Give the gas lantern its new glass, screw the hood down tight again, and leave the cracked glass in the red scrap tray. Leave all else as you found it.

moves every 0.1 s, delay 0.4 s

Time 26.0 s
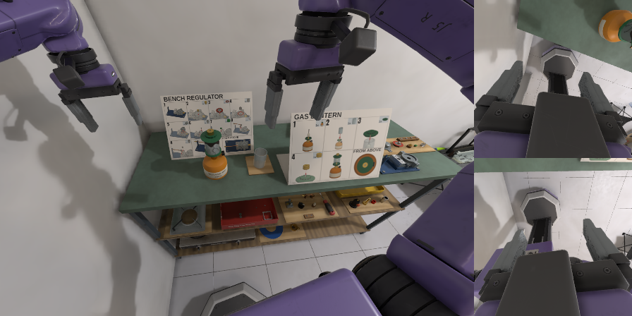C545 R531545320500600500596500528094e599527288 L426558336500600500596500528094e411523256

hold
R500498500 L500498500
R500492500e500492500 L500492500e500492500
R500483500e500483500 L500483500e500483500
R500475499e500475500 L500475499e500476500
R500470499e498472498 L500470499e502474500
R500470499e498472498 L500470499e503474501
R500474500e499474499 L500473500e502475500
R500476500e500476500 L500476500e500476500
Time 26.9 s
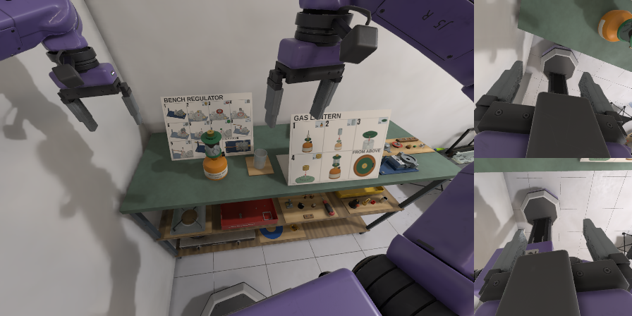C545 R531545320500600500596500528094e599526288 L426558336500600500596500528094e411521256

R500476500e500476500 L500477501e500476500
R500476500e500476500 L500476500e500476500
R500477500e500476500 L500476500e500476500
R500480500e502479502 L500480499e498477500
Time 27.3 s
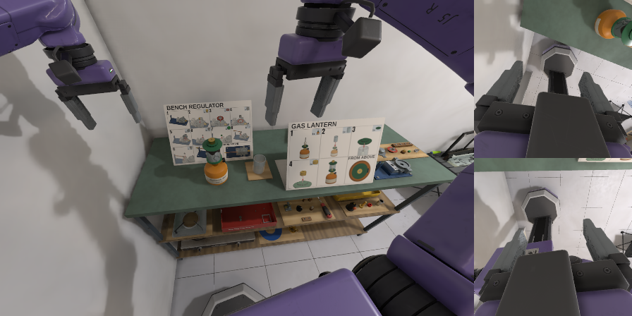C545 R531543320500600500596500528094e599525288 L426557336500600500596500528094e412521256

R500487500e503485503 L500487500e496482499
hold
hold
hold
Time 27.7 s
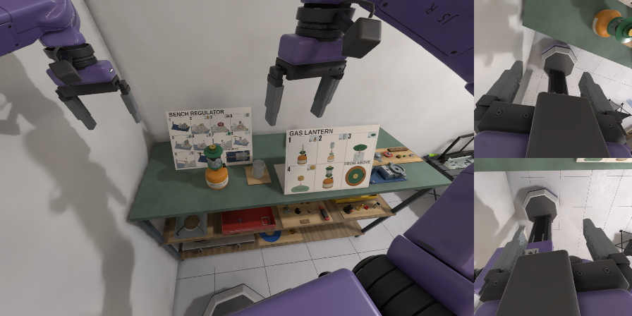C545 R531543320500600500596500528094e599525288 L426557336500600500596500528094e411521256

hold
hold
hold
B501500496
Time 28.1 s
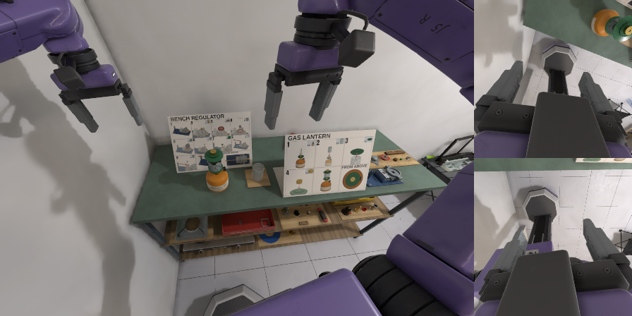C545 R531545320500600500596500528094e599527288 L426559336500600500596500528094e411523256

B503500489
B505500479
R501500501 B507500471
R502500501 B509500463
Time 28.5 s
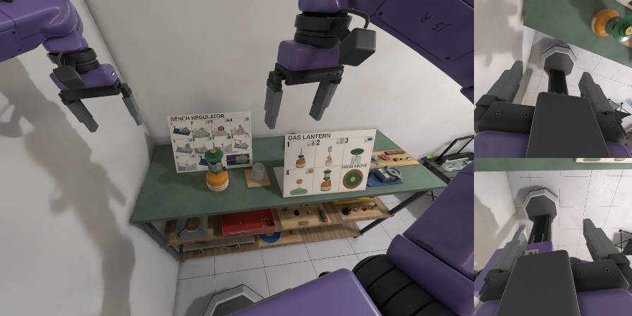C545 R531545320500600500596500528094e599527289 L426558337500600500596500528094e411523256

L502500501 B511500456
B513499449
R501500500 B515499443
L501500501 B517499438
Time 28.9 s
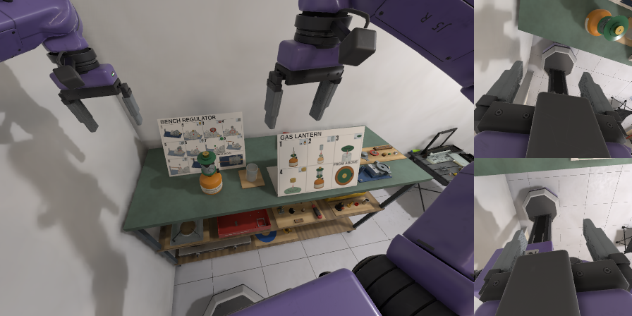C545 R531545320500600500596500528094e600527288 L426558337500600500596500528094e411523256

B518499433
B519499427
B519499423
L502499500 B520498420
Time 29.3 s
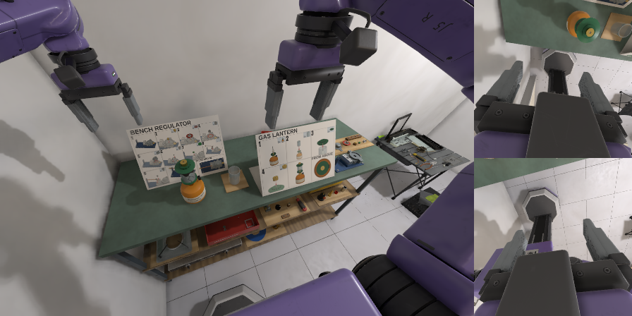C545 R532545320500600500596500528094e600527288 L426558337500600500596500528094e411523257

B521498418
B522498417
R501500500 B522498417
B521498417
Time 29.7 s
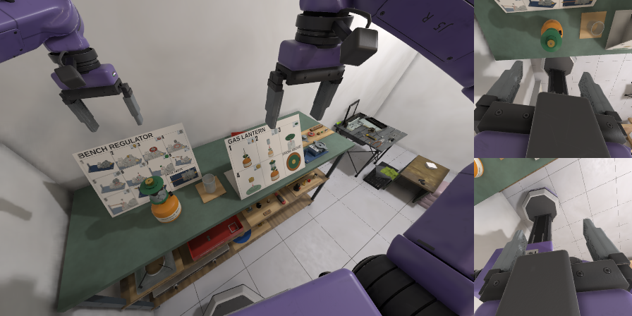C545 R532545320500600500596500528094e600527288 L426558337500600500596500528094e411523256

B521498419
B521498420
B520498423
B519498427
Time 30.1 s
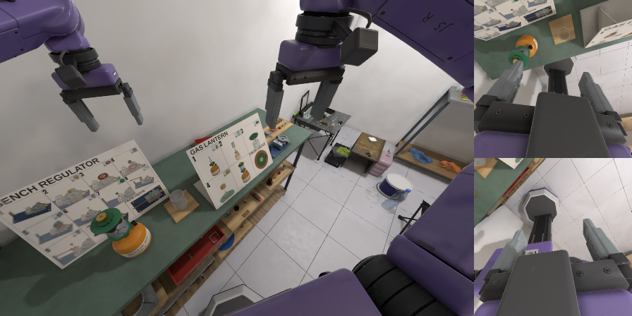C545 R532545320500600500596500528094e600527288 L427558337500600500596500528094e411523256

B518498432
B516499436
B515499442
B513499447
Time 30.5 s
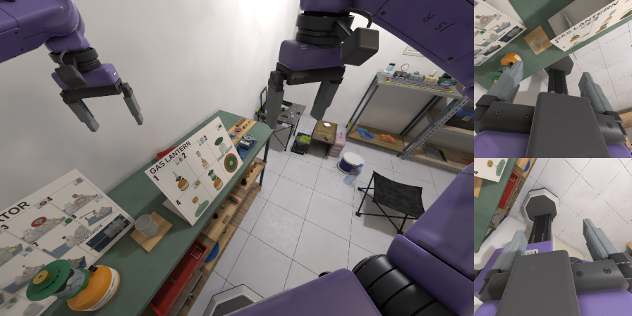C545 R532545320500600500596500528094e600527288 L427558337500600500596500528094e411523256

L499500498 B512499454
R499500500 B510499462
B508499469
B505499477
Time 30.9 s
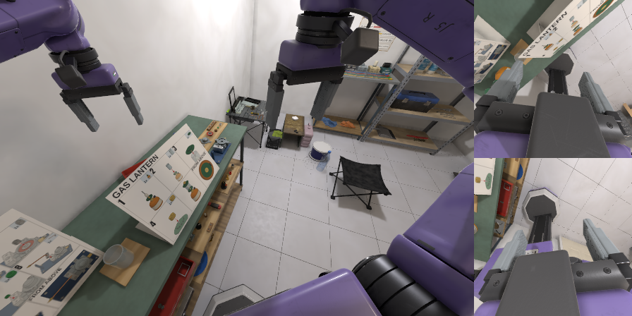C545 R532545320500600500596500528094e600527288 L427558337500600500596500528094e411523256

B503499485
R499499498 L499499498
B501499501
B500499509
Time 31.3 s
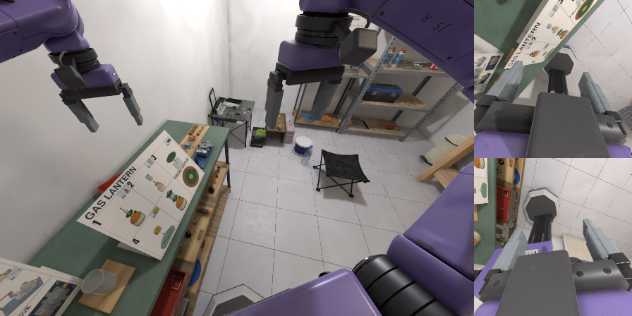C545 R532545320500600500596500528094e599527288 L426559336500600500596500528094e411523256

B500499518
B500499526
L498500499 B500499532
B500499539
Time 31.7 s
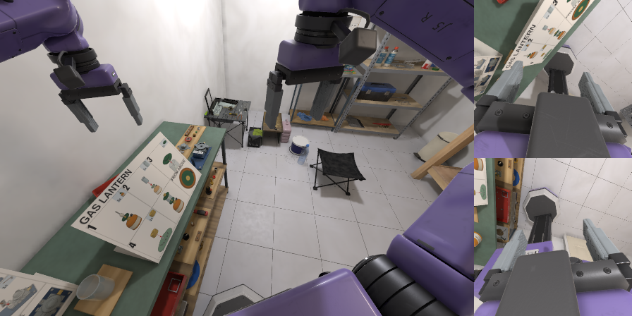C545 R531545320500600500596500528094e599527288 L426558336500600500596500528094e410523256

B500499546
R498500500 B500499553
R498500500 L499500499 B500499559
B500499564
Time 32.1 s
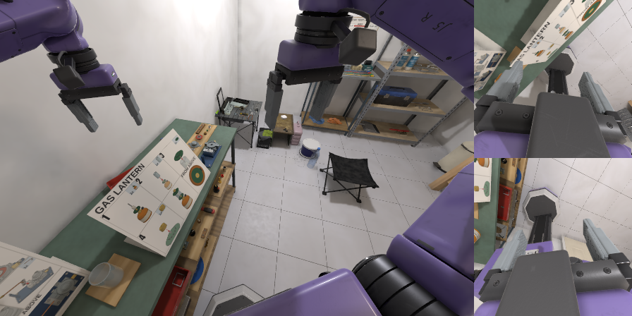C545 R531545320500600500596500528094e599527288 L426558336500600500596500528094e410523256

B500499568
B501499572
B501499576
B501499580
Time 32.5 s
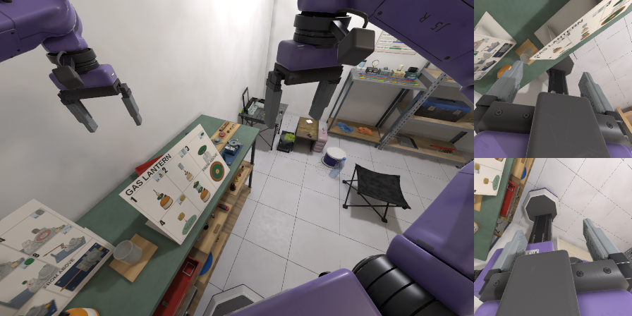C545 R531545320500600500596500528094e599527288 L426559336500600500596500528094e410523256

L499500500 B501499582
B501499583
B500499585
B501499585
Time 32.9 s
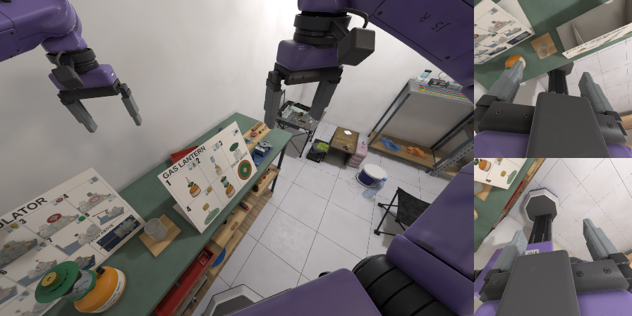C545 R531545320500600500596500528094e599527288 L426558336500600500596500528094e410523256

L500499498 B501499584
B501499583
R500500500 B501499582
B501499579
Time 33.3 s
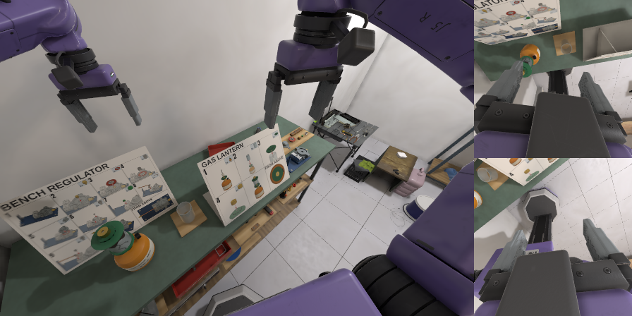C545 R531545320500600500596500528094e599527288 L425559336500600500596500528094e410523256

B501499576
B501499572
B502498568
B501498563
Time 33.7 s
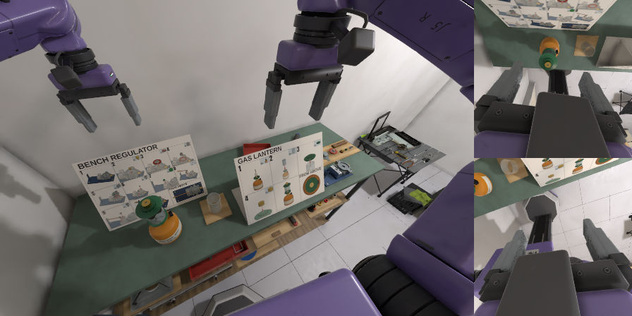C545 R531545320500600500596500528094e599527288 L425558336500600500596500528094e410523256

L501500501 B501498557
L501500500 B501498551
B501498545
B501498539
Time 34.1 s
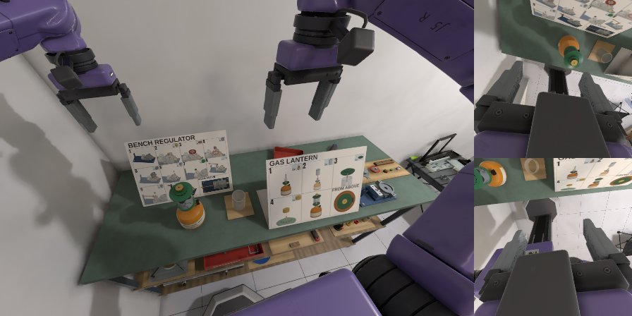C545 R531545320500600500596500528094e599527288 L425558336500600500596500528094e410523256

L501499500 B501498531
R502500500 B501498524
L502500501 B500498516
B500498508
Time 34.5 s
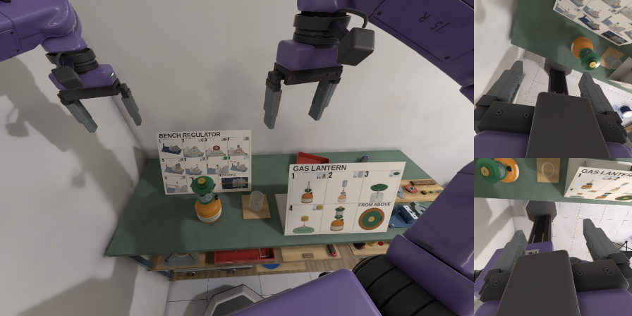C545 R531545320500600500596500528094e599527288 L426559336500600500596500528094e411523256

hold
hold
R501500500
hold
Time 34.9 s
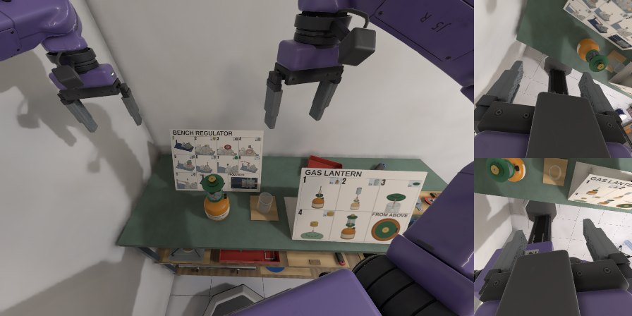C545 R531545320500600500596500528094e600527288 L426558336500600500596500528094e411523256

hold
hold
L510504499500518500460 B500500500
L520508499500537500460
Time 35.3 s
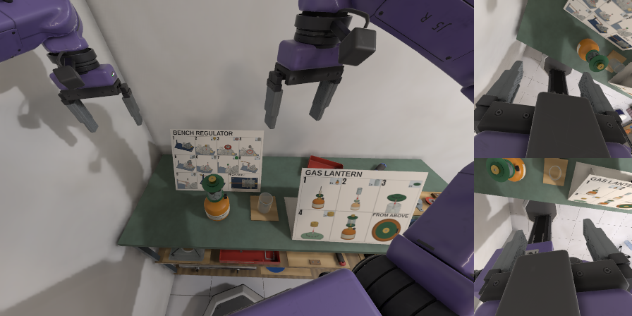C545 R531545320500600500596500528094e599527288 L426558336500600500596500528094e411523256

L526514499500550500461e491512508
L527517500500552500500e489515510
L526519499500553500500e489517512
L525520499500553500500e491517512
L525521499500553500500e492519513
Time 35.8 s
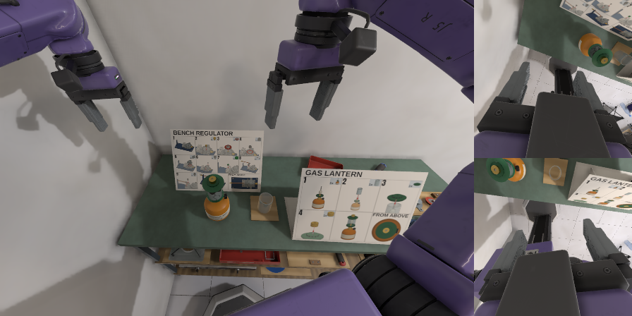C545 R531545320500600500596500528094e599527288 L430560336500600500600500499054e409525257

L525521499500552500500e493521514
L525521499500552500500e495522515
L525521499500553500500e496523516
L525522499500553499500e498524517
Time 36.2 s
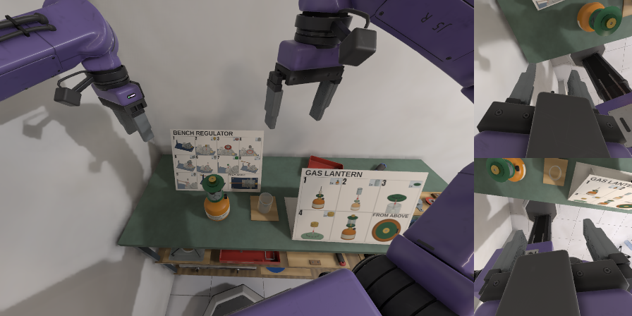C545 R531545320500600500596500528094e600527288 L440568336500600500577500436050e406531262

L525522499500553499500e499525517
L525522499500553500500e501526517
L524521499500553500500e503527518
L525522499500552500500e505529518
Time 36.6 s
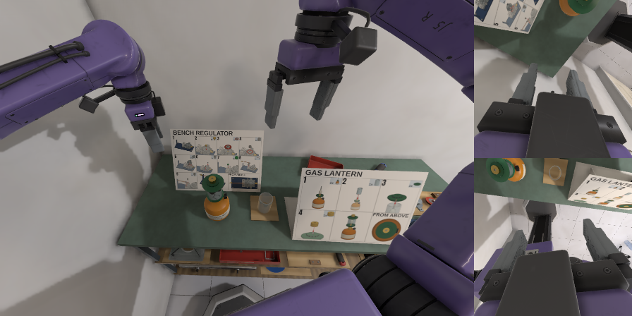C545 R531545320500600500596500528094e599527288 L449575335499600500519500402050e404539268

L524522499500552500500e507531518
L524523499500553500500
L524522499500553500500
L524522499500553500500e512533515
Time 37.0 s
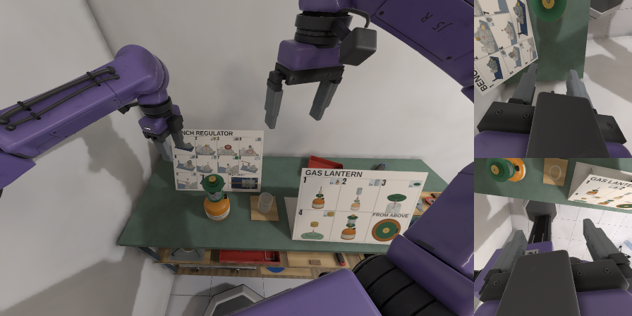C545 R531545320500600500596500528094e599527288 L459584335500600500453500412050e405550275

L525522499500553500500e514534514
L525523499500553499500e517536514
L524523499500552500500e517530511
L523521499500550500500e517525509
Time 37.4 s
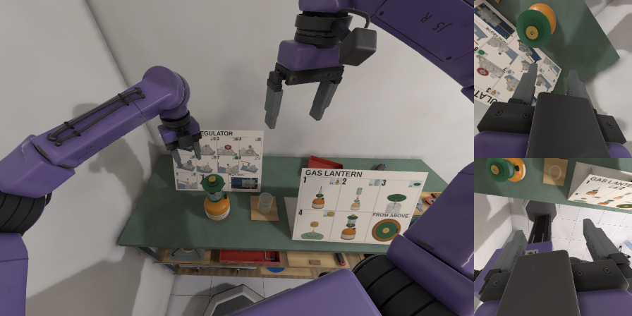C545 R531545320500600500596500528094e599527288 L468592335500600500408500462050e409561281

L520519499500545500500e515519507
L513512499500530499500e509512504
L506506499
hold
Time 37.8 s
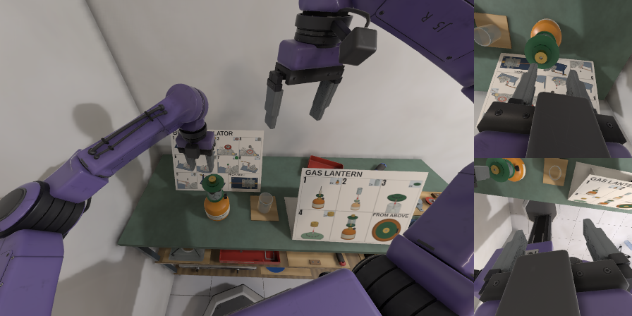C545 R531545320500600500596500528094e599527288 L477600334500600500404500529050e415572285

hold
hold
L499507500500499501490
L499515501
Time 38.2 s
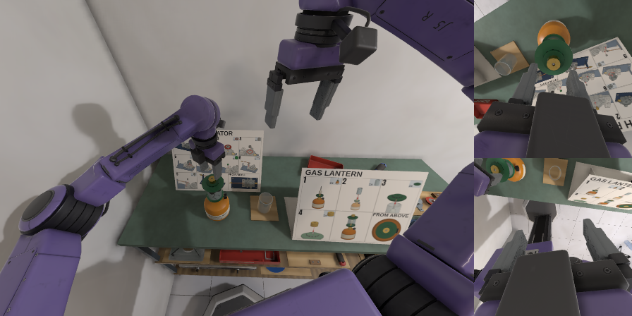C545 R531545320500600500596500528094e599527288 L481604334500600500420500559050e417575286

L499521501
L499520500
L499518500
L500515500501500500500
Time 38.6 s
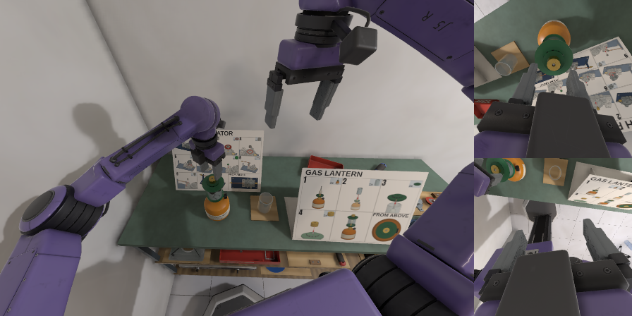C545 R531545320500600500596500528094e599527288 L481606334500600500419500559040e417577286

L501510500
L501505499
hold
L500500500500500500460
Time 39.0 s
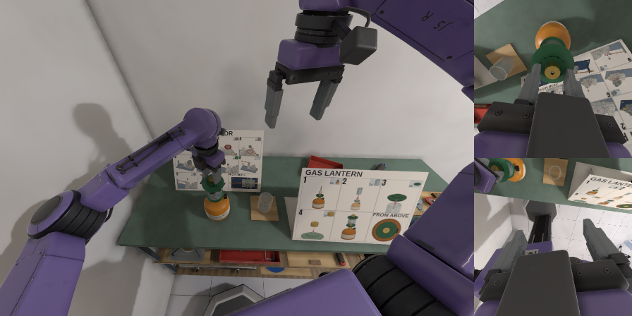C545 R531545320500600500596500528094e599527288 L481613334499600500419500559040e417582285

hold
hold
hold
L500500500
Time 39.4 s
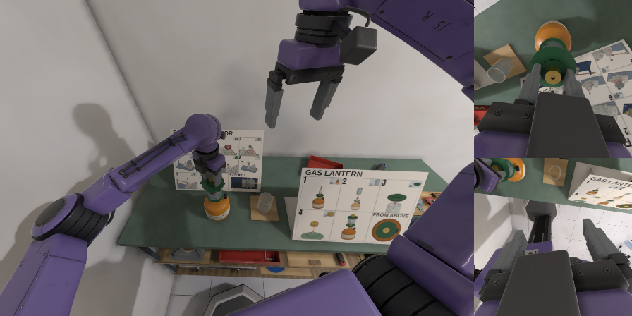C545 R531545320500600500596500528094e599527288 L481615334499600500419499559040e417583285

L500503500
L500507500e499509498
Le501509499
hold
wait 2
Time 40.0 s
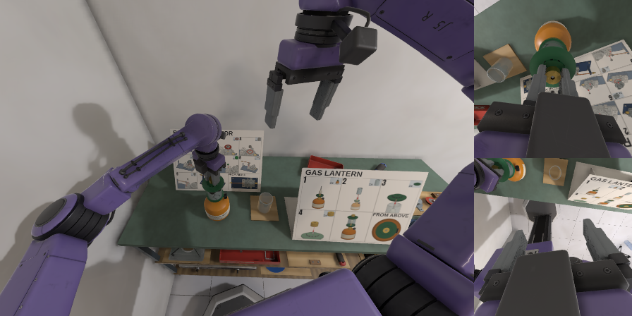C545 R531545320500600500596500528094e599527288 L481615335500600501419499559024e417583286

hold
L499511500
L499513501500498500500
L499514501499490500500
L499514501499481500500
L499513501499474500500
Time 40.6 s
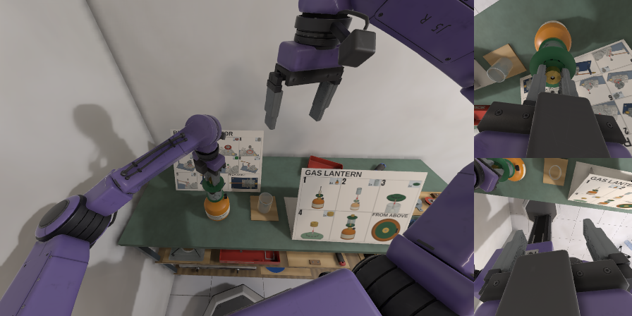C545 R531545320500600500596500528094e599528289 L481615335500600501419499559024e417584286

L499512501499471500500e498498500
L499512501499471500500e497499499
L499512501499472500500e497499499
L499512501499472500500e497497499
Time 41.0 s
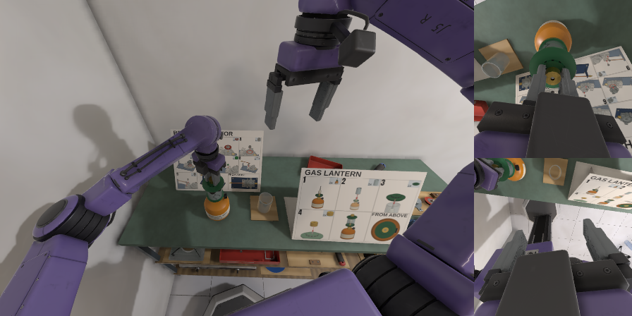C545 R531545320500600500596500528094e599528289 L481616335500600501410500543024e416583286

L499512501499473500500e497498499
L499512501499481501500
hold
hold
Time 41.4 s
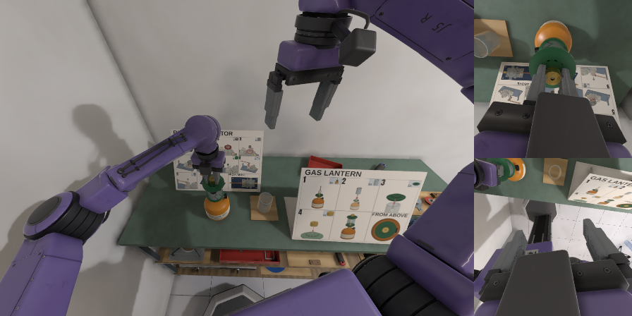C545 R531545320500600500596500528094e599527289 L481616335500600501400500509024e415580286

hold
L499507501499477500500
L499504500499454500500e497485499
L499503500499439500500e498479499
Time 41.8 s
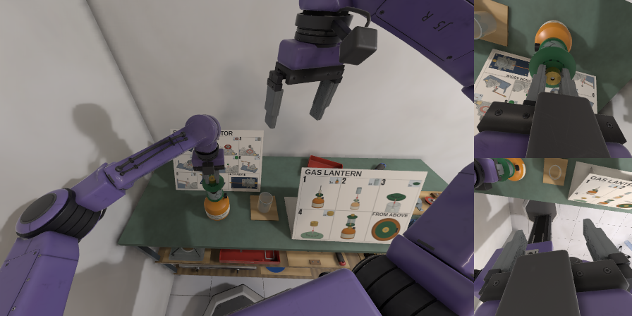C545 R531545320500600500596500528094e599527289 L481616335500600501400500493024e415578286

L500503500499436500500
L500503500499435500500e499476497
L500503500499435500500
L500503500499435500500e500478496
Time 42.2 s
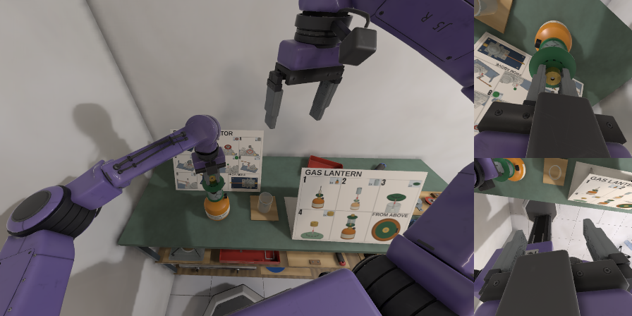C545 R531545320500600500596500528094e599527289 L481616335500600501414500450024e414573285

L500503500500435500500e500481496
L500503500500435500500
L500503500500435500500e504478496
L500503500500435499500
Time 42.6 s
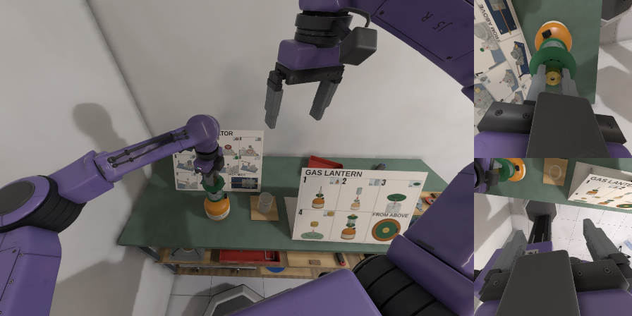C545 R531545320500600500596500528094e599527288 L481616335500600500478500402024e414563284

L500502500500436499500e505478495
L500502500500436500500
L500502500500435500500e508479494
L500502500500435499500
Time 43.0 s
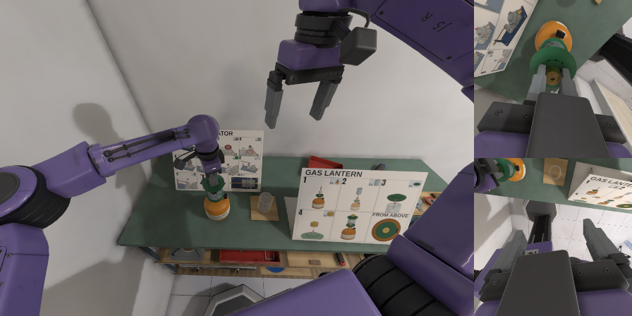C545 R531545320500600500596500528094e599527288 L481616335500600500557500418024e416555282

L500502500500435499500e510479494
L500502500500436500500
L500502500500436500500e514479493
L500502500500436500500
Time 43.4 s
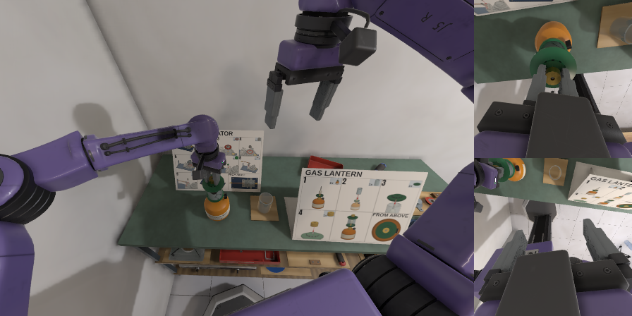C545 R531545320500600500596500528094e599527288 L481615335500600500599500486024e419546280

L500502501500435500500e517481492
L499502500500435500500
L499502500500439500500
L499502501500459500500e513488494
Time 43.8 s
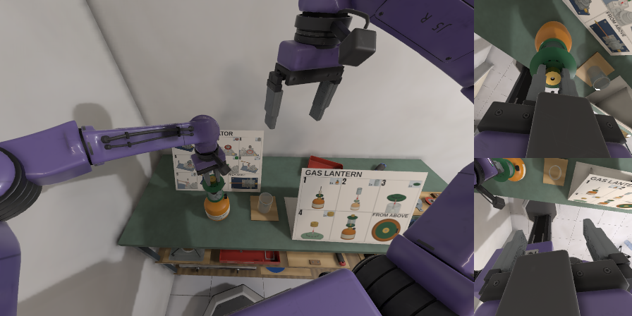C545 R531545320500600500596500528094e599527288 L481616335500600500577500563024e424538277

L499502501500480500500
hold
hold
hold
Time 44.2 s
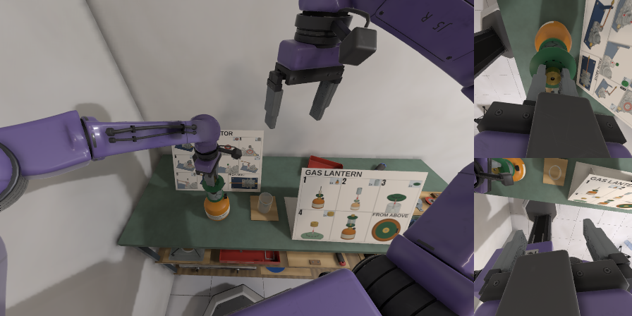C545 R531545320500600500596500528094e599527288 L481616335500600500515500599024e431531274

L500500501
hold
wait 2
L500500500500500500511
hold
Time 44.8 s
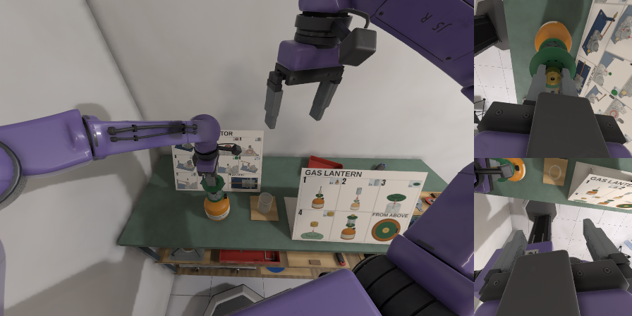C545 R531545320500600500596500528094e599527288 L481616335500600500509500600024e431531274

hold
hold
L500500500500502500500
L500500500501519500500
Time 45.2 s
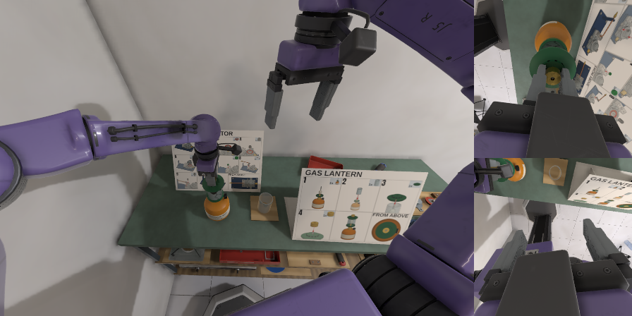C545 R531545320500600500596500528094e599527288 L481616335500600500509500600035e431531274

L500501499501540500500e485512506
L499500499500556500500
L499499500500561500500e480520509
L499498500500562500500
L500498500500562500500e483522508
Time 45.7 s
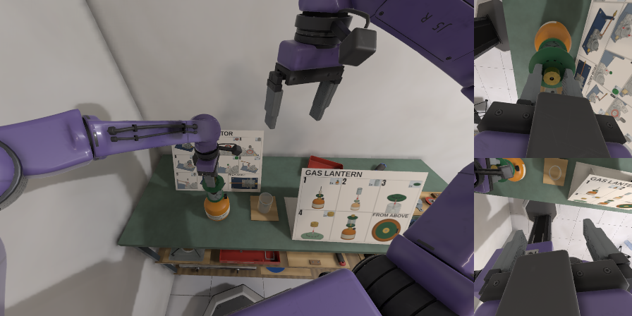C545 R531545320500600500596500528094e599527288 L481616335500600500523500597035e429533274

L500498500500562500500
L500498500500562500500e487523508
L500498500500562500500
L500498500500562500500e490523507
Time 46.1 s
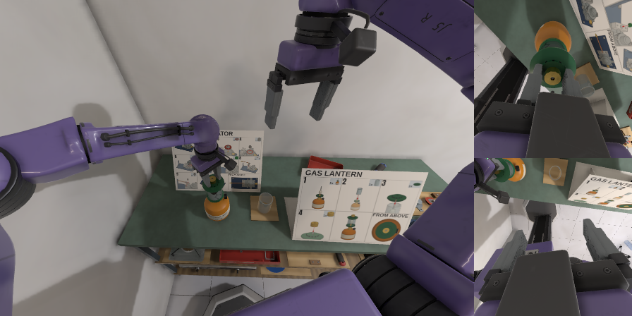C545 R531545320500600500596500528094e600527288 L481615334501600500585499553035e422540277

L500499500500562500500
L500500500500562501500e493525507
L500500500500562501500
L500501499500563500500e495525506
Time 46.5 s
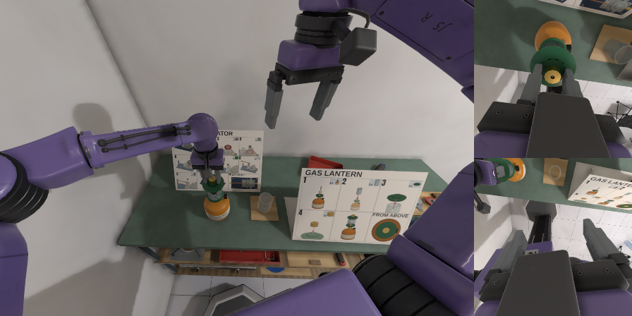C545 R531545320500600500596500528094e599527288 L481614335501600500597499476035e418548280

L500501499500563500500
L500501499500562500500e496524504
L500500500500562500500
L500501500500562500500e499525504
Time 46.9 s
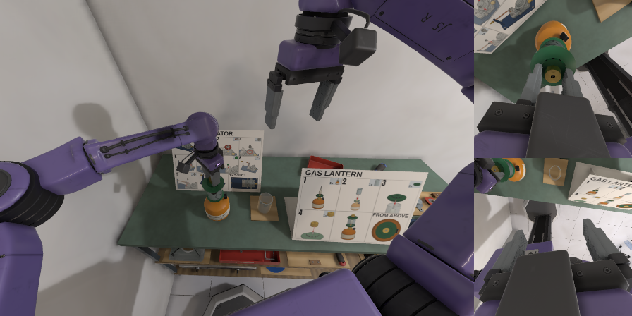C545 R531545320500600500596500528094e599527288 L481614335500600499550500413035e415557282

L500501500500562500500
L500501500500562500500e502525504
L500500500500562500500
L500500500501562500500e502525503
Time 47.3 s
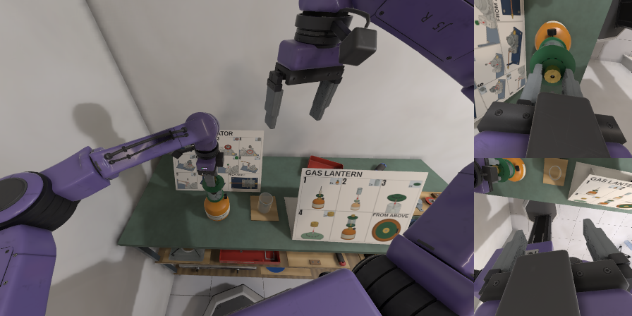C545 R531545320500600500596500528094e599527288 L481614334500600499472499404035e414565284

L500500500501562500500
L500500500500562500500e504523501
L500500500500562500500
L500500500500561500500e507523501
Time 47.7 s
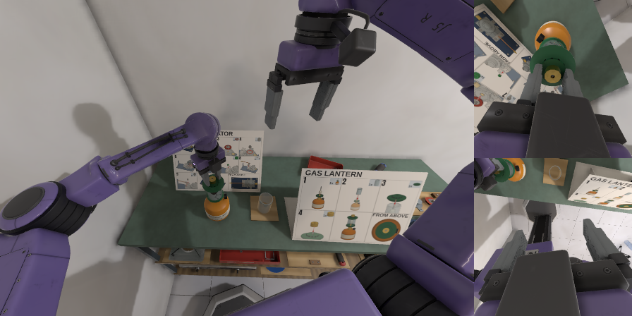C545 R531545320500600500596500528094e600528288 L481615335500600499411499454035e415574285

L500500500500545500500
L500500500500523500500
hold
L500500499500500500465
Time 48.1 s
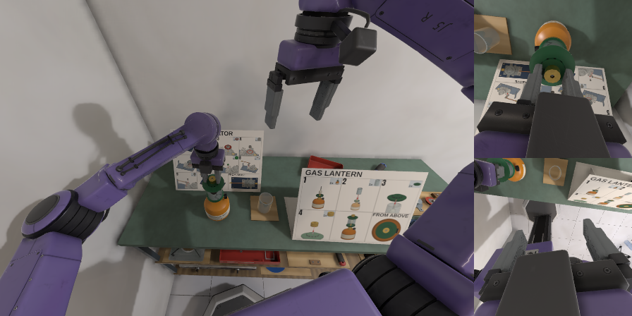C545 R531545320500600500596500528094e599527288 L481614335500600500405500532035e417582285

hold
hold
hold
L499500500500498500500
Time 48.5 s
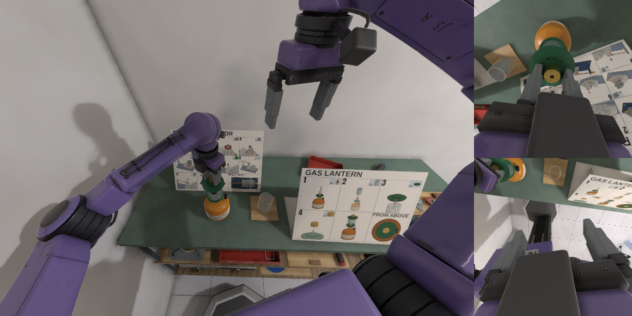C545 R531545320500600500596500528094e599527288 L481614335500600500419500559030e418584285

L499501500500482500500
L499502500500460500500e496488500
L499503500500444500500
L499503500500439500500e496481500
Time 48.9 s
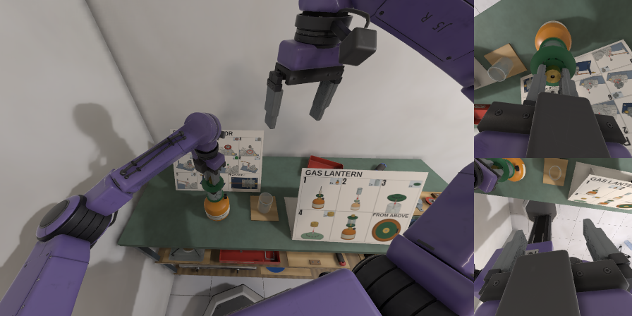C545 R531545320500600500596500528094e599527288 L481614334500600500418500558024e417584285

L500504500500438500500
L500504500500437500500e497480499
L500504500500437500500e497479498
L500504500500437500500e498480498
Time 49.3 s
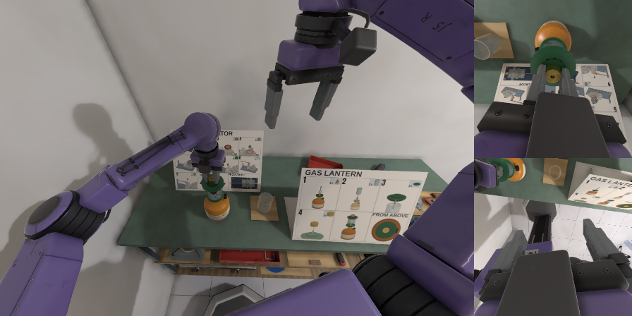C545 R531545320500600500596500528094e599527288 L481614335500600500400500501024e415578285

L500504500500437500500e498479497
L500504500499437500500e498479496
L500504500499437500500e500478496
L500504500499437500500e501479496
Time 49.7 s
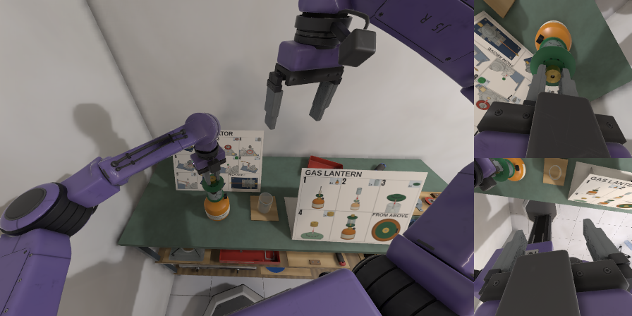C545 R531545320500600500596500528094e599527289 L481614335500600500430500429024e414570285

L500504500500437500500e502479496
L500504500500438500500e503479496
L500504500499438500500e504479495
L500504500499437500500e506479495
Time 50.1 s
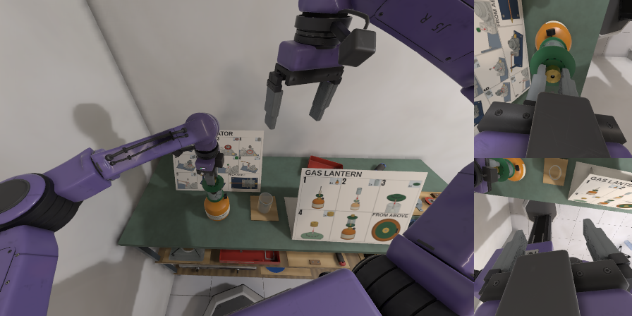C545 R531545320500600500596500528094e599527289 L481614335500600500503500400024e414561284

L500504500500437500500e507479495
L500504500500437500500e508478494
L500504500500437500500e509478494
L500504501500437500500e511479494
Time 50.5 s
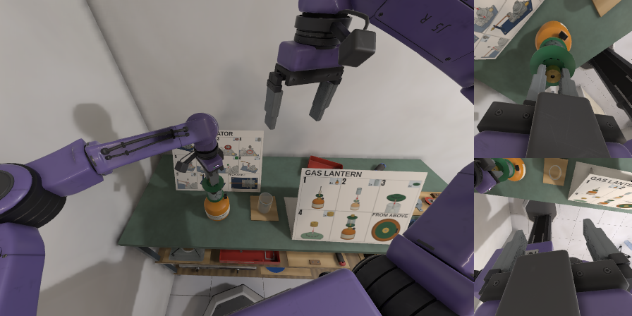C545 R531545320500600500596500528094e599527289 L481614335500600500574500432024e416553282

L500504501500437500500e512479493
L500504501500437499500e514479493
L500504501500437500500e515479492
L500504501500438500500e517479492
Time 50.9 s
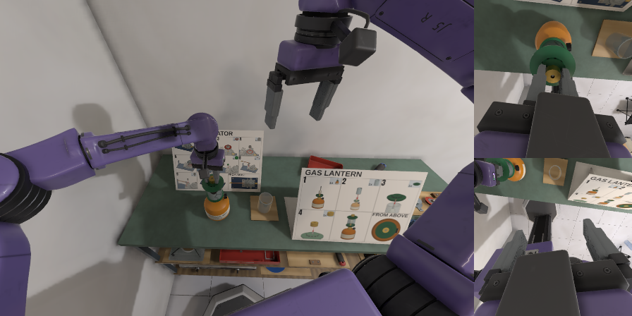C545 R531545320500600500596500528094e599527289 L481614335500600500600500507024e419545279

L499504500500438500500e518480491
L499504500500439500500e519481491
L499504500500455500500
L499504500500476500500
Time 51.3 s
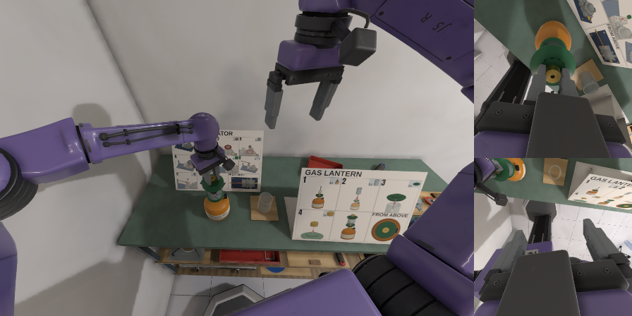C545 R531545320500600500596500528094e599527289 L481614335500600500564500576024e425537277

hold
hold
hold
L499500501
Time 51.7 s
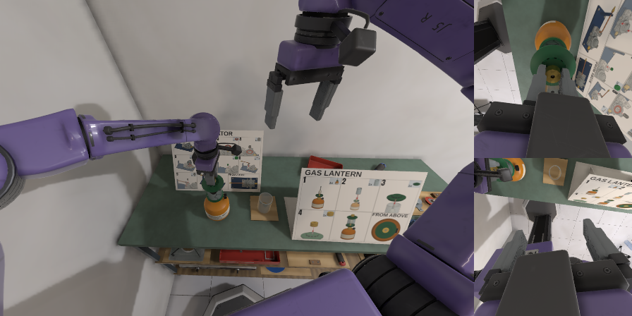C545 R531545320500600500596500528094e599527289 L481614335500600500511500599024e430531274

hold
hold
hold
hold
L500501500500500500511
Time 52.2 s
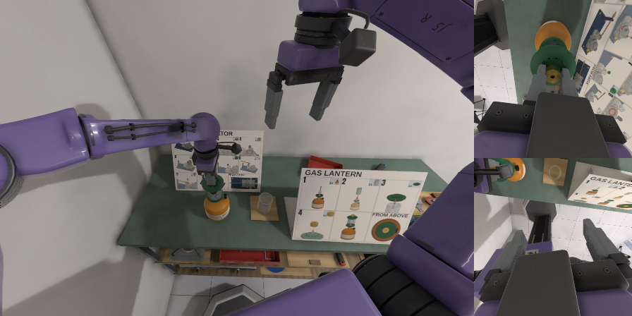C545 R531545320500600500596500528094e599527288 L481614335500600500509500600024e430531273

hold
hold
hold
L500500499500503500500
L500500499501521500500
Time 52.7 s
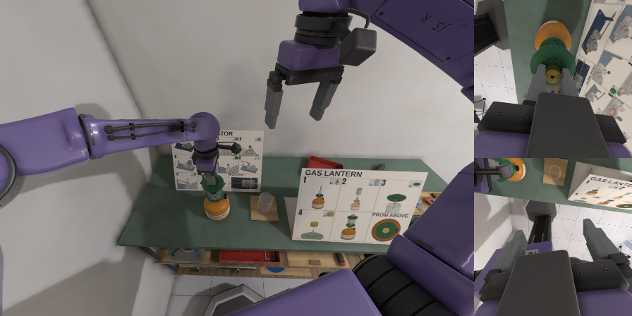C545 R531545320500600500596500528094e599527288 L481614335500600500509500600035e430531273

L500501499500542500500e486513507
L500501500500557500500
L500500501500561500500e481522510
L499499501500562500500
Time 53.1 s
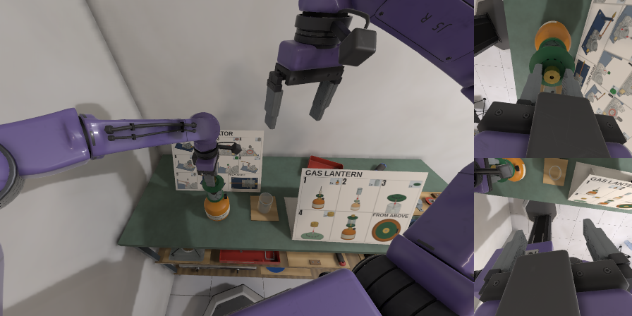C545 R531545320500600500596500528094e599527288 L481614335500600500512500599035e430531274

L500498500500562500500e483522508
L500498499500562500500
L500499499500562500500e487523508
L500501500500562500500
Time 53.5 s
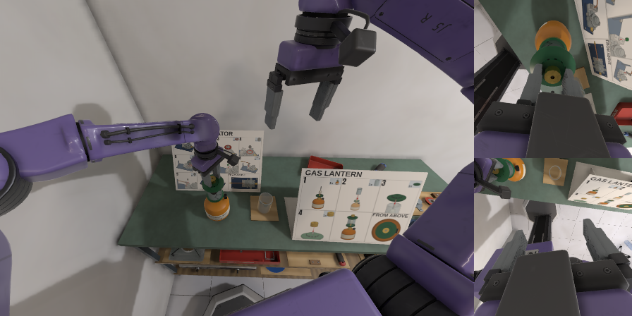C545 R531545320500600500596500528094e600527288 L481615334501600500574500567035e423539277

L500501500500562500500e490525507
L500501500500562500500
L500501500500562500500e492525506
L500500500500562500500
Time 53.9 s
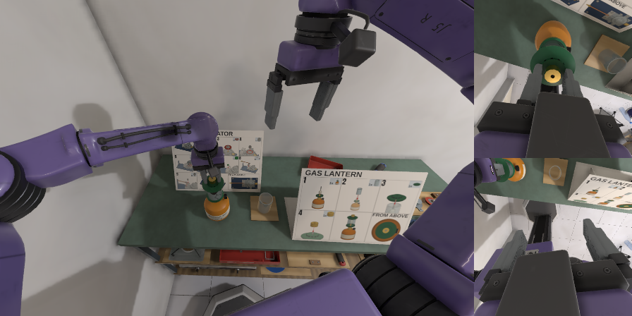C545 R531545320500600500596500528094e599527288 L481614334501600500600499493035e418547280

L500500499500562500500e494525505
L500500499500563500500
L500501500500563500500e497524504
L500500500500562500500
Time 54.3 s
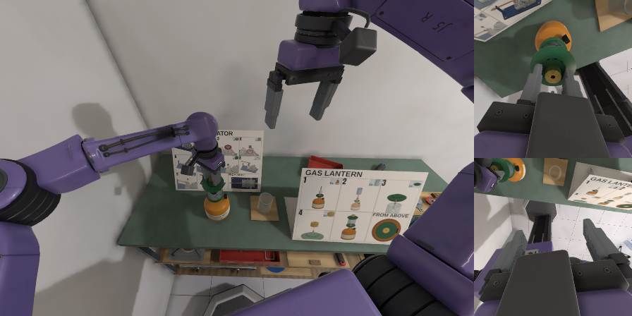C545 R531545320500600500596500528094e599527288 L481614335500600499565499424035e415555282

L500500500501562500500e498524503
L500500500501562500500
L500501500500562500500e501526503
L500500500500562500500
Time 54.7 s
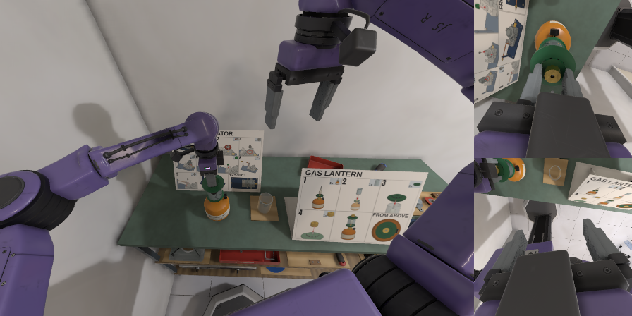C545 R531545320500600500596500528094e599527288 L481614334500600499489499401035e414564284

L500500500500562500500e504524502
L500500500501562500500
L500501499500562500500e506523502
L500500500500562500500
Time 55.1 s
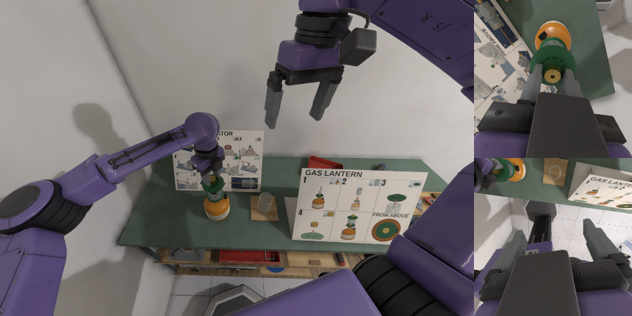C545 R531545320500600500596500528094e600527288 L481614334500600499421500439035e415573285

L500501500500560500500
L500500500501542500500
L500500500501521500500
L500500500
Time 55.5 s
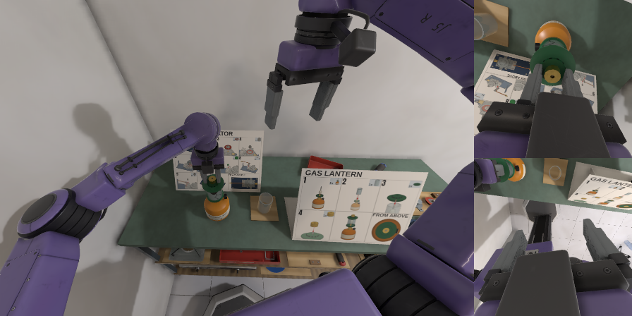C545 R531545320500600500596500528094e599527288 L481614334500600500401500514035e416581285

L500500500500501500465
hold
hold
hold
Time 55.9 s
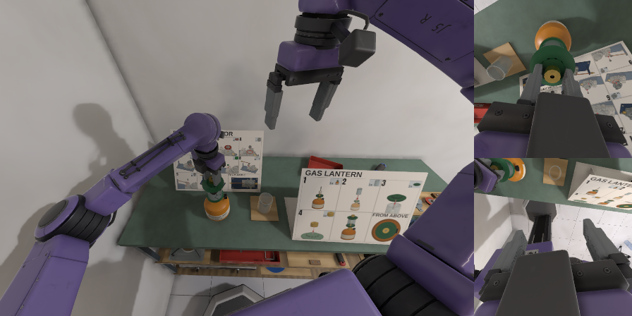C545 R531545320500600500596500528094e599527288 L481614335500600501419500558035e417584285

L500500500500497500500
L500501500500479500500
L500501500500458500500e496486500
L500502500499443500500
L500503500499439500500e495480499
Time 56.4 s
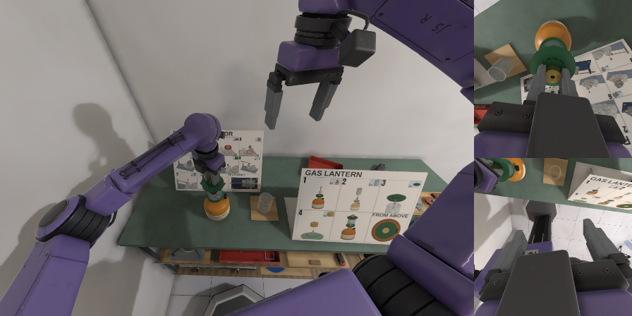C545 R531545320500600500596500528094e599527288 L481614335500600501419500559024e417584285

L500503500500438500500
L500503500500438500500e496481498
L500503500500437500500
L500503500499437500500e498479497
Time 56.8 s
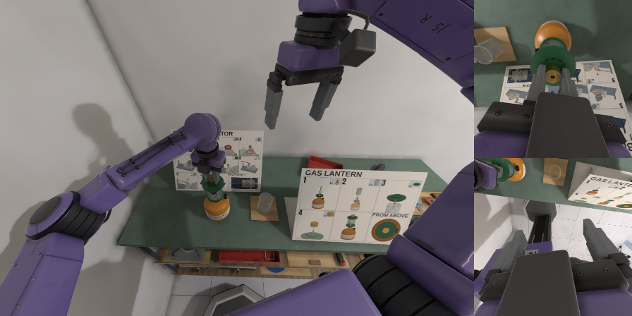C545 R531545320500600500596500528094e599527289 L481614335500600500400500509024e415577285

L500503500500437500500
L500503500500438500500e500480497
L500503500500438500500
L500504500500438500500e501481496
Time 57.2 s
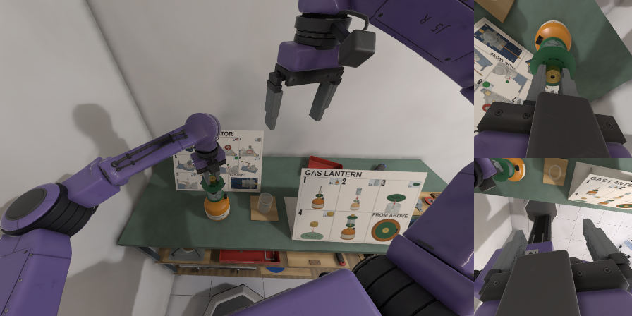C545 R531546320500600500596500528094e600528289 L481615335499600500424500435024e414569285

L500504500500438500500e502481496
L500504500500438500500e503481496
L500504500500438500500e504479495
L500504500500437500500e506477494
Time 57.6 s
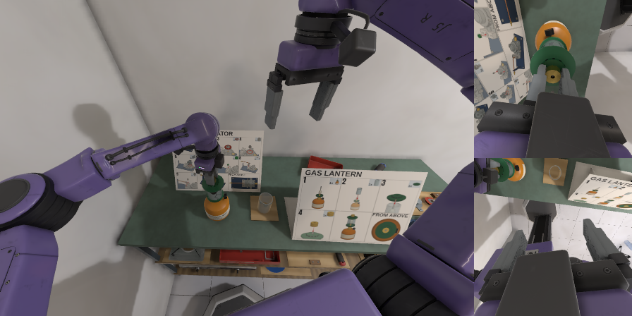C545 R531545320500600500596500528094e599527289 L481614335500600500495500400024e415560283

L500504500500437500500e507478494
L500504500500438500500e508479494
L500504500500438500500e510479494
L500504500500438500500e511479493
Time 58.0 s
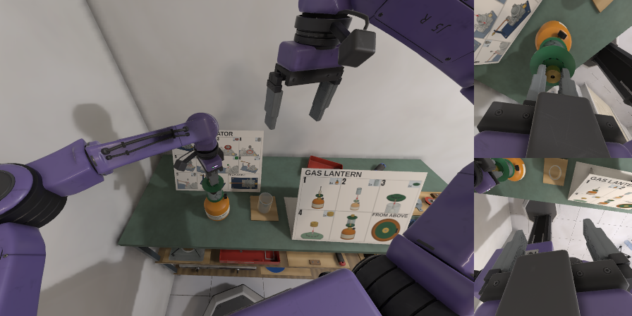C545 R531545320500600500596500528094e599528289 L481614335500600500568500427024e416552282

L500504500500438500500e513479493
L500504500500438500500e514479492
L500504500500438500500e516479492
L500504500500437500500e517480492
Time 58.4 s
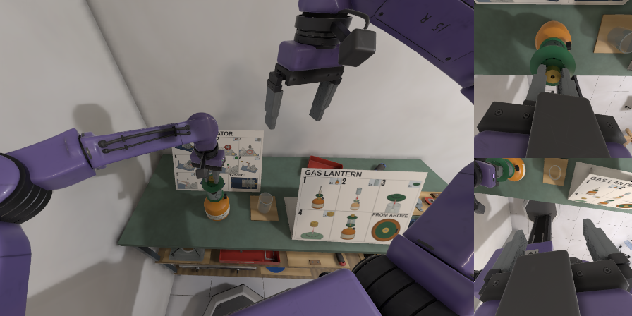C545 R531545320500600500596500528094e599527289 L481614335500600500600500499024e420544279

L500504500500437500500e519480491
L500504500500440500500e520482491
L500504500500458500500e514488494
Le507495497
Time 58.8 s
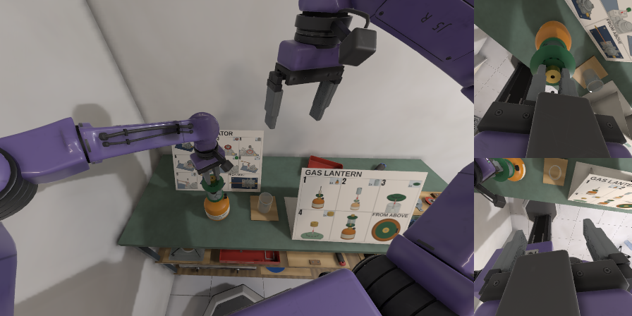C545 R531545320500600500596500528094e599527289 L481614335500600500570500571024e426536276

L500504500500495500500
hold
hold
L500500501500500500500
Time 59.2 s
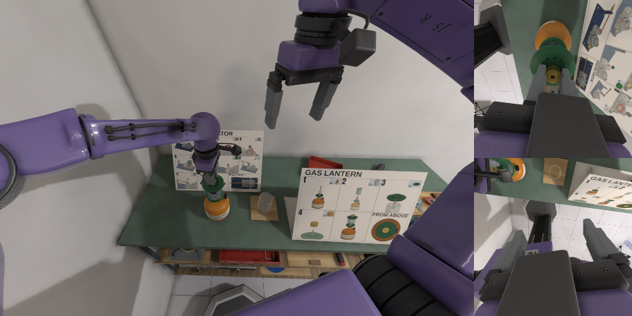C545 R531545320500600500596500528094e599527289 L481614335500600500512500599024e431531273

hold
hold
hold
hold
L500500500500500500511
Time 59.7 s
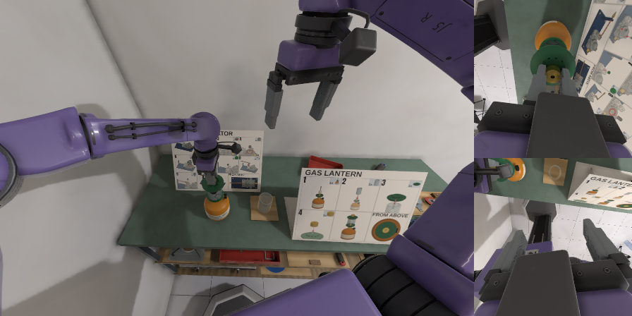C545 R531545320500600500596500528094e599527288 L481614335500600500509500600024e431530273

hold
hold
hold
L500501499501506500500
L500501499501525500500
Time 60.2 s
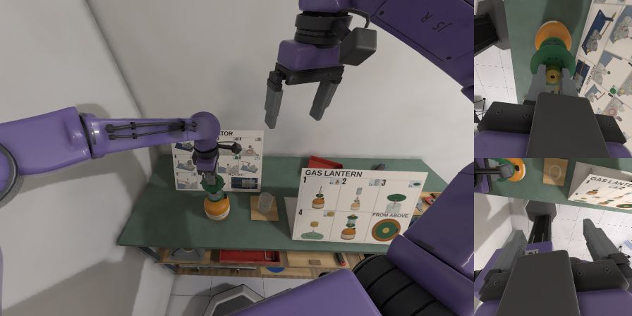C545 R531545320500600500596500528094e599527288 L481614335500600500509500600035e431530273

L500502499500546500500e483514507
L500501500500558500500
L499499501500562500500e479522510
L499498500500562500500
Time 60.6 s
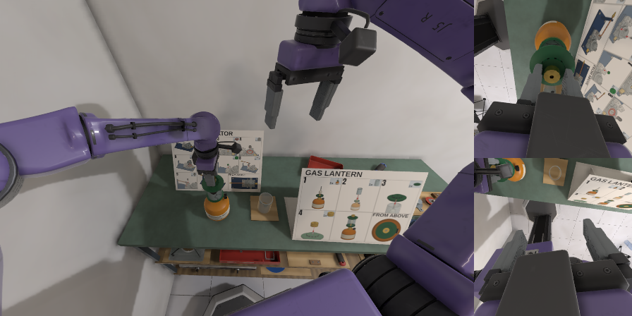C545 R531545320500600500596500528094e599527288 L481614335500600500514500599035e430531273

L500498500500562500500e483523509
L500499499500562500500
L500500500500562500500e487524508
L500501500500562500500
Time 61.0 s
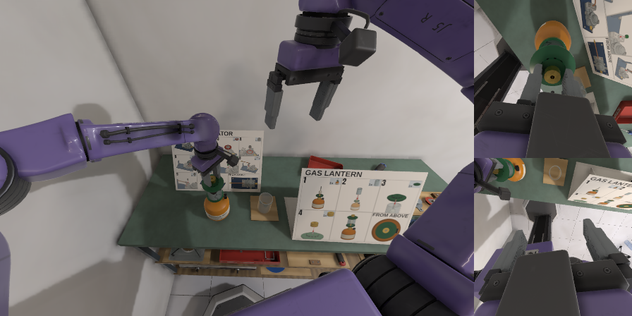C545 R531545320500600500596500528094e599527288 L481614334501600500577499564035e423538276

L500501500500562500500e491524508
L500501500500563501500
L500501500500563501500e493524506
L500500499500562500500
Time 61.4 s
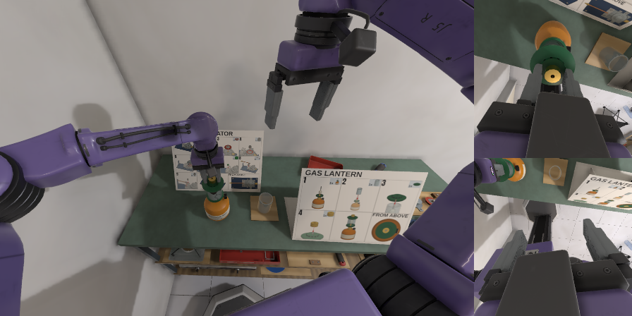C545 R531545320500600500596500528094e599527288 L481614335501600500599499490035e418546280

L500500499500562500500e494525505
L500500500500562500500
L500501500500562500500e497526505
L500500500500562500500
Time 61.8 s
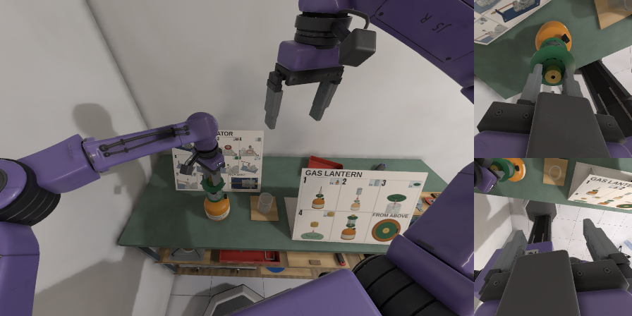C545 R531545320500600500596500528094e599527288 L481614335500600499561500421035e416555282

L500500500500562500500e498524503
L500500500500562500500
L500501500500562500500e500524502
L500501500501562500500
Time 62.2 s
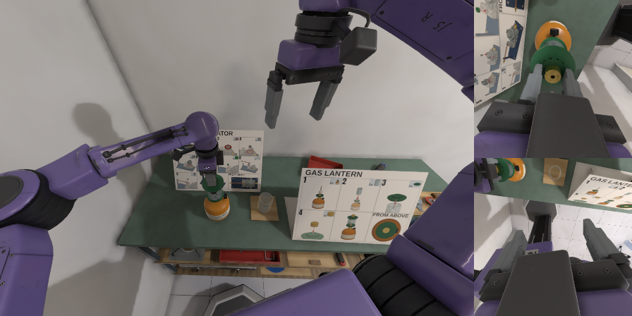C545 R531545320500600500596500528094e599527288 L481614334500600499485499401035e414564284

L500500500501562500500e502525503
L500499500500562500500
L500500499500563500500e506525502
L500501499500563500500
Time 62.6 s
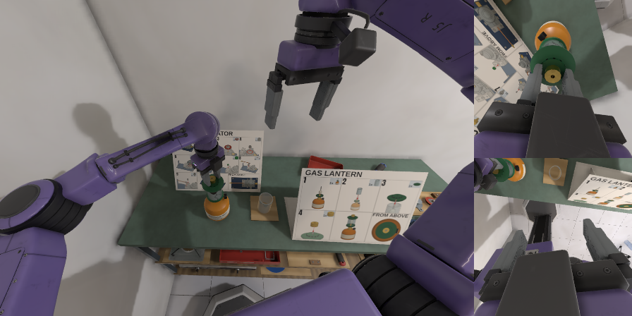C545 R531545320500600500596500528094e599527288 L481614335500600499419500442035e415572285

L500501500500557500500e507522501
L500500500500537500500
L500500500500517500500
hold
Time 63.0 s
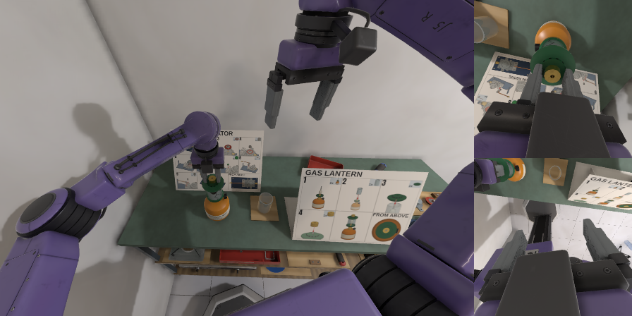C545 R531545320500600500596500528094e599527288 L481614334500600500402500519035e416581285

L500500500500500500465
hold
hold
hold
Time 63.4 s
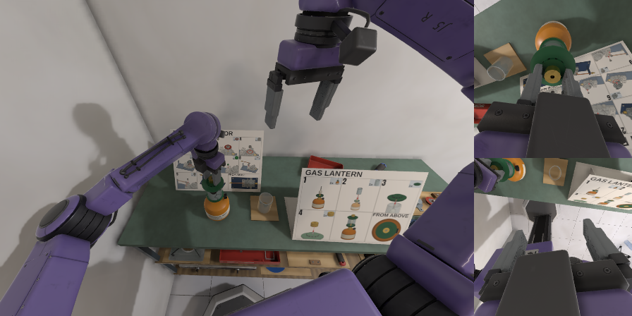C545 R531545320500600500596500528094e599527288 L481614334500600500419500559035e417584285

L500500500500495500500
L500501500500475500500e498494500
L500502500500455500500
L500503500500442500500e493479499
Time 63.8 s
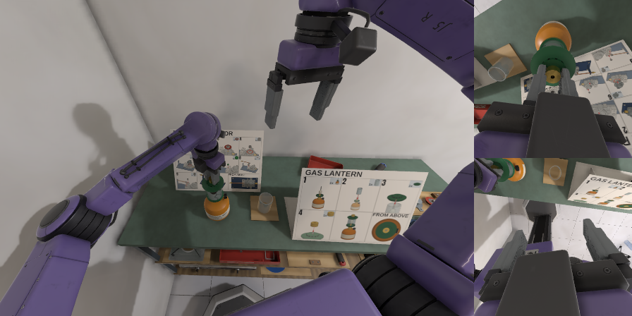C545 R531545320500600500596500528094e599527288 L481614335500600500419500558024e418584285

L500503500500438501500e494478499
L500503500500437500500
L500503500500437500500e496478498
L500503500500438500500e497480498
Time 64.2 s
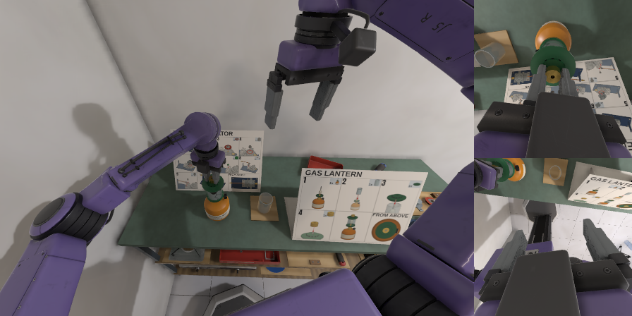C545 R531545320500600500596500528094e599527289 L481614335500600500401500515024e416580285

L500503500500438500500
L500503500499438500500e499479497
L500504500499437500500
L500504500499437500500e501481497
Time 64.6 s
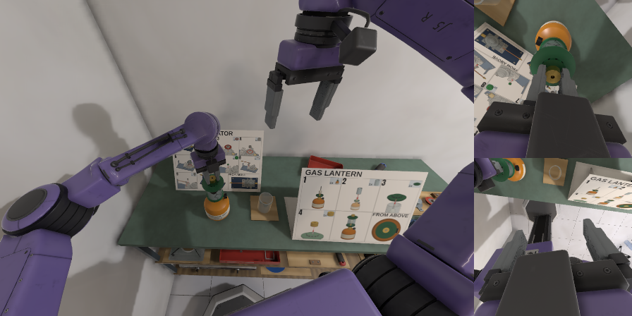C545 R531545320500600500596500528094e599527289 L481614335500600500421500439024e414571285

L500504500500437500500e502480497
L500504500499438500500e503479496
L500504500499438500500e504478495
L500504500499438500500e505479495
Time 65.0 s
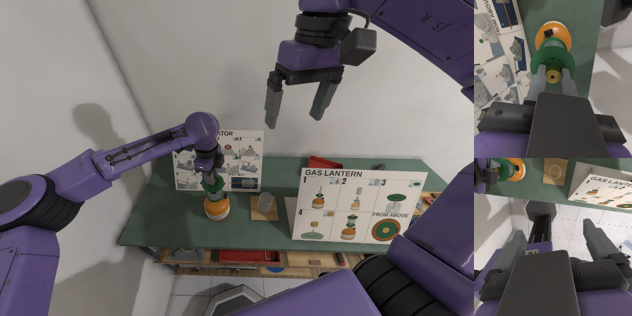C545 R531545320500600500596500528094e599527289 L481614335500600500489500401024e414562284

L500504500500437500500e506479495
L500504500500437500500e507479495
L500504500500438500500e508478494
L500504500499438500500e510478494
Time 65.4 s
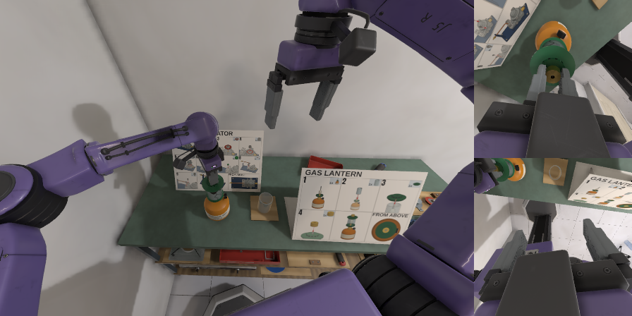C545 R531545320500600500596500528094e599527289 L481614335500600500564500423024e416554282

L500504500500438500500e511478493
L500504500500437500500e512480493
L500504500500437499500e514479492
L500504500500437499500e516479492
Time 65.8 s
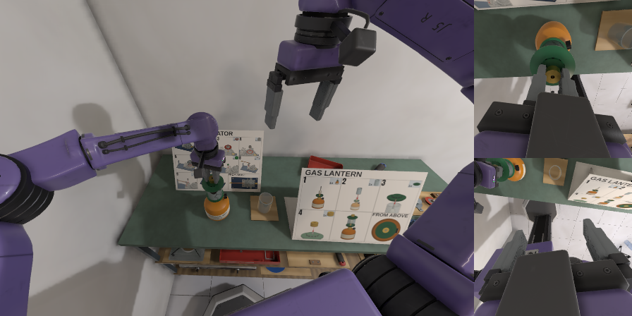C545 R531545320500600500596500528094e599527289 L481614335500600500600500492024e419546280

L500504500500438500500e517480492
L500504500500438500500e519481492
L500504500500443500500e519483492
L500504500500462500500
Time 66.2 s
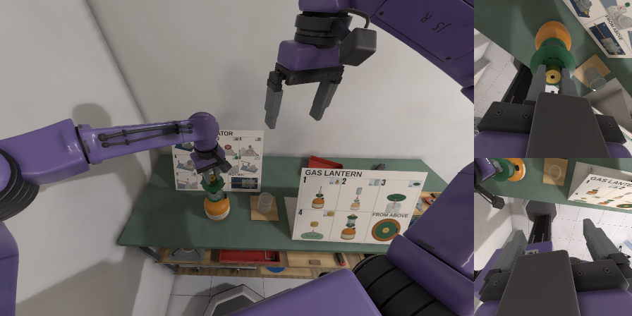C545 R531545320500600500596500528094e599527289 L481614335500600500574499567024e424537277

L500504500500483500500
hold
hold
L500500501500500500500
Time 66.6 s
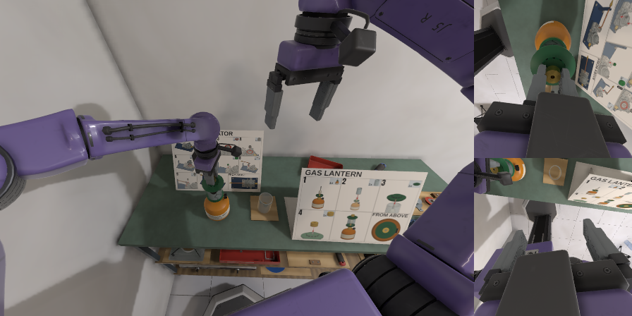C545 R531545320500600500596500528094e599527289 L481614335500600501514499599024e430531274

hold
hold
hold
hold
L500501500500500500511
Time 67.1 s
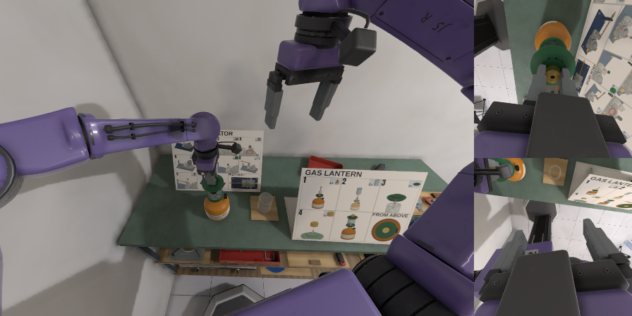C545 R531545320500600500596500528094e599527288 L481614335500600500510500600024e431531273

hold
hold
L500500500
L500500499500509500500
L500501499500529500500
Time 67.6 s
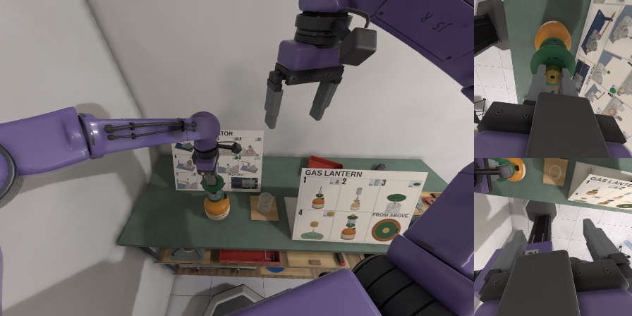C545 R531545320500600500596500528094e599527288 L481614335500600500510500600035e431531273

L500501499500549500500e482516508
L500500500500559500500
L499499500500562500500e480522509
L499498500500562500500
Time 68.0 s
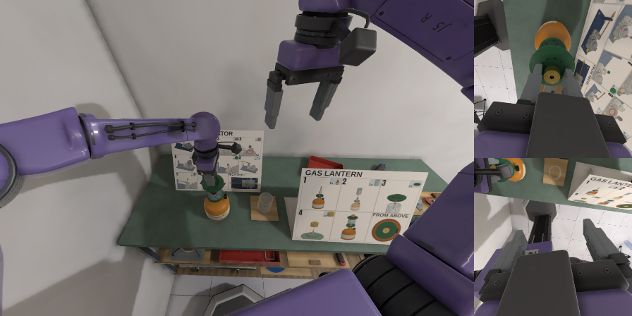C545 R531545320500600500596500528094e599527288 L481614335500600500516500599035e430532274

L500498500500562500500e484522508
L501499500500562500500
L500500500500562500500e487524508
L500501500500563500500
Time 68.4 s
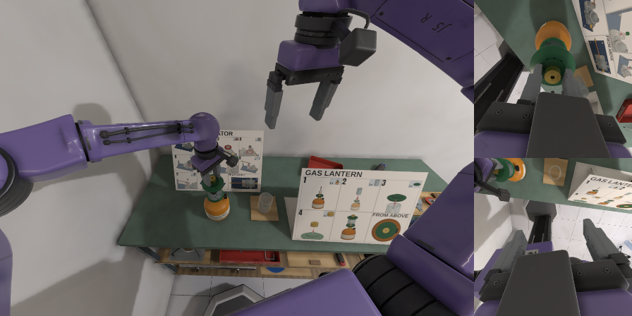C545 R531545320500600500596500528094e599527288 L481614334500600500579500561035e423539277

L499501500500562500500e490525507
L500501500500562500500
L500501500500562500500e493524506
L500500500500563500500
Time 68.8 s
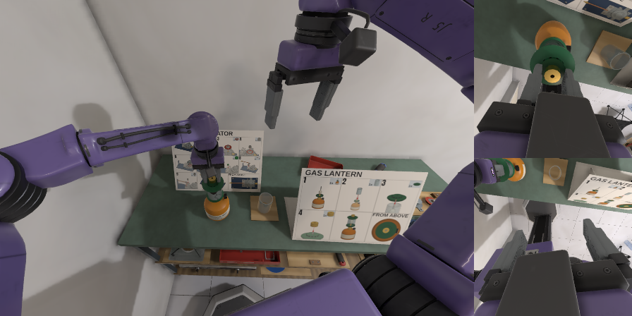C545 R531545320500600500596500528094e599527288 L481613335500600500599500486035e418547280

L500500499500562500500e496524506
L500500499500562500500
L500501500500562500500e498525505
L500501500501562500500
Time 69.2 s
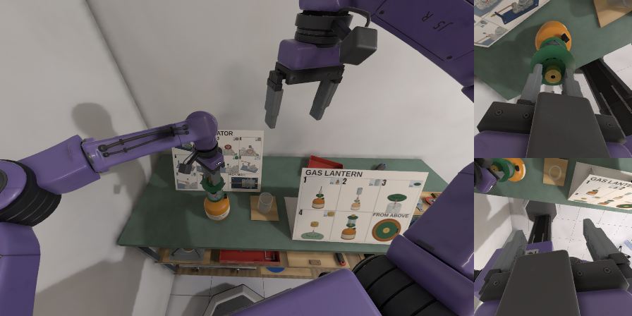C545 R531545320500600500596500528094e599527288 L481614335501600500558499419035e415556282

L500500500501562500500e500524504
L500500500500562500500
L500500500500562501500e504524504
L500500500500562500500
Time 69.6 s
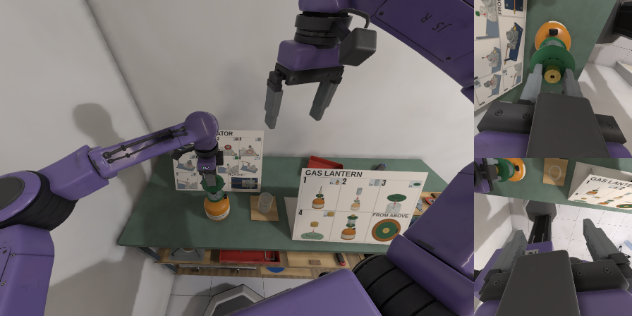C545 R531545320500600500596500528094e599527288 L481614334500600499481499402035e414565284

L500500499500563500500e504525501
L500500500500563500500
L500501500501562500500e505525501
L500501500501562500500
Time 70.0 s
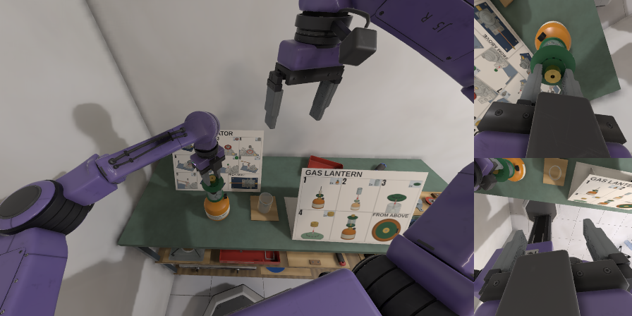C545 R531545320500600500596500528094e599527288 L481614335500600499416499445035e415573285

L500501500500554500500
L500500500500533500500
L500500500500513500500
hold
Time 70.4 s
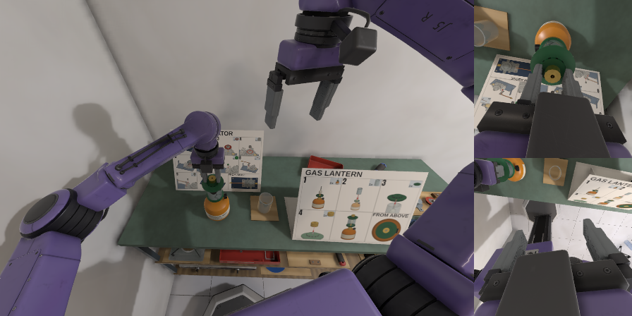C545 R531545320500600500596500528094e599527288 L481614335500600500403500523035e417582285

L500500500500500500465
hold
hold
hold
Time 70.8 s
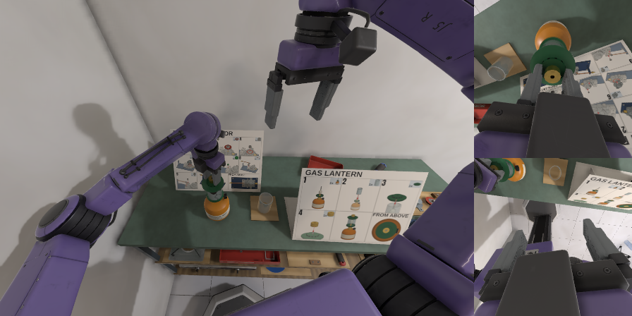C545 R531545320500600500596500528094e599527288 L481614335500600500419500558035e417584285

L500500500500492500500
L500501500500471500500
L500501499500452500500e494484499
L500502499500442500500
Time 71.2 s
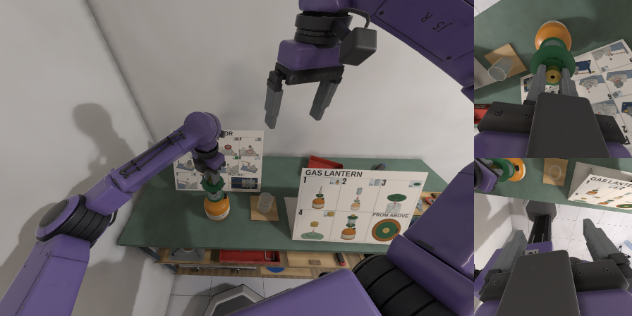C545 R531545320500600500596500528094e599527288 L481614335500600500419500558024e417584285

L500503500500439500500e495481500
L500503500500439500500
L500503499500439500500e498479499
L500503500499439500500
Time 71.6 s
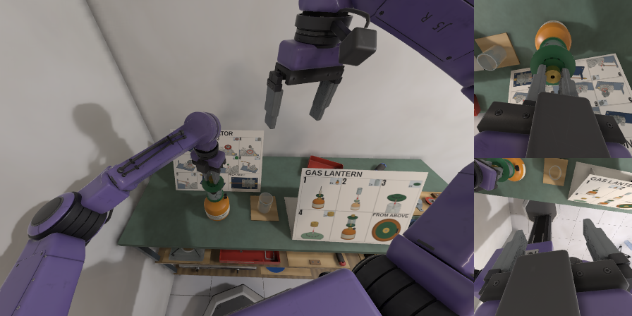C545 R531545320500600500596500528094e599527288 L481614335500600501402500522024e416579285

L500503500499438500500e498481497
L500503499500438500500
L500503499500439500500e500480497
L500503500500439500500
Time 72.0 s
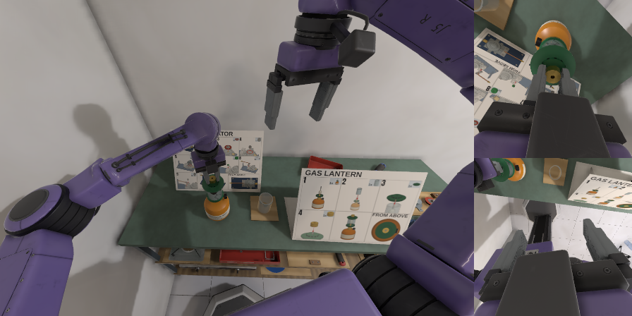C545 R531545320500600500596500528094e599528289 L481614335500600500416500446024e414570285

L500503500500439500500e502480496
L500503500500439500500
L500503500500439500500e504480496
L500503500500439500500
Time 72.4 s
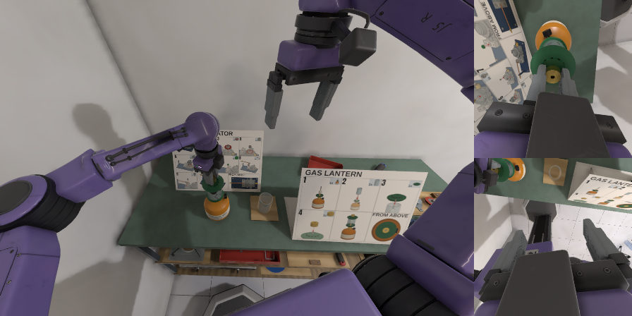C545 R531545320500600500596500528094e599527288 L481614335500600500479500402024e414562283

L500503500500439500500e506480495
L500503500500439500500
L500503500500438500500e508480494
L500503500500438500500
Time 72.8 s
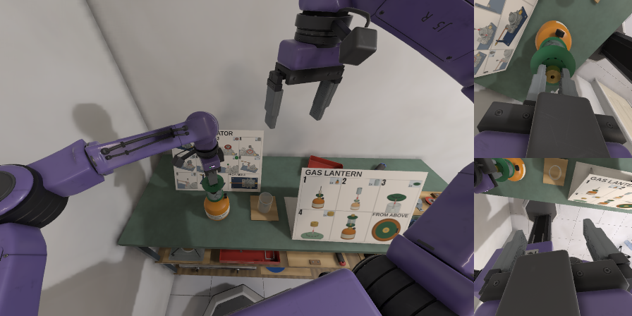C545 R531545320500600500596500528094e599527289 L481614335500600500555500417024e416553282

L500503500500439500500e510480494
L500503500500439500500
L500503500500439500500e513480493
L500503500500439500500
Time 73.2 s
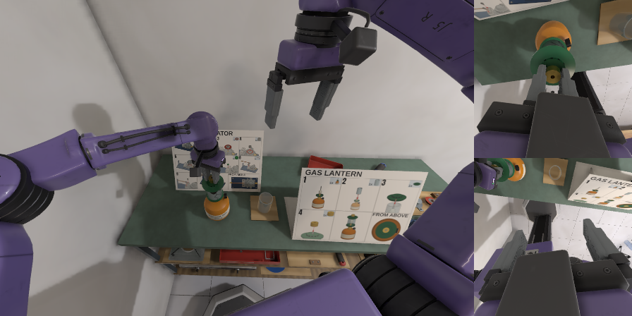C545 R531545320500600500596500528094e599527289 L481614335500600500598500481024e419545279

L500504500500439500500e517481492
L500504500500439500500e519482491
L500502500500447500500e517485492
L500499500500467500500
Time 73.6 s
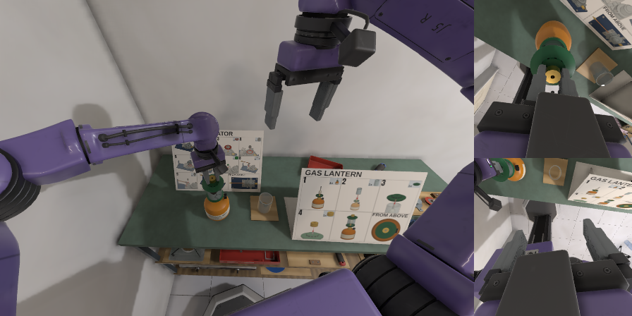C545 R531545320500600500596500528094e599527289 L481614335500600500583500556024e424537277

L500497500
hold
hold
hold
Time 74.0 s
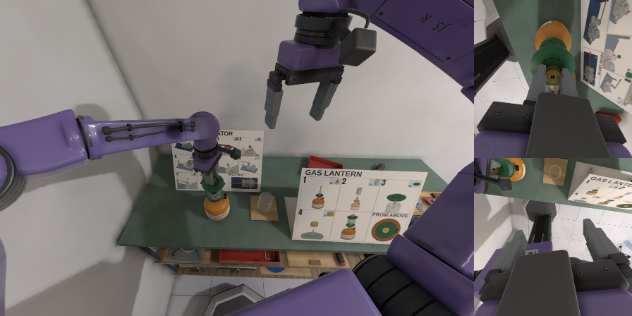C545 R531545320500600500596500528094e599527289 L481614335500600500524500597024e430531274

hold
hold
R488504503500500500466 L500492500
R475509507 L498486500
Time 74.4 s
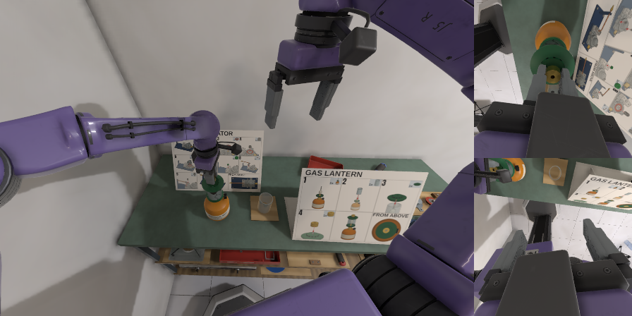C545 R531545320500600500596500528094e599527288 L481613335500600500519500598024e431530273

R461519510 L485484502
R455529512e474506528 L468488503e479497492
R453539512e474511531 L453490505e470499490
R455544512e475515530 L445492506e467501489
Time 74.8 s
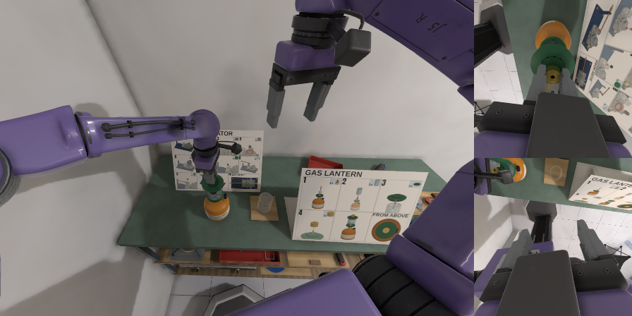C545 R527546321500600500596500528060e596527290 L480611335500600500519500598024e430530272

R458548511e476516528 L441493507e468502488
R461550510e476518526 L441495506e469504488
R464552509e477520525 L441496506e470506489
R465553509e477521523 L442498506e472507490
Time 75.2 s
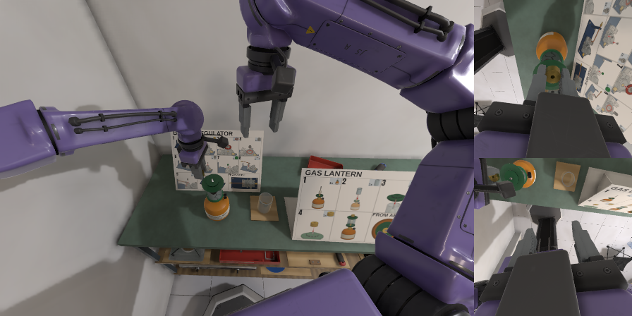C545 R512559326501600500596499528060e587530300 L466606336501600500519499598024e421529269

R466553509e476522522 L442499506e475508491
R467554509e475524520 L445501506e478509492
R469554509e475525518 L453501505e482509494
R471553508e476525516 L465501504
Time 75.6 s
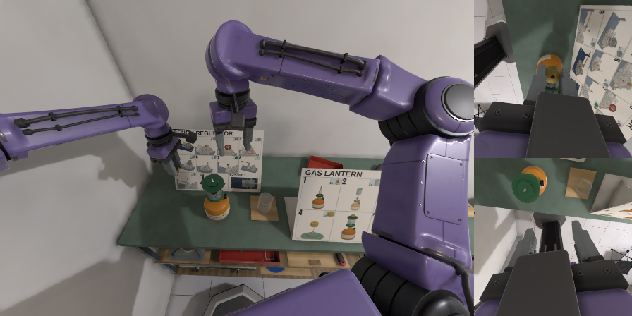C545 R497578330501600500596499528060e577536310 L444605339500600500519500598024e409531265

R476545506e479521512 L480500502
R482535504e484518509 L492500501
R491520503e492511505
R497509501
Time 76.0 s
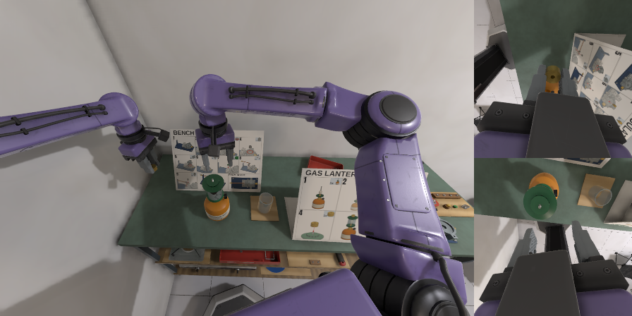C545 R486598333501600500596499528060e568545317 L426605341501600500519500598024e402534262

hold
hold
hold
R499511500
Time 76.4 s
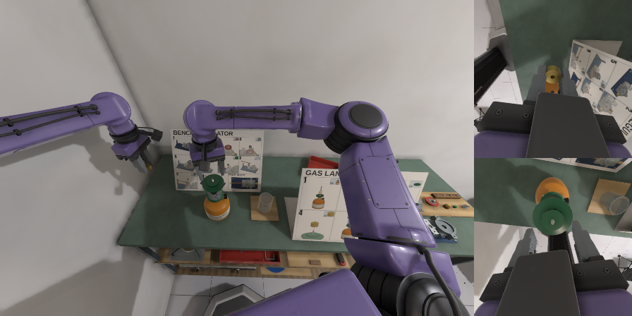C545 R481607334501600500596499528060e563550319 L424605341500600500519500598024e402535262

R499522500
R500528500499500501500
R500525500
R500516499
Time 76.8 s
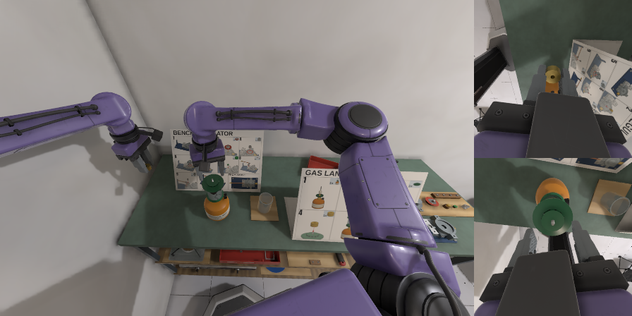C545 R481608334500600500596500528060e563550319 L424605341500600500519500598024e402535262

Re500506502
R500501499
R500500500501500500470 L500500499
hold
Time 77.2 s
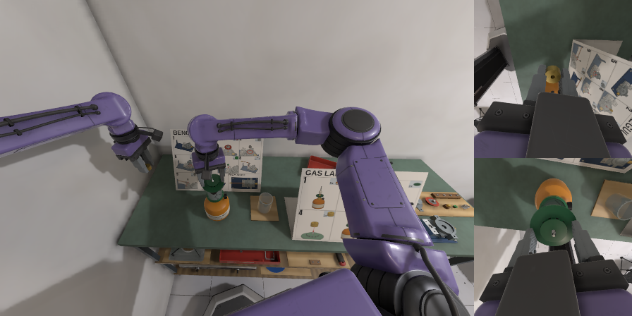C545 R481617334499600499596501528060e563554321 L424605341500600500519500598024e402535262

hold
hold
hold
hold
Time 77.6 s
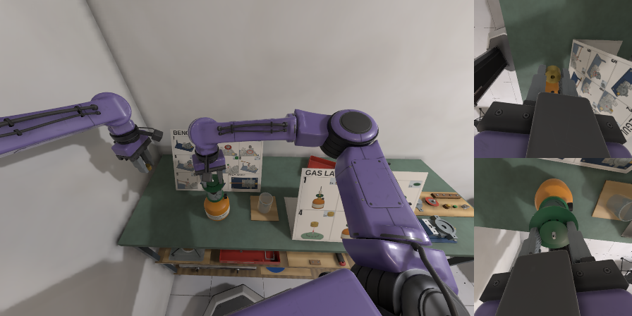C545 R481618334499600500596501528043e563555321 L424606341500600500519500598024e401535262

R500492500
R500484500
R500477500
R502475498e501489496
R509471492e509487494
R518469485e518484492
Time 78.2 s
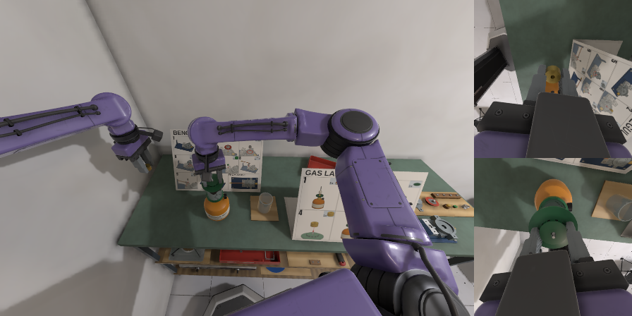C545 R481615334499600500596501528042e564553320 L424606341500600500519500598024e401535262

R530474474e531484489
R539485466e539489488
R542508463499500499500e541501491
R538529467e536512495
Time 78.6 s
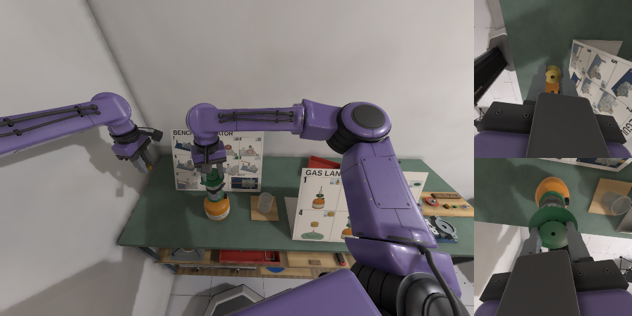C545 R484605332499600500596501528042e567548318 L424605341500600500519500598024e402534262

R530547474e527521500
R522556481e519526503
R516560486e512528505
R512561488e507530506
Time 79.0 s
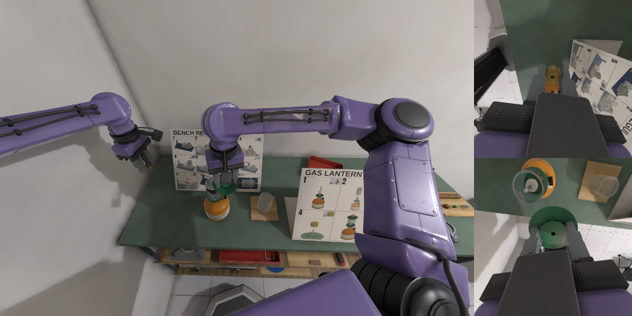C545 R497606320499600501596501528042e581547315 L424605341500600500519500598024e401535262

R509562491e503531507
R507563493e499532507
R504563496e497533507
R503562497e494535506
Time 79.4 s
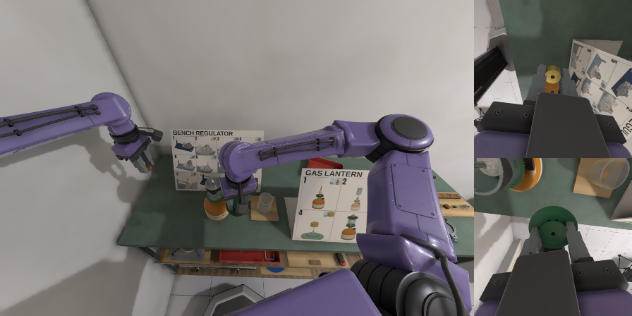C545 R504627314500600500596500528042e587557316 L424605341500600500519500598024e402534262

R502556498
R501548499
R500537500
R500527500e496516501
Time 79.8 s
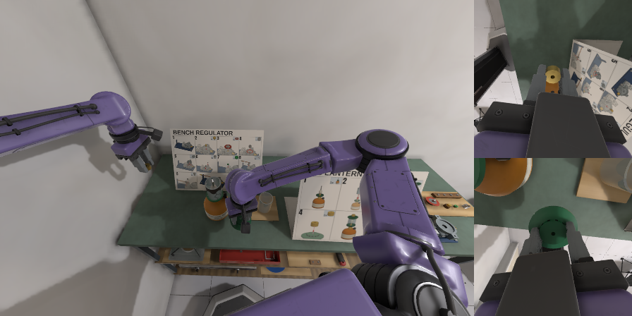C545 R506650312500600499596500528042e586569319 L424604341500600500519500598024e402534261

R500514500
hold
R500501500
hold
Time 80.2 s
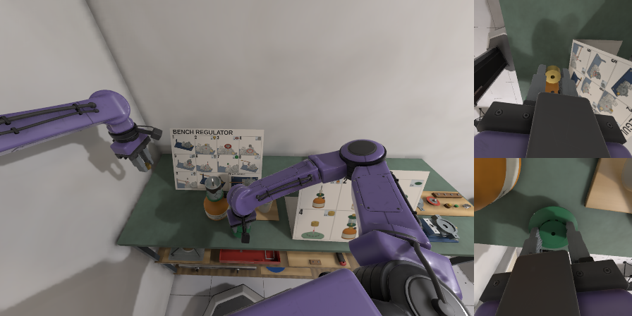C545 R507665311500600499596500528042e583577320 L424604341500600500519500598024e402534262

hold
R500500500
hold
hold
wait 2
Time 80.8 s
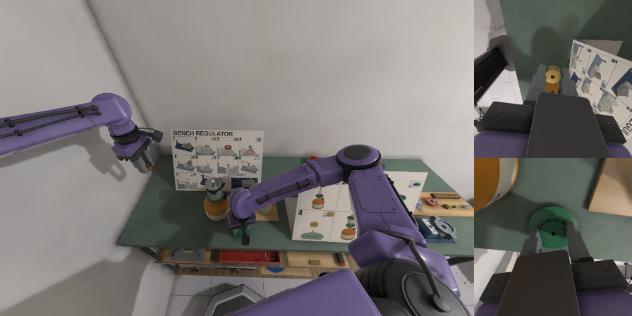C545 R506668312500600500596500528042e583579320 L424606341500600500519500598024e401535262

hold
hold
hold
R500500500500500500517
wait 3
R500499500
R500494500
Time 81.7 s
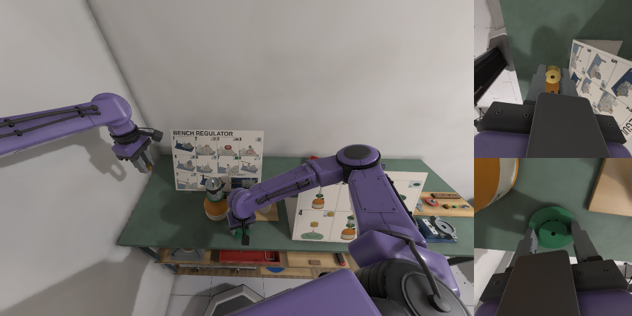C545 R506668312500600500596500528059e583579320 L424606341500600500519500598024e401535262

R500486500500499500500
R498471502500496500500
R495456504500492500518e504478498
R492445506500489500500e502474498
R491440508500487499500e501473498
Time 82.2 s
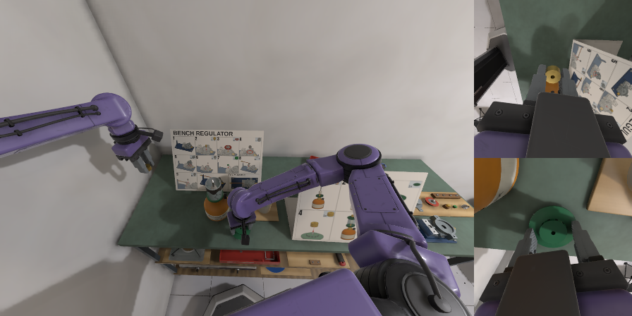C545 R506666311500600500596500529059e583578320 L424606341500600500519500598024e401535262

R489438510500487499500e498470498
R488439511500487499500e495471497
R485439513500487500500e492473497
R482440515500487500500e487472497
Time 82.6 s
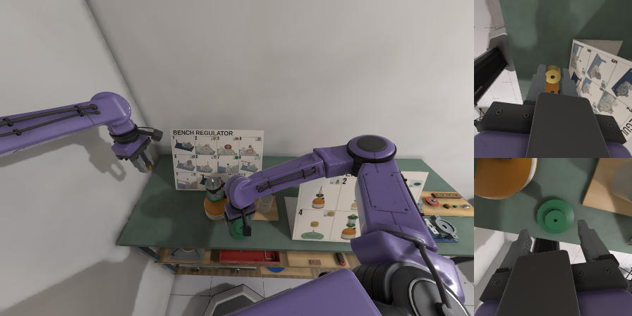C545 R504648314499600500592501540077e585569319 L424606341500600500519500598024e401535262

R478443519500487500500e481475499
R473449523500487499500e475479501
R467462528499488500500e466487504
R463476532500488500500e461496506
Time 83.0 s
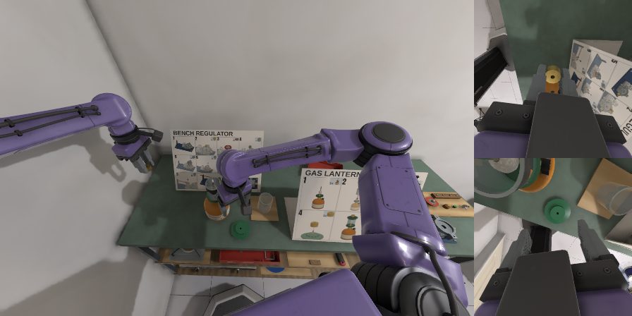C545 R499625318500600500584500555077e582558318 L424606341500600500519500598024e401535262

R466493529500490500500e464505507
R474505522500492500500
R486507513
hold
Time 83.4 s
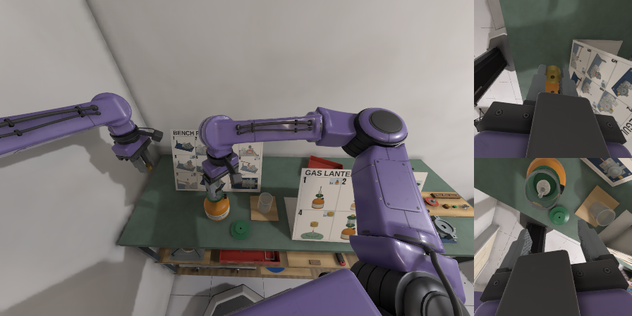C545 R488609328500600499574500567077e571552320 L424606341500600500519500598024e401535262

R500501501
hold
hold
R500510500
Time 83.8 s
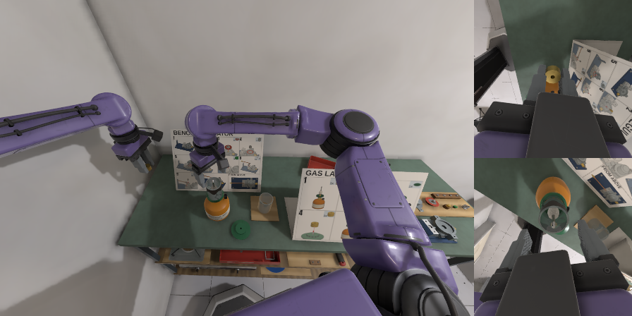C545 R481610334500600499569501573077e564555321 L424606341500600500519500598024e402535262

R500520500
R500529500
R501531500501500500500e500519505
R501529499e501518504
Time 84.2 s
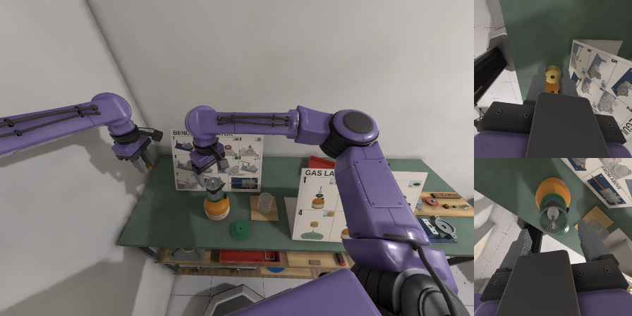C545 R481611334500600499569500573077e564555321 L424606341500600500519500598024e402535262

R500523499
R500513500
hold
hold
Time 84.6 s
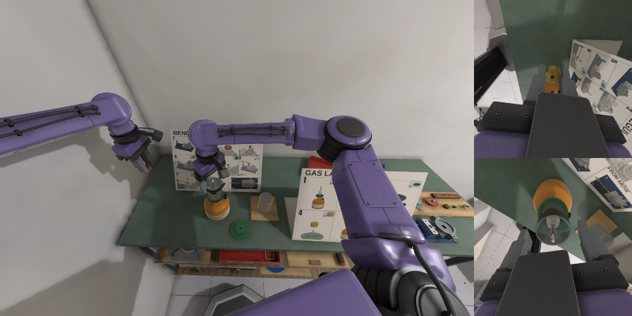C545 R481622334500600500569500572077e564561323 L424606341500600500519500598024e401535262

R500500499500500500475
hold
hold
hold
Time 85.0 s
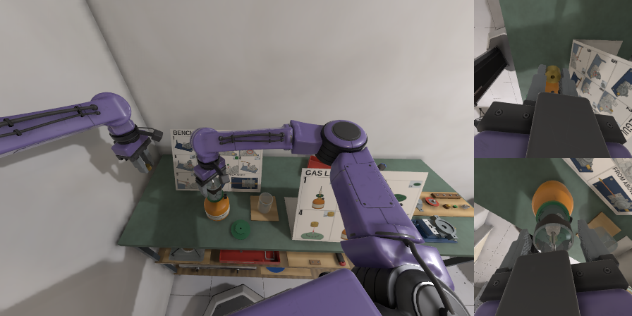C545 R481625334500600500569500572077e564563323 L424605341500600500519500598024e402535262

hold
R500500500500500500495
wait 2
R500490500
R500480500
R500468500
R500463499e501483496
R500460499e499484496
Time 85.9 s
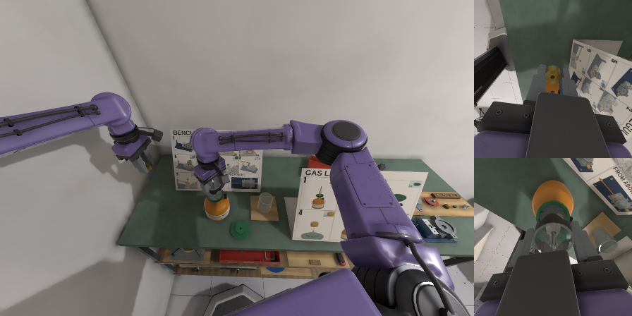C545 R481625334500600500569500572057e564562323 L424605341500600500519500598024e402535262

R500461500
R500461500
R503461501500501500500
R513462505500507500500
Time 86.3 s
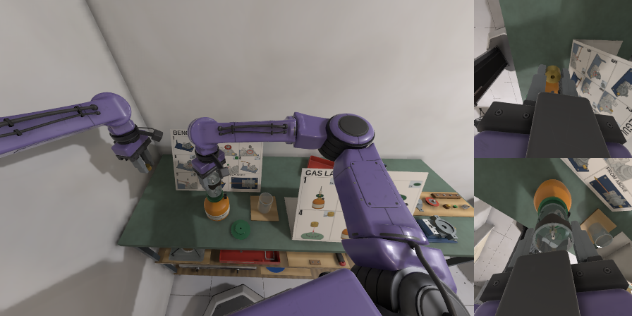C545 R481614334500600500569500573057e564556321 L424606341500600500519500598024e402535262

R527466510500514500500e521483491
R541475515500519500500e532489491
R549485518500521500500e539495490
R553495519499521500500e541498489
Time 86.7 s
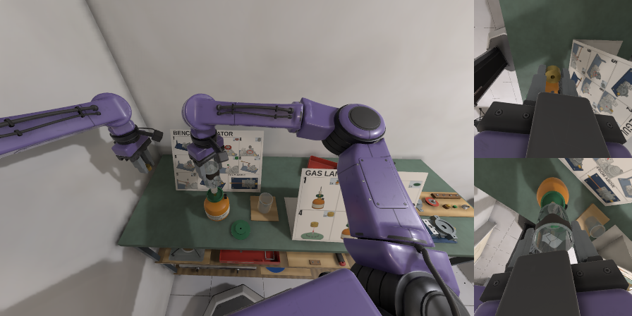C545 R482599334500600500570500572057e565548318 L424606341500600500519500598024e402535262

R553500520499521499500e541503489
R553503520500521499500e539505488
R553505520500521499500e538508487
R553508519500522500500e536509486
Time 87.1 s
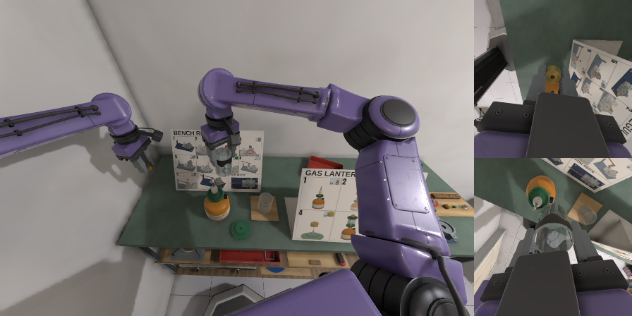C545 R496591340499600501585500553057e578545315 L424606341500600500519500598024e401535262

R553510519500521500500e534511486
R553512520500521499500e531512486
R553513519500521499500e528513486
R552514519500521499500e527514485
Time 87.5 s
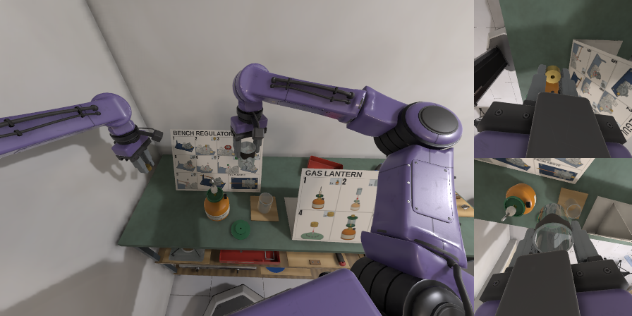C545 R516592347499600500596500529057e593548310 L424606341500600500519500598024e402535262

R551514519500521500500e524515486
R551516519500521500500e522515486
R551517518500521500500e519514487
R550518518500521499500e517514488
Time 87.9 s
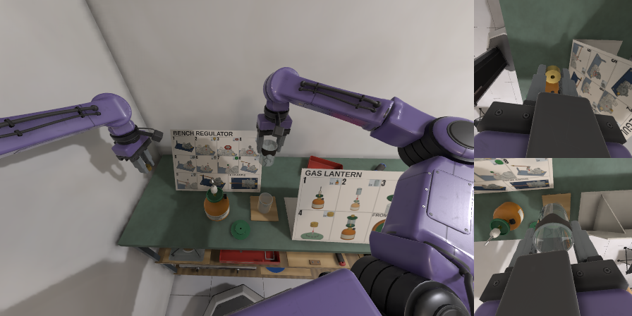C545 R535597354500600500600500502057e604553304 L424606341500600500519500598024e401535262

R550519518500521499500e515514489
R549520518500521499500e513514490
R549521518500521500500
R548522518500521500500
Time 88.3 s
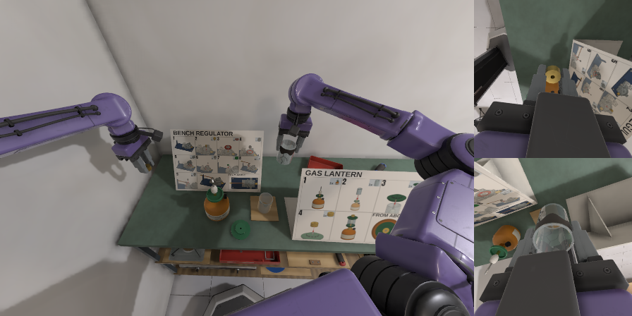C545 R554603361499600500597501475057e612558299 L424606341500600500519500598024e401535262

R548524518501521500500
R548524518501521499500
R547525517501521499500
R546526517500520500500
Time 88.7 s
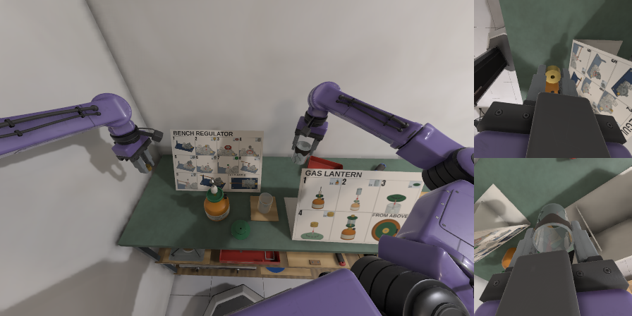C545 R573611368500600499586500449057e616563296 L424606341500600500519500598024e401535262

R545528517500520500500
R545529517501521500500
R544530517501521499500e494508509
R543530516501520499500e492510512
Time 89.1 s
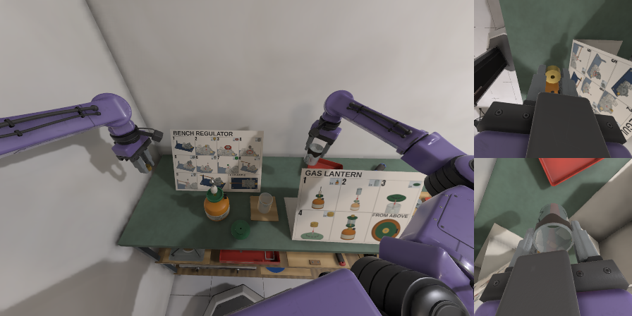C545 R591620374500600500569500428057e617566295 L424606341500600500519500598024e401535262

R540530515501519499500
R533525513501516499500
R524519510501512499500
R512510507501507500500
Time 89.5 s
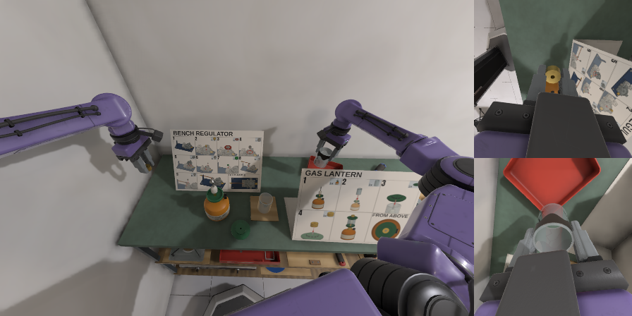C545 R608631381500600499548500412057e615568298 L424606341500600500519500598024e401535262

hold
hold
hold
R500499499
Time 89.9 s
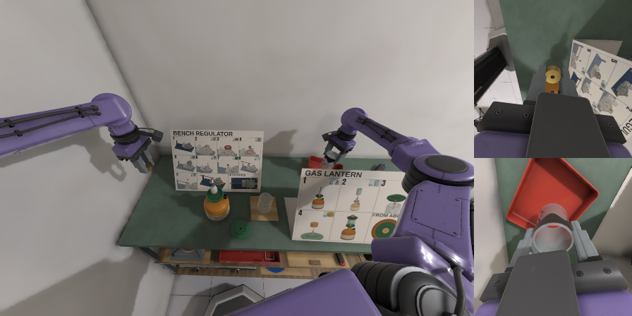C545 R619640385500600500530500405057e611571303 L424606341500600500519500598024e401535262

R500502500
R500512500
R500524500
R500531499
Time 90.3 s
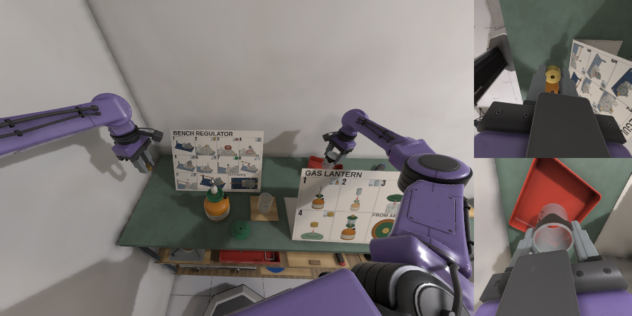C545 R620641385500600500528500404057e611571303 L424606341500600500519500598024e401535262

R500532499
R500526500
R500519500
R500510500
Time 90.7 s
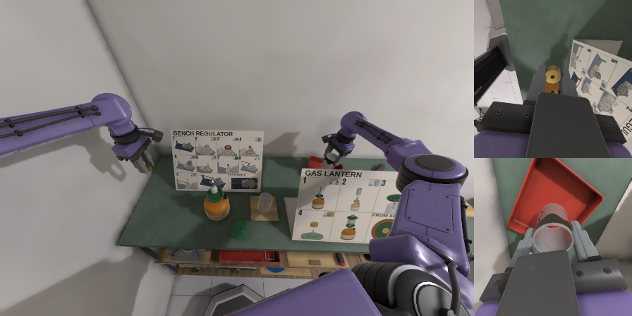C545 R620647385500600500528500404057e609574305 L424606341500600500519500598024e401535262

hold
hold
hold
hold
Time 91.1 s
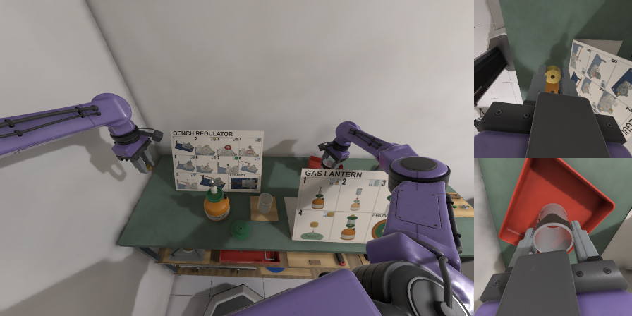C545 R620656385500600500528500404057e608576306 L424606341500600500519500598024e401535262

R500500500
hold
hold
hold
hold
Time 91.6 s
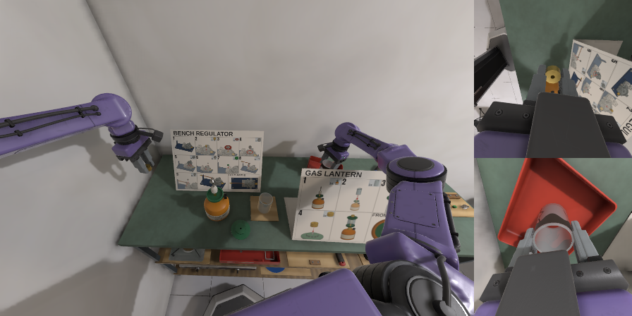C545 R620656386500600500528500404057e608576306 L424606341500600500519500598024e401535262

hold
hold
hold
R500500500500500500520
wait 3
R500496500
R500484499
R497473501
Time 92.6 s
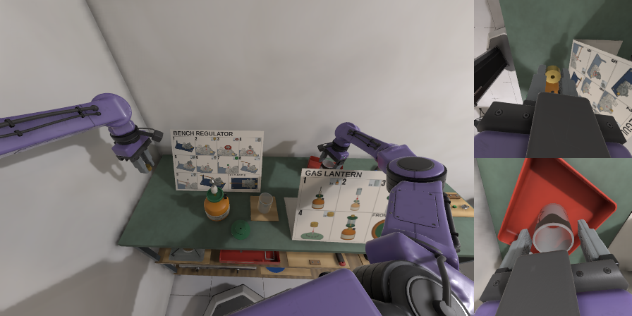C545 R620656386500600500528500404077e608576306 L424606341500600500519500598024e401535262

R484469510500497500500
R470471517500495500500
R454474517500493500500
R446477510500493500500
R442479499500492500500e500487498
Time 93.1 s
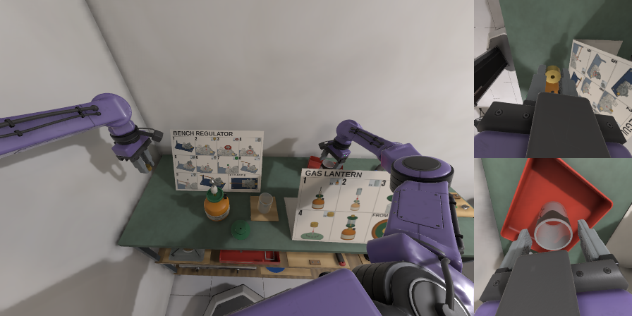C545 R619650386500600500529500404077e608573306 L424606341500600500519500598024e401535262

R441481490500492500500e504489495
R442484483500492500500
R442487479500492500500
R443489476499492501500
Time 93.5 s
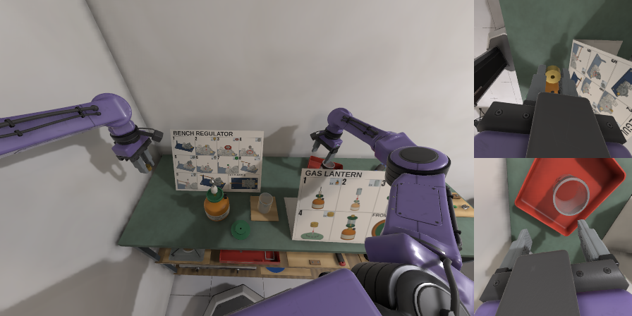C545 R603640391500600500537500407077e605568308 L424606341500600500519500598024e402535261

R443491474499492501500e501493498
R444492470499492501500
R445494467499492500500
R447495465499492501500
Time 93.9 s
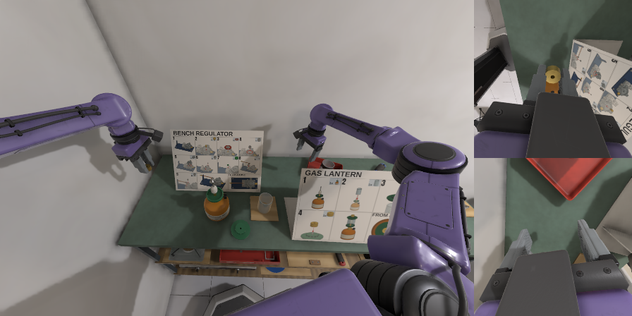C545 R581635385501600501546500411077e606564306 L424606341500600500519500598024e401535262

R448498463499493501500e496495502
R450500460500493501500
R453502457500492500500
R457505453499492500500
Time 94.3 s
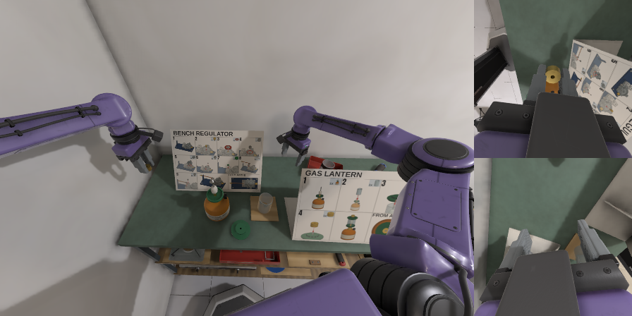C545 R560632374501600500555500417077e606561306 L424606341500600500519500598024e401535262

R462509450499492501500e497498502
R472514448499492501500e501504500
R482518450499493501500
R494518458499494500500
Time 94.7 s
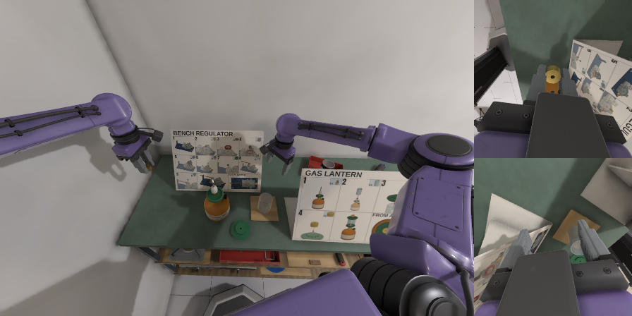C545 R542632360501600501563500422077e604558306 L424606341500600500519500598024e401535262

R501515469499496501500
R503509483
hold
hold
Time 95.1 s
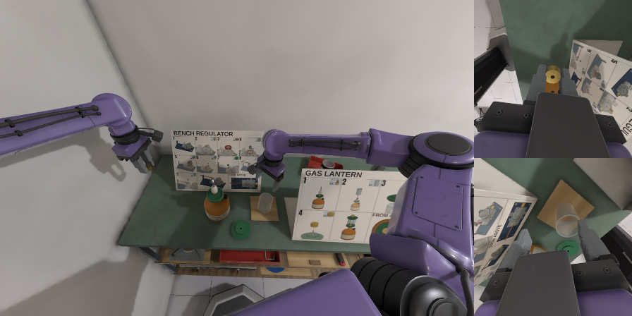C545 R532637341500600500570500429077e605560306 L424606341500600500519500598024e402535262

hold
R500510500
R500520500
R501529500
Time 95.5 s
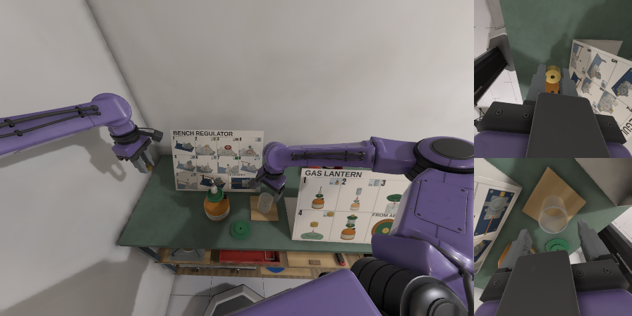C545 R533640335500600500572500431077e607561305 L424606341500600500519500598024e401535262

R501531500e494511507
R501528500e495511506
R500522499501500500500e498510504
R500513499
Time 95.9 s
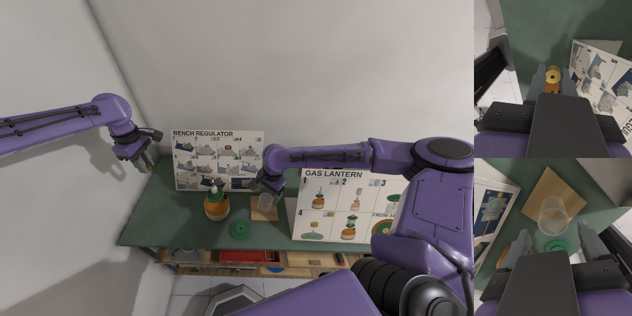C545 R533645335500600500572500431077e606562306 L424606341500600500519500598024e401535262

hold
R500501500500500500500
R500500500500500500475
hold
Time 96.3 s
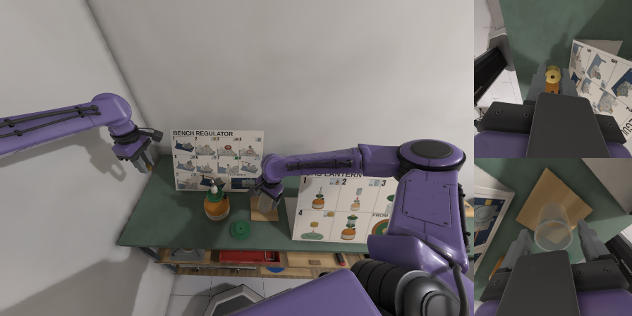C545 R533655335500600500572500431077e605566308 L424606341500600500519500598024e401535262

hold
hold
hold
R500499500500500500494
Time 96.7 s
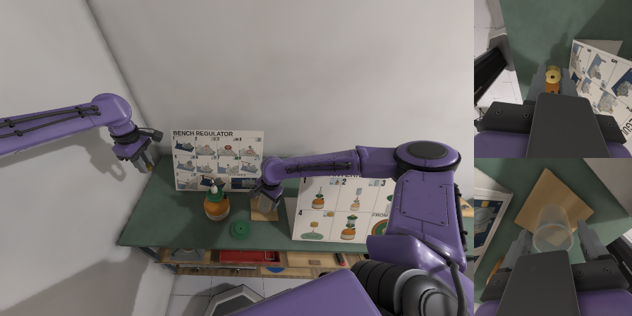C545 R533655335500600500572500431057e605566308 L424606341500600500519500598024e401535262

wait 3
R500496500
R499490500500499500500
R495476499500497500500
R489463499500494500500
R484452499500492500500e495481499
R482447499500491499500e493480500
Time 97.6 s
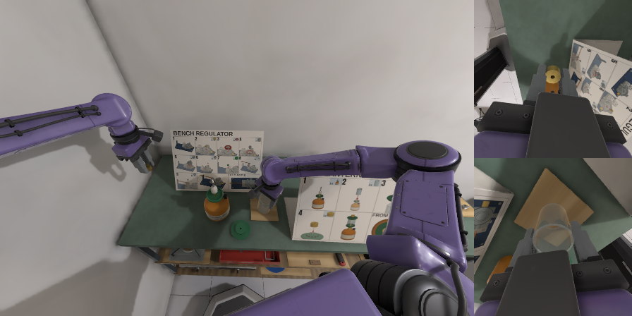C545 R533655335500600500572500431058e605565308 L424606341500600500519500598024e401535262

R480445499500490499500e490479501
R478446499499490500500e486477502
R476447500499490500500e483475503
R473448499500490500500e480474503
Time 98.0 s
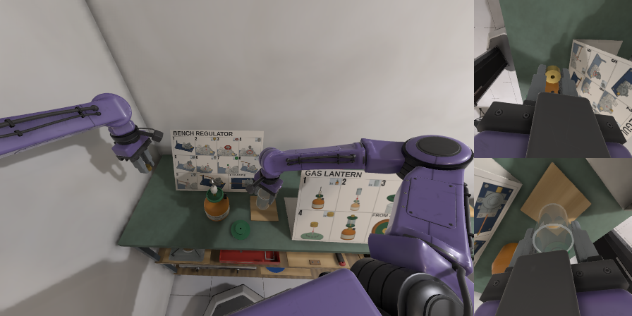C545 R529641335500600500577500437058e604559307 L424606341500600500519500598024e401535262

R470449499500490500500e476475504
R468451499500490500500e473476504
R465453499500490500500e469476504
R461457499500490500500e464477504
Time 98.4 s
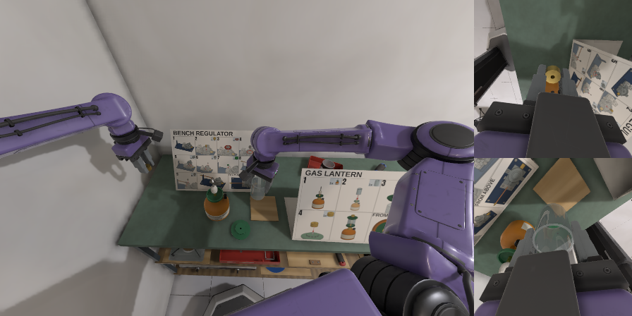C545 R521621335500600500585500447058e598550308 L424606341500600500519500598024e401535262

R456463498500491500500e459480505
R452470498500491500500e455485506
R448482498500491500500e453491507
R449494498500491501500e454497508
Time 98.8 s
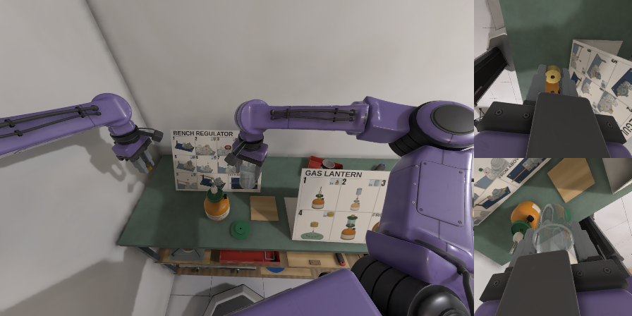C545 R509603335500600500591500458058e586541309 L424606341500600500519500598024e401535262

R459506499501492501500e464503508
R472513499501494501500
R487512500
hold
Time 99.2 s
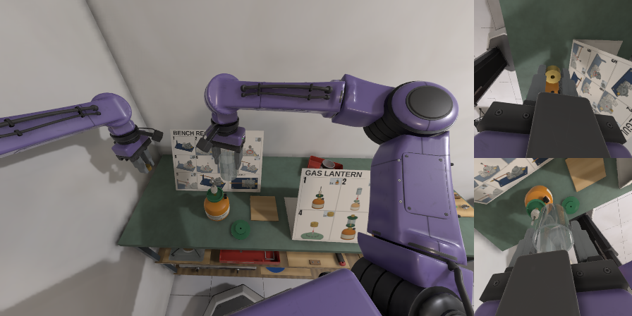C545 R491592335501600499595499470058e569536312 L424606341500600500519500598024e402535262

hold
hold
hold
R500510500
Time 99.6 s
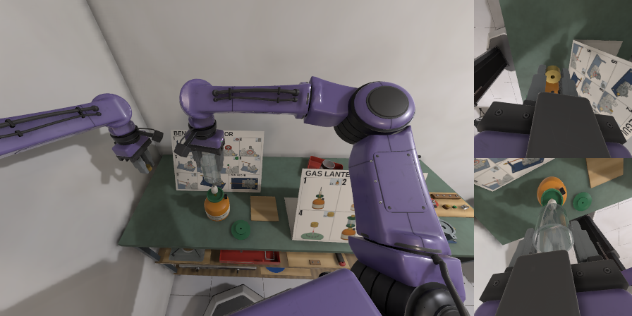C545 R481596334500600500597500476058e562538314 L424606341500600500519500598024e402535262

R500521500
R500533500e500515508
R500539500e501518509
R500543499e500520510
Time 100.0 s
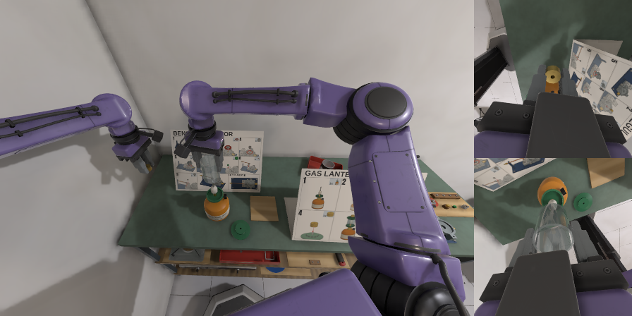C545 R481597334500600500597500476058e562539314 L424606341500600500519500598024e401535262

R500542499e499519509
R500535499
R500526499
R500514500
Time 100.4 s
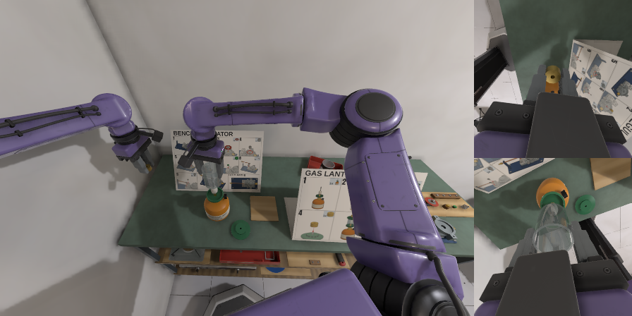C545 R481609334500600500597500476058e562545317 L424606341500600500519500598024e401535262

hold
hold
hold
R501500499
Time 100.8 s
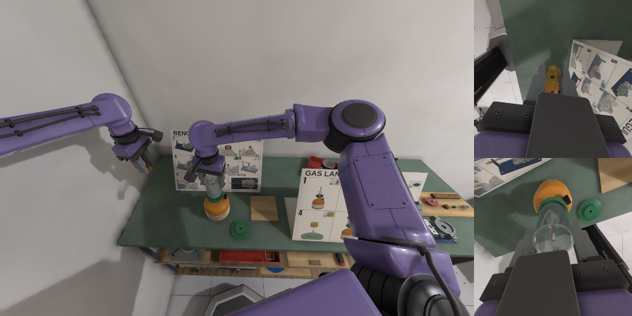C545 R481621334500600500597500476058e561549319 L424606341500600500519500598024e402535262

R501502499
R501504500
R500506500
R500506500
R500506500
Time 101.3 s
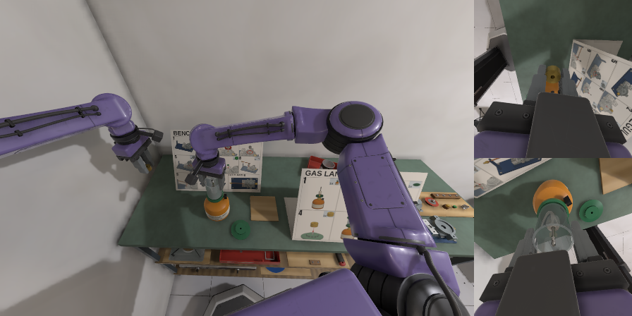C545 R481622334500600500597500476058e562549319 L424606341500600500519500598024e401535262

R500506500
R500506499
R500506499
hold
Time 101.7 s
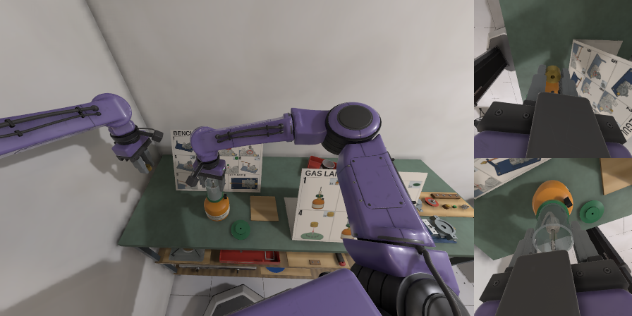C545 R481625334500600500597500476058e561550320 L424606341500600500519500598024e401535262

R500500500
hold
hold
hold
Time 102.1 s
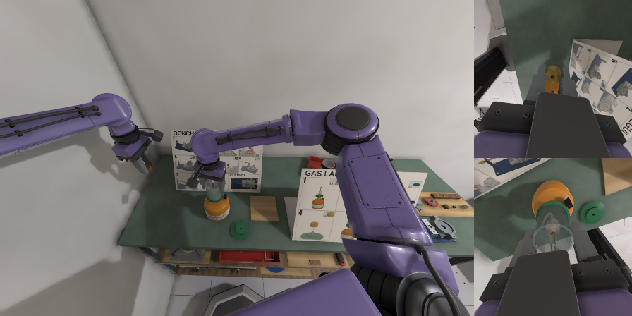C545 R481626334500600500597500476058e561551320 L424606341500600500519500598024e401535262

hold
hold
R500500500500500500516
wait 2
R501493499
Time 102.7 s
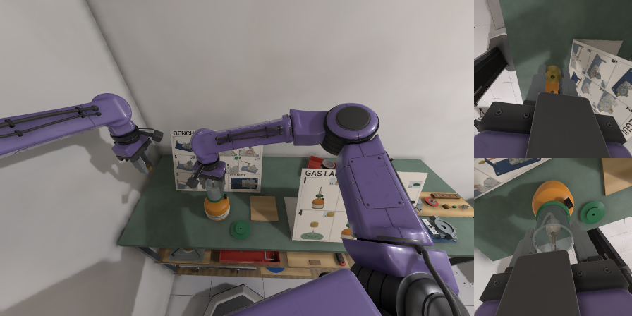C545 R481626334500600500597500476058e561551320 L424606341500600500519500598024e401535262

R501483499
R500471499
R500463500500500500486e504484493
R506458494e510483492
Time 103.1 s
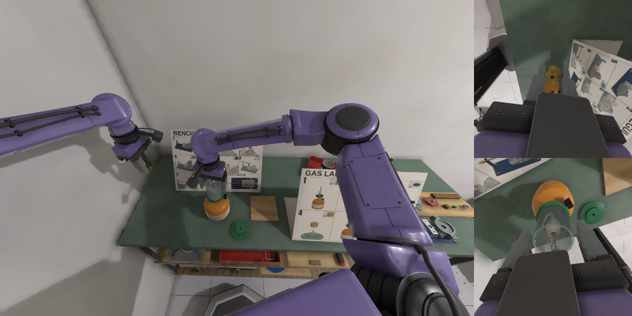C545 R481626334500600500597500476074e561550320 L424606341500600500519500598024e401535262

R517457486
R528465476
R537477468e539485485
R540497465e541495488
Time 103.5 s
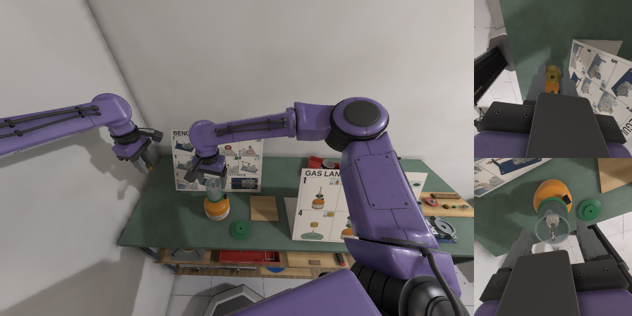C545 R481615334500600500597500476060e563545317 L424606341500600500519500598024e401535262

R539517467e538506493
R533536472
R525548478
R518554484e511522507
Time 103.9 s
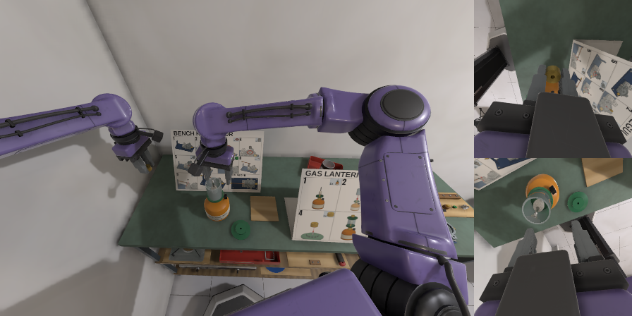C545 R491604325499600501597501476060e576539312 L424606341500600500519500598024e402535262

R513557488e505526511
R509558491e500527512
R507558493e496526512
R505557495e493528512
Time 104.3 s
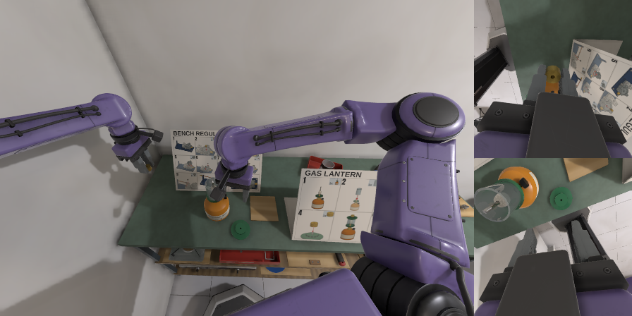C545 R502617315500600501597500476060e584545312 L424606341500600500519500598024e401535262

R503556497e491528512
R502549498e491525510
R501538499e492520507
R500524500
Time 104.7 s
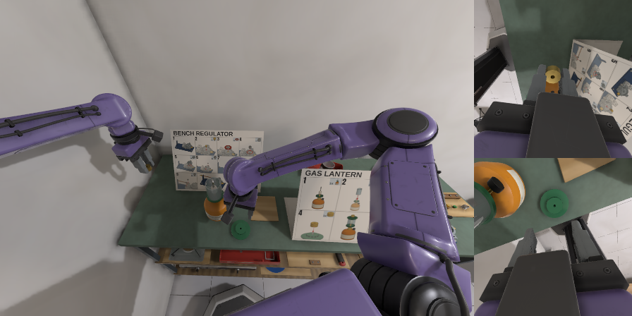C545 R506639312500600500597500476060e583555317 L424606341500600500519500598024e401535262

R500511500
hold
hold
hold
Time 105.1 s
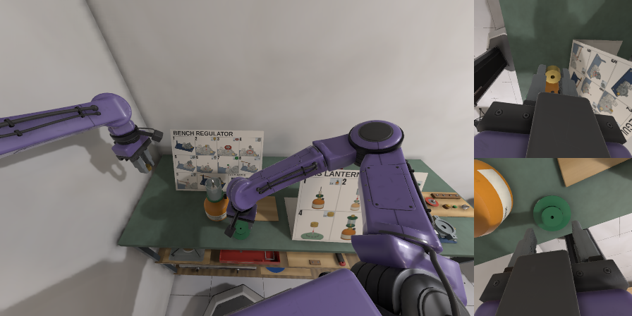C545 R507655311500600500597500476060e580562320 L424606341500600500519500598024e402535262

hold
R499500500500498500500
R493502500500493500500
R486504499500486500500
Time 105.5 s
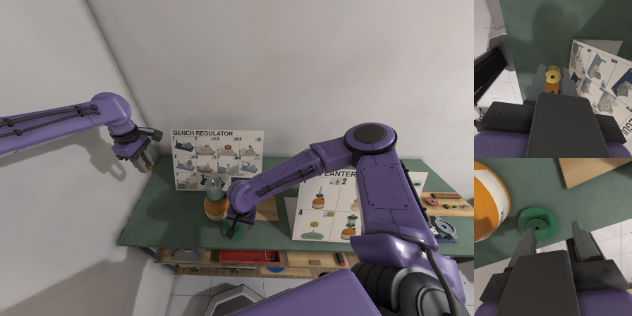C545 R507657311500600500597500476060e580562320 L424605341500600500519500598024e402535262

R482506499500482500500
R480506499500480500500e482510506
R480506499500480500500
R481507499500480500500
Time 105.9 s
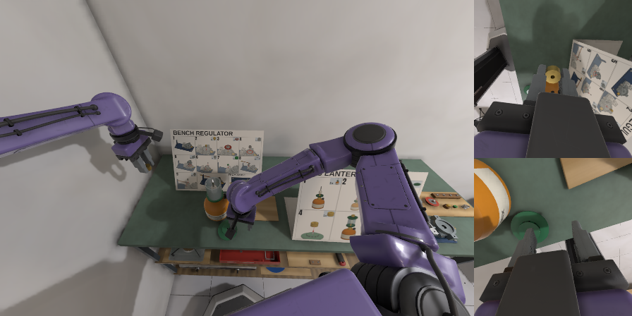C545 R505657311500600500598500481060e577563321 L424605341500600500519500598024e401535262

R483510499500482501500
R485512499500485501500
R490516499500490501500
R496518499e493515501
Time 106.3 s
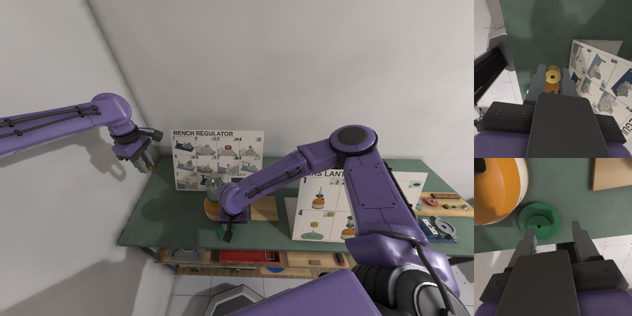C545 R498660311501600500600499507060e570567323 L424606341500600500519500598024e402535262

R500514500500499500500 Le500500500
hold
hold
R500501499500500500470
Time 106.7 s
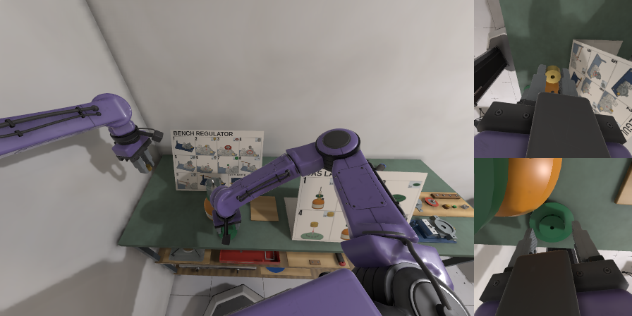C545 R493665311500600500597500524060e566571324 L424606341500600500519500598024e402535262

hold
hold
hold
hold
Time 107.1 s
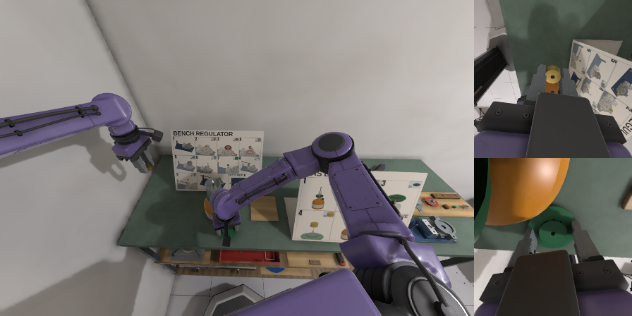C545 R493668311500600500597500524060e565572324 L424606341500600500519500598024e401535262

hold
R501488499e504496499
R501476498e509488499
R501460498e511478497
R502451497e511470495
R501446498e511468493
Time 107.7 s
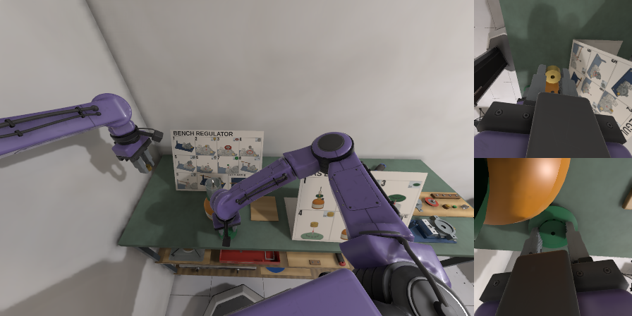C545 R493668311500600499597500524041e565572324 L424606341500600500519500598024e401535262

R500443499e512468492
R499442501e510470491
R499441502e509469489
R499442502e508470488
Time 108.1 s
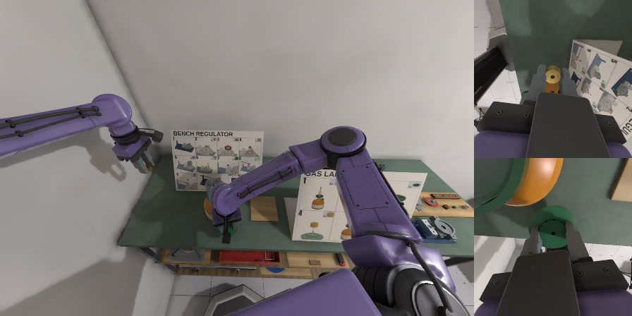C545 R494653310500600500597500524041e570562322 L424606341500600500519500598024e401535262

R499442502e507471487
R497443506e504474488
R493446512e500477489
R487458524e491486495
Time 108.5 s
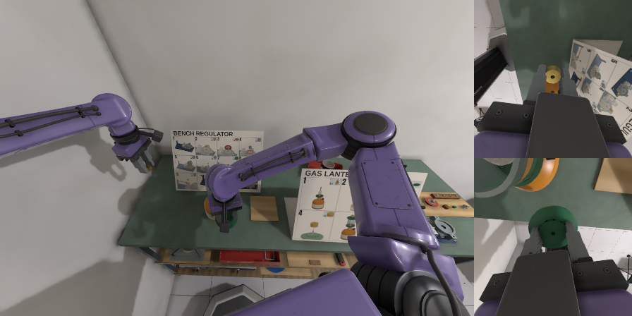C545 R493631310500600500597500524041e574551318 L424606341500600500519500598024e401535262

R481473536e483495501
R477489544e477504506
R476501545e475509508
R480507538e478511508
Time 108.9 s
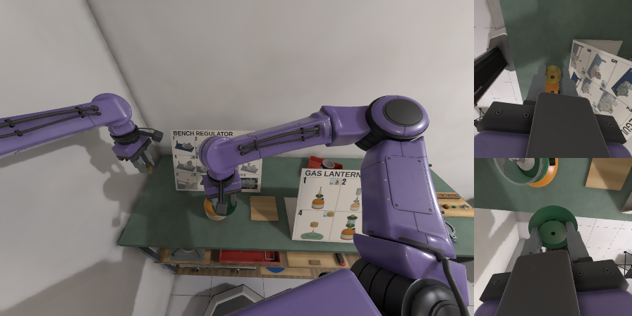C545 R492611314500600500597500524041e574542315 L424606341500600500519500598024e401535262

R486508527
R493506515
hold
hold
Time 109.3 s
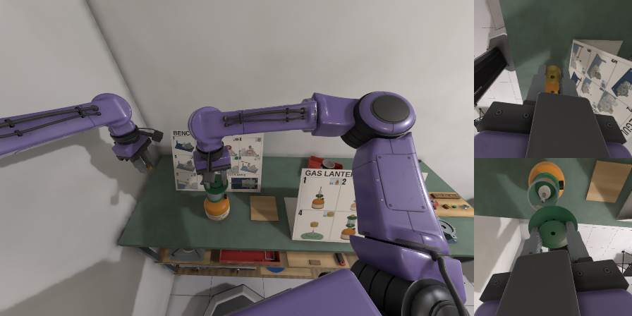C545 R484607329501600499597500524041e565545317 L424606341500600500519500598024e402535262

hold
hold
hold
R500501499
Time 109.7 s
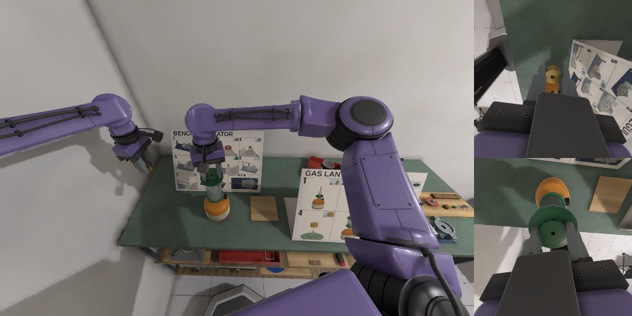C545 R481609334500600499597500524041e563546318 L424606341500600500519500598024e401535262

R500502499
R500504499
R500504499
R500504499
R500505499500498500500
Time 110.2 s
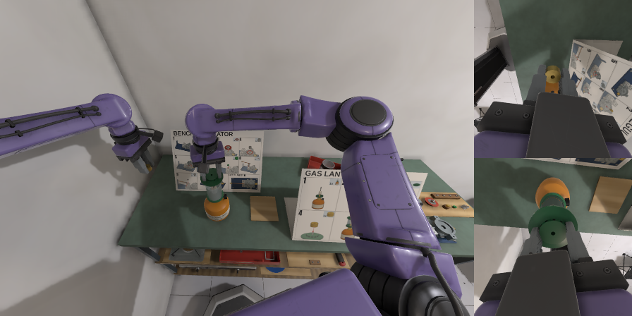C545 R481609334500600499597500524041e563546318 L424606341500600500519500598024e401535262

R501505499500486500500
R501504500500473500500e503514505
R500503500500463501500e503519507
R500504500500460501500
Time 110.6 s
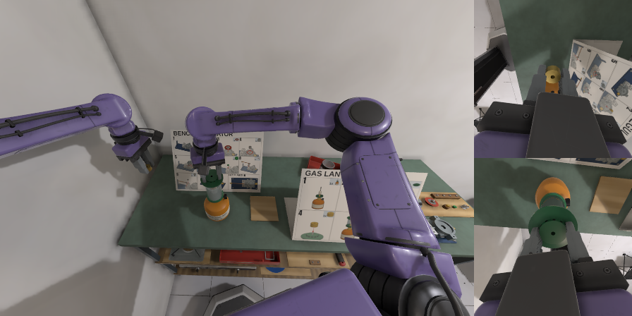C545 R481611334500600499597500525041e563547318 L424606341500600500519500598024e401535262

R500505500500464500500
R500506500500470500500e501514504
R500506500500482500500
R500506500500494500500
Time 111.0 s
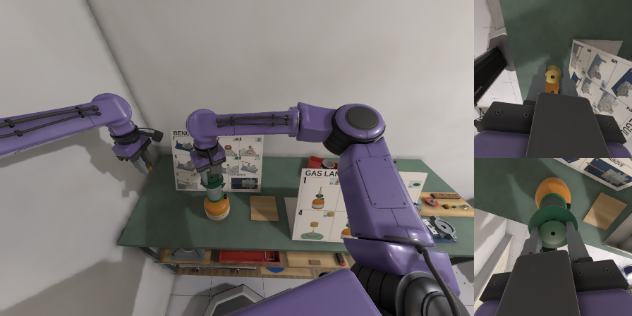C545 R481613334500600499579501562041e564553320 L424606341500600500519500598024e401535262

R500505499500512500500
R500505499500527500500e499493498
R500504499500538500500e499489497
R500504499500543500500e499487496
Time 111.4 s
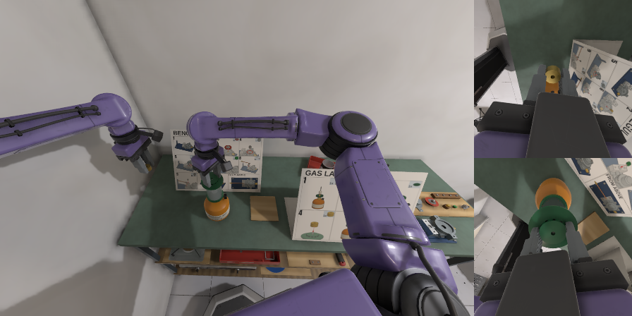C545 R481615334500600499559501581041e564556321 L424606341500600500519500598024e402535262

R500503500500544500500e497486496
R500504500500542500500
R501506500500531499500
R501507500499518499500
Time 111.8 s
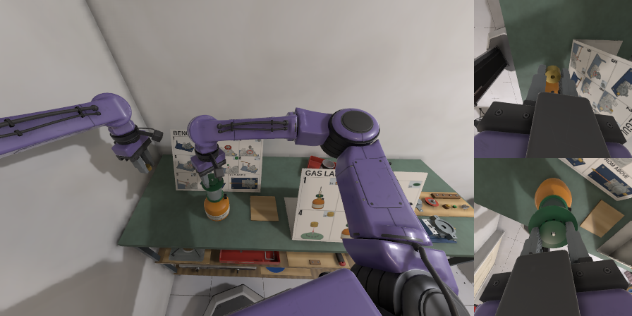C545 R481616334500600500587500549040e563553321 L424606341500600500519500598024e401535262

R500505500499507500500
R500503500
hold
R501502499500500500500
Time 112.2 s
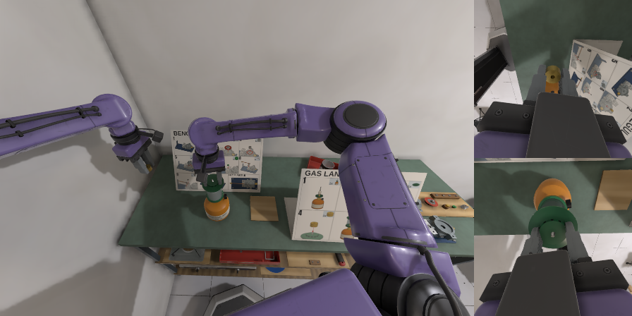C545 R481618334500600500600500509040e562549319 L424606341500600500519500598024e401535262

hold
hold
hold
R500500500500500500500
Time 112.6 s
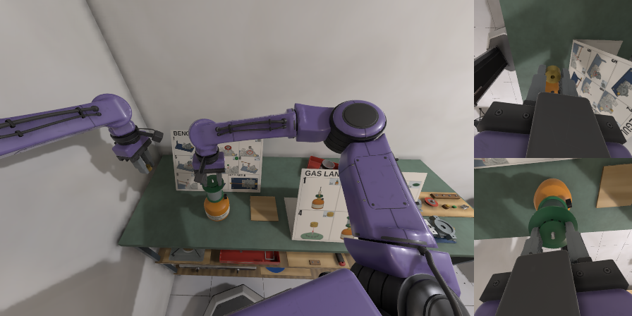C545 R481619334500600500600500507040e562549319 L424606341500600500519500598024e401535262

hold
hold
hold
R500500500500500500516
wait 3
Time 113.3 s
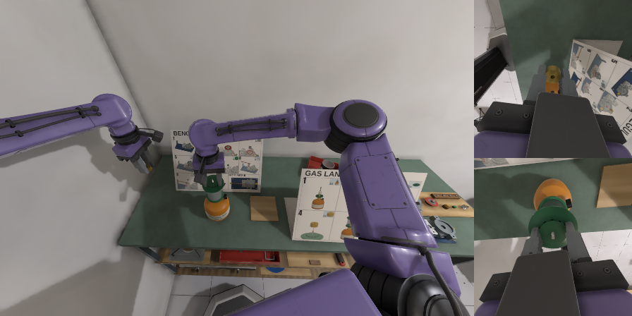C545 R481619334500600500600500507040e562548319 L424606341500600500519500598024e401535262

R500499500
R500491499
R502481499 L501500500
R515474499 L511499498
R532472500e532490492 L524498497
R547476499e546494490 L541497495
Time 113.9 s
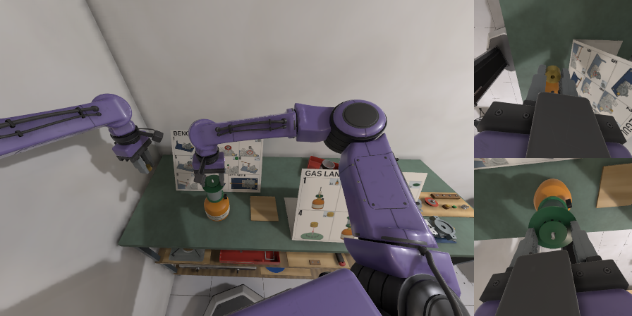C545 R481618334500600500600500507056e562548319 L424606341500600500519500598024e401535262

R556480499e552497487 L553496494
R559485499e553500484 L560496493
R559487499e552503481 L561497493
R557488499e551507479 L560498492
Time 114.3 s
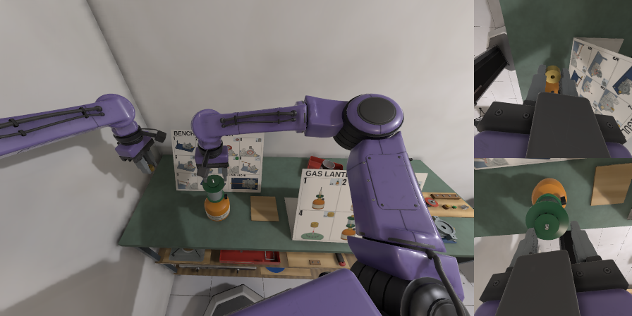C545 R488609334500600500600500507056e573544316 L430606341500600500519500598024e405533263

R557489499e549511477 L559497492
R557490499 L559497492
R556491499 L559497493e533497510
R548492499 L551497494e529499508
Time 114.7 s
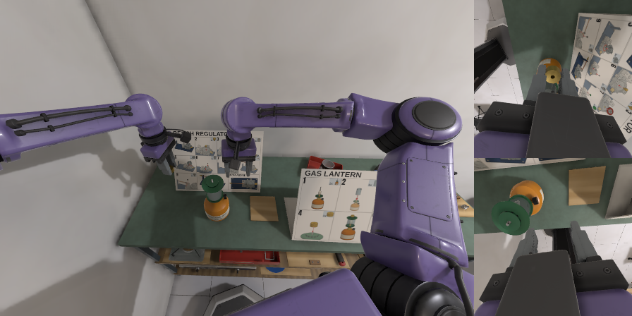C545 R509603333499600500600501507056e592545309 L451605338500600500519500598024e414529266

R538494499 L540498495e523500506
R523496500 L523499497
hold
R501500500
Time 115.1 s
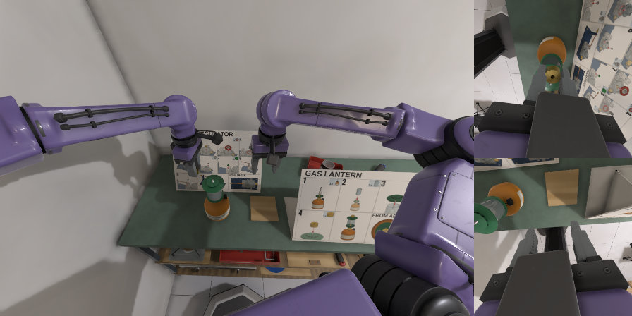C545 R529600333499600500600501507056e608551299 L473604335500600500519500598024e427528269

hold
hold
L500507500
L500515500
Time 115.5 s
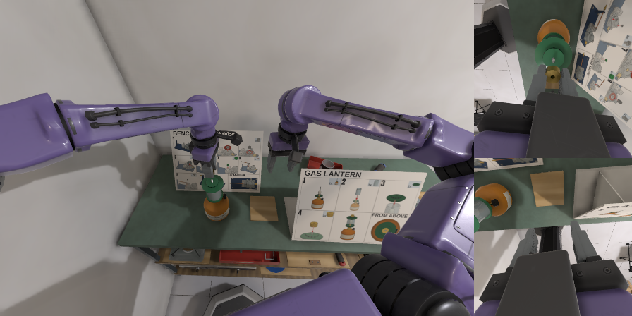C545 R537598333499600500600501507056e612553296 L481603334500600500519500598024e430527270

L499520500
L499518500
L499513500
L500509500
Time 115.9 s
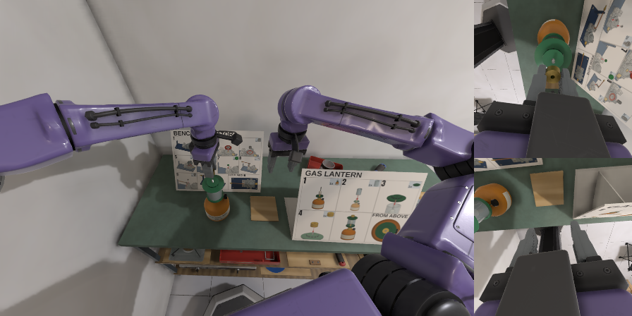C545 R537598333500600500600500507056e612553296 L481605334500600500519500598024e430528271

L500507500
L500506499
L500504499
hold
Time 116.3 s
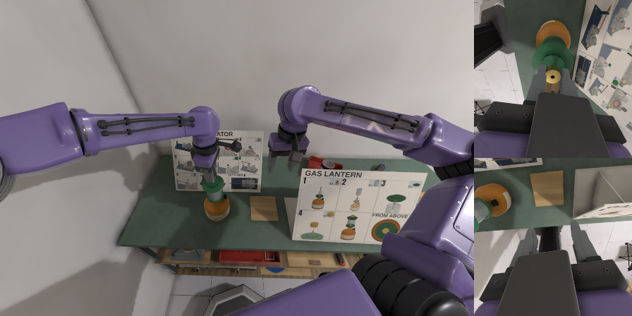C545 R537598333500600500600500507056e612553296 L481611334500600500519500598024e431529272

L500500500
hold
hold
L500503500e497503502
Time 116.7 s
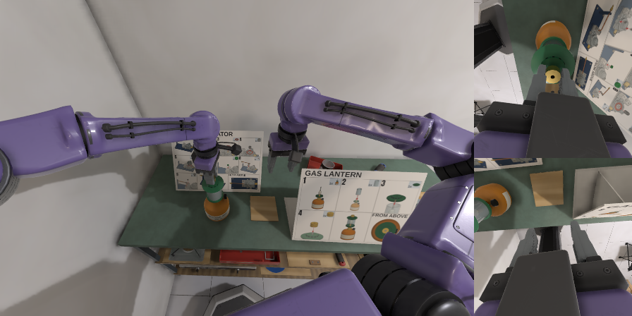C545 R537598333500600500600500507056e612553296 L481613334500600500519500598024e431530272

L500505500500501500500
L500505500500504500500
L499503500500508500500
L500503499500516500500
L500503499500524500500
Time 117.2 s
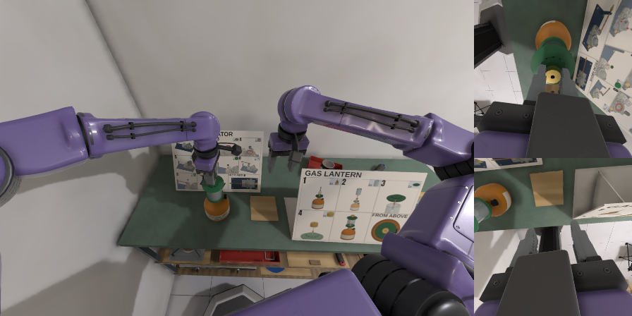C545 R537598333500600500600500507056e612553296 L481614334500600500519500598024e430531273

R500500500 L500503499500539500500e485514507
L500503500500553500500
L500503500500562500500e480523510
L500503499500565500500
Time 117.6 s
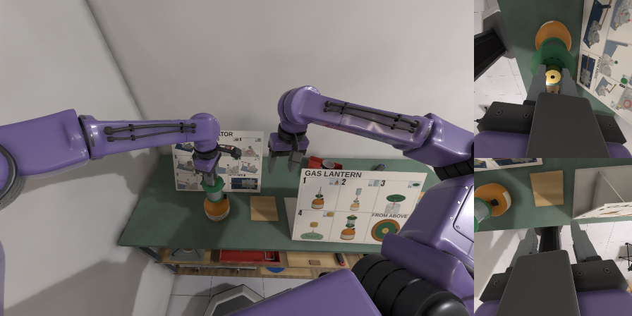C545 R537599333500600500600500507056e612553296 L481615335500600500537500593024e429532274

L500503499500565500500e482525509
L500503500500566500500
L500503500500565500500e486526508
L500503499500565500500
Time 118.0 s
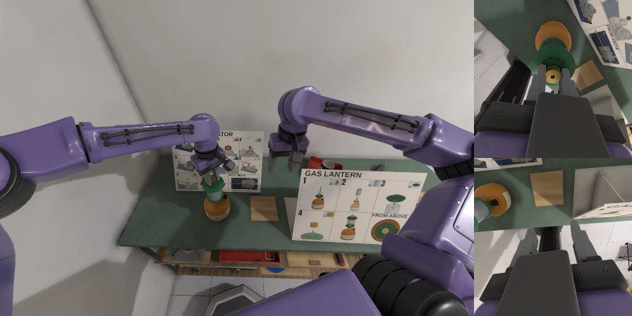C545 R538599333500600500600500507056e612553296 L481615335500600500589500546024e423539277

L500503499500565500500e489527507
L500503499500566500500
L500503500500565500500e492527506
L500503500500565500500
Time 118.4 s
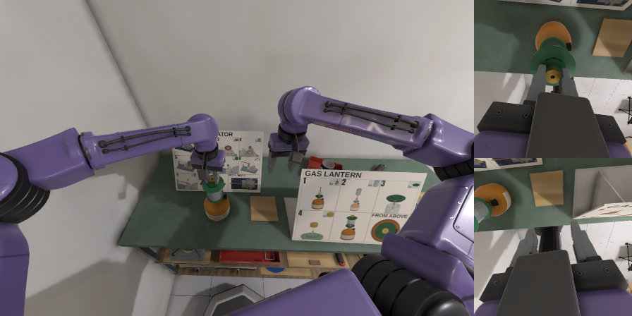C545 R538599333500600500600500507056e612553296 L481615335500600501594500465024e418548280

L500503499500565501500e495526505
L500503499500566501500
L500503499500566500500e498526505
L500503500500565500500e498528504
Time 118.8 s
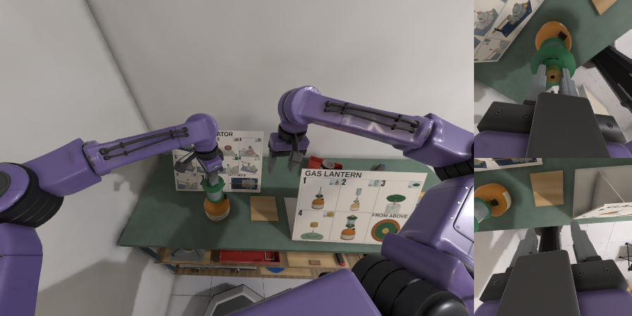C545 R538598333500600500600500507056e612553296 L481615334501600500537500407024e415557282

L500502499500565500500
L500502499500565500500e499526502
L500502499500565500500
L500502499500565500500e502526503
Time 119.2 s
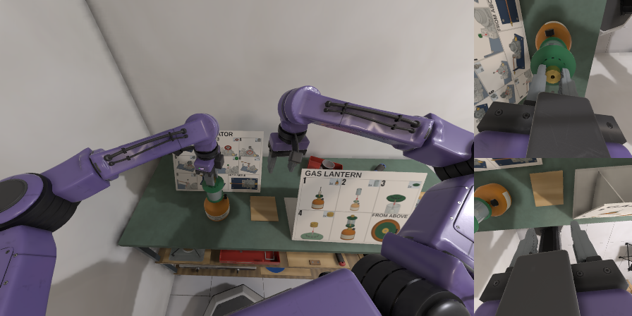C545 R537599333500600500600500507056e612553296 L481615334500600500456500410024e414566284

L500502499500565500500
L500502499500566500500e505529501
L500502499500566500500
L500502500500562500500
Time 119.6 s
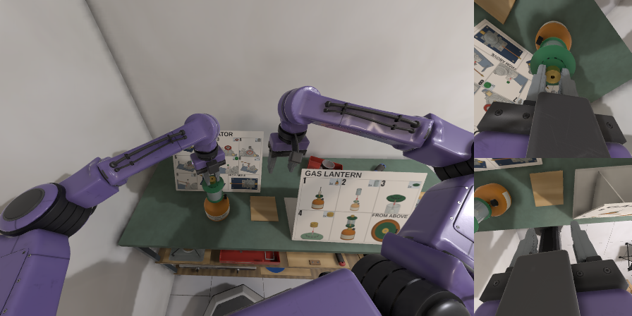C545 R537599333500600500600500507056e612553296 L481615334500600500404500472024e414574285

L500502500500542500500
L500502499500520500500
hold
hold
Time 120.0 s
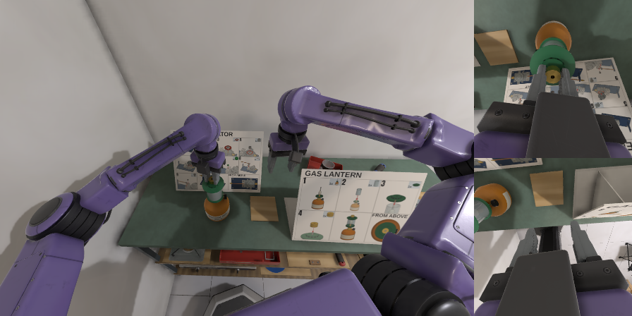C545 R537599333500600500600500507056e612553296 L481615334500600500414500551024e416583285

hold
L500500500
hold
hold
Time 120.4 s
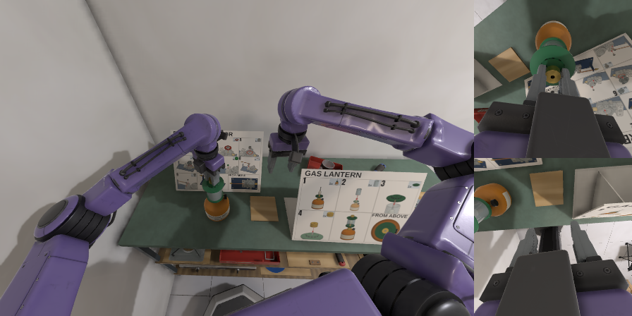C545 R537599333500600500600500507056e612553296 L481615334500600500424500565024e417584285

hold
L500500499500500500511
hold
hold
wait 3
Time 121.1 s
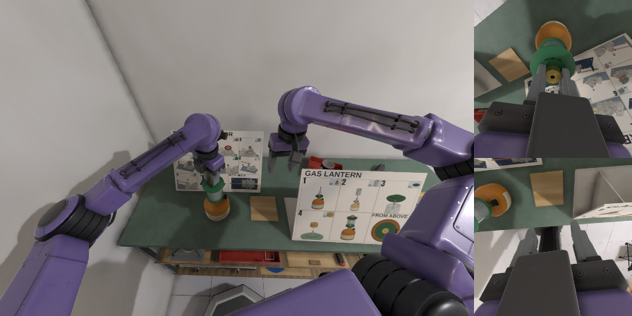C545 R537599333500600500600500507056e612553296 L481615334500600500424500565024e417584285

L499500500500492500500
L499500500500471500500
L500500500500452500500e493484498
L500499500500441500500
L500498500500438500500e495478498
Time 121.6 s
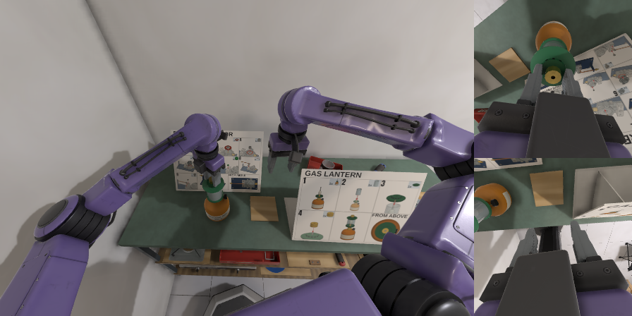C545 R537599333500600500600500507056e612553296 L481615334500600500424500565035e417584285

L499498500500437500500
L500499500500438500500e497480498
L500500500500438499500
L500501500500438499500e498479497
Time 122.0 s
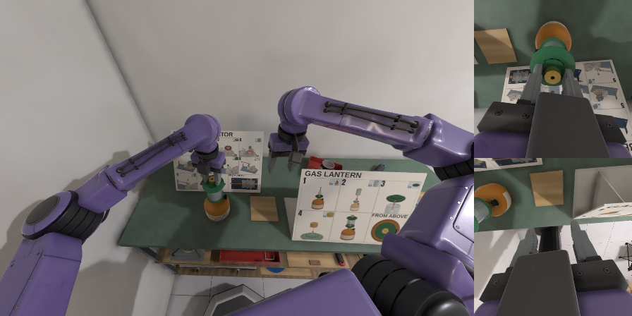C545 R537599333500600500600500507056e612553296 L481615334500600500401500511035e415576285

L499500500500437500500e500477497
L499500500500438500500
L500499500500438500500e502477496
L500500500500438500500
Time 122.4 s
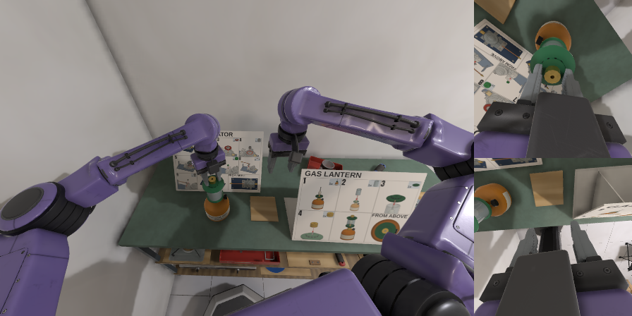C545 R537599333500600500600500507056e612553296 L481615334500600500423500436035e414568284

L500499499500438500500e504478496
L500499500500438500500
L500499500500438499500e505479495
L500500500500437499500
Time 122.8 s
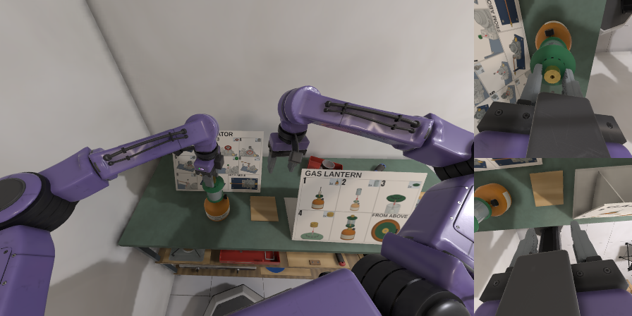C545 R537598333500600500600500507056e612553296 L481615334500600501493501400035e414559282

L500500499500437499500e507479494
L500500500500438500500
L500500500499438500500e511479494
L500499500500438499500
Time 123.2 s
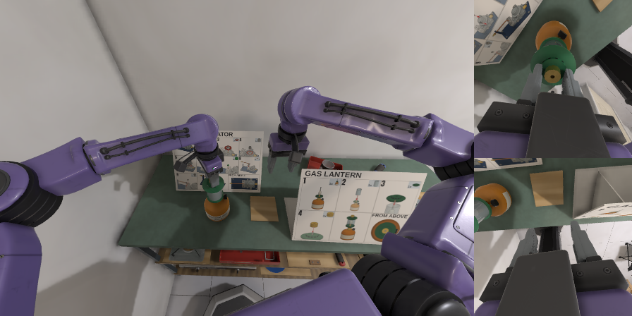C545 R537599333500600500600500507056e612553296 L481615334500600501567500426035e416550281

L500499500500438499500e512479492
L500499500500438500500
L500500500500438500500e516481492
L500500500500438500500
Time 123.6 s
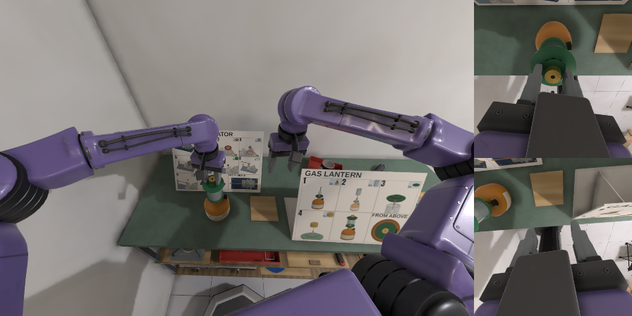C545 R537599333500600500600500507056e612553296 L481615334500600500600500498035e421542278

L500500499500438499500e517482491
L499499500500446499500
L500499500500466500500
hold
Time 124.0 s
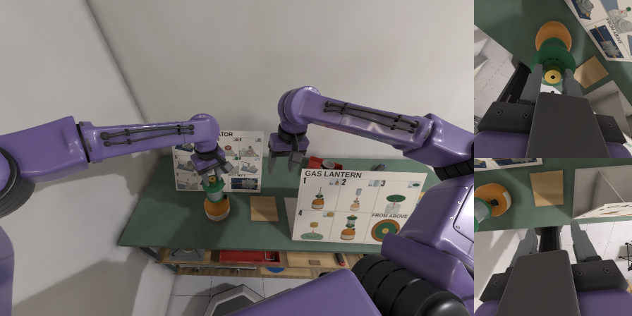C545 R537599333500600500600500507056e612553296 L481615334500600500571500570035e427534275

L500500500
L499500500500501500465
hold
hold
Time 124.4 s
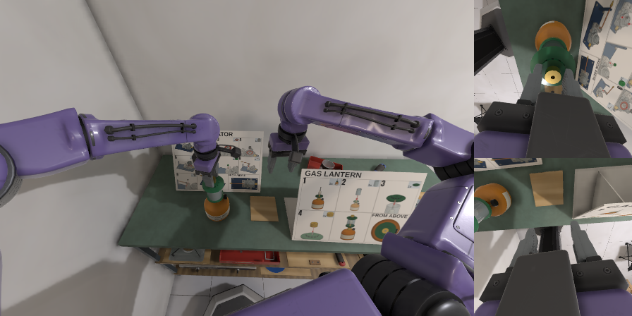C545 R537599333500600500600500507056e612553296 L481615334500600500519500598035e432530273

hold
L500500499500508500500
L500501499500529500500e487510505
L500502499500549500500
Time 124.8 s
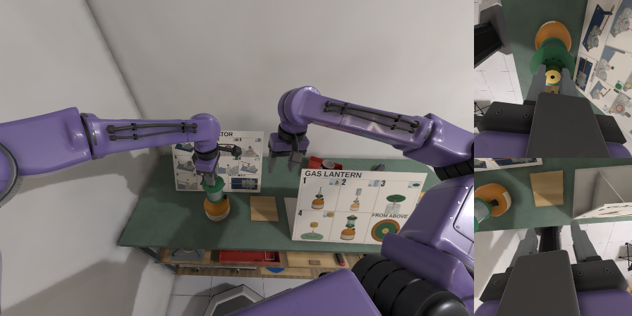C545 R537599333500600500600500507056e612553296 L481615334500600500519500598024e432530273

L500502500500559500500
L500503500500562500500e480522510
L500504499500563500500
L500504499500563500500e481526510
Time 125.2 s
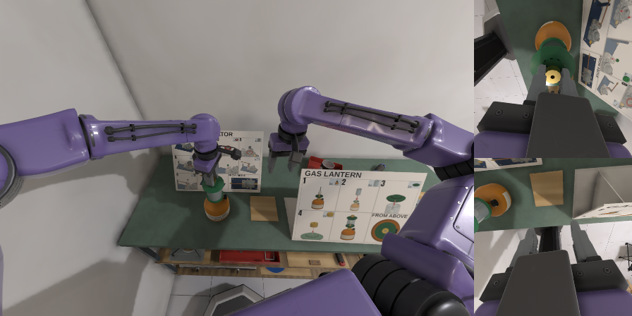C545 R537599333500600500600500507056e612553296 L481615334500600500548500588024e428533274

L500504499500563500500e484525509
L499504499499563500500e485526508
L499504499499563500500e489525508
L499504499500563500500e489525507
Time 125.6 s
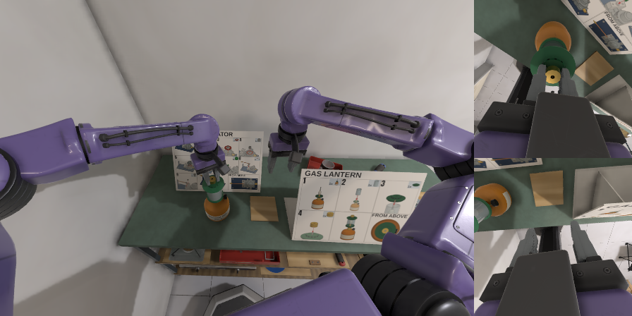C545 R537599333500600500600500507056e612553296 L481615334500600501596500527024e422540277

L500504499500563501500e492525507
L499504499500563501500e493525507
L499504500500563501500e494525506
L499504500500563501500e495523505
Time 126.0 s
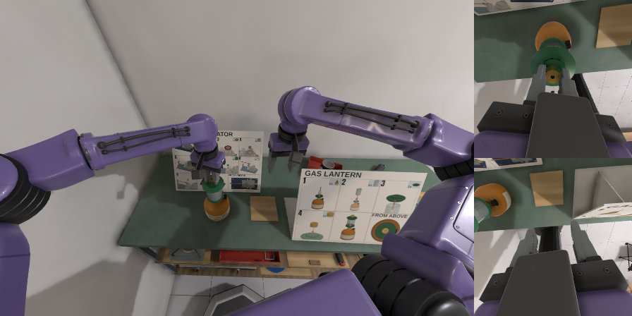C545 R537599333500600500600500507056e612553296 L480615335501600501586500449024e417549280

L499504499500563501500e496524505
L499504499500563500500e497525505
L499504500500563500500e499525505
L499504500500563501500e500524504
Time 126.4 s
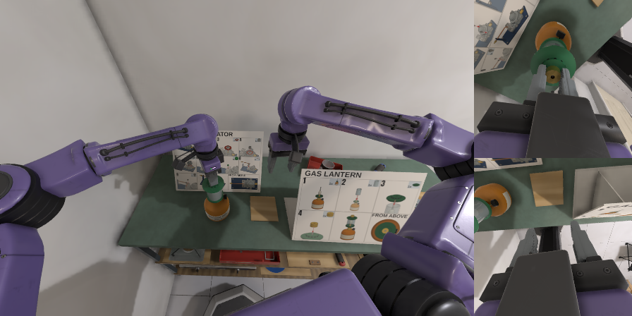C545 R537599333500600500600500507056e612553296 L481615335501600500523500403024e414557282

L500504499500563501500e500524503
L499504499500563500500e499526502
L499504500500563500500e502526503
L500504500500563500500e501525502
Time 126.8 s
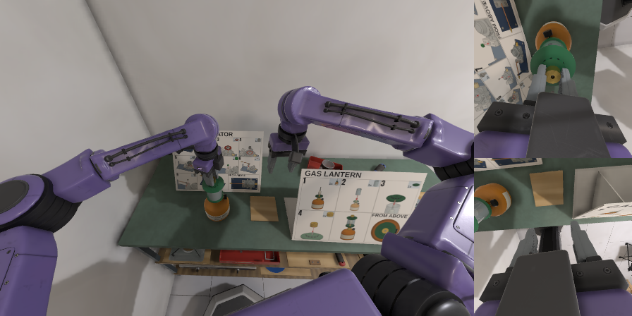C545 R537599333500600500600500507056e612553296 L481615335500600500446500416024e414566284

L500504500500563500500e503526501
L500503499500563500500e504525501
L500503500500563500500
L500503500500555500500e505522500
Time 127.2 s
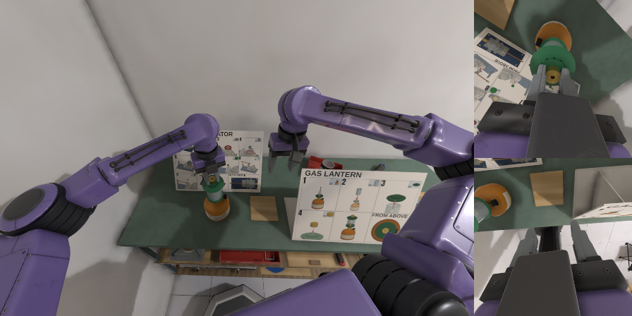C545 R537598333500600500600500507056e612553296 L481615335500600500402500481024e414574285

L499503500500534500500
hold
hold
hold
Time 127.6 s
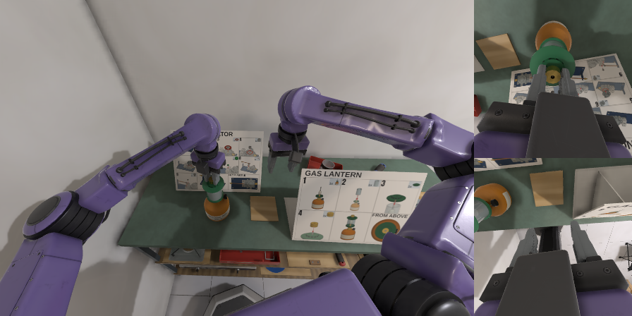C545 R537598333500600500600500507056e612553296 L481615334500600500417500556024e416582285

L499500500
hold
hold
hold
hold
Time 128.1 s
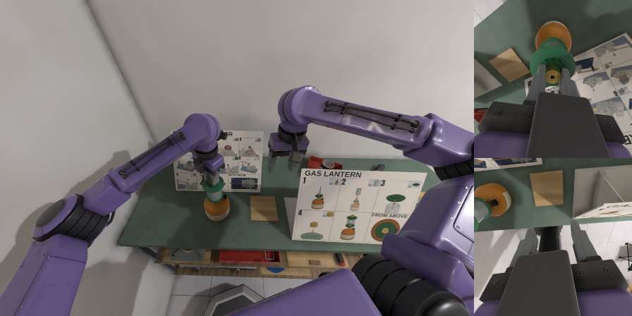C545 R537598333500600500600500507056e612553296 L480615335500600500424500565024e416583285

hold
hold
hold
L500500500500500500511
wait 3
L500500499500498500500
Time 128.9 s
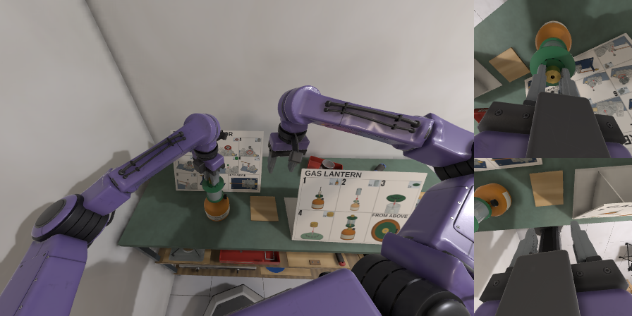C545 R537598333500600500600500507056e612553296 L480615334500600500424500565030e416583285

L500501499500480500500
L500501499500459500500e496486500
L500500500500443500500
L499499500500438500500e494478498
L499498500500438500500
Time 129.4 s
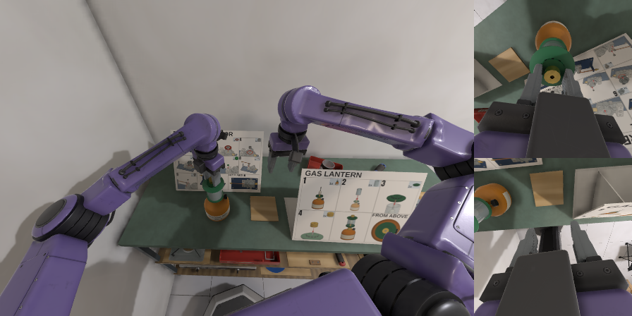C545 R537598333500600500600500507056e612553296 L481615334500600500423500563035e416582285

L500498500500438500500e497479498
L500498500500438500500
L500499500500438500500e499477497
L500500500500438500500
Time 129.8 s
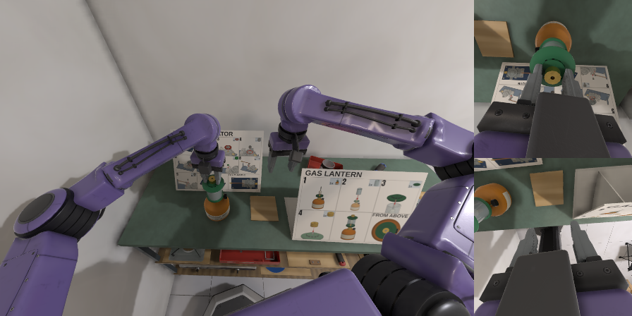C545 R537598333500600500600500507056e612553296 L480615334500600500400500498035e414574285

L500501500500437499500e499480496
L500500500500437499500
L500500500500438500500e502480496
L500500500500438500500
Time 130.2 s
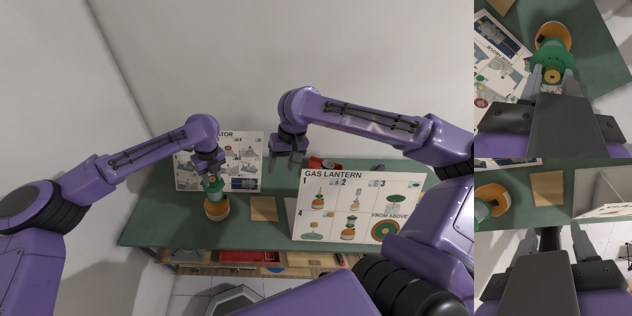C545 R538599333500600500600500507056e612553296 L481615334500600500432500427035e414565284

L500500500500438500500e505478495
L500499500500438499500
L500499499500438499500e507478495
L500499499499438499500
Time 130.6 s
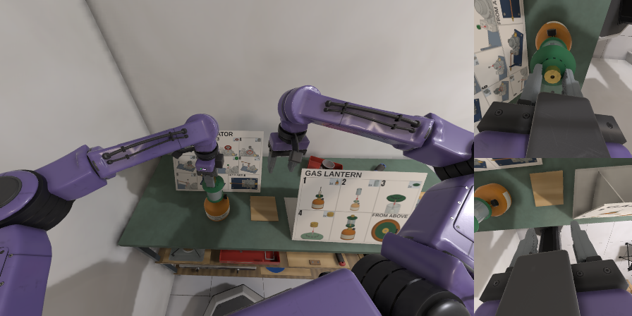C545 R538598333500600500600500507056e612553296 L481615334500600500506500400035e415557282

L499500499499438500500e509479494
L499500500500438500500
L500500500500438500500e512479493
L500499500500437499500
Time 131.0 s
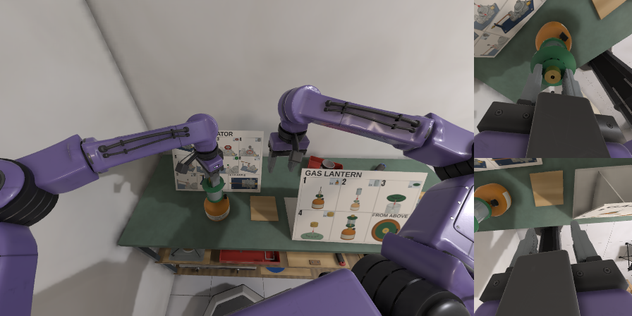C545 R537598333500600500600500507056e612553296 L481615334500600501576500435035e417548280

L500499500500437499500e514480492
L500499500500438500500
L500500500500438500500e518481492
L500500500500438500500
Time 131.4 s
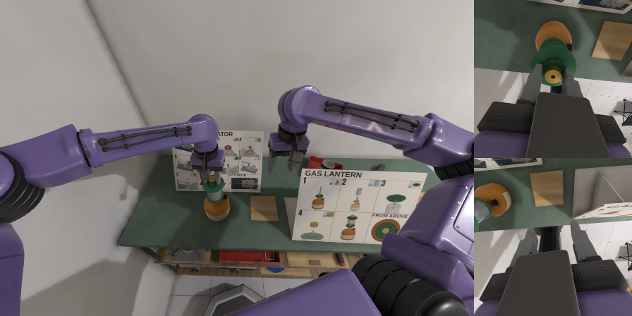C545 R537598333500600500600500507056e612553296 L481615334500600500600500510035e422540277

L500500500500440499500e519483492
L500499500500458500500
L499499500500480500500
L499500500500495500500
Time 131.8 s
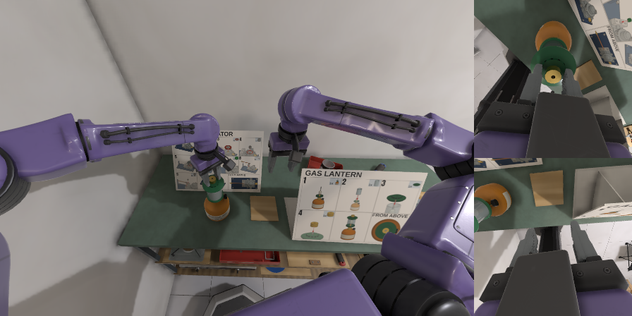C545 R537598333500600500600500507056e612553296 L481615334500600500562500579035e429532274

L500500500500500500465
L500500500
hold
hold
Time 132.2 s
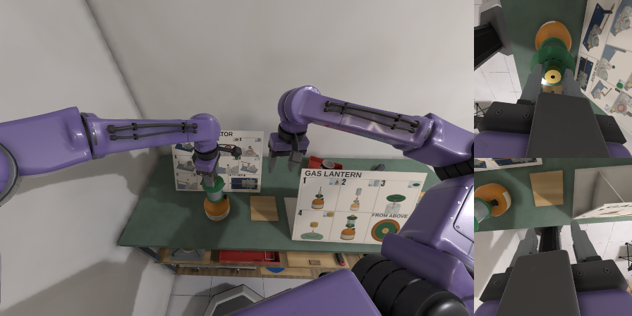C545 R537598333500600500600500507056e612553296 L480615334500600500519500598035e432529272

L500500499500502500500
L500501499500520500500
L500501499500542500500e484513507
L500502500500557500500
L500503500500562500500e478522511
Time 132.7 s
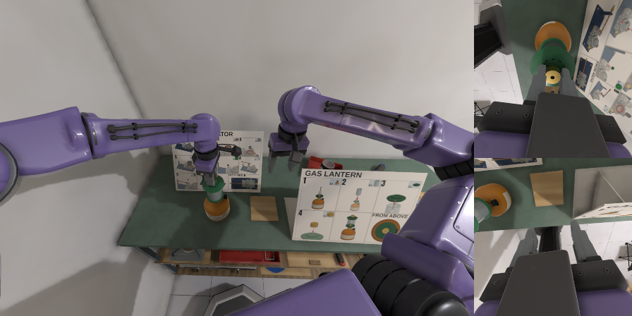C545 R537598333500600500600500507056e612553296 L481615334500600500519500598024e432529272

L500503500500563500500
L500504499500563500500e481524510
L500504499500563500500e483525509
L500504499499563500500e484526509
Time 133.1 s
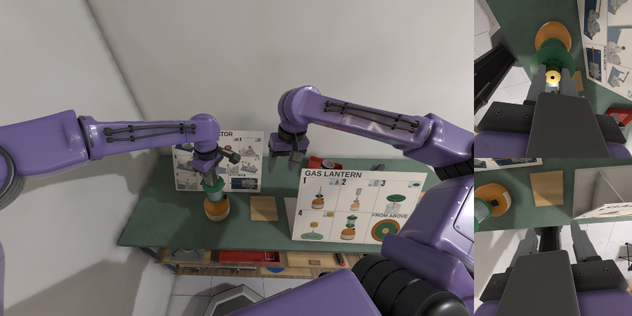C545 R537598333500600500600500507056e612553296 L481615334500600501566500575024e426535275

L499504499499563500500e486525508
L499504499499563500500e488525508
L499504499500563500500e490525507
L499504499500563501500e492525507
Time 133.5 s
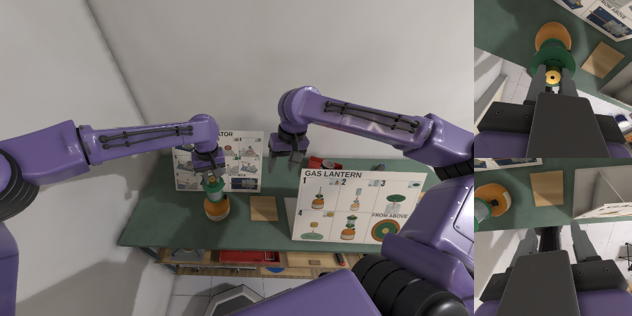C545 R537598333500600500600500507056e612553296 L481615335500600501600500505024e420543278

L499504499500563501500e492525506
L499504499500563501500e494525506
L499504499500563501500e495524505
L499504500500563500500e495525504
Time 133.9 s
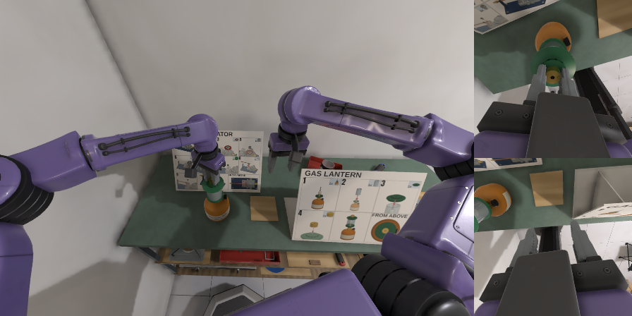C545 R537598333500600500600500507056e612553296 L481615335501600501573500431024e416551281

L499504500500563500500e496525504
L499504500500563500500e498524504
L499504500500563500500e498525503
L499504500500563500500e499527503
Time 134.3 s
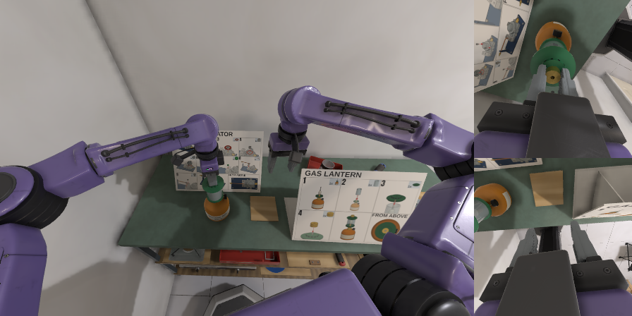C545 R537598333500600500600500507056e612553296 L481615334500600500501500400024e414560283

L499503500501563500500e500527503
L499503500501563500500
L499503500500563500500e502525501
L499503500500563500500
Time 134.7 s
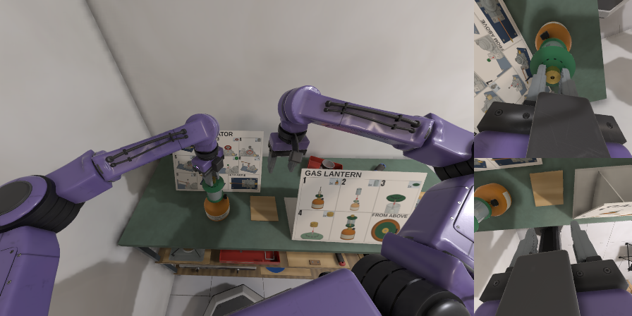C545 R537598333500600500600500507056e612553296 L481615334500600500429500430024e414568284

L499503500500563500500e505528501
L500503500500561500500
L500503500501543500500
L500503500500522500500
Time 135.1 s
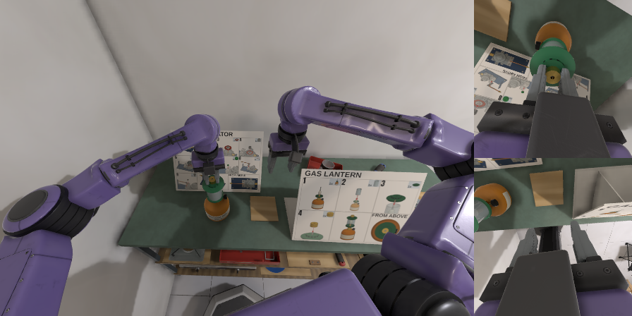C545 R537598333500600500600500507056e612553296 L481615334500600500400500503024e415577285

hold
hold
hold
L500500500500500500500
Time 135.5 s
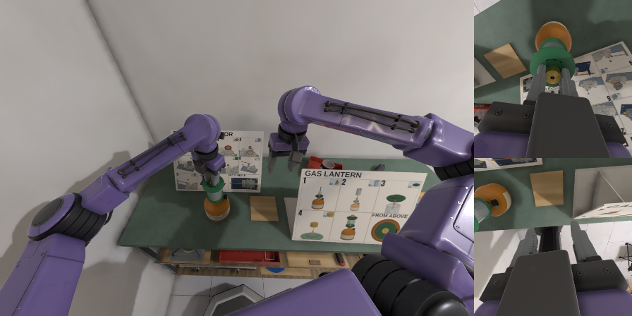C545 R538599333500600500600500507056e612553296 L481615334500600500423500563024e416583285

hold
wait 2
L500500500500500500511
hold
hold
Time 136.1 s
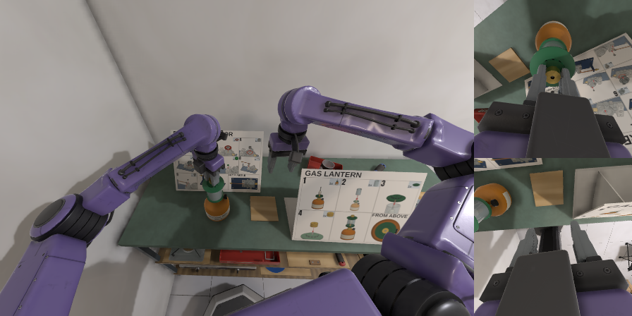C545 R538599333500600500600500507056e612553296 L481615334500600500424500565024e416583285

hold
L500500500500493500500
L500501500500473500500
L500501500500453500500e495484499
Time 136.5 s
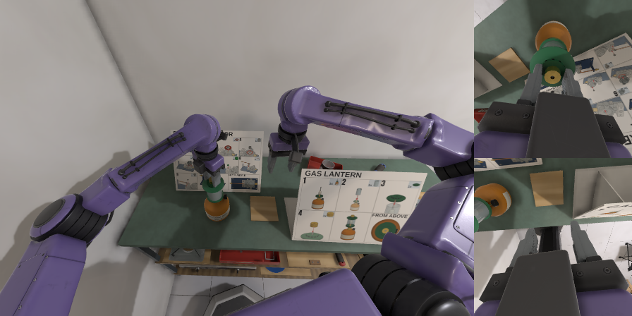C545 R537599333500600500600500507056e612553296 L481615334500600500424500565035e416583285

L500500500500441500500
L500499500500439500500e495479498
L500498500500438500500
L500498500500438500500e498479498
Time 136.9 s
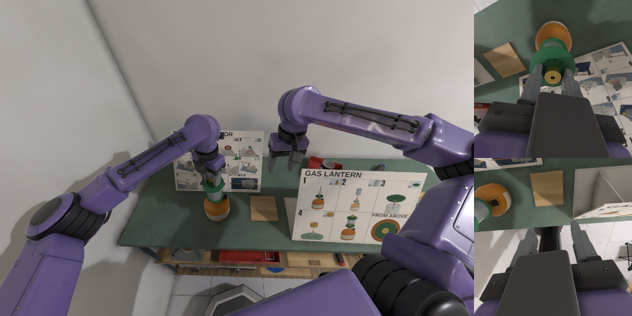C545 R537599333500600500600500507056e612553296 L481616334500600500409500541035e415580285

L499498500500437499500
L499499500500438499500e497479496
L499500500500438500500
L500501499500438500500e502478497
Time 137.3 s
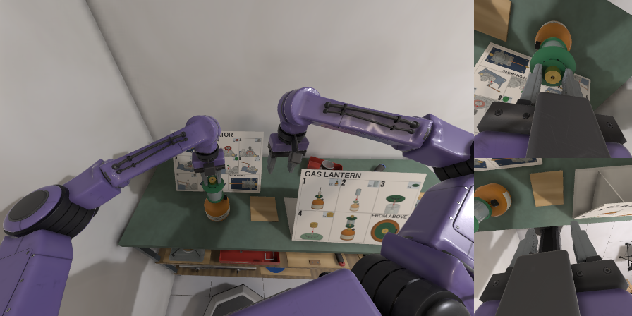C545 R538599333500600500600500507056e612553296 L481616334500600500407500463035e414571284

L500500499500438500500
L500500500500438499500e503479496
L500499500500438499500
L500500500499437499500e506479496
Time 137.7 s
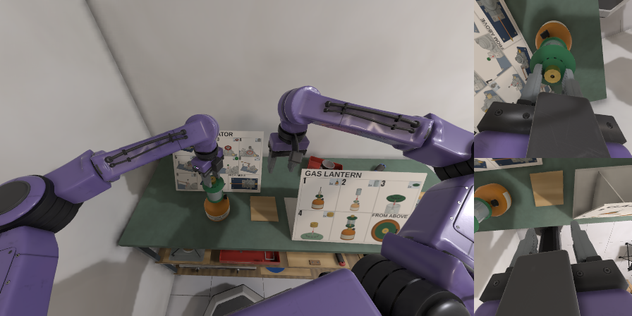C545 R538599333500600500600500507056e612553296 L481615334500600501462500407035e414562283

L500499500499437500500
L500500500499438500500e508479495
L500500500500438500500
L500500500500438500500e508480493
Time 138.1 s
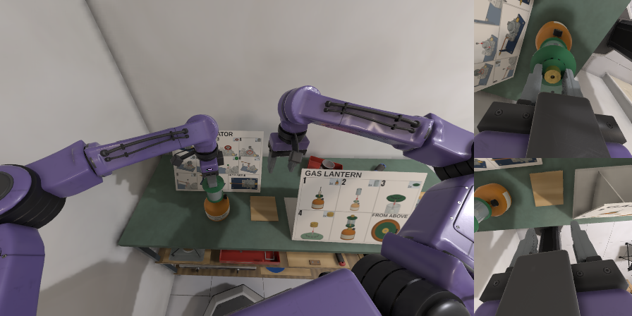C545 R537598333500600500600500507056e612553296 L481615334500600501541500409035e415554281

L500499499500438500500
L500499499500438499500e512479493
L500499500500438500500
L500500500500438500500e515480492
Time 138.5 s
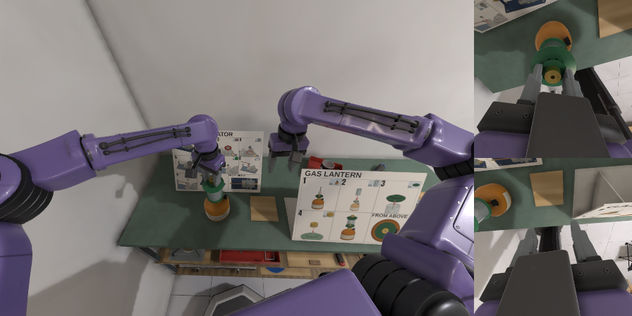C545 R537599333500600500600500507056e612553296 L481615334500600500594500466035e419545279

L500500500500438500500
L500500500500438499500e516482491
L500499500500438499500
L499499500500444500500e518485492
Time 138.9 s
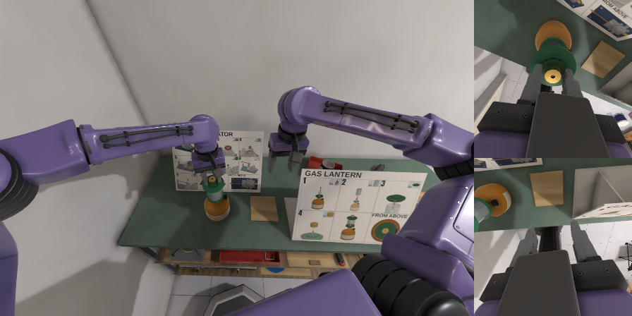C545 R538599333500600500600500507056e612553296 L481615334500600500590500544035e425537276

L499499500500464500500
L500500500
hold
L500500500500500500465
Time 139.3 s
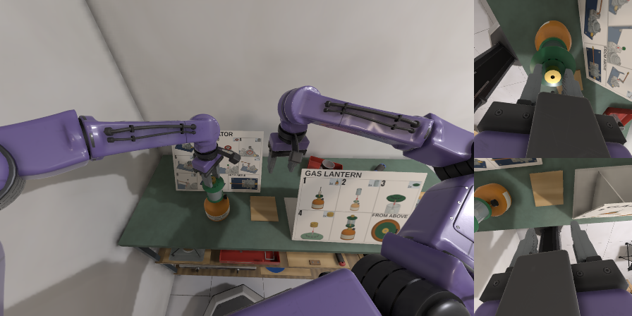C545 R538599333500600500600500507056e612553296 L481615334500600500532500595035e431530273

hold
hold
hold
L500500500500507500500
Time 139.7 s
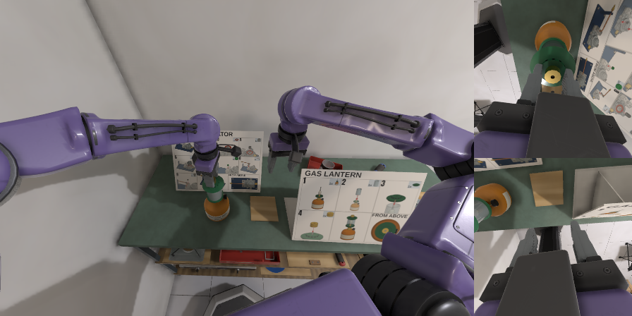C545 R538599333500600500600500507056e612553296 L481615334500600500519500598024e433529272

L500501499500527500500
L500501499500547500500e483514508
L500502500500559500500
L500503500500562500500e479522510
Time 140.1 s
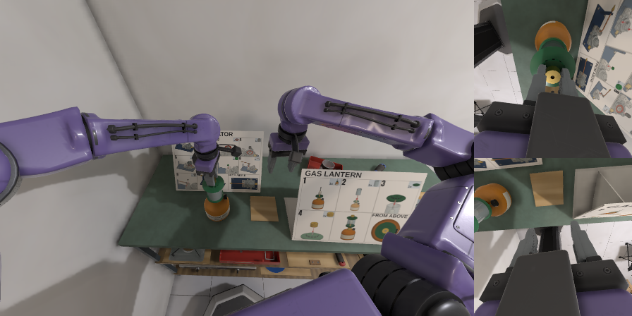C545 R537599333500600500600500507056e612553296 L481615334500600500521500598024e432530272

L500503499500563500500
L500504499500563500500e481524509
L500504499500563500500e482524509
L500504499500563500500e484525509
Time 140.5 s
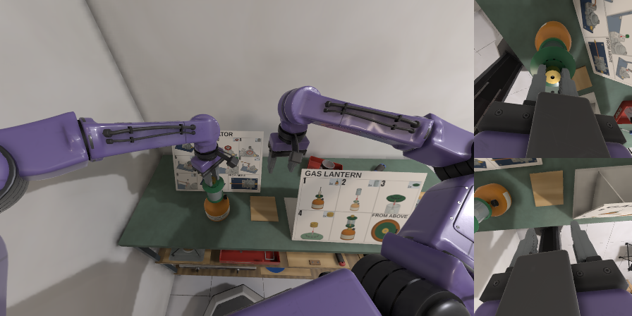C545 R538599333500600500600500507056e612553296 L481615334500600500577500564024e426535275

L499504499500563500500e486525508
L499504499500563500500e488525507
L499504499500563500500e490525507
L499504499500563501500e492525507
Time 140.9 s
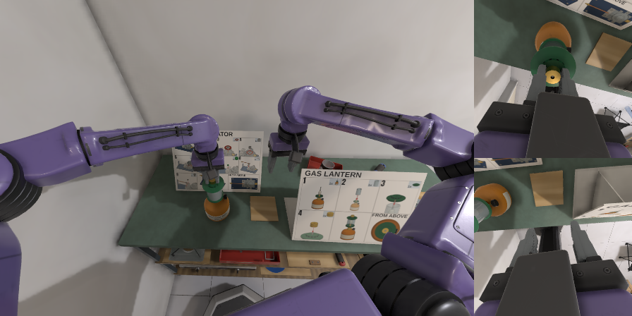C545 R537599333500600500600500507056e612553296 L481615334500600501599500489024e420543279

L499504499500562501500e492525506
L499504499500563501500e494525506
L499504500500563501500e495525505
L499504500500563500500e496526505
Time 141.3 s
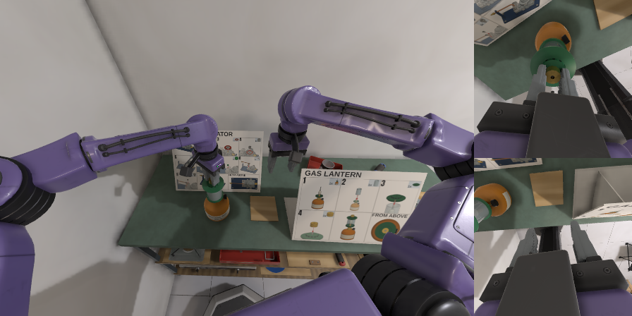C545 R537598333500600500600500507056e612553296 L481615334501600501560500420024e416552281

L499504500500563500500e497524504
L499504500500563500500e497524503
L499504500500563500500e498526503
L499504500500562500500e498525502
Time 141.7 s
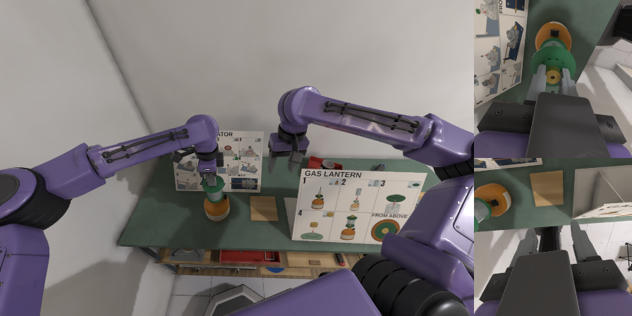C545 R537599333500600500600500507056e612553296 L481615334500600500485500401024e414561283

L499503500501563500500e499524502
L499503500501563500500e501525502
L499503500500563500500
L499503500500563500500e503525501
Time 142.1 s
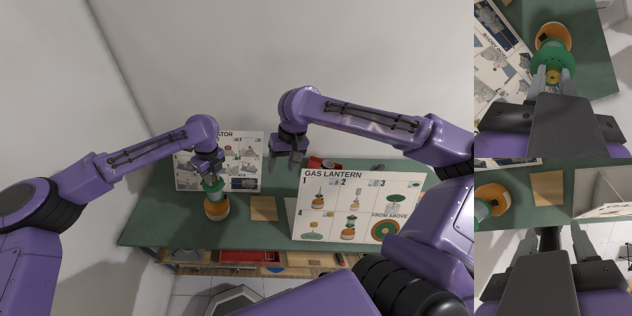C545 R537599333500600500600500507056e612553296 L481616334500600500418500443024e414569284

L500503500500563500500
L500503500500556500500e506524501
L500503500500536500500
hold
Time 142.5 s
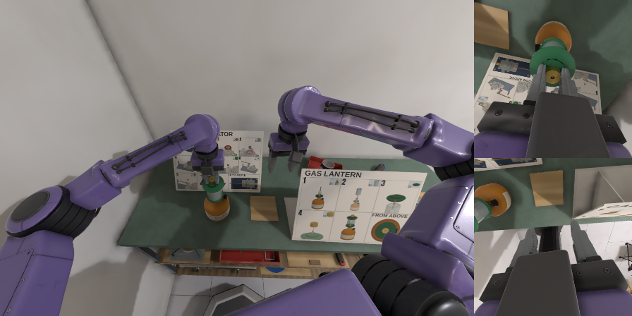C545 R537598333500600500600500507056e612553296 L481615334500600500402500519024e414577285

hold
hold
L500500500
hold
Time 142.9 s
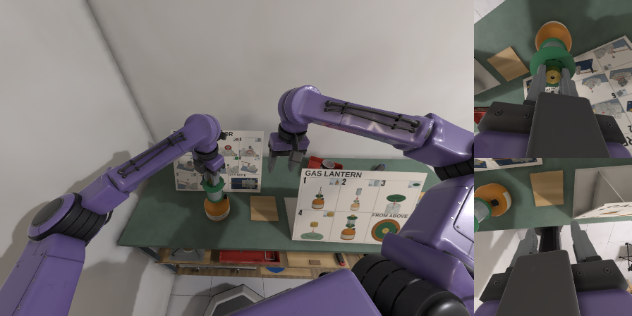C545 R537598333500600500600500507056e612553296 L481615334500600500424500565024e416582285

hold
hold
L500500500500500500511
hold
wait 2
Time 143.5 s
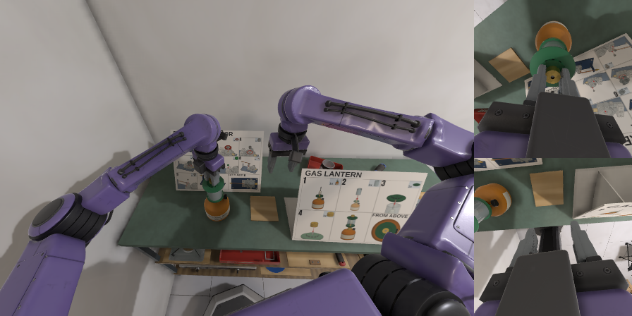C545 R538598333500600500600500507056e612553296 L481615334500600500424500565024e416582285

L500500500500496500500
L500501500500479500500
L500501500500458500500e494486498
L500500500500444500500
L499500499500440500500e496480499
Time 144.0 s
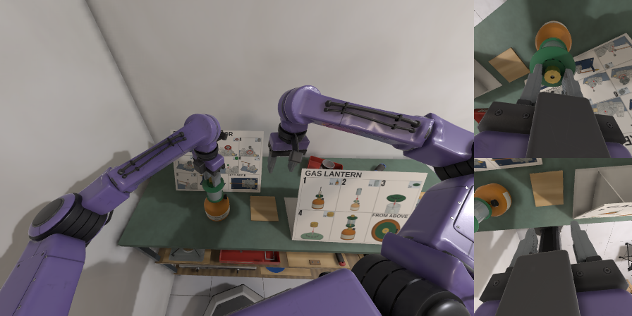C545 R537598333500600500600500507056e612553296 L481615334500600500424500565035e416582285

L500500499500439500500
L500501500500439500500e496480497
L500500500500439500500
L499500500500440500500e500480498
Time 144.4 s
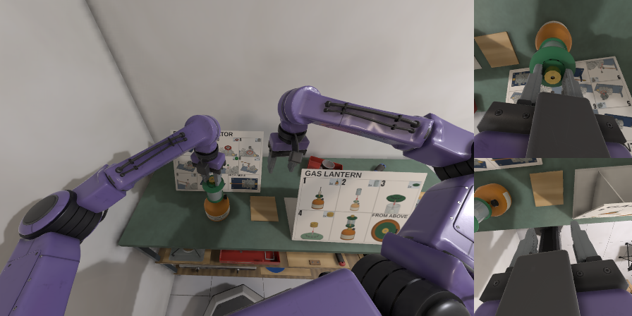C545 R538599333500600500600500507056e612553296 L481616334500600500402500518035e414576285

L499499500500440500500
L500500500500439499500e501479497
L500500500500439499500
L500500500500439500500e503479496
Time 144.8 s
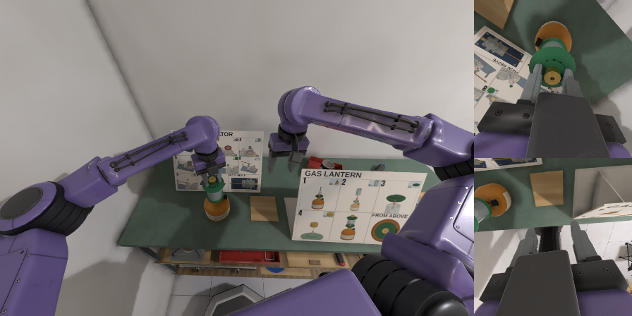C545 R538599333500600500600500507056e612553296 L481616334500600500418500443035e414567284

L500499500500440500500
L500499500500440500500e505480496
L500499500500439499500
L500500499500439499500e507479495
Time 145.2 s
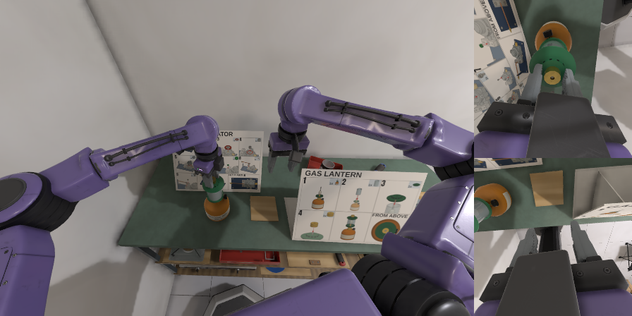C545 R537598333500600500600500507056e612553296 L481616334500600500482500402035e414559282

L500500499500439500500
L500500500499440500500e510480495
L500499500499440499500
L500500500500439499500e511480494
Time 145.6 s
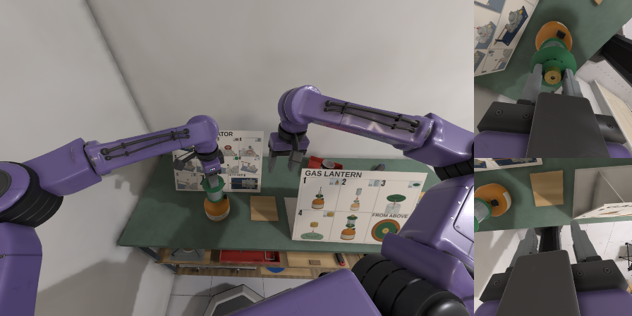C545 R537598333500600500600500507056e612553296 L481616334500600501557500418035e416551281

L499499500500439500500
L500499500500439500500e514481493
L500499500500440500500
L500500500500443499500
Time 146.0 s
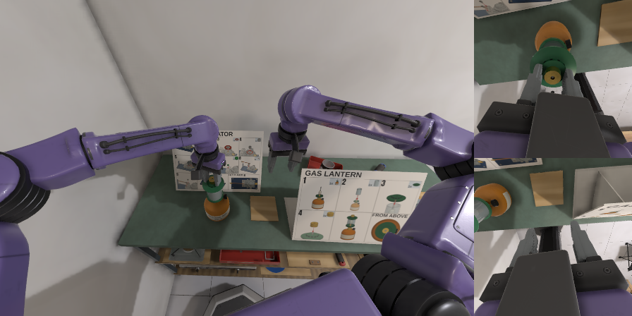C545 R537598333500600500600500507056e612553296 L481616334500600500598500482035e420543278

L499500500500461500500
L500500500500482500500
hold
L500500500500500500465
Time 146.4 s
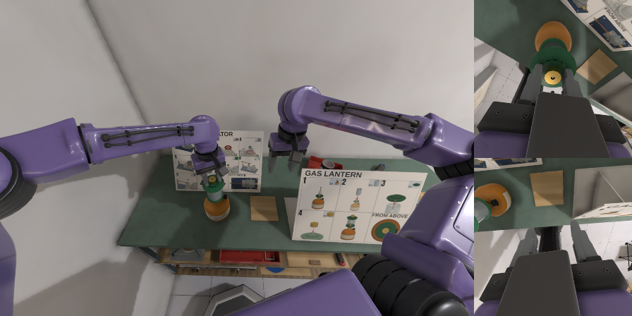C545 R537598333500600500600500507056e612553296 L481616334500600500582500557035e427535275

hold
hold
hold
L500500499500504500500
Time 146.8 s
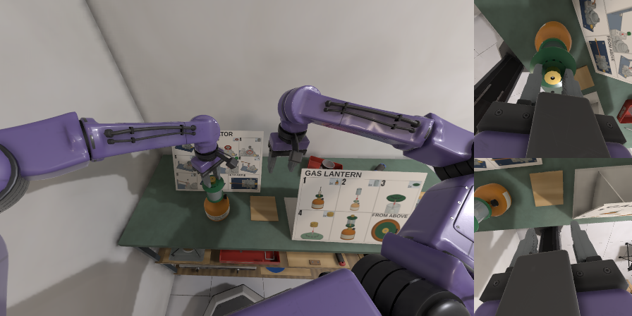C545 R537598333500600500600500507056e612553296 L481616334500600500565500576035e428533275

L500500499500522500500e490509504
L500501499500542500500
L500502500500556500500e481522509
L499503500500560500500
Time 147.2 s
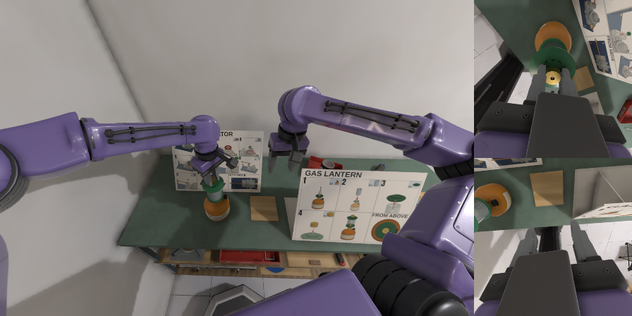C545 R537598333500600500600500507056e612553296 L481616334500600500566500575024e428533275

L499503500500561500500e483524509
L500504499500561500500
L500505499500561500500e487525508
L499506499500561500500e489526508
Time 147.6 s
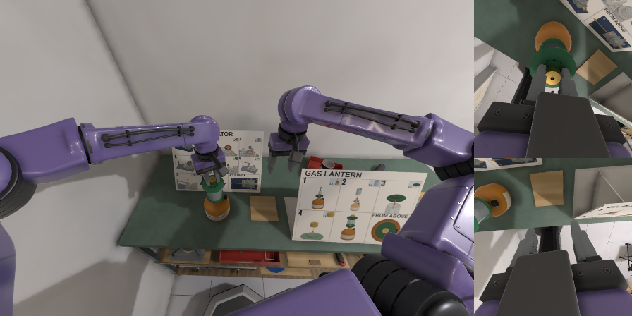C545 R538598333500600500600500507056e612553296 L481616334500600501597500522024e423540277

L499506499500561500500e489527507
L499507499500561500500e490526506
L499507499500561501500e493525506
L499507499500561501500e494526506
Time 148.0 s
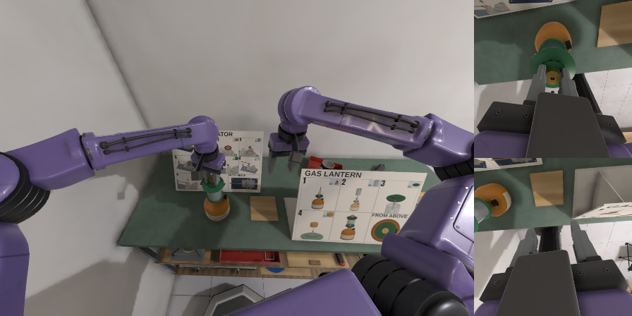C545 R537599333500600500600500507056e612553296 L481616335500600501585500447024e418548280

L499507499500561501500e495525505
L499507500500561501500e497524505
L499507500500561501500e497525504
L499507500500561500500e496525503
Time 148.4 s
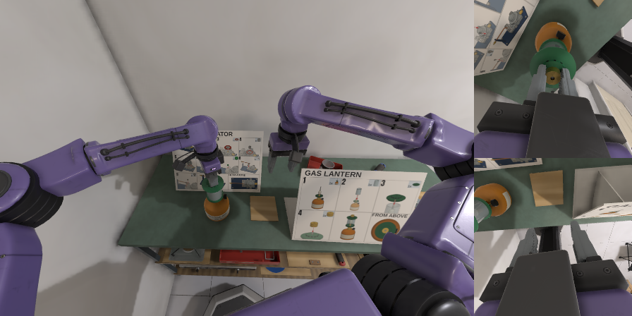C545 R537598333500600500600500507056e612553296 L481616335501600501523501403024e415556282

L499507500500561500500e499525504
L499507500500557500500e499525503
L499507500500539500500
L499507500500519500500
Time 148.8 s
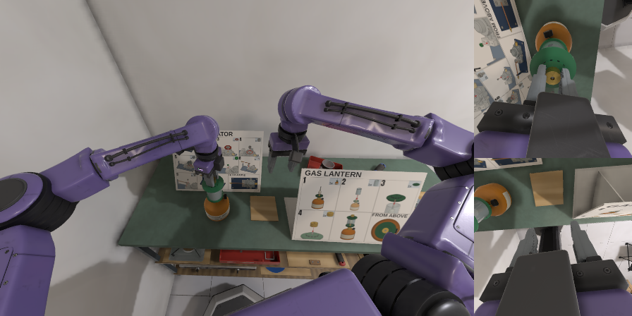C545 R537598333500600500600500507056e612553296 L481616335500600501447501415024e414564284

hold
hold
hold
L500510501500508500500
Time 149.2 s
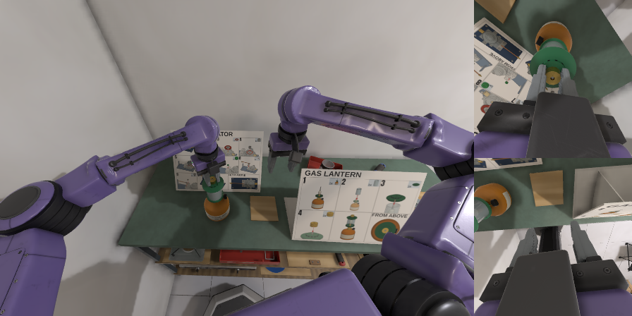C545 R537598333500600500600500507056e612553296 L481616335501600500411501454024e413570284

L500512501500517500500
L500513501500528500500e500519501
L500513501500536501500e500521501
L500513501499541501500e502522501
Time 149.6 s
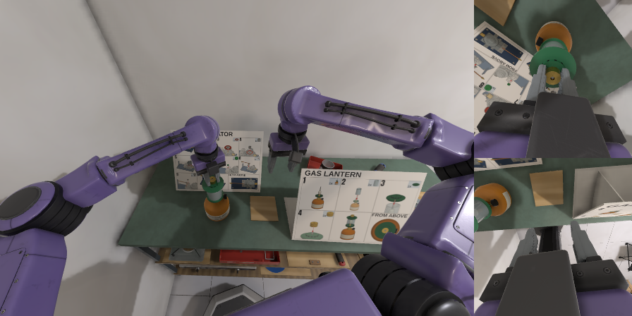C545 R537598333500600500600500507056e612553296 L481616335501600501410501457024e413570285

L500513501499542500500e502520501
L500512501499536500500e503521501
L500512501499529500500e503517501
L500512501499521500500
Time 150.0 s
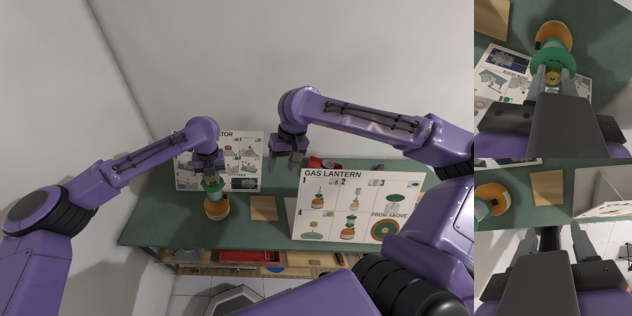C545 R537598333500600500600500507056e612553297 L481616335500600502400500498024e414575285

L500512501499514500500
L500512501499508500500
hold
hold
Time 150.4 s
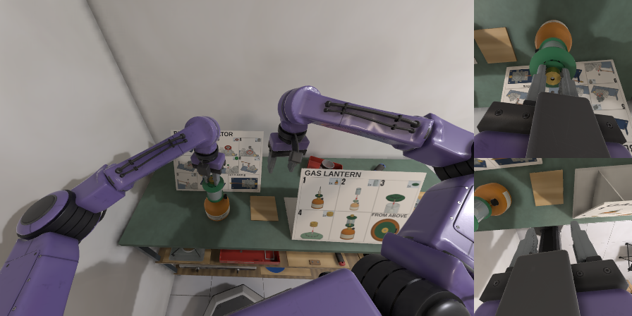C545 R537598333500600500600500507056e612553297 L481616335501600501407500536024e415579286

hold
L500513501499506501500
L500513501499511501500
L500513501499515501500
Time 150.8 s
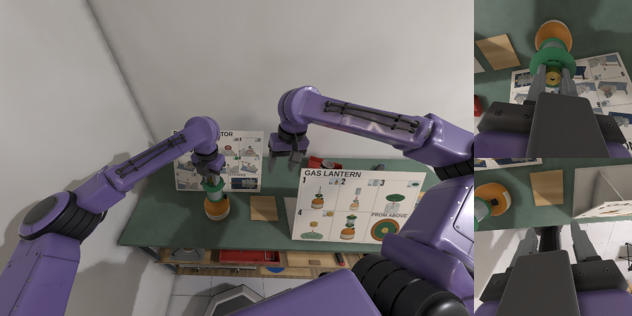C545 R537598333500600500600500507056e612553297 L481616335501600502409500542024e415580286

L500513501498515500500
L500513501498513500500e503515500
L500513501499511500500e501514499
Le500510499
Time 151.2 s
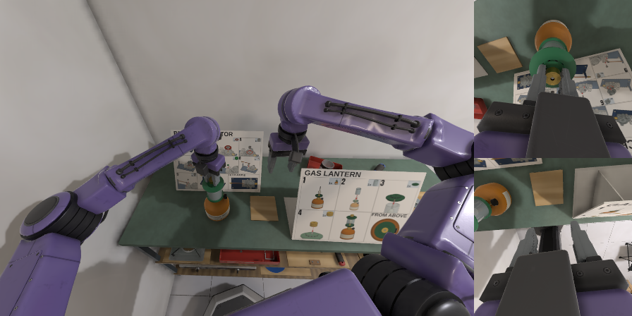C545 R537598333500600500600500507056e612553297 L481617335500600502414500551024e415580286

hold
hold
L499513501499506501500
L499513501499511501500
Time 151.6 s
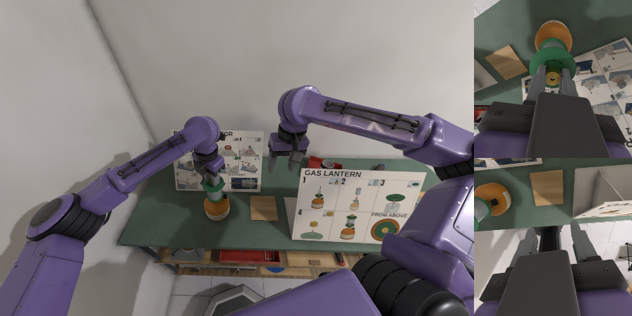C545 R537598333500600500600500507056e612553297 L481617335501600501422500562024e415582286

L499513501499515501500
L499513501499515501500e502514499
L499513501499514501500e501515498
L499513501499511501500
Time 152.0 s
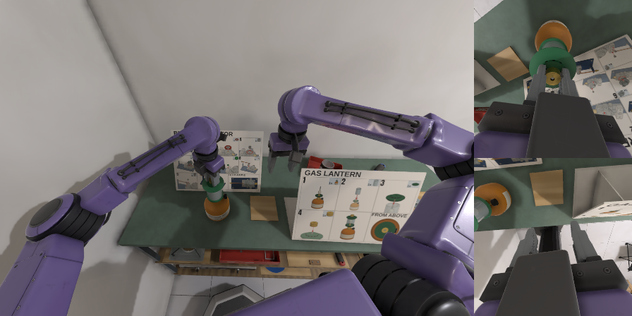C545 R537598333500600500600500507056e612553297 L480617335501600501426500567024e415582286

L499513501499507501500
hold
hold
L499513501499506501500
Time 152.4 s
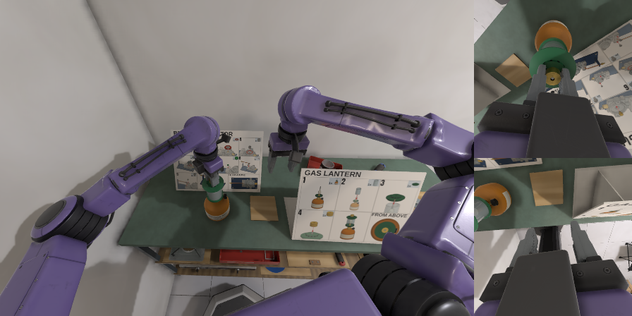C545 R537598333500600500600500507056e612553297 L480617335501600501437500578024e416584286

L499513501499512501500
L499513501500516501500
L499513501500516501500
L499513502500515501500
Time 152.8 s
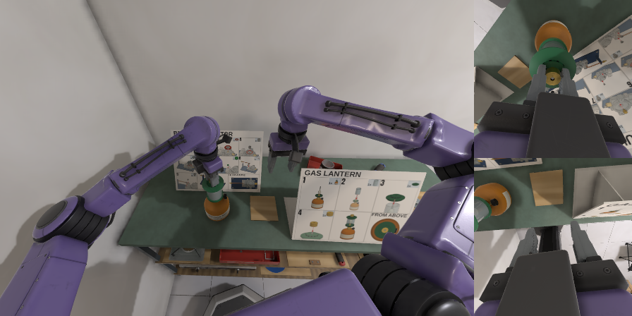C545 R537598333500600500600500507056e612553297 L480617335501600501440500580024e416584286

L498513502500512500500
L498513502500508500500
hold
hold
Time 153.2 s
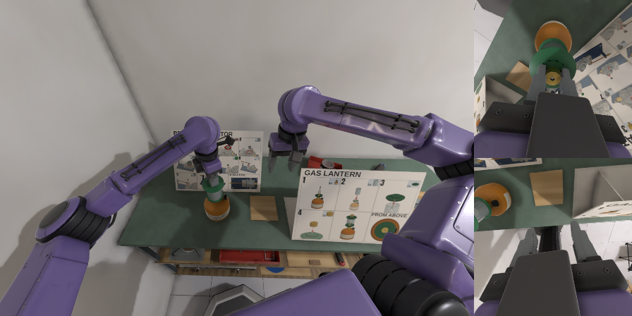C545 R537598333500600500600500507056e612553297 L480617335500600500454500589024e417585286

L499506501500500500500
L500500500500498500526e500501500
L500499499500497500500
hold
hold
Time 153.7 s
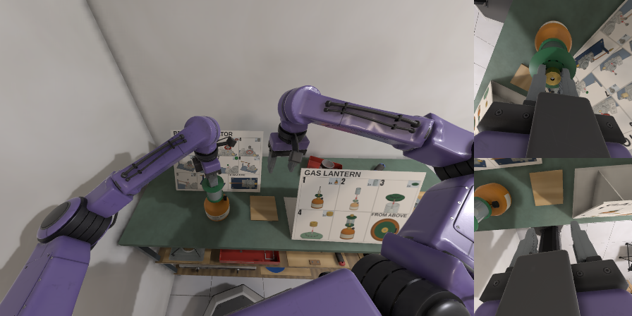C545 R537598333500600500600500507056e612553297 L480617335500600500459500591024e416586286

L501497499
L501490500
L499481498
L495474485
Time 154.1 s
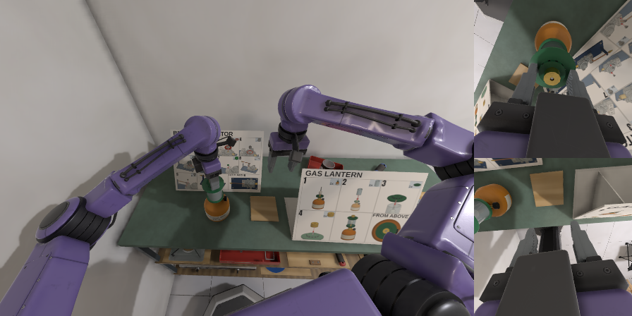C545 R538598333500600500600500507056e612553296 L481616334500600500457500590050e417585285

L490470470
L486467460
L485465457e473472486
L486464459
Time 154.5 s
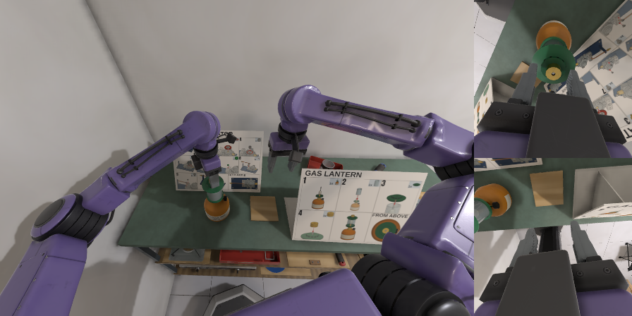C545 R537598333500600500600500507056e612553296 L480610332500600500457500590050e415580284

L488465463
L490470470
L493477476
L495486486
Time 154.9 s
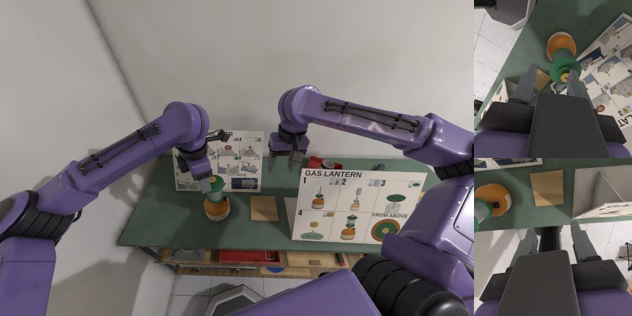C545 R538598333500600500600500507056e613553296 L475598318501600501457499590050e405571280

L498494494
hold
hold
hold
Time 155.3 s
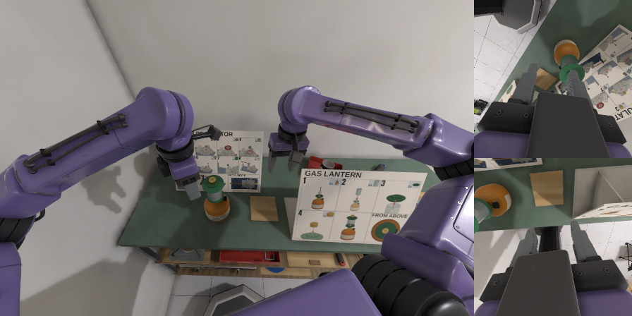C545 R537598333500600500600500507056e612553296 L472588309501600501457499590050e400562275

hold
hold
hold
hold
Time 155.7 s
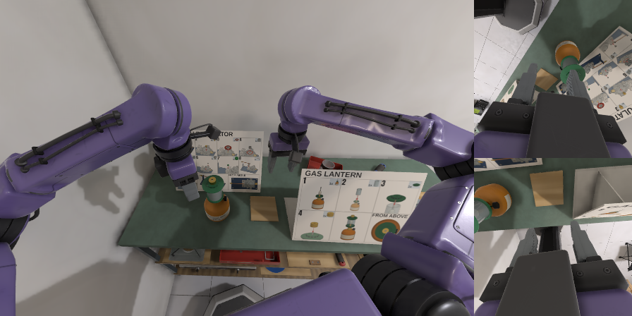C545 R537599333500600500600500507056e612553296 L472588308500600500457500590050e400561275

hold
hold
hold
hold
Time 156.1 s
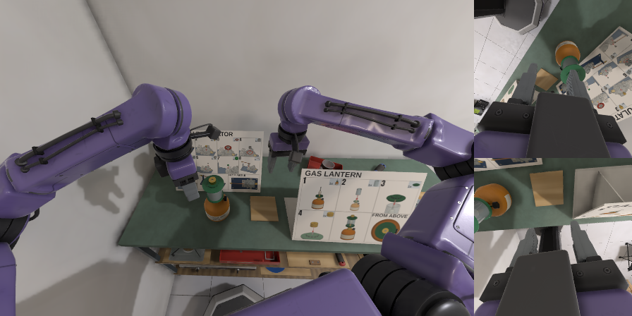C545 R538598333500600500600500507056e612553296 L472588308500600500457500590050e400561275

hold
hold
hold
hold
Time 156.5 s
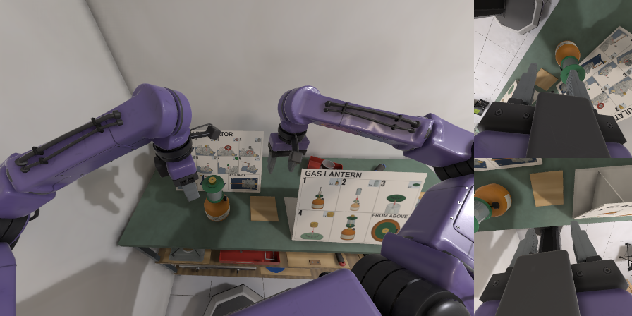C545 R537599333500600500600500507056e612553296 L472588308500600500457500590050e400561275

hold
hold
hold
hold
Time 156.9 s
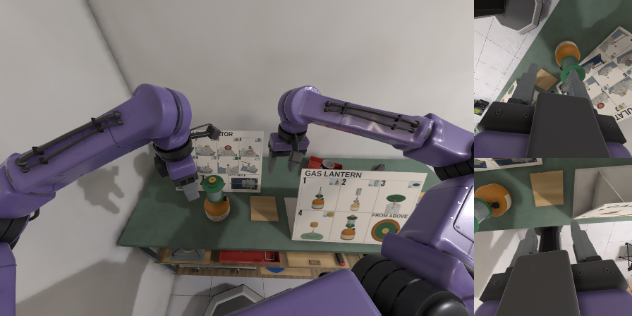C545 R537599333500600500600500507056e612553296 L472588308500600500457500590050e400561275

done
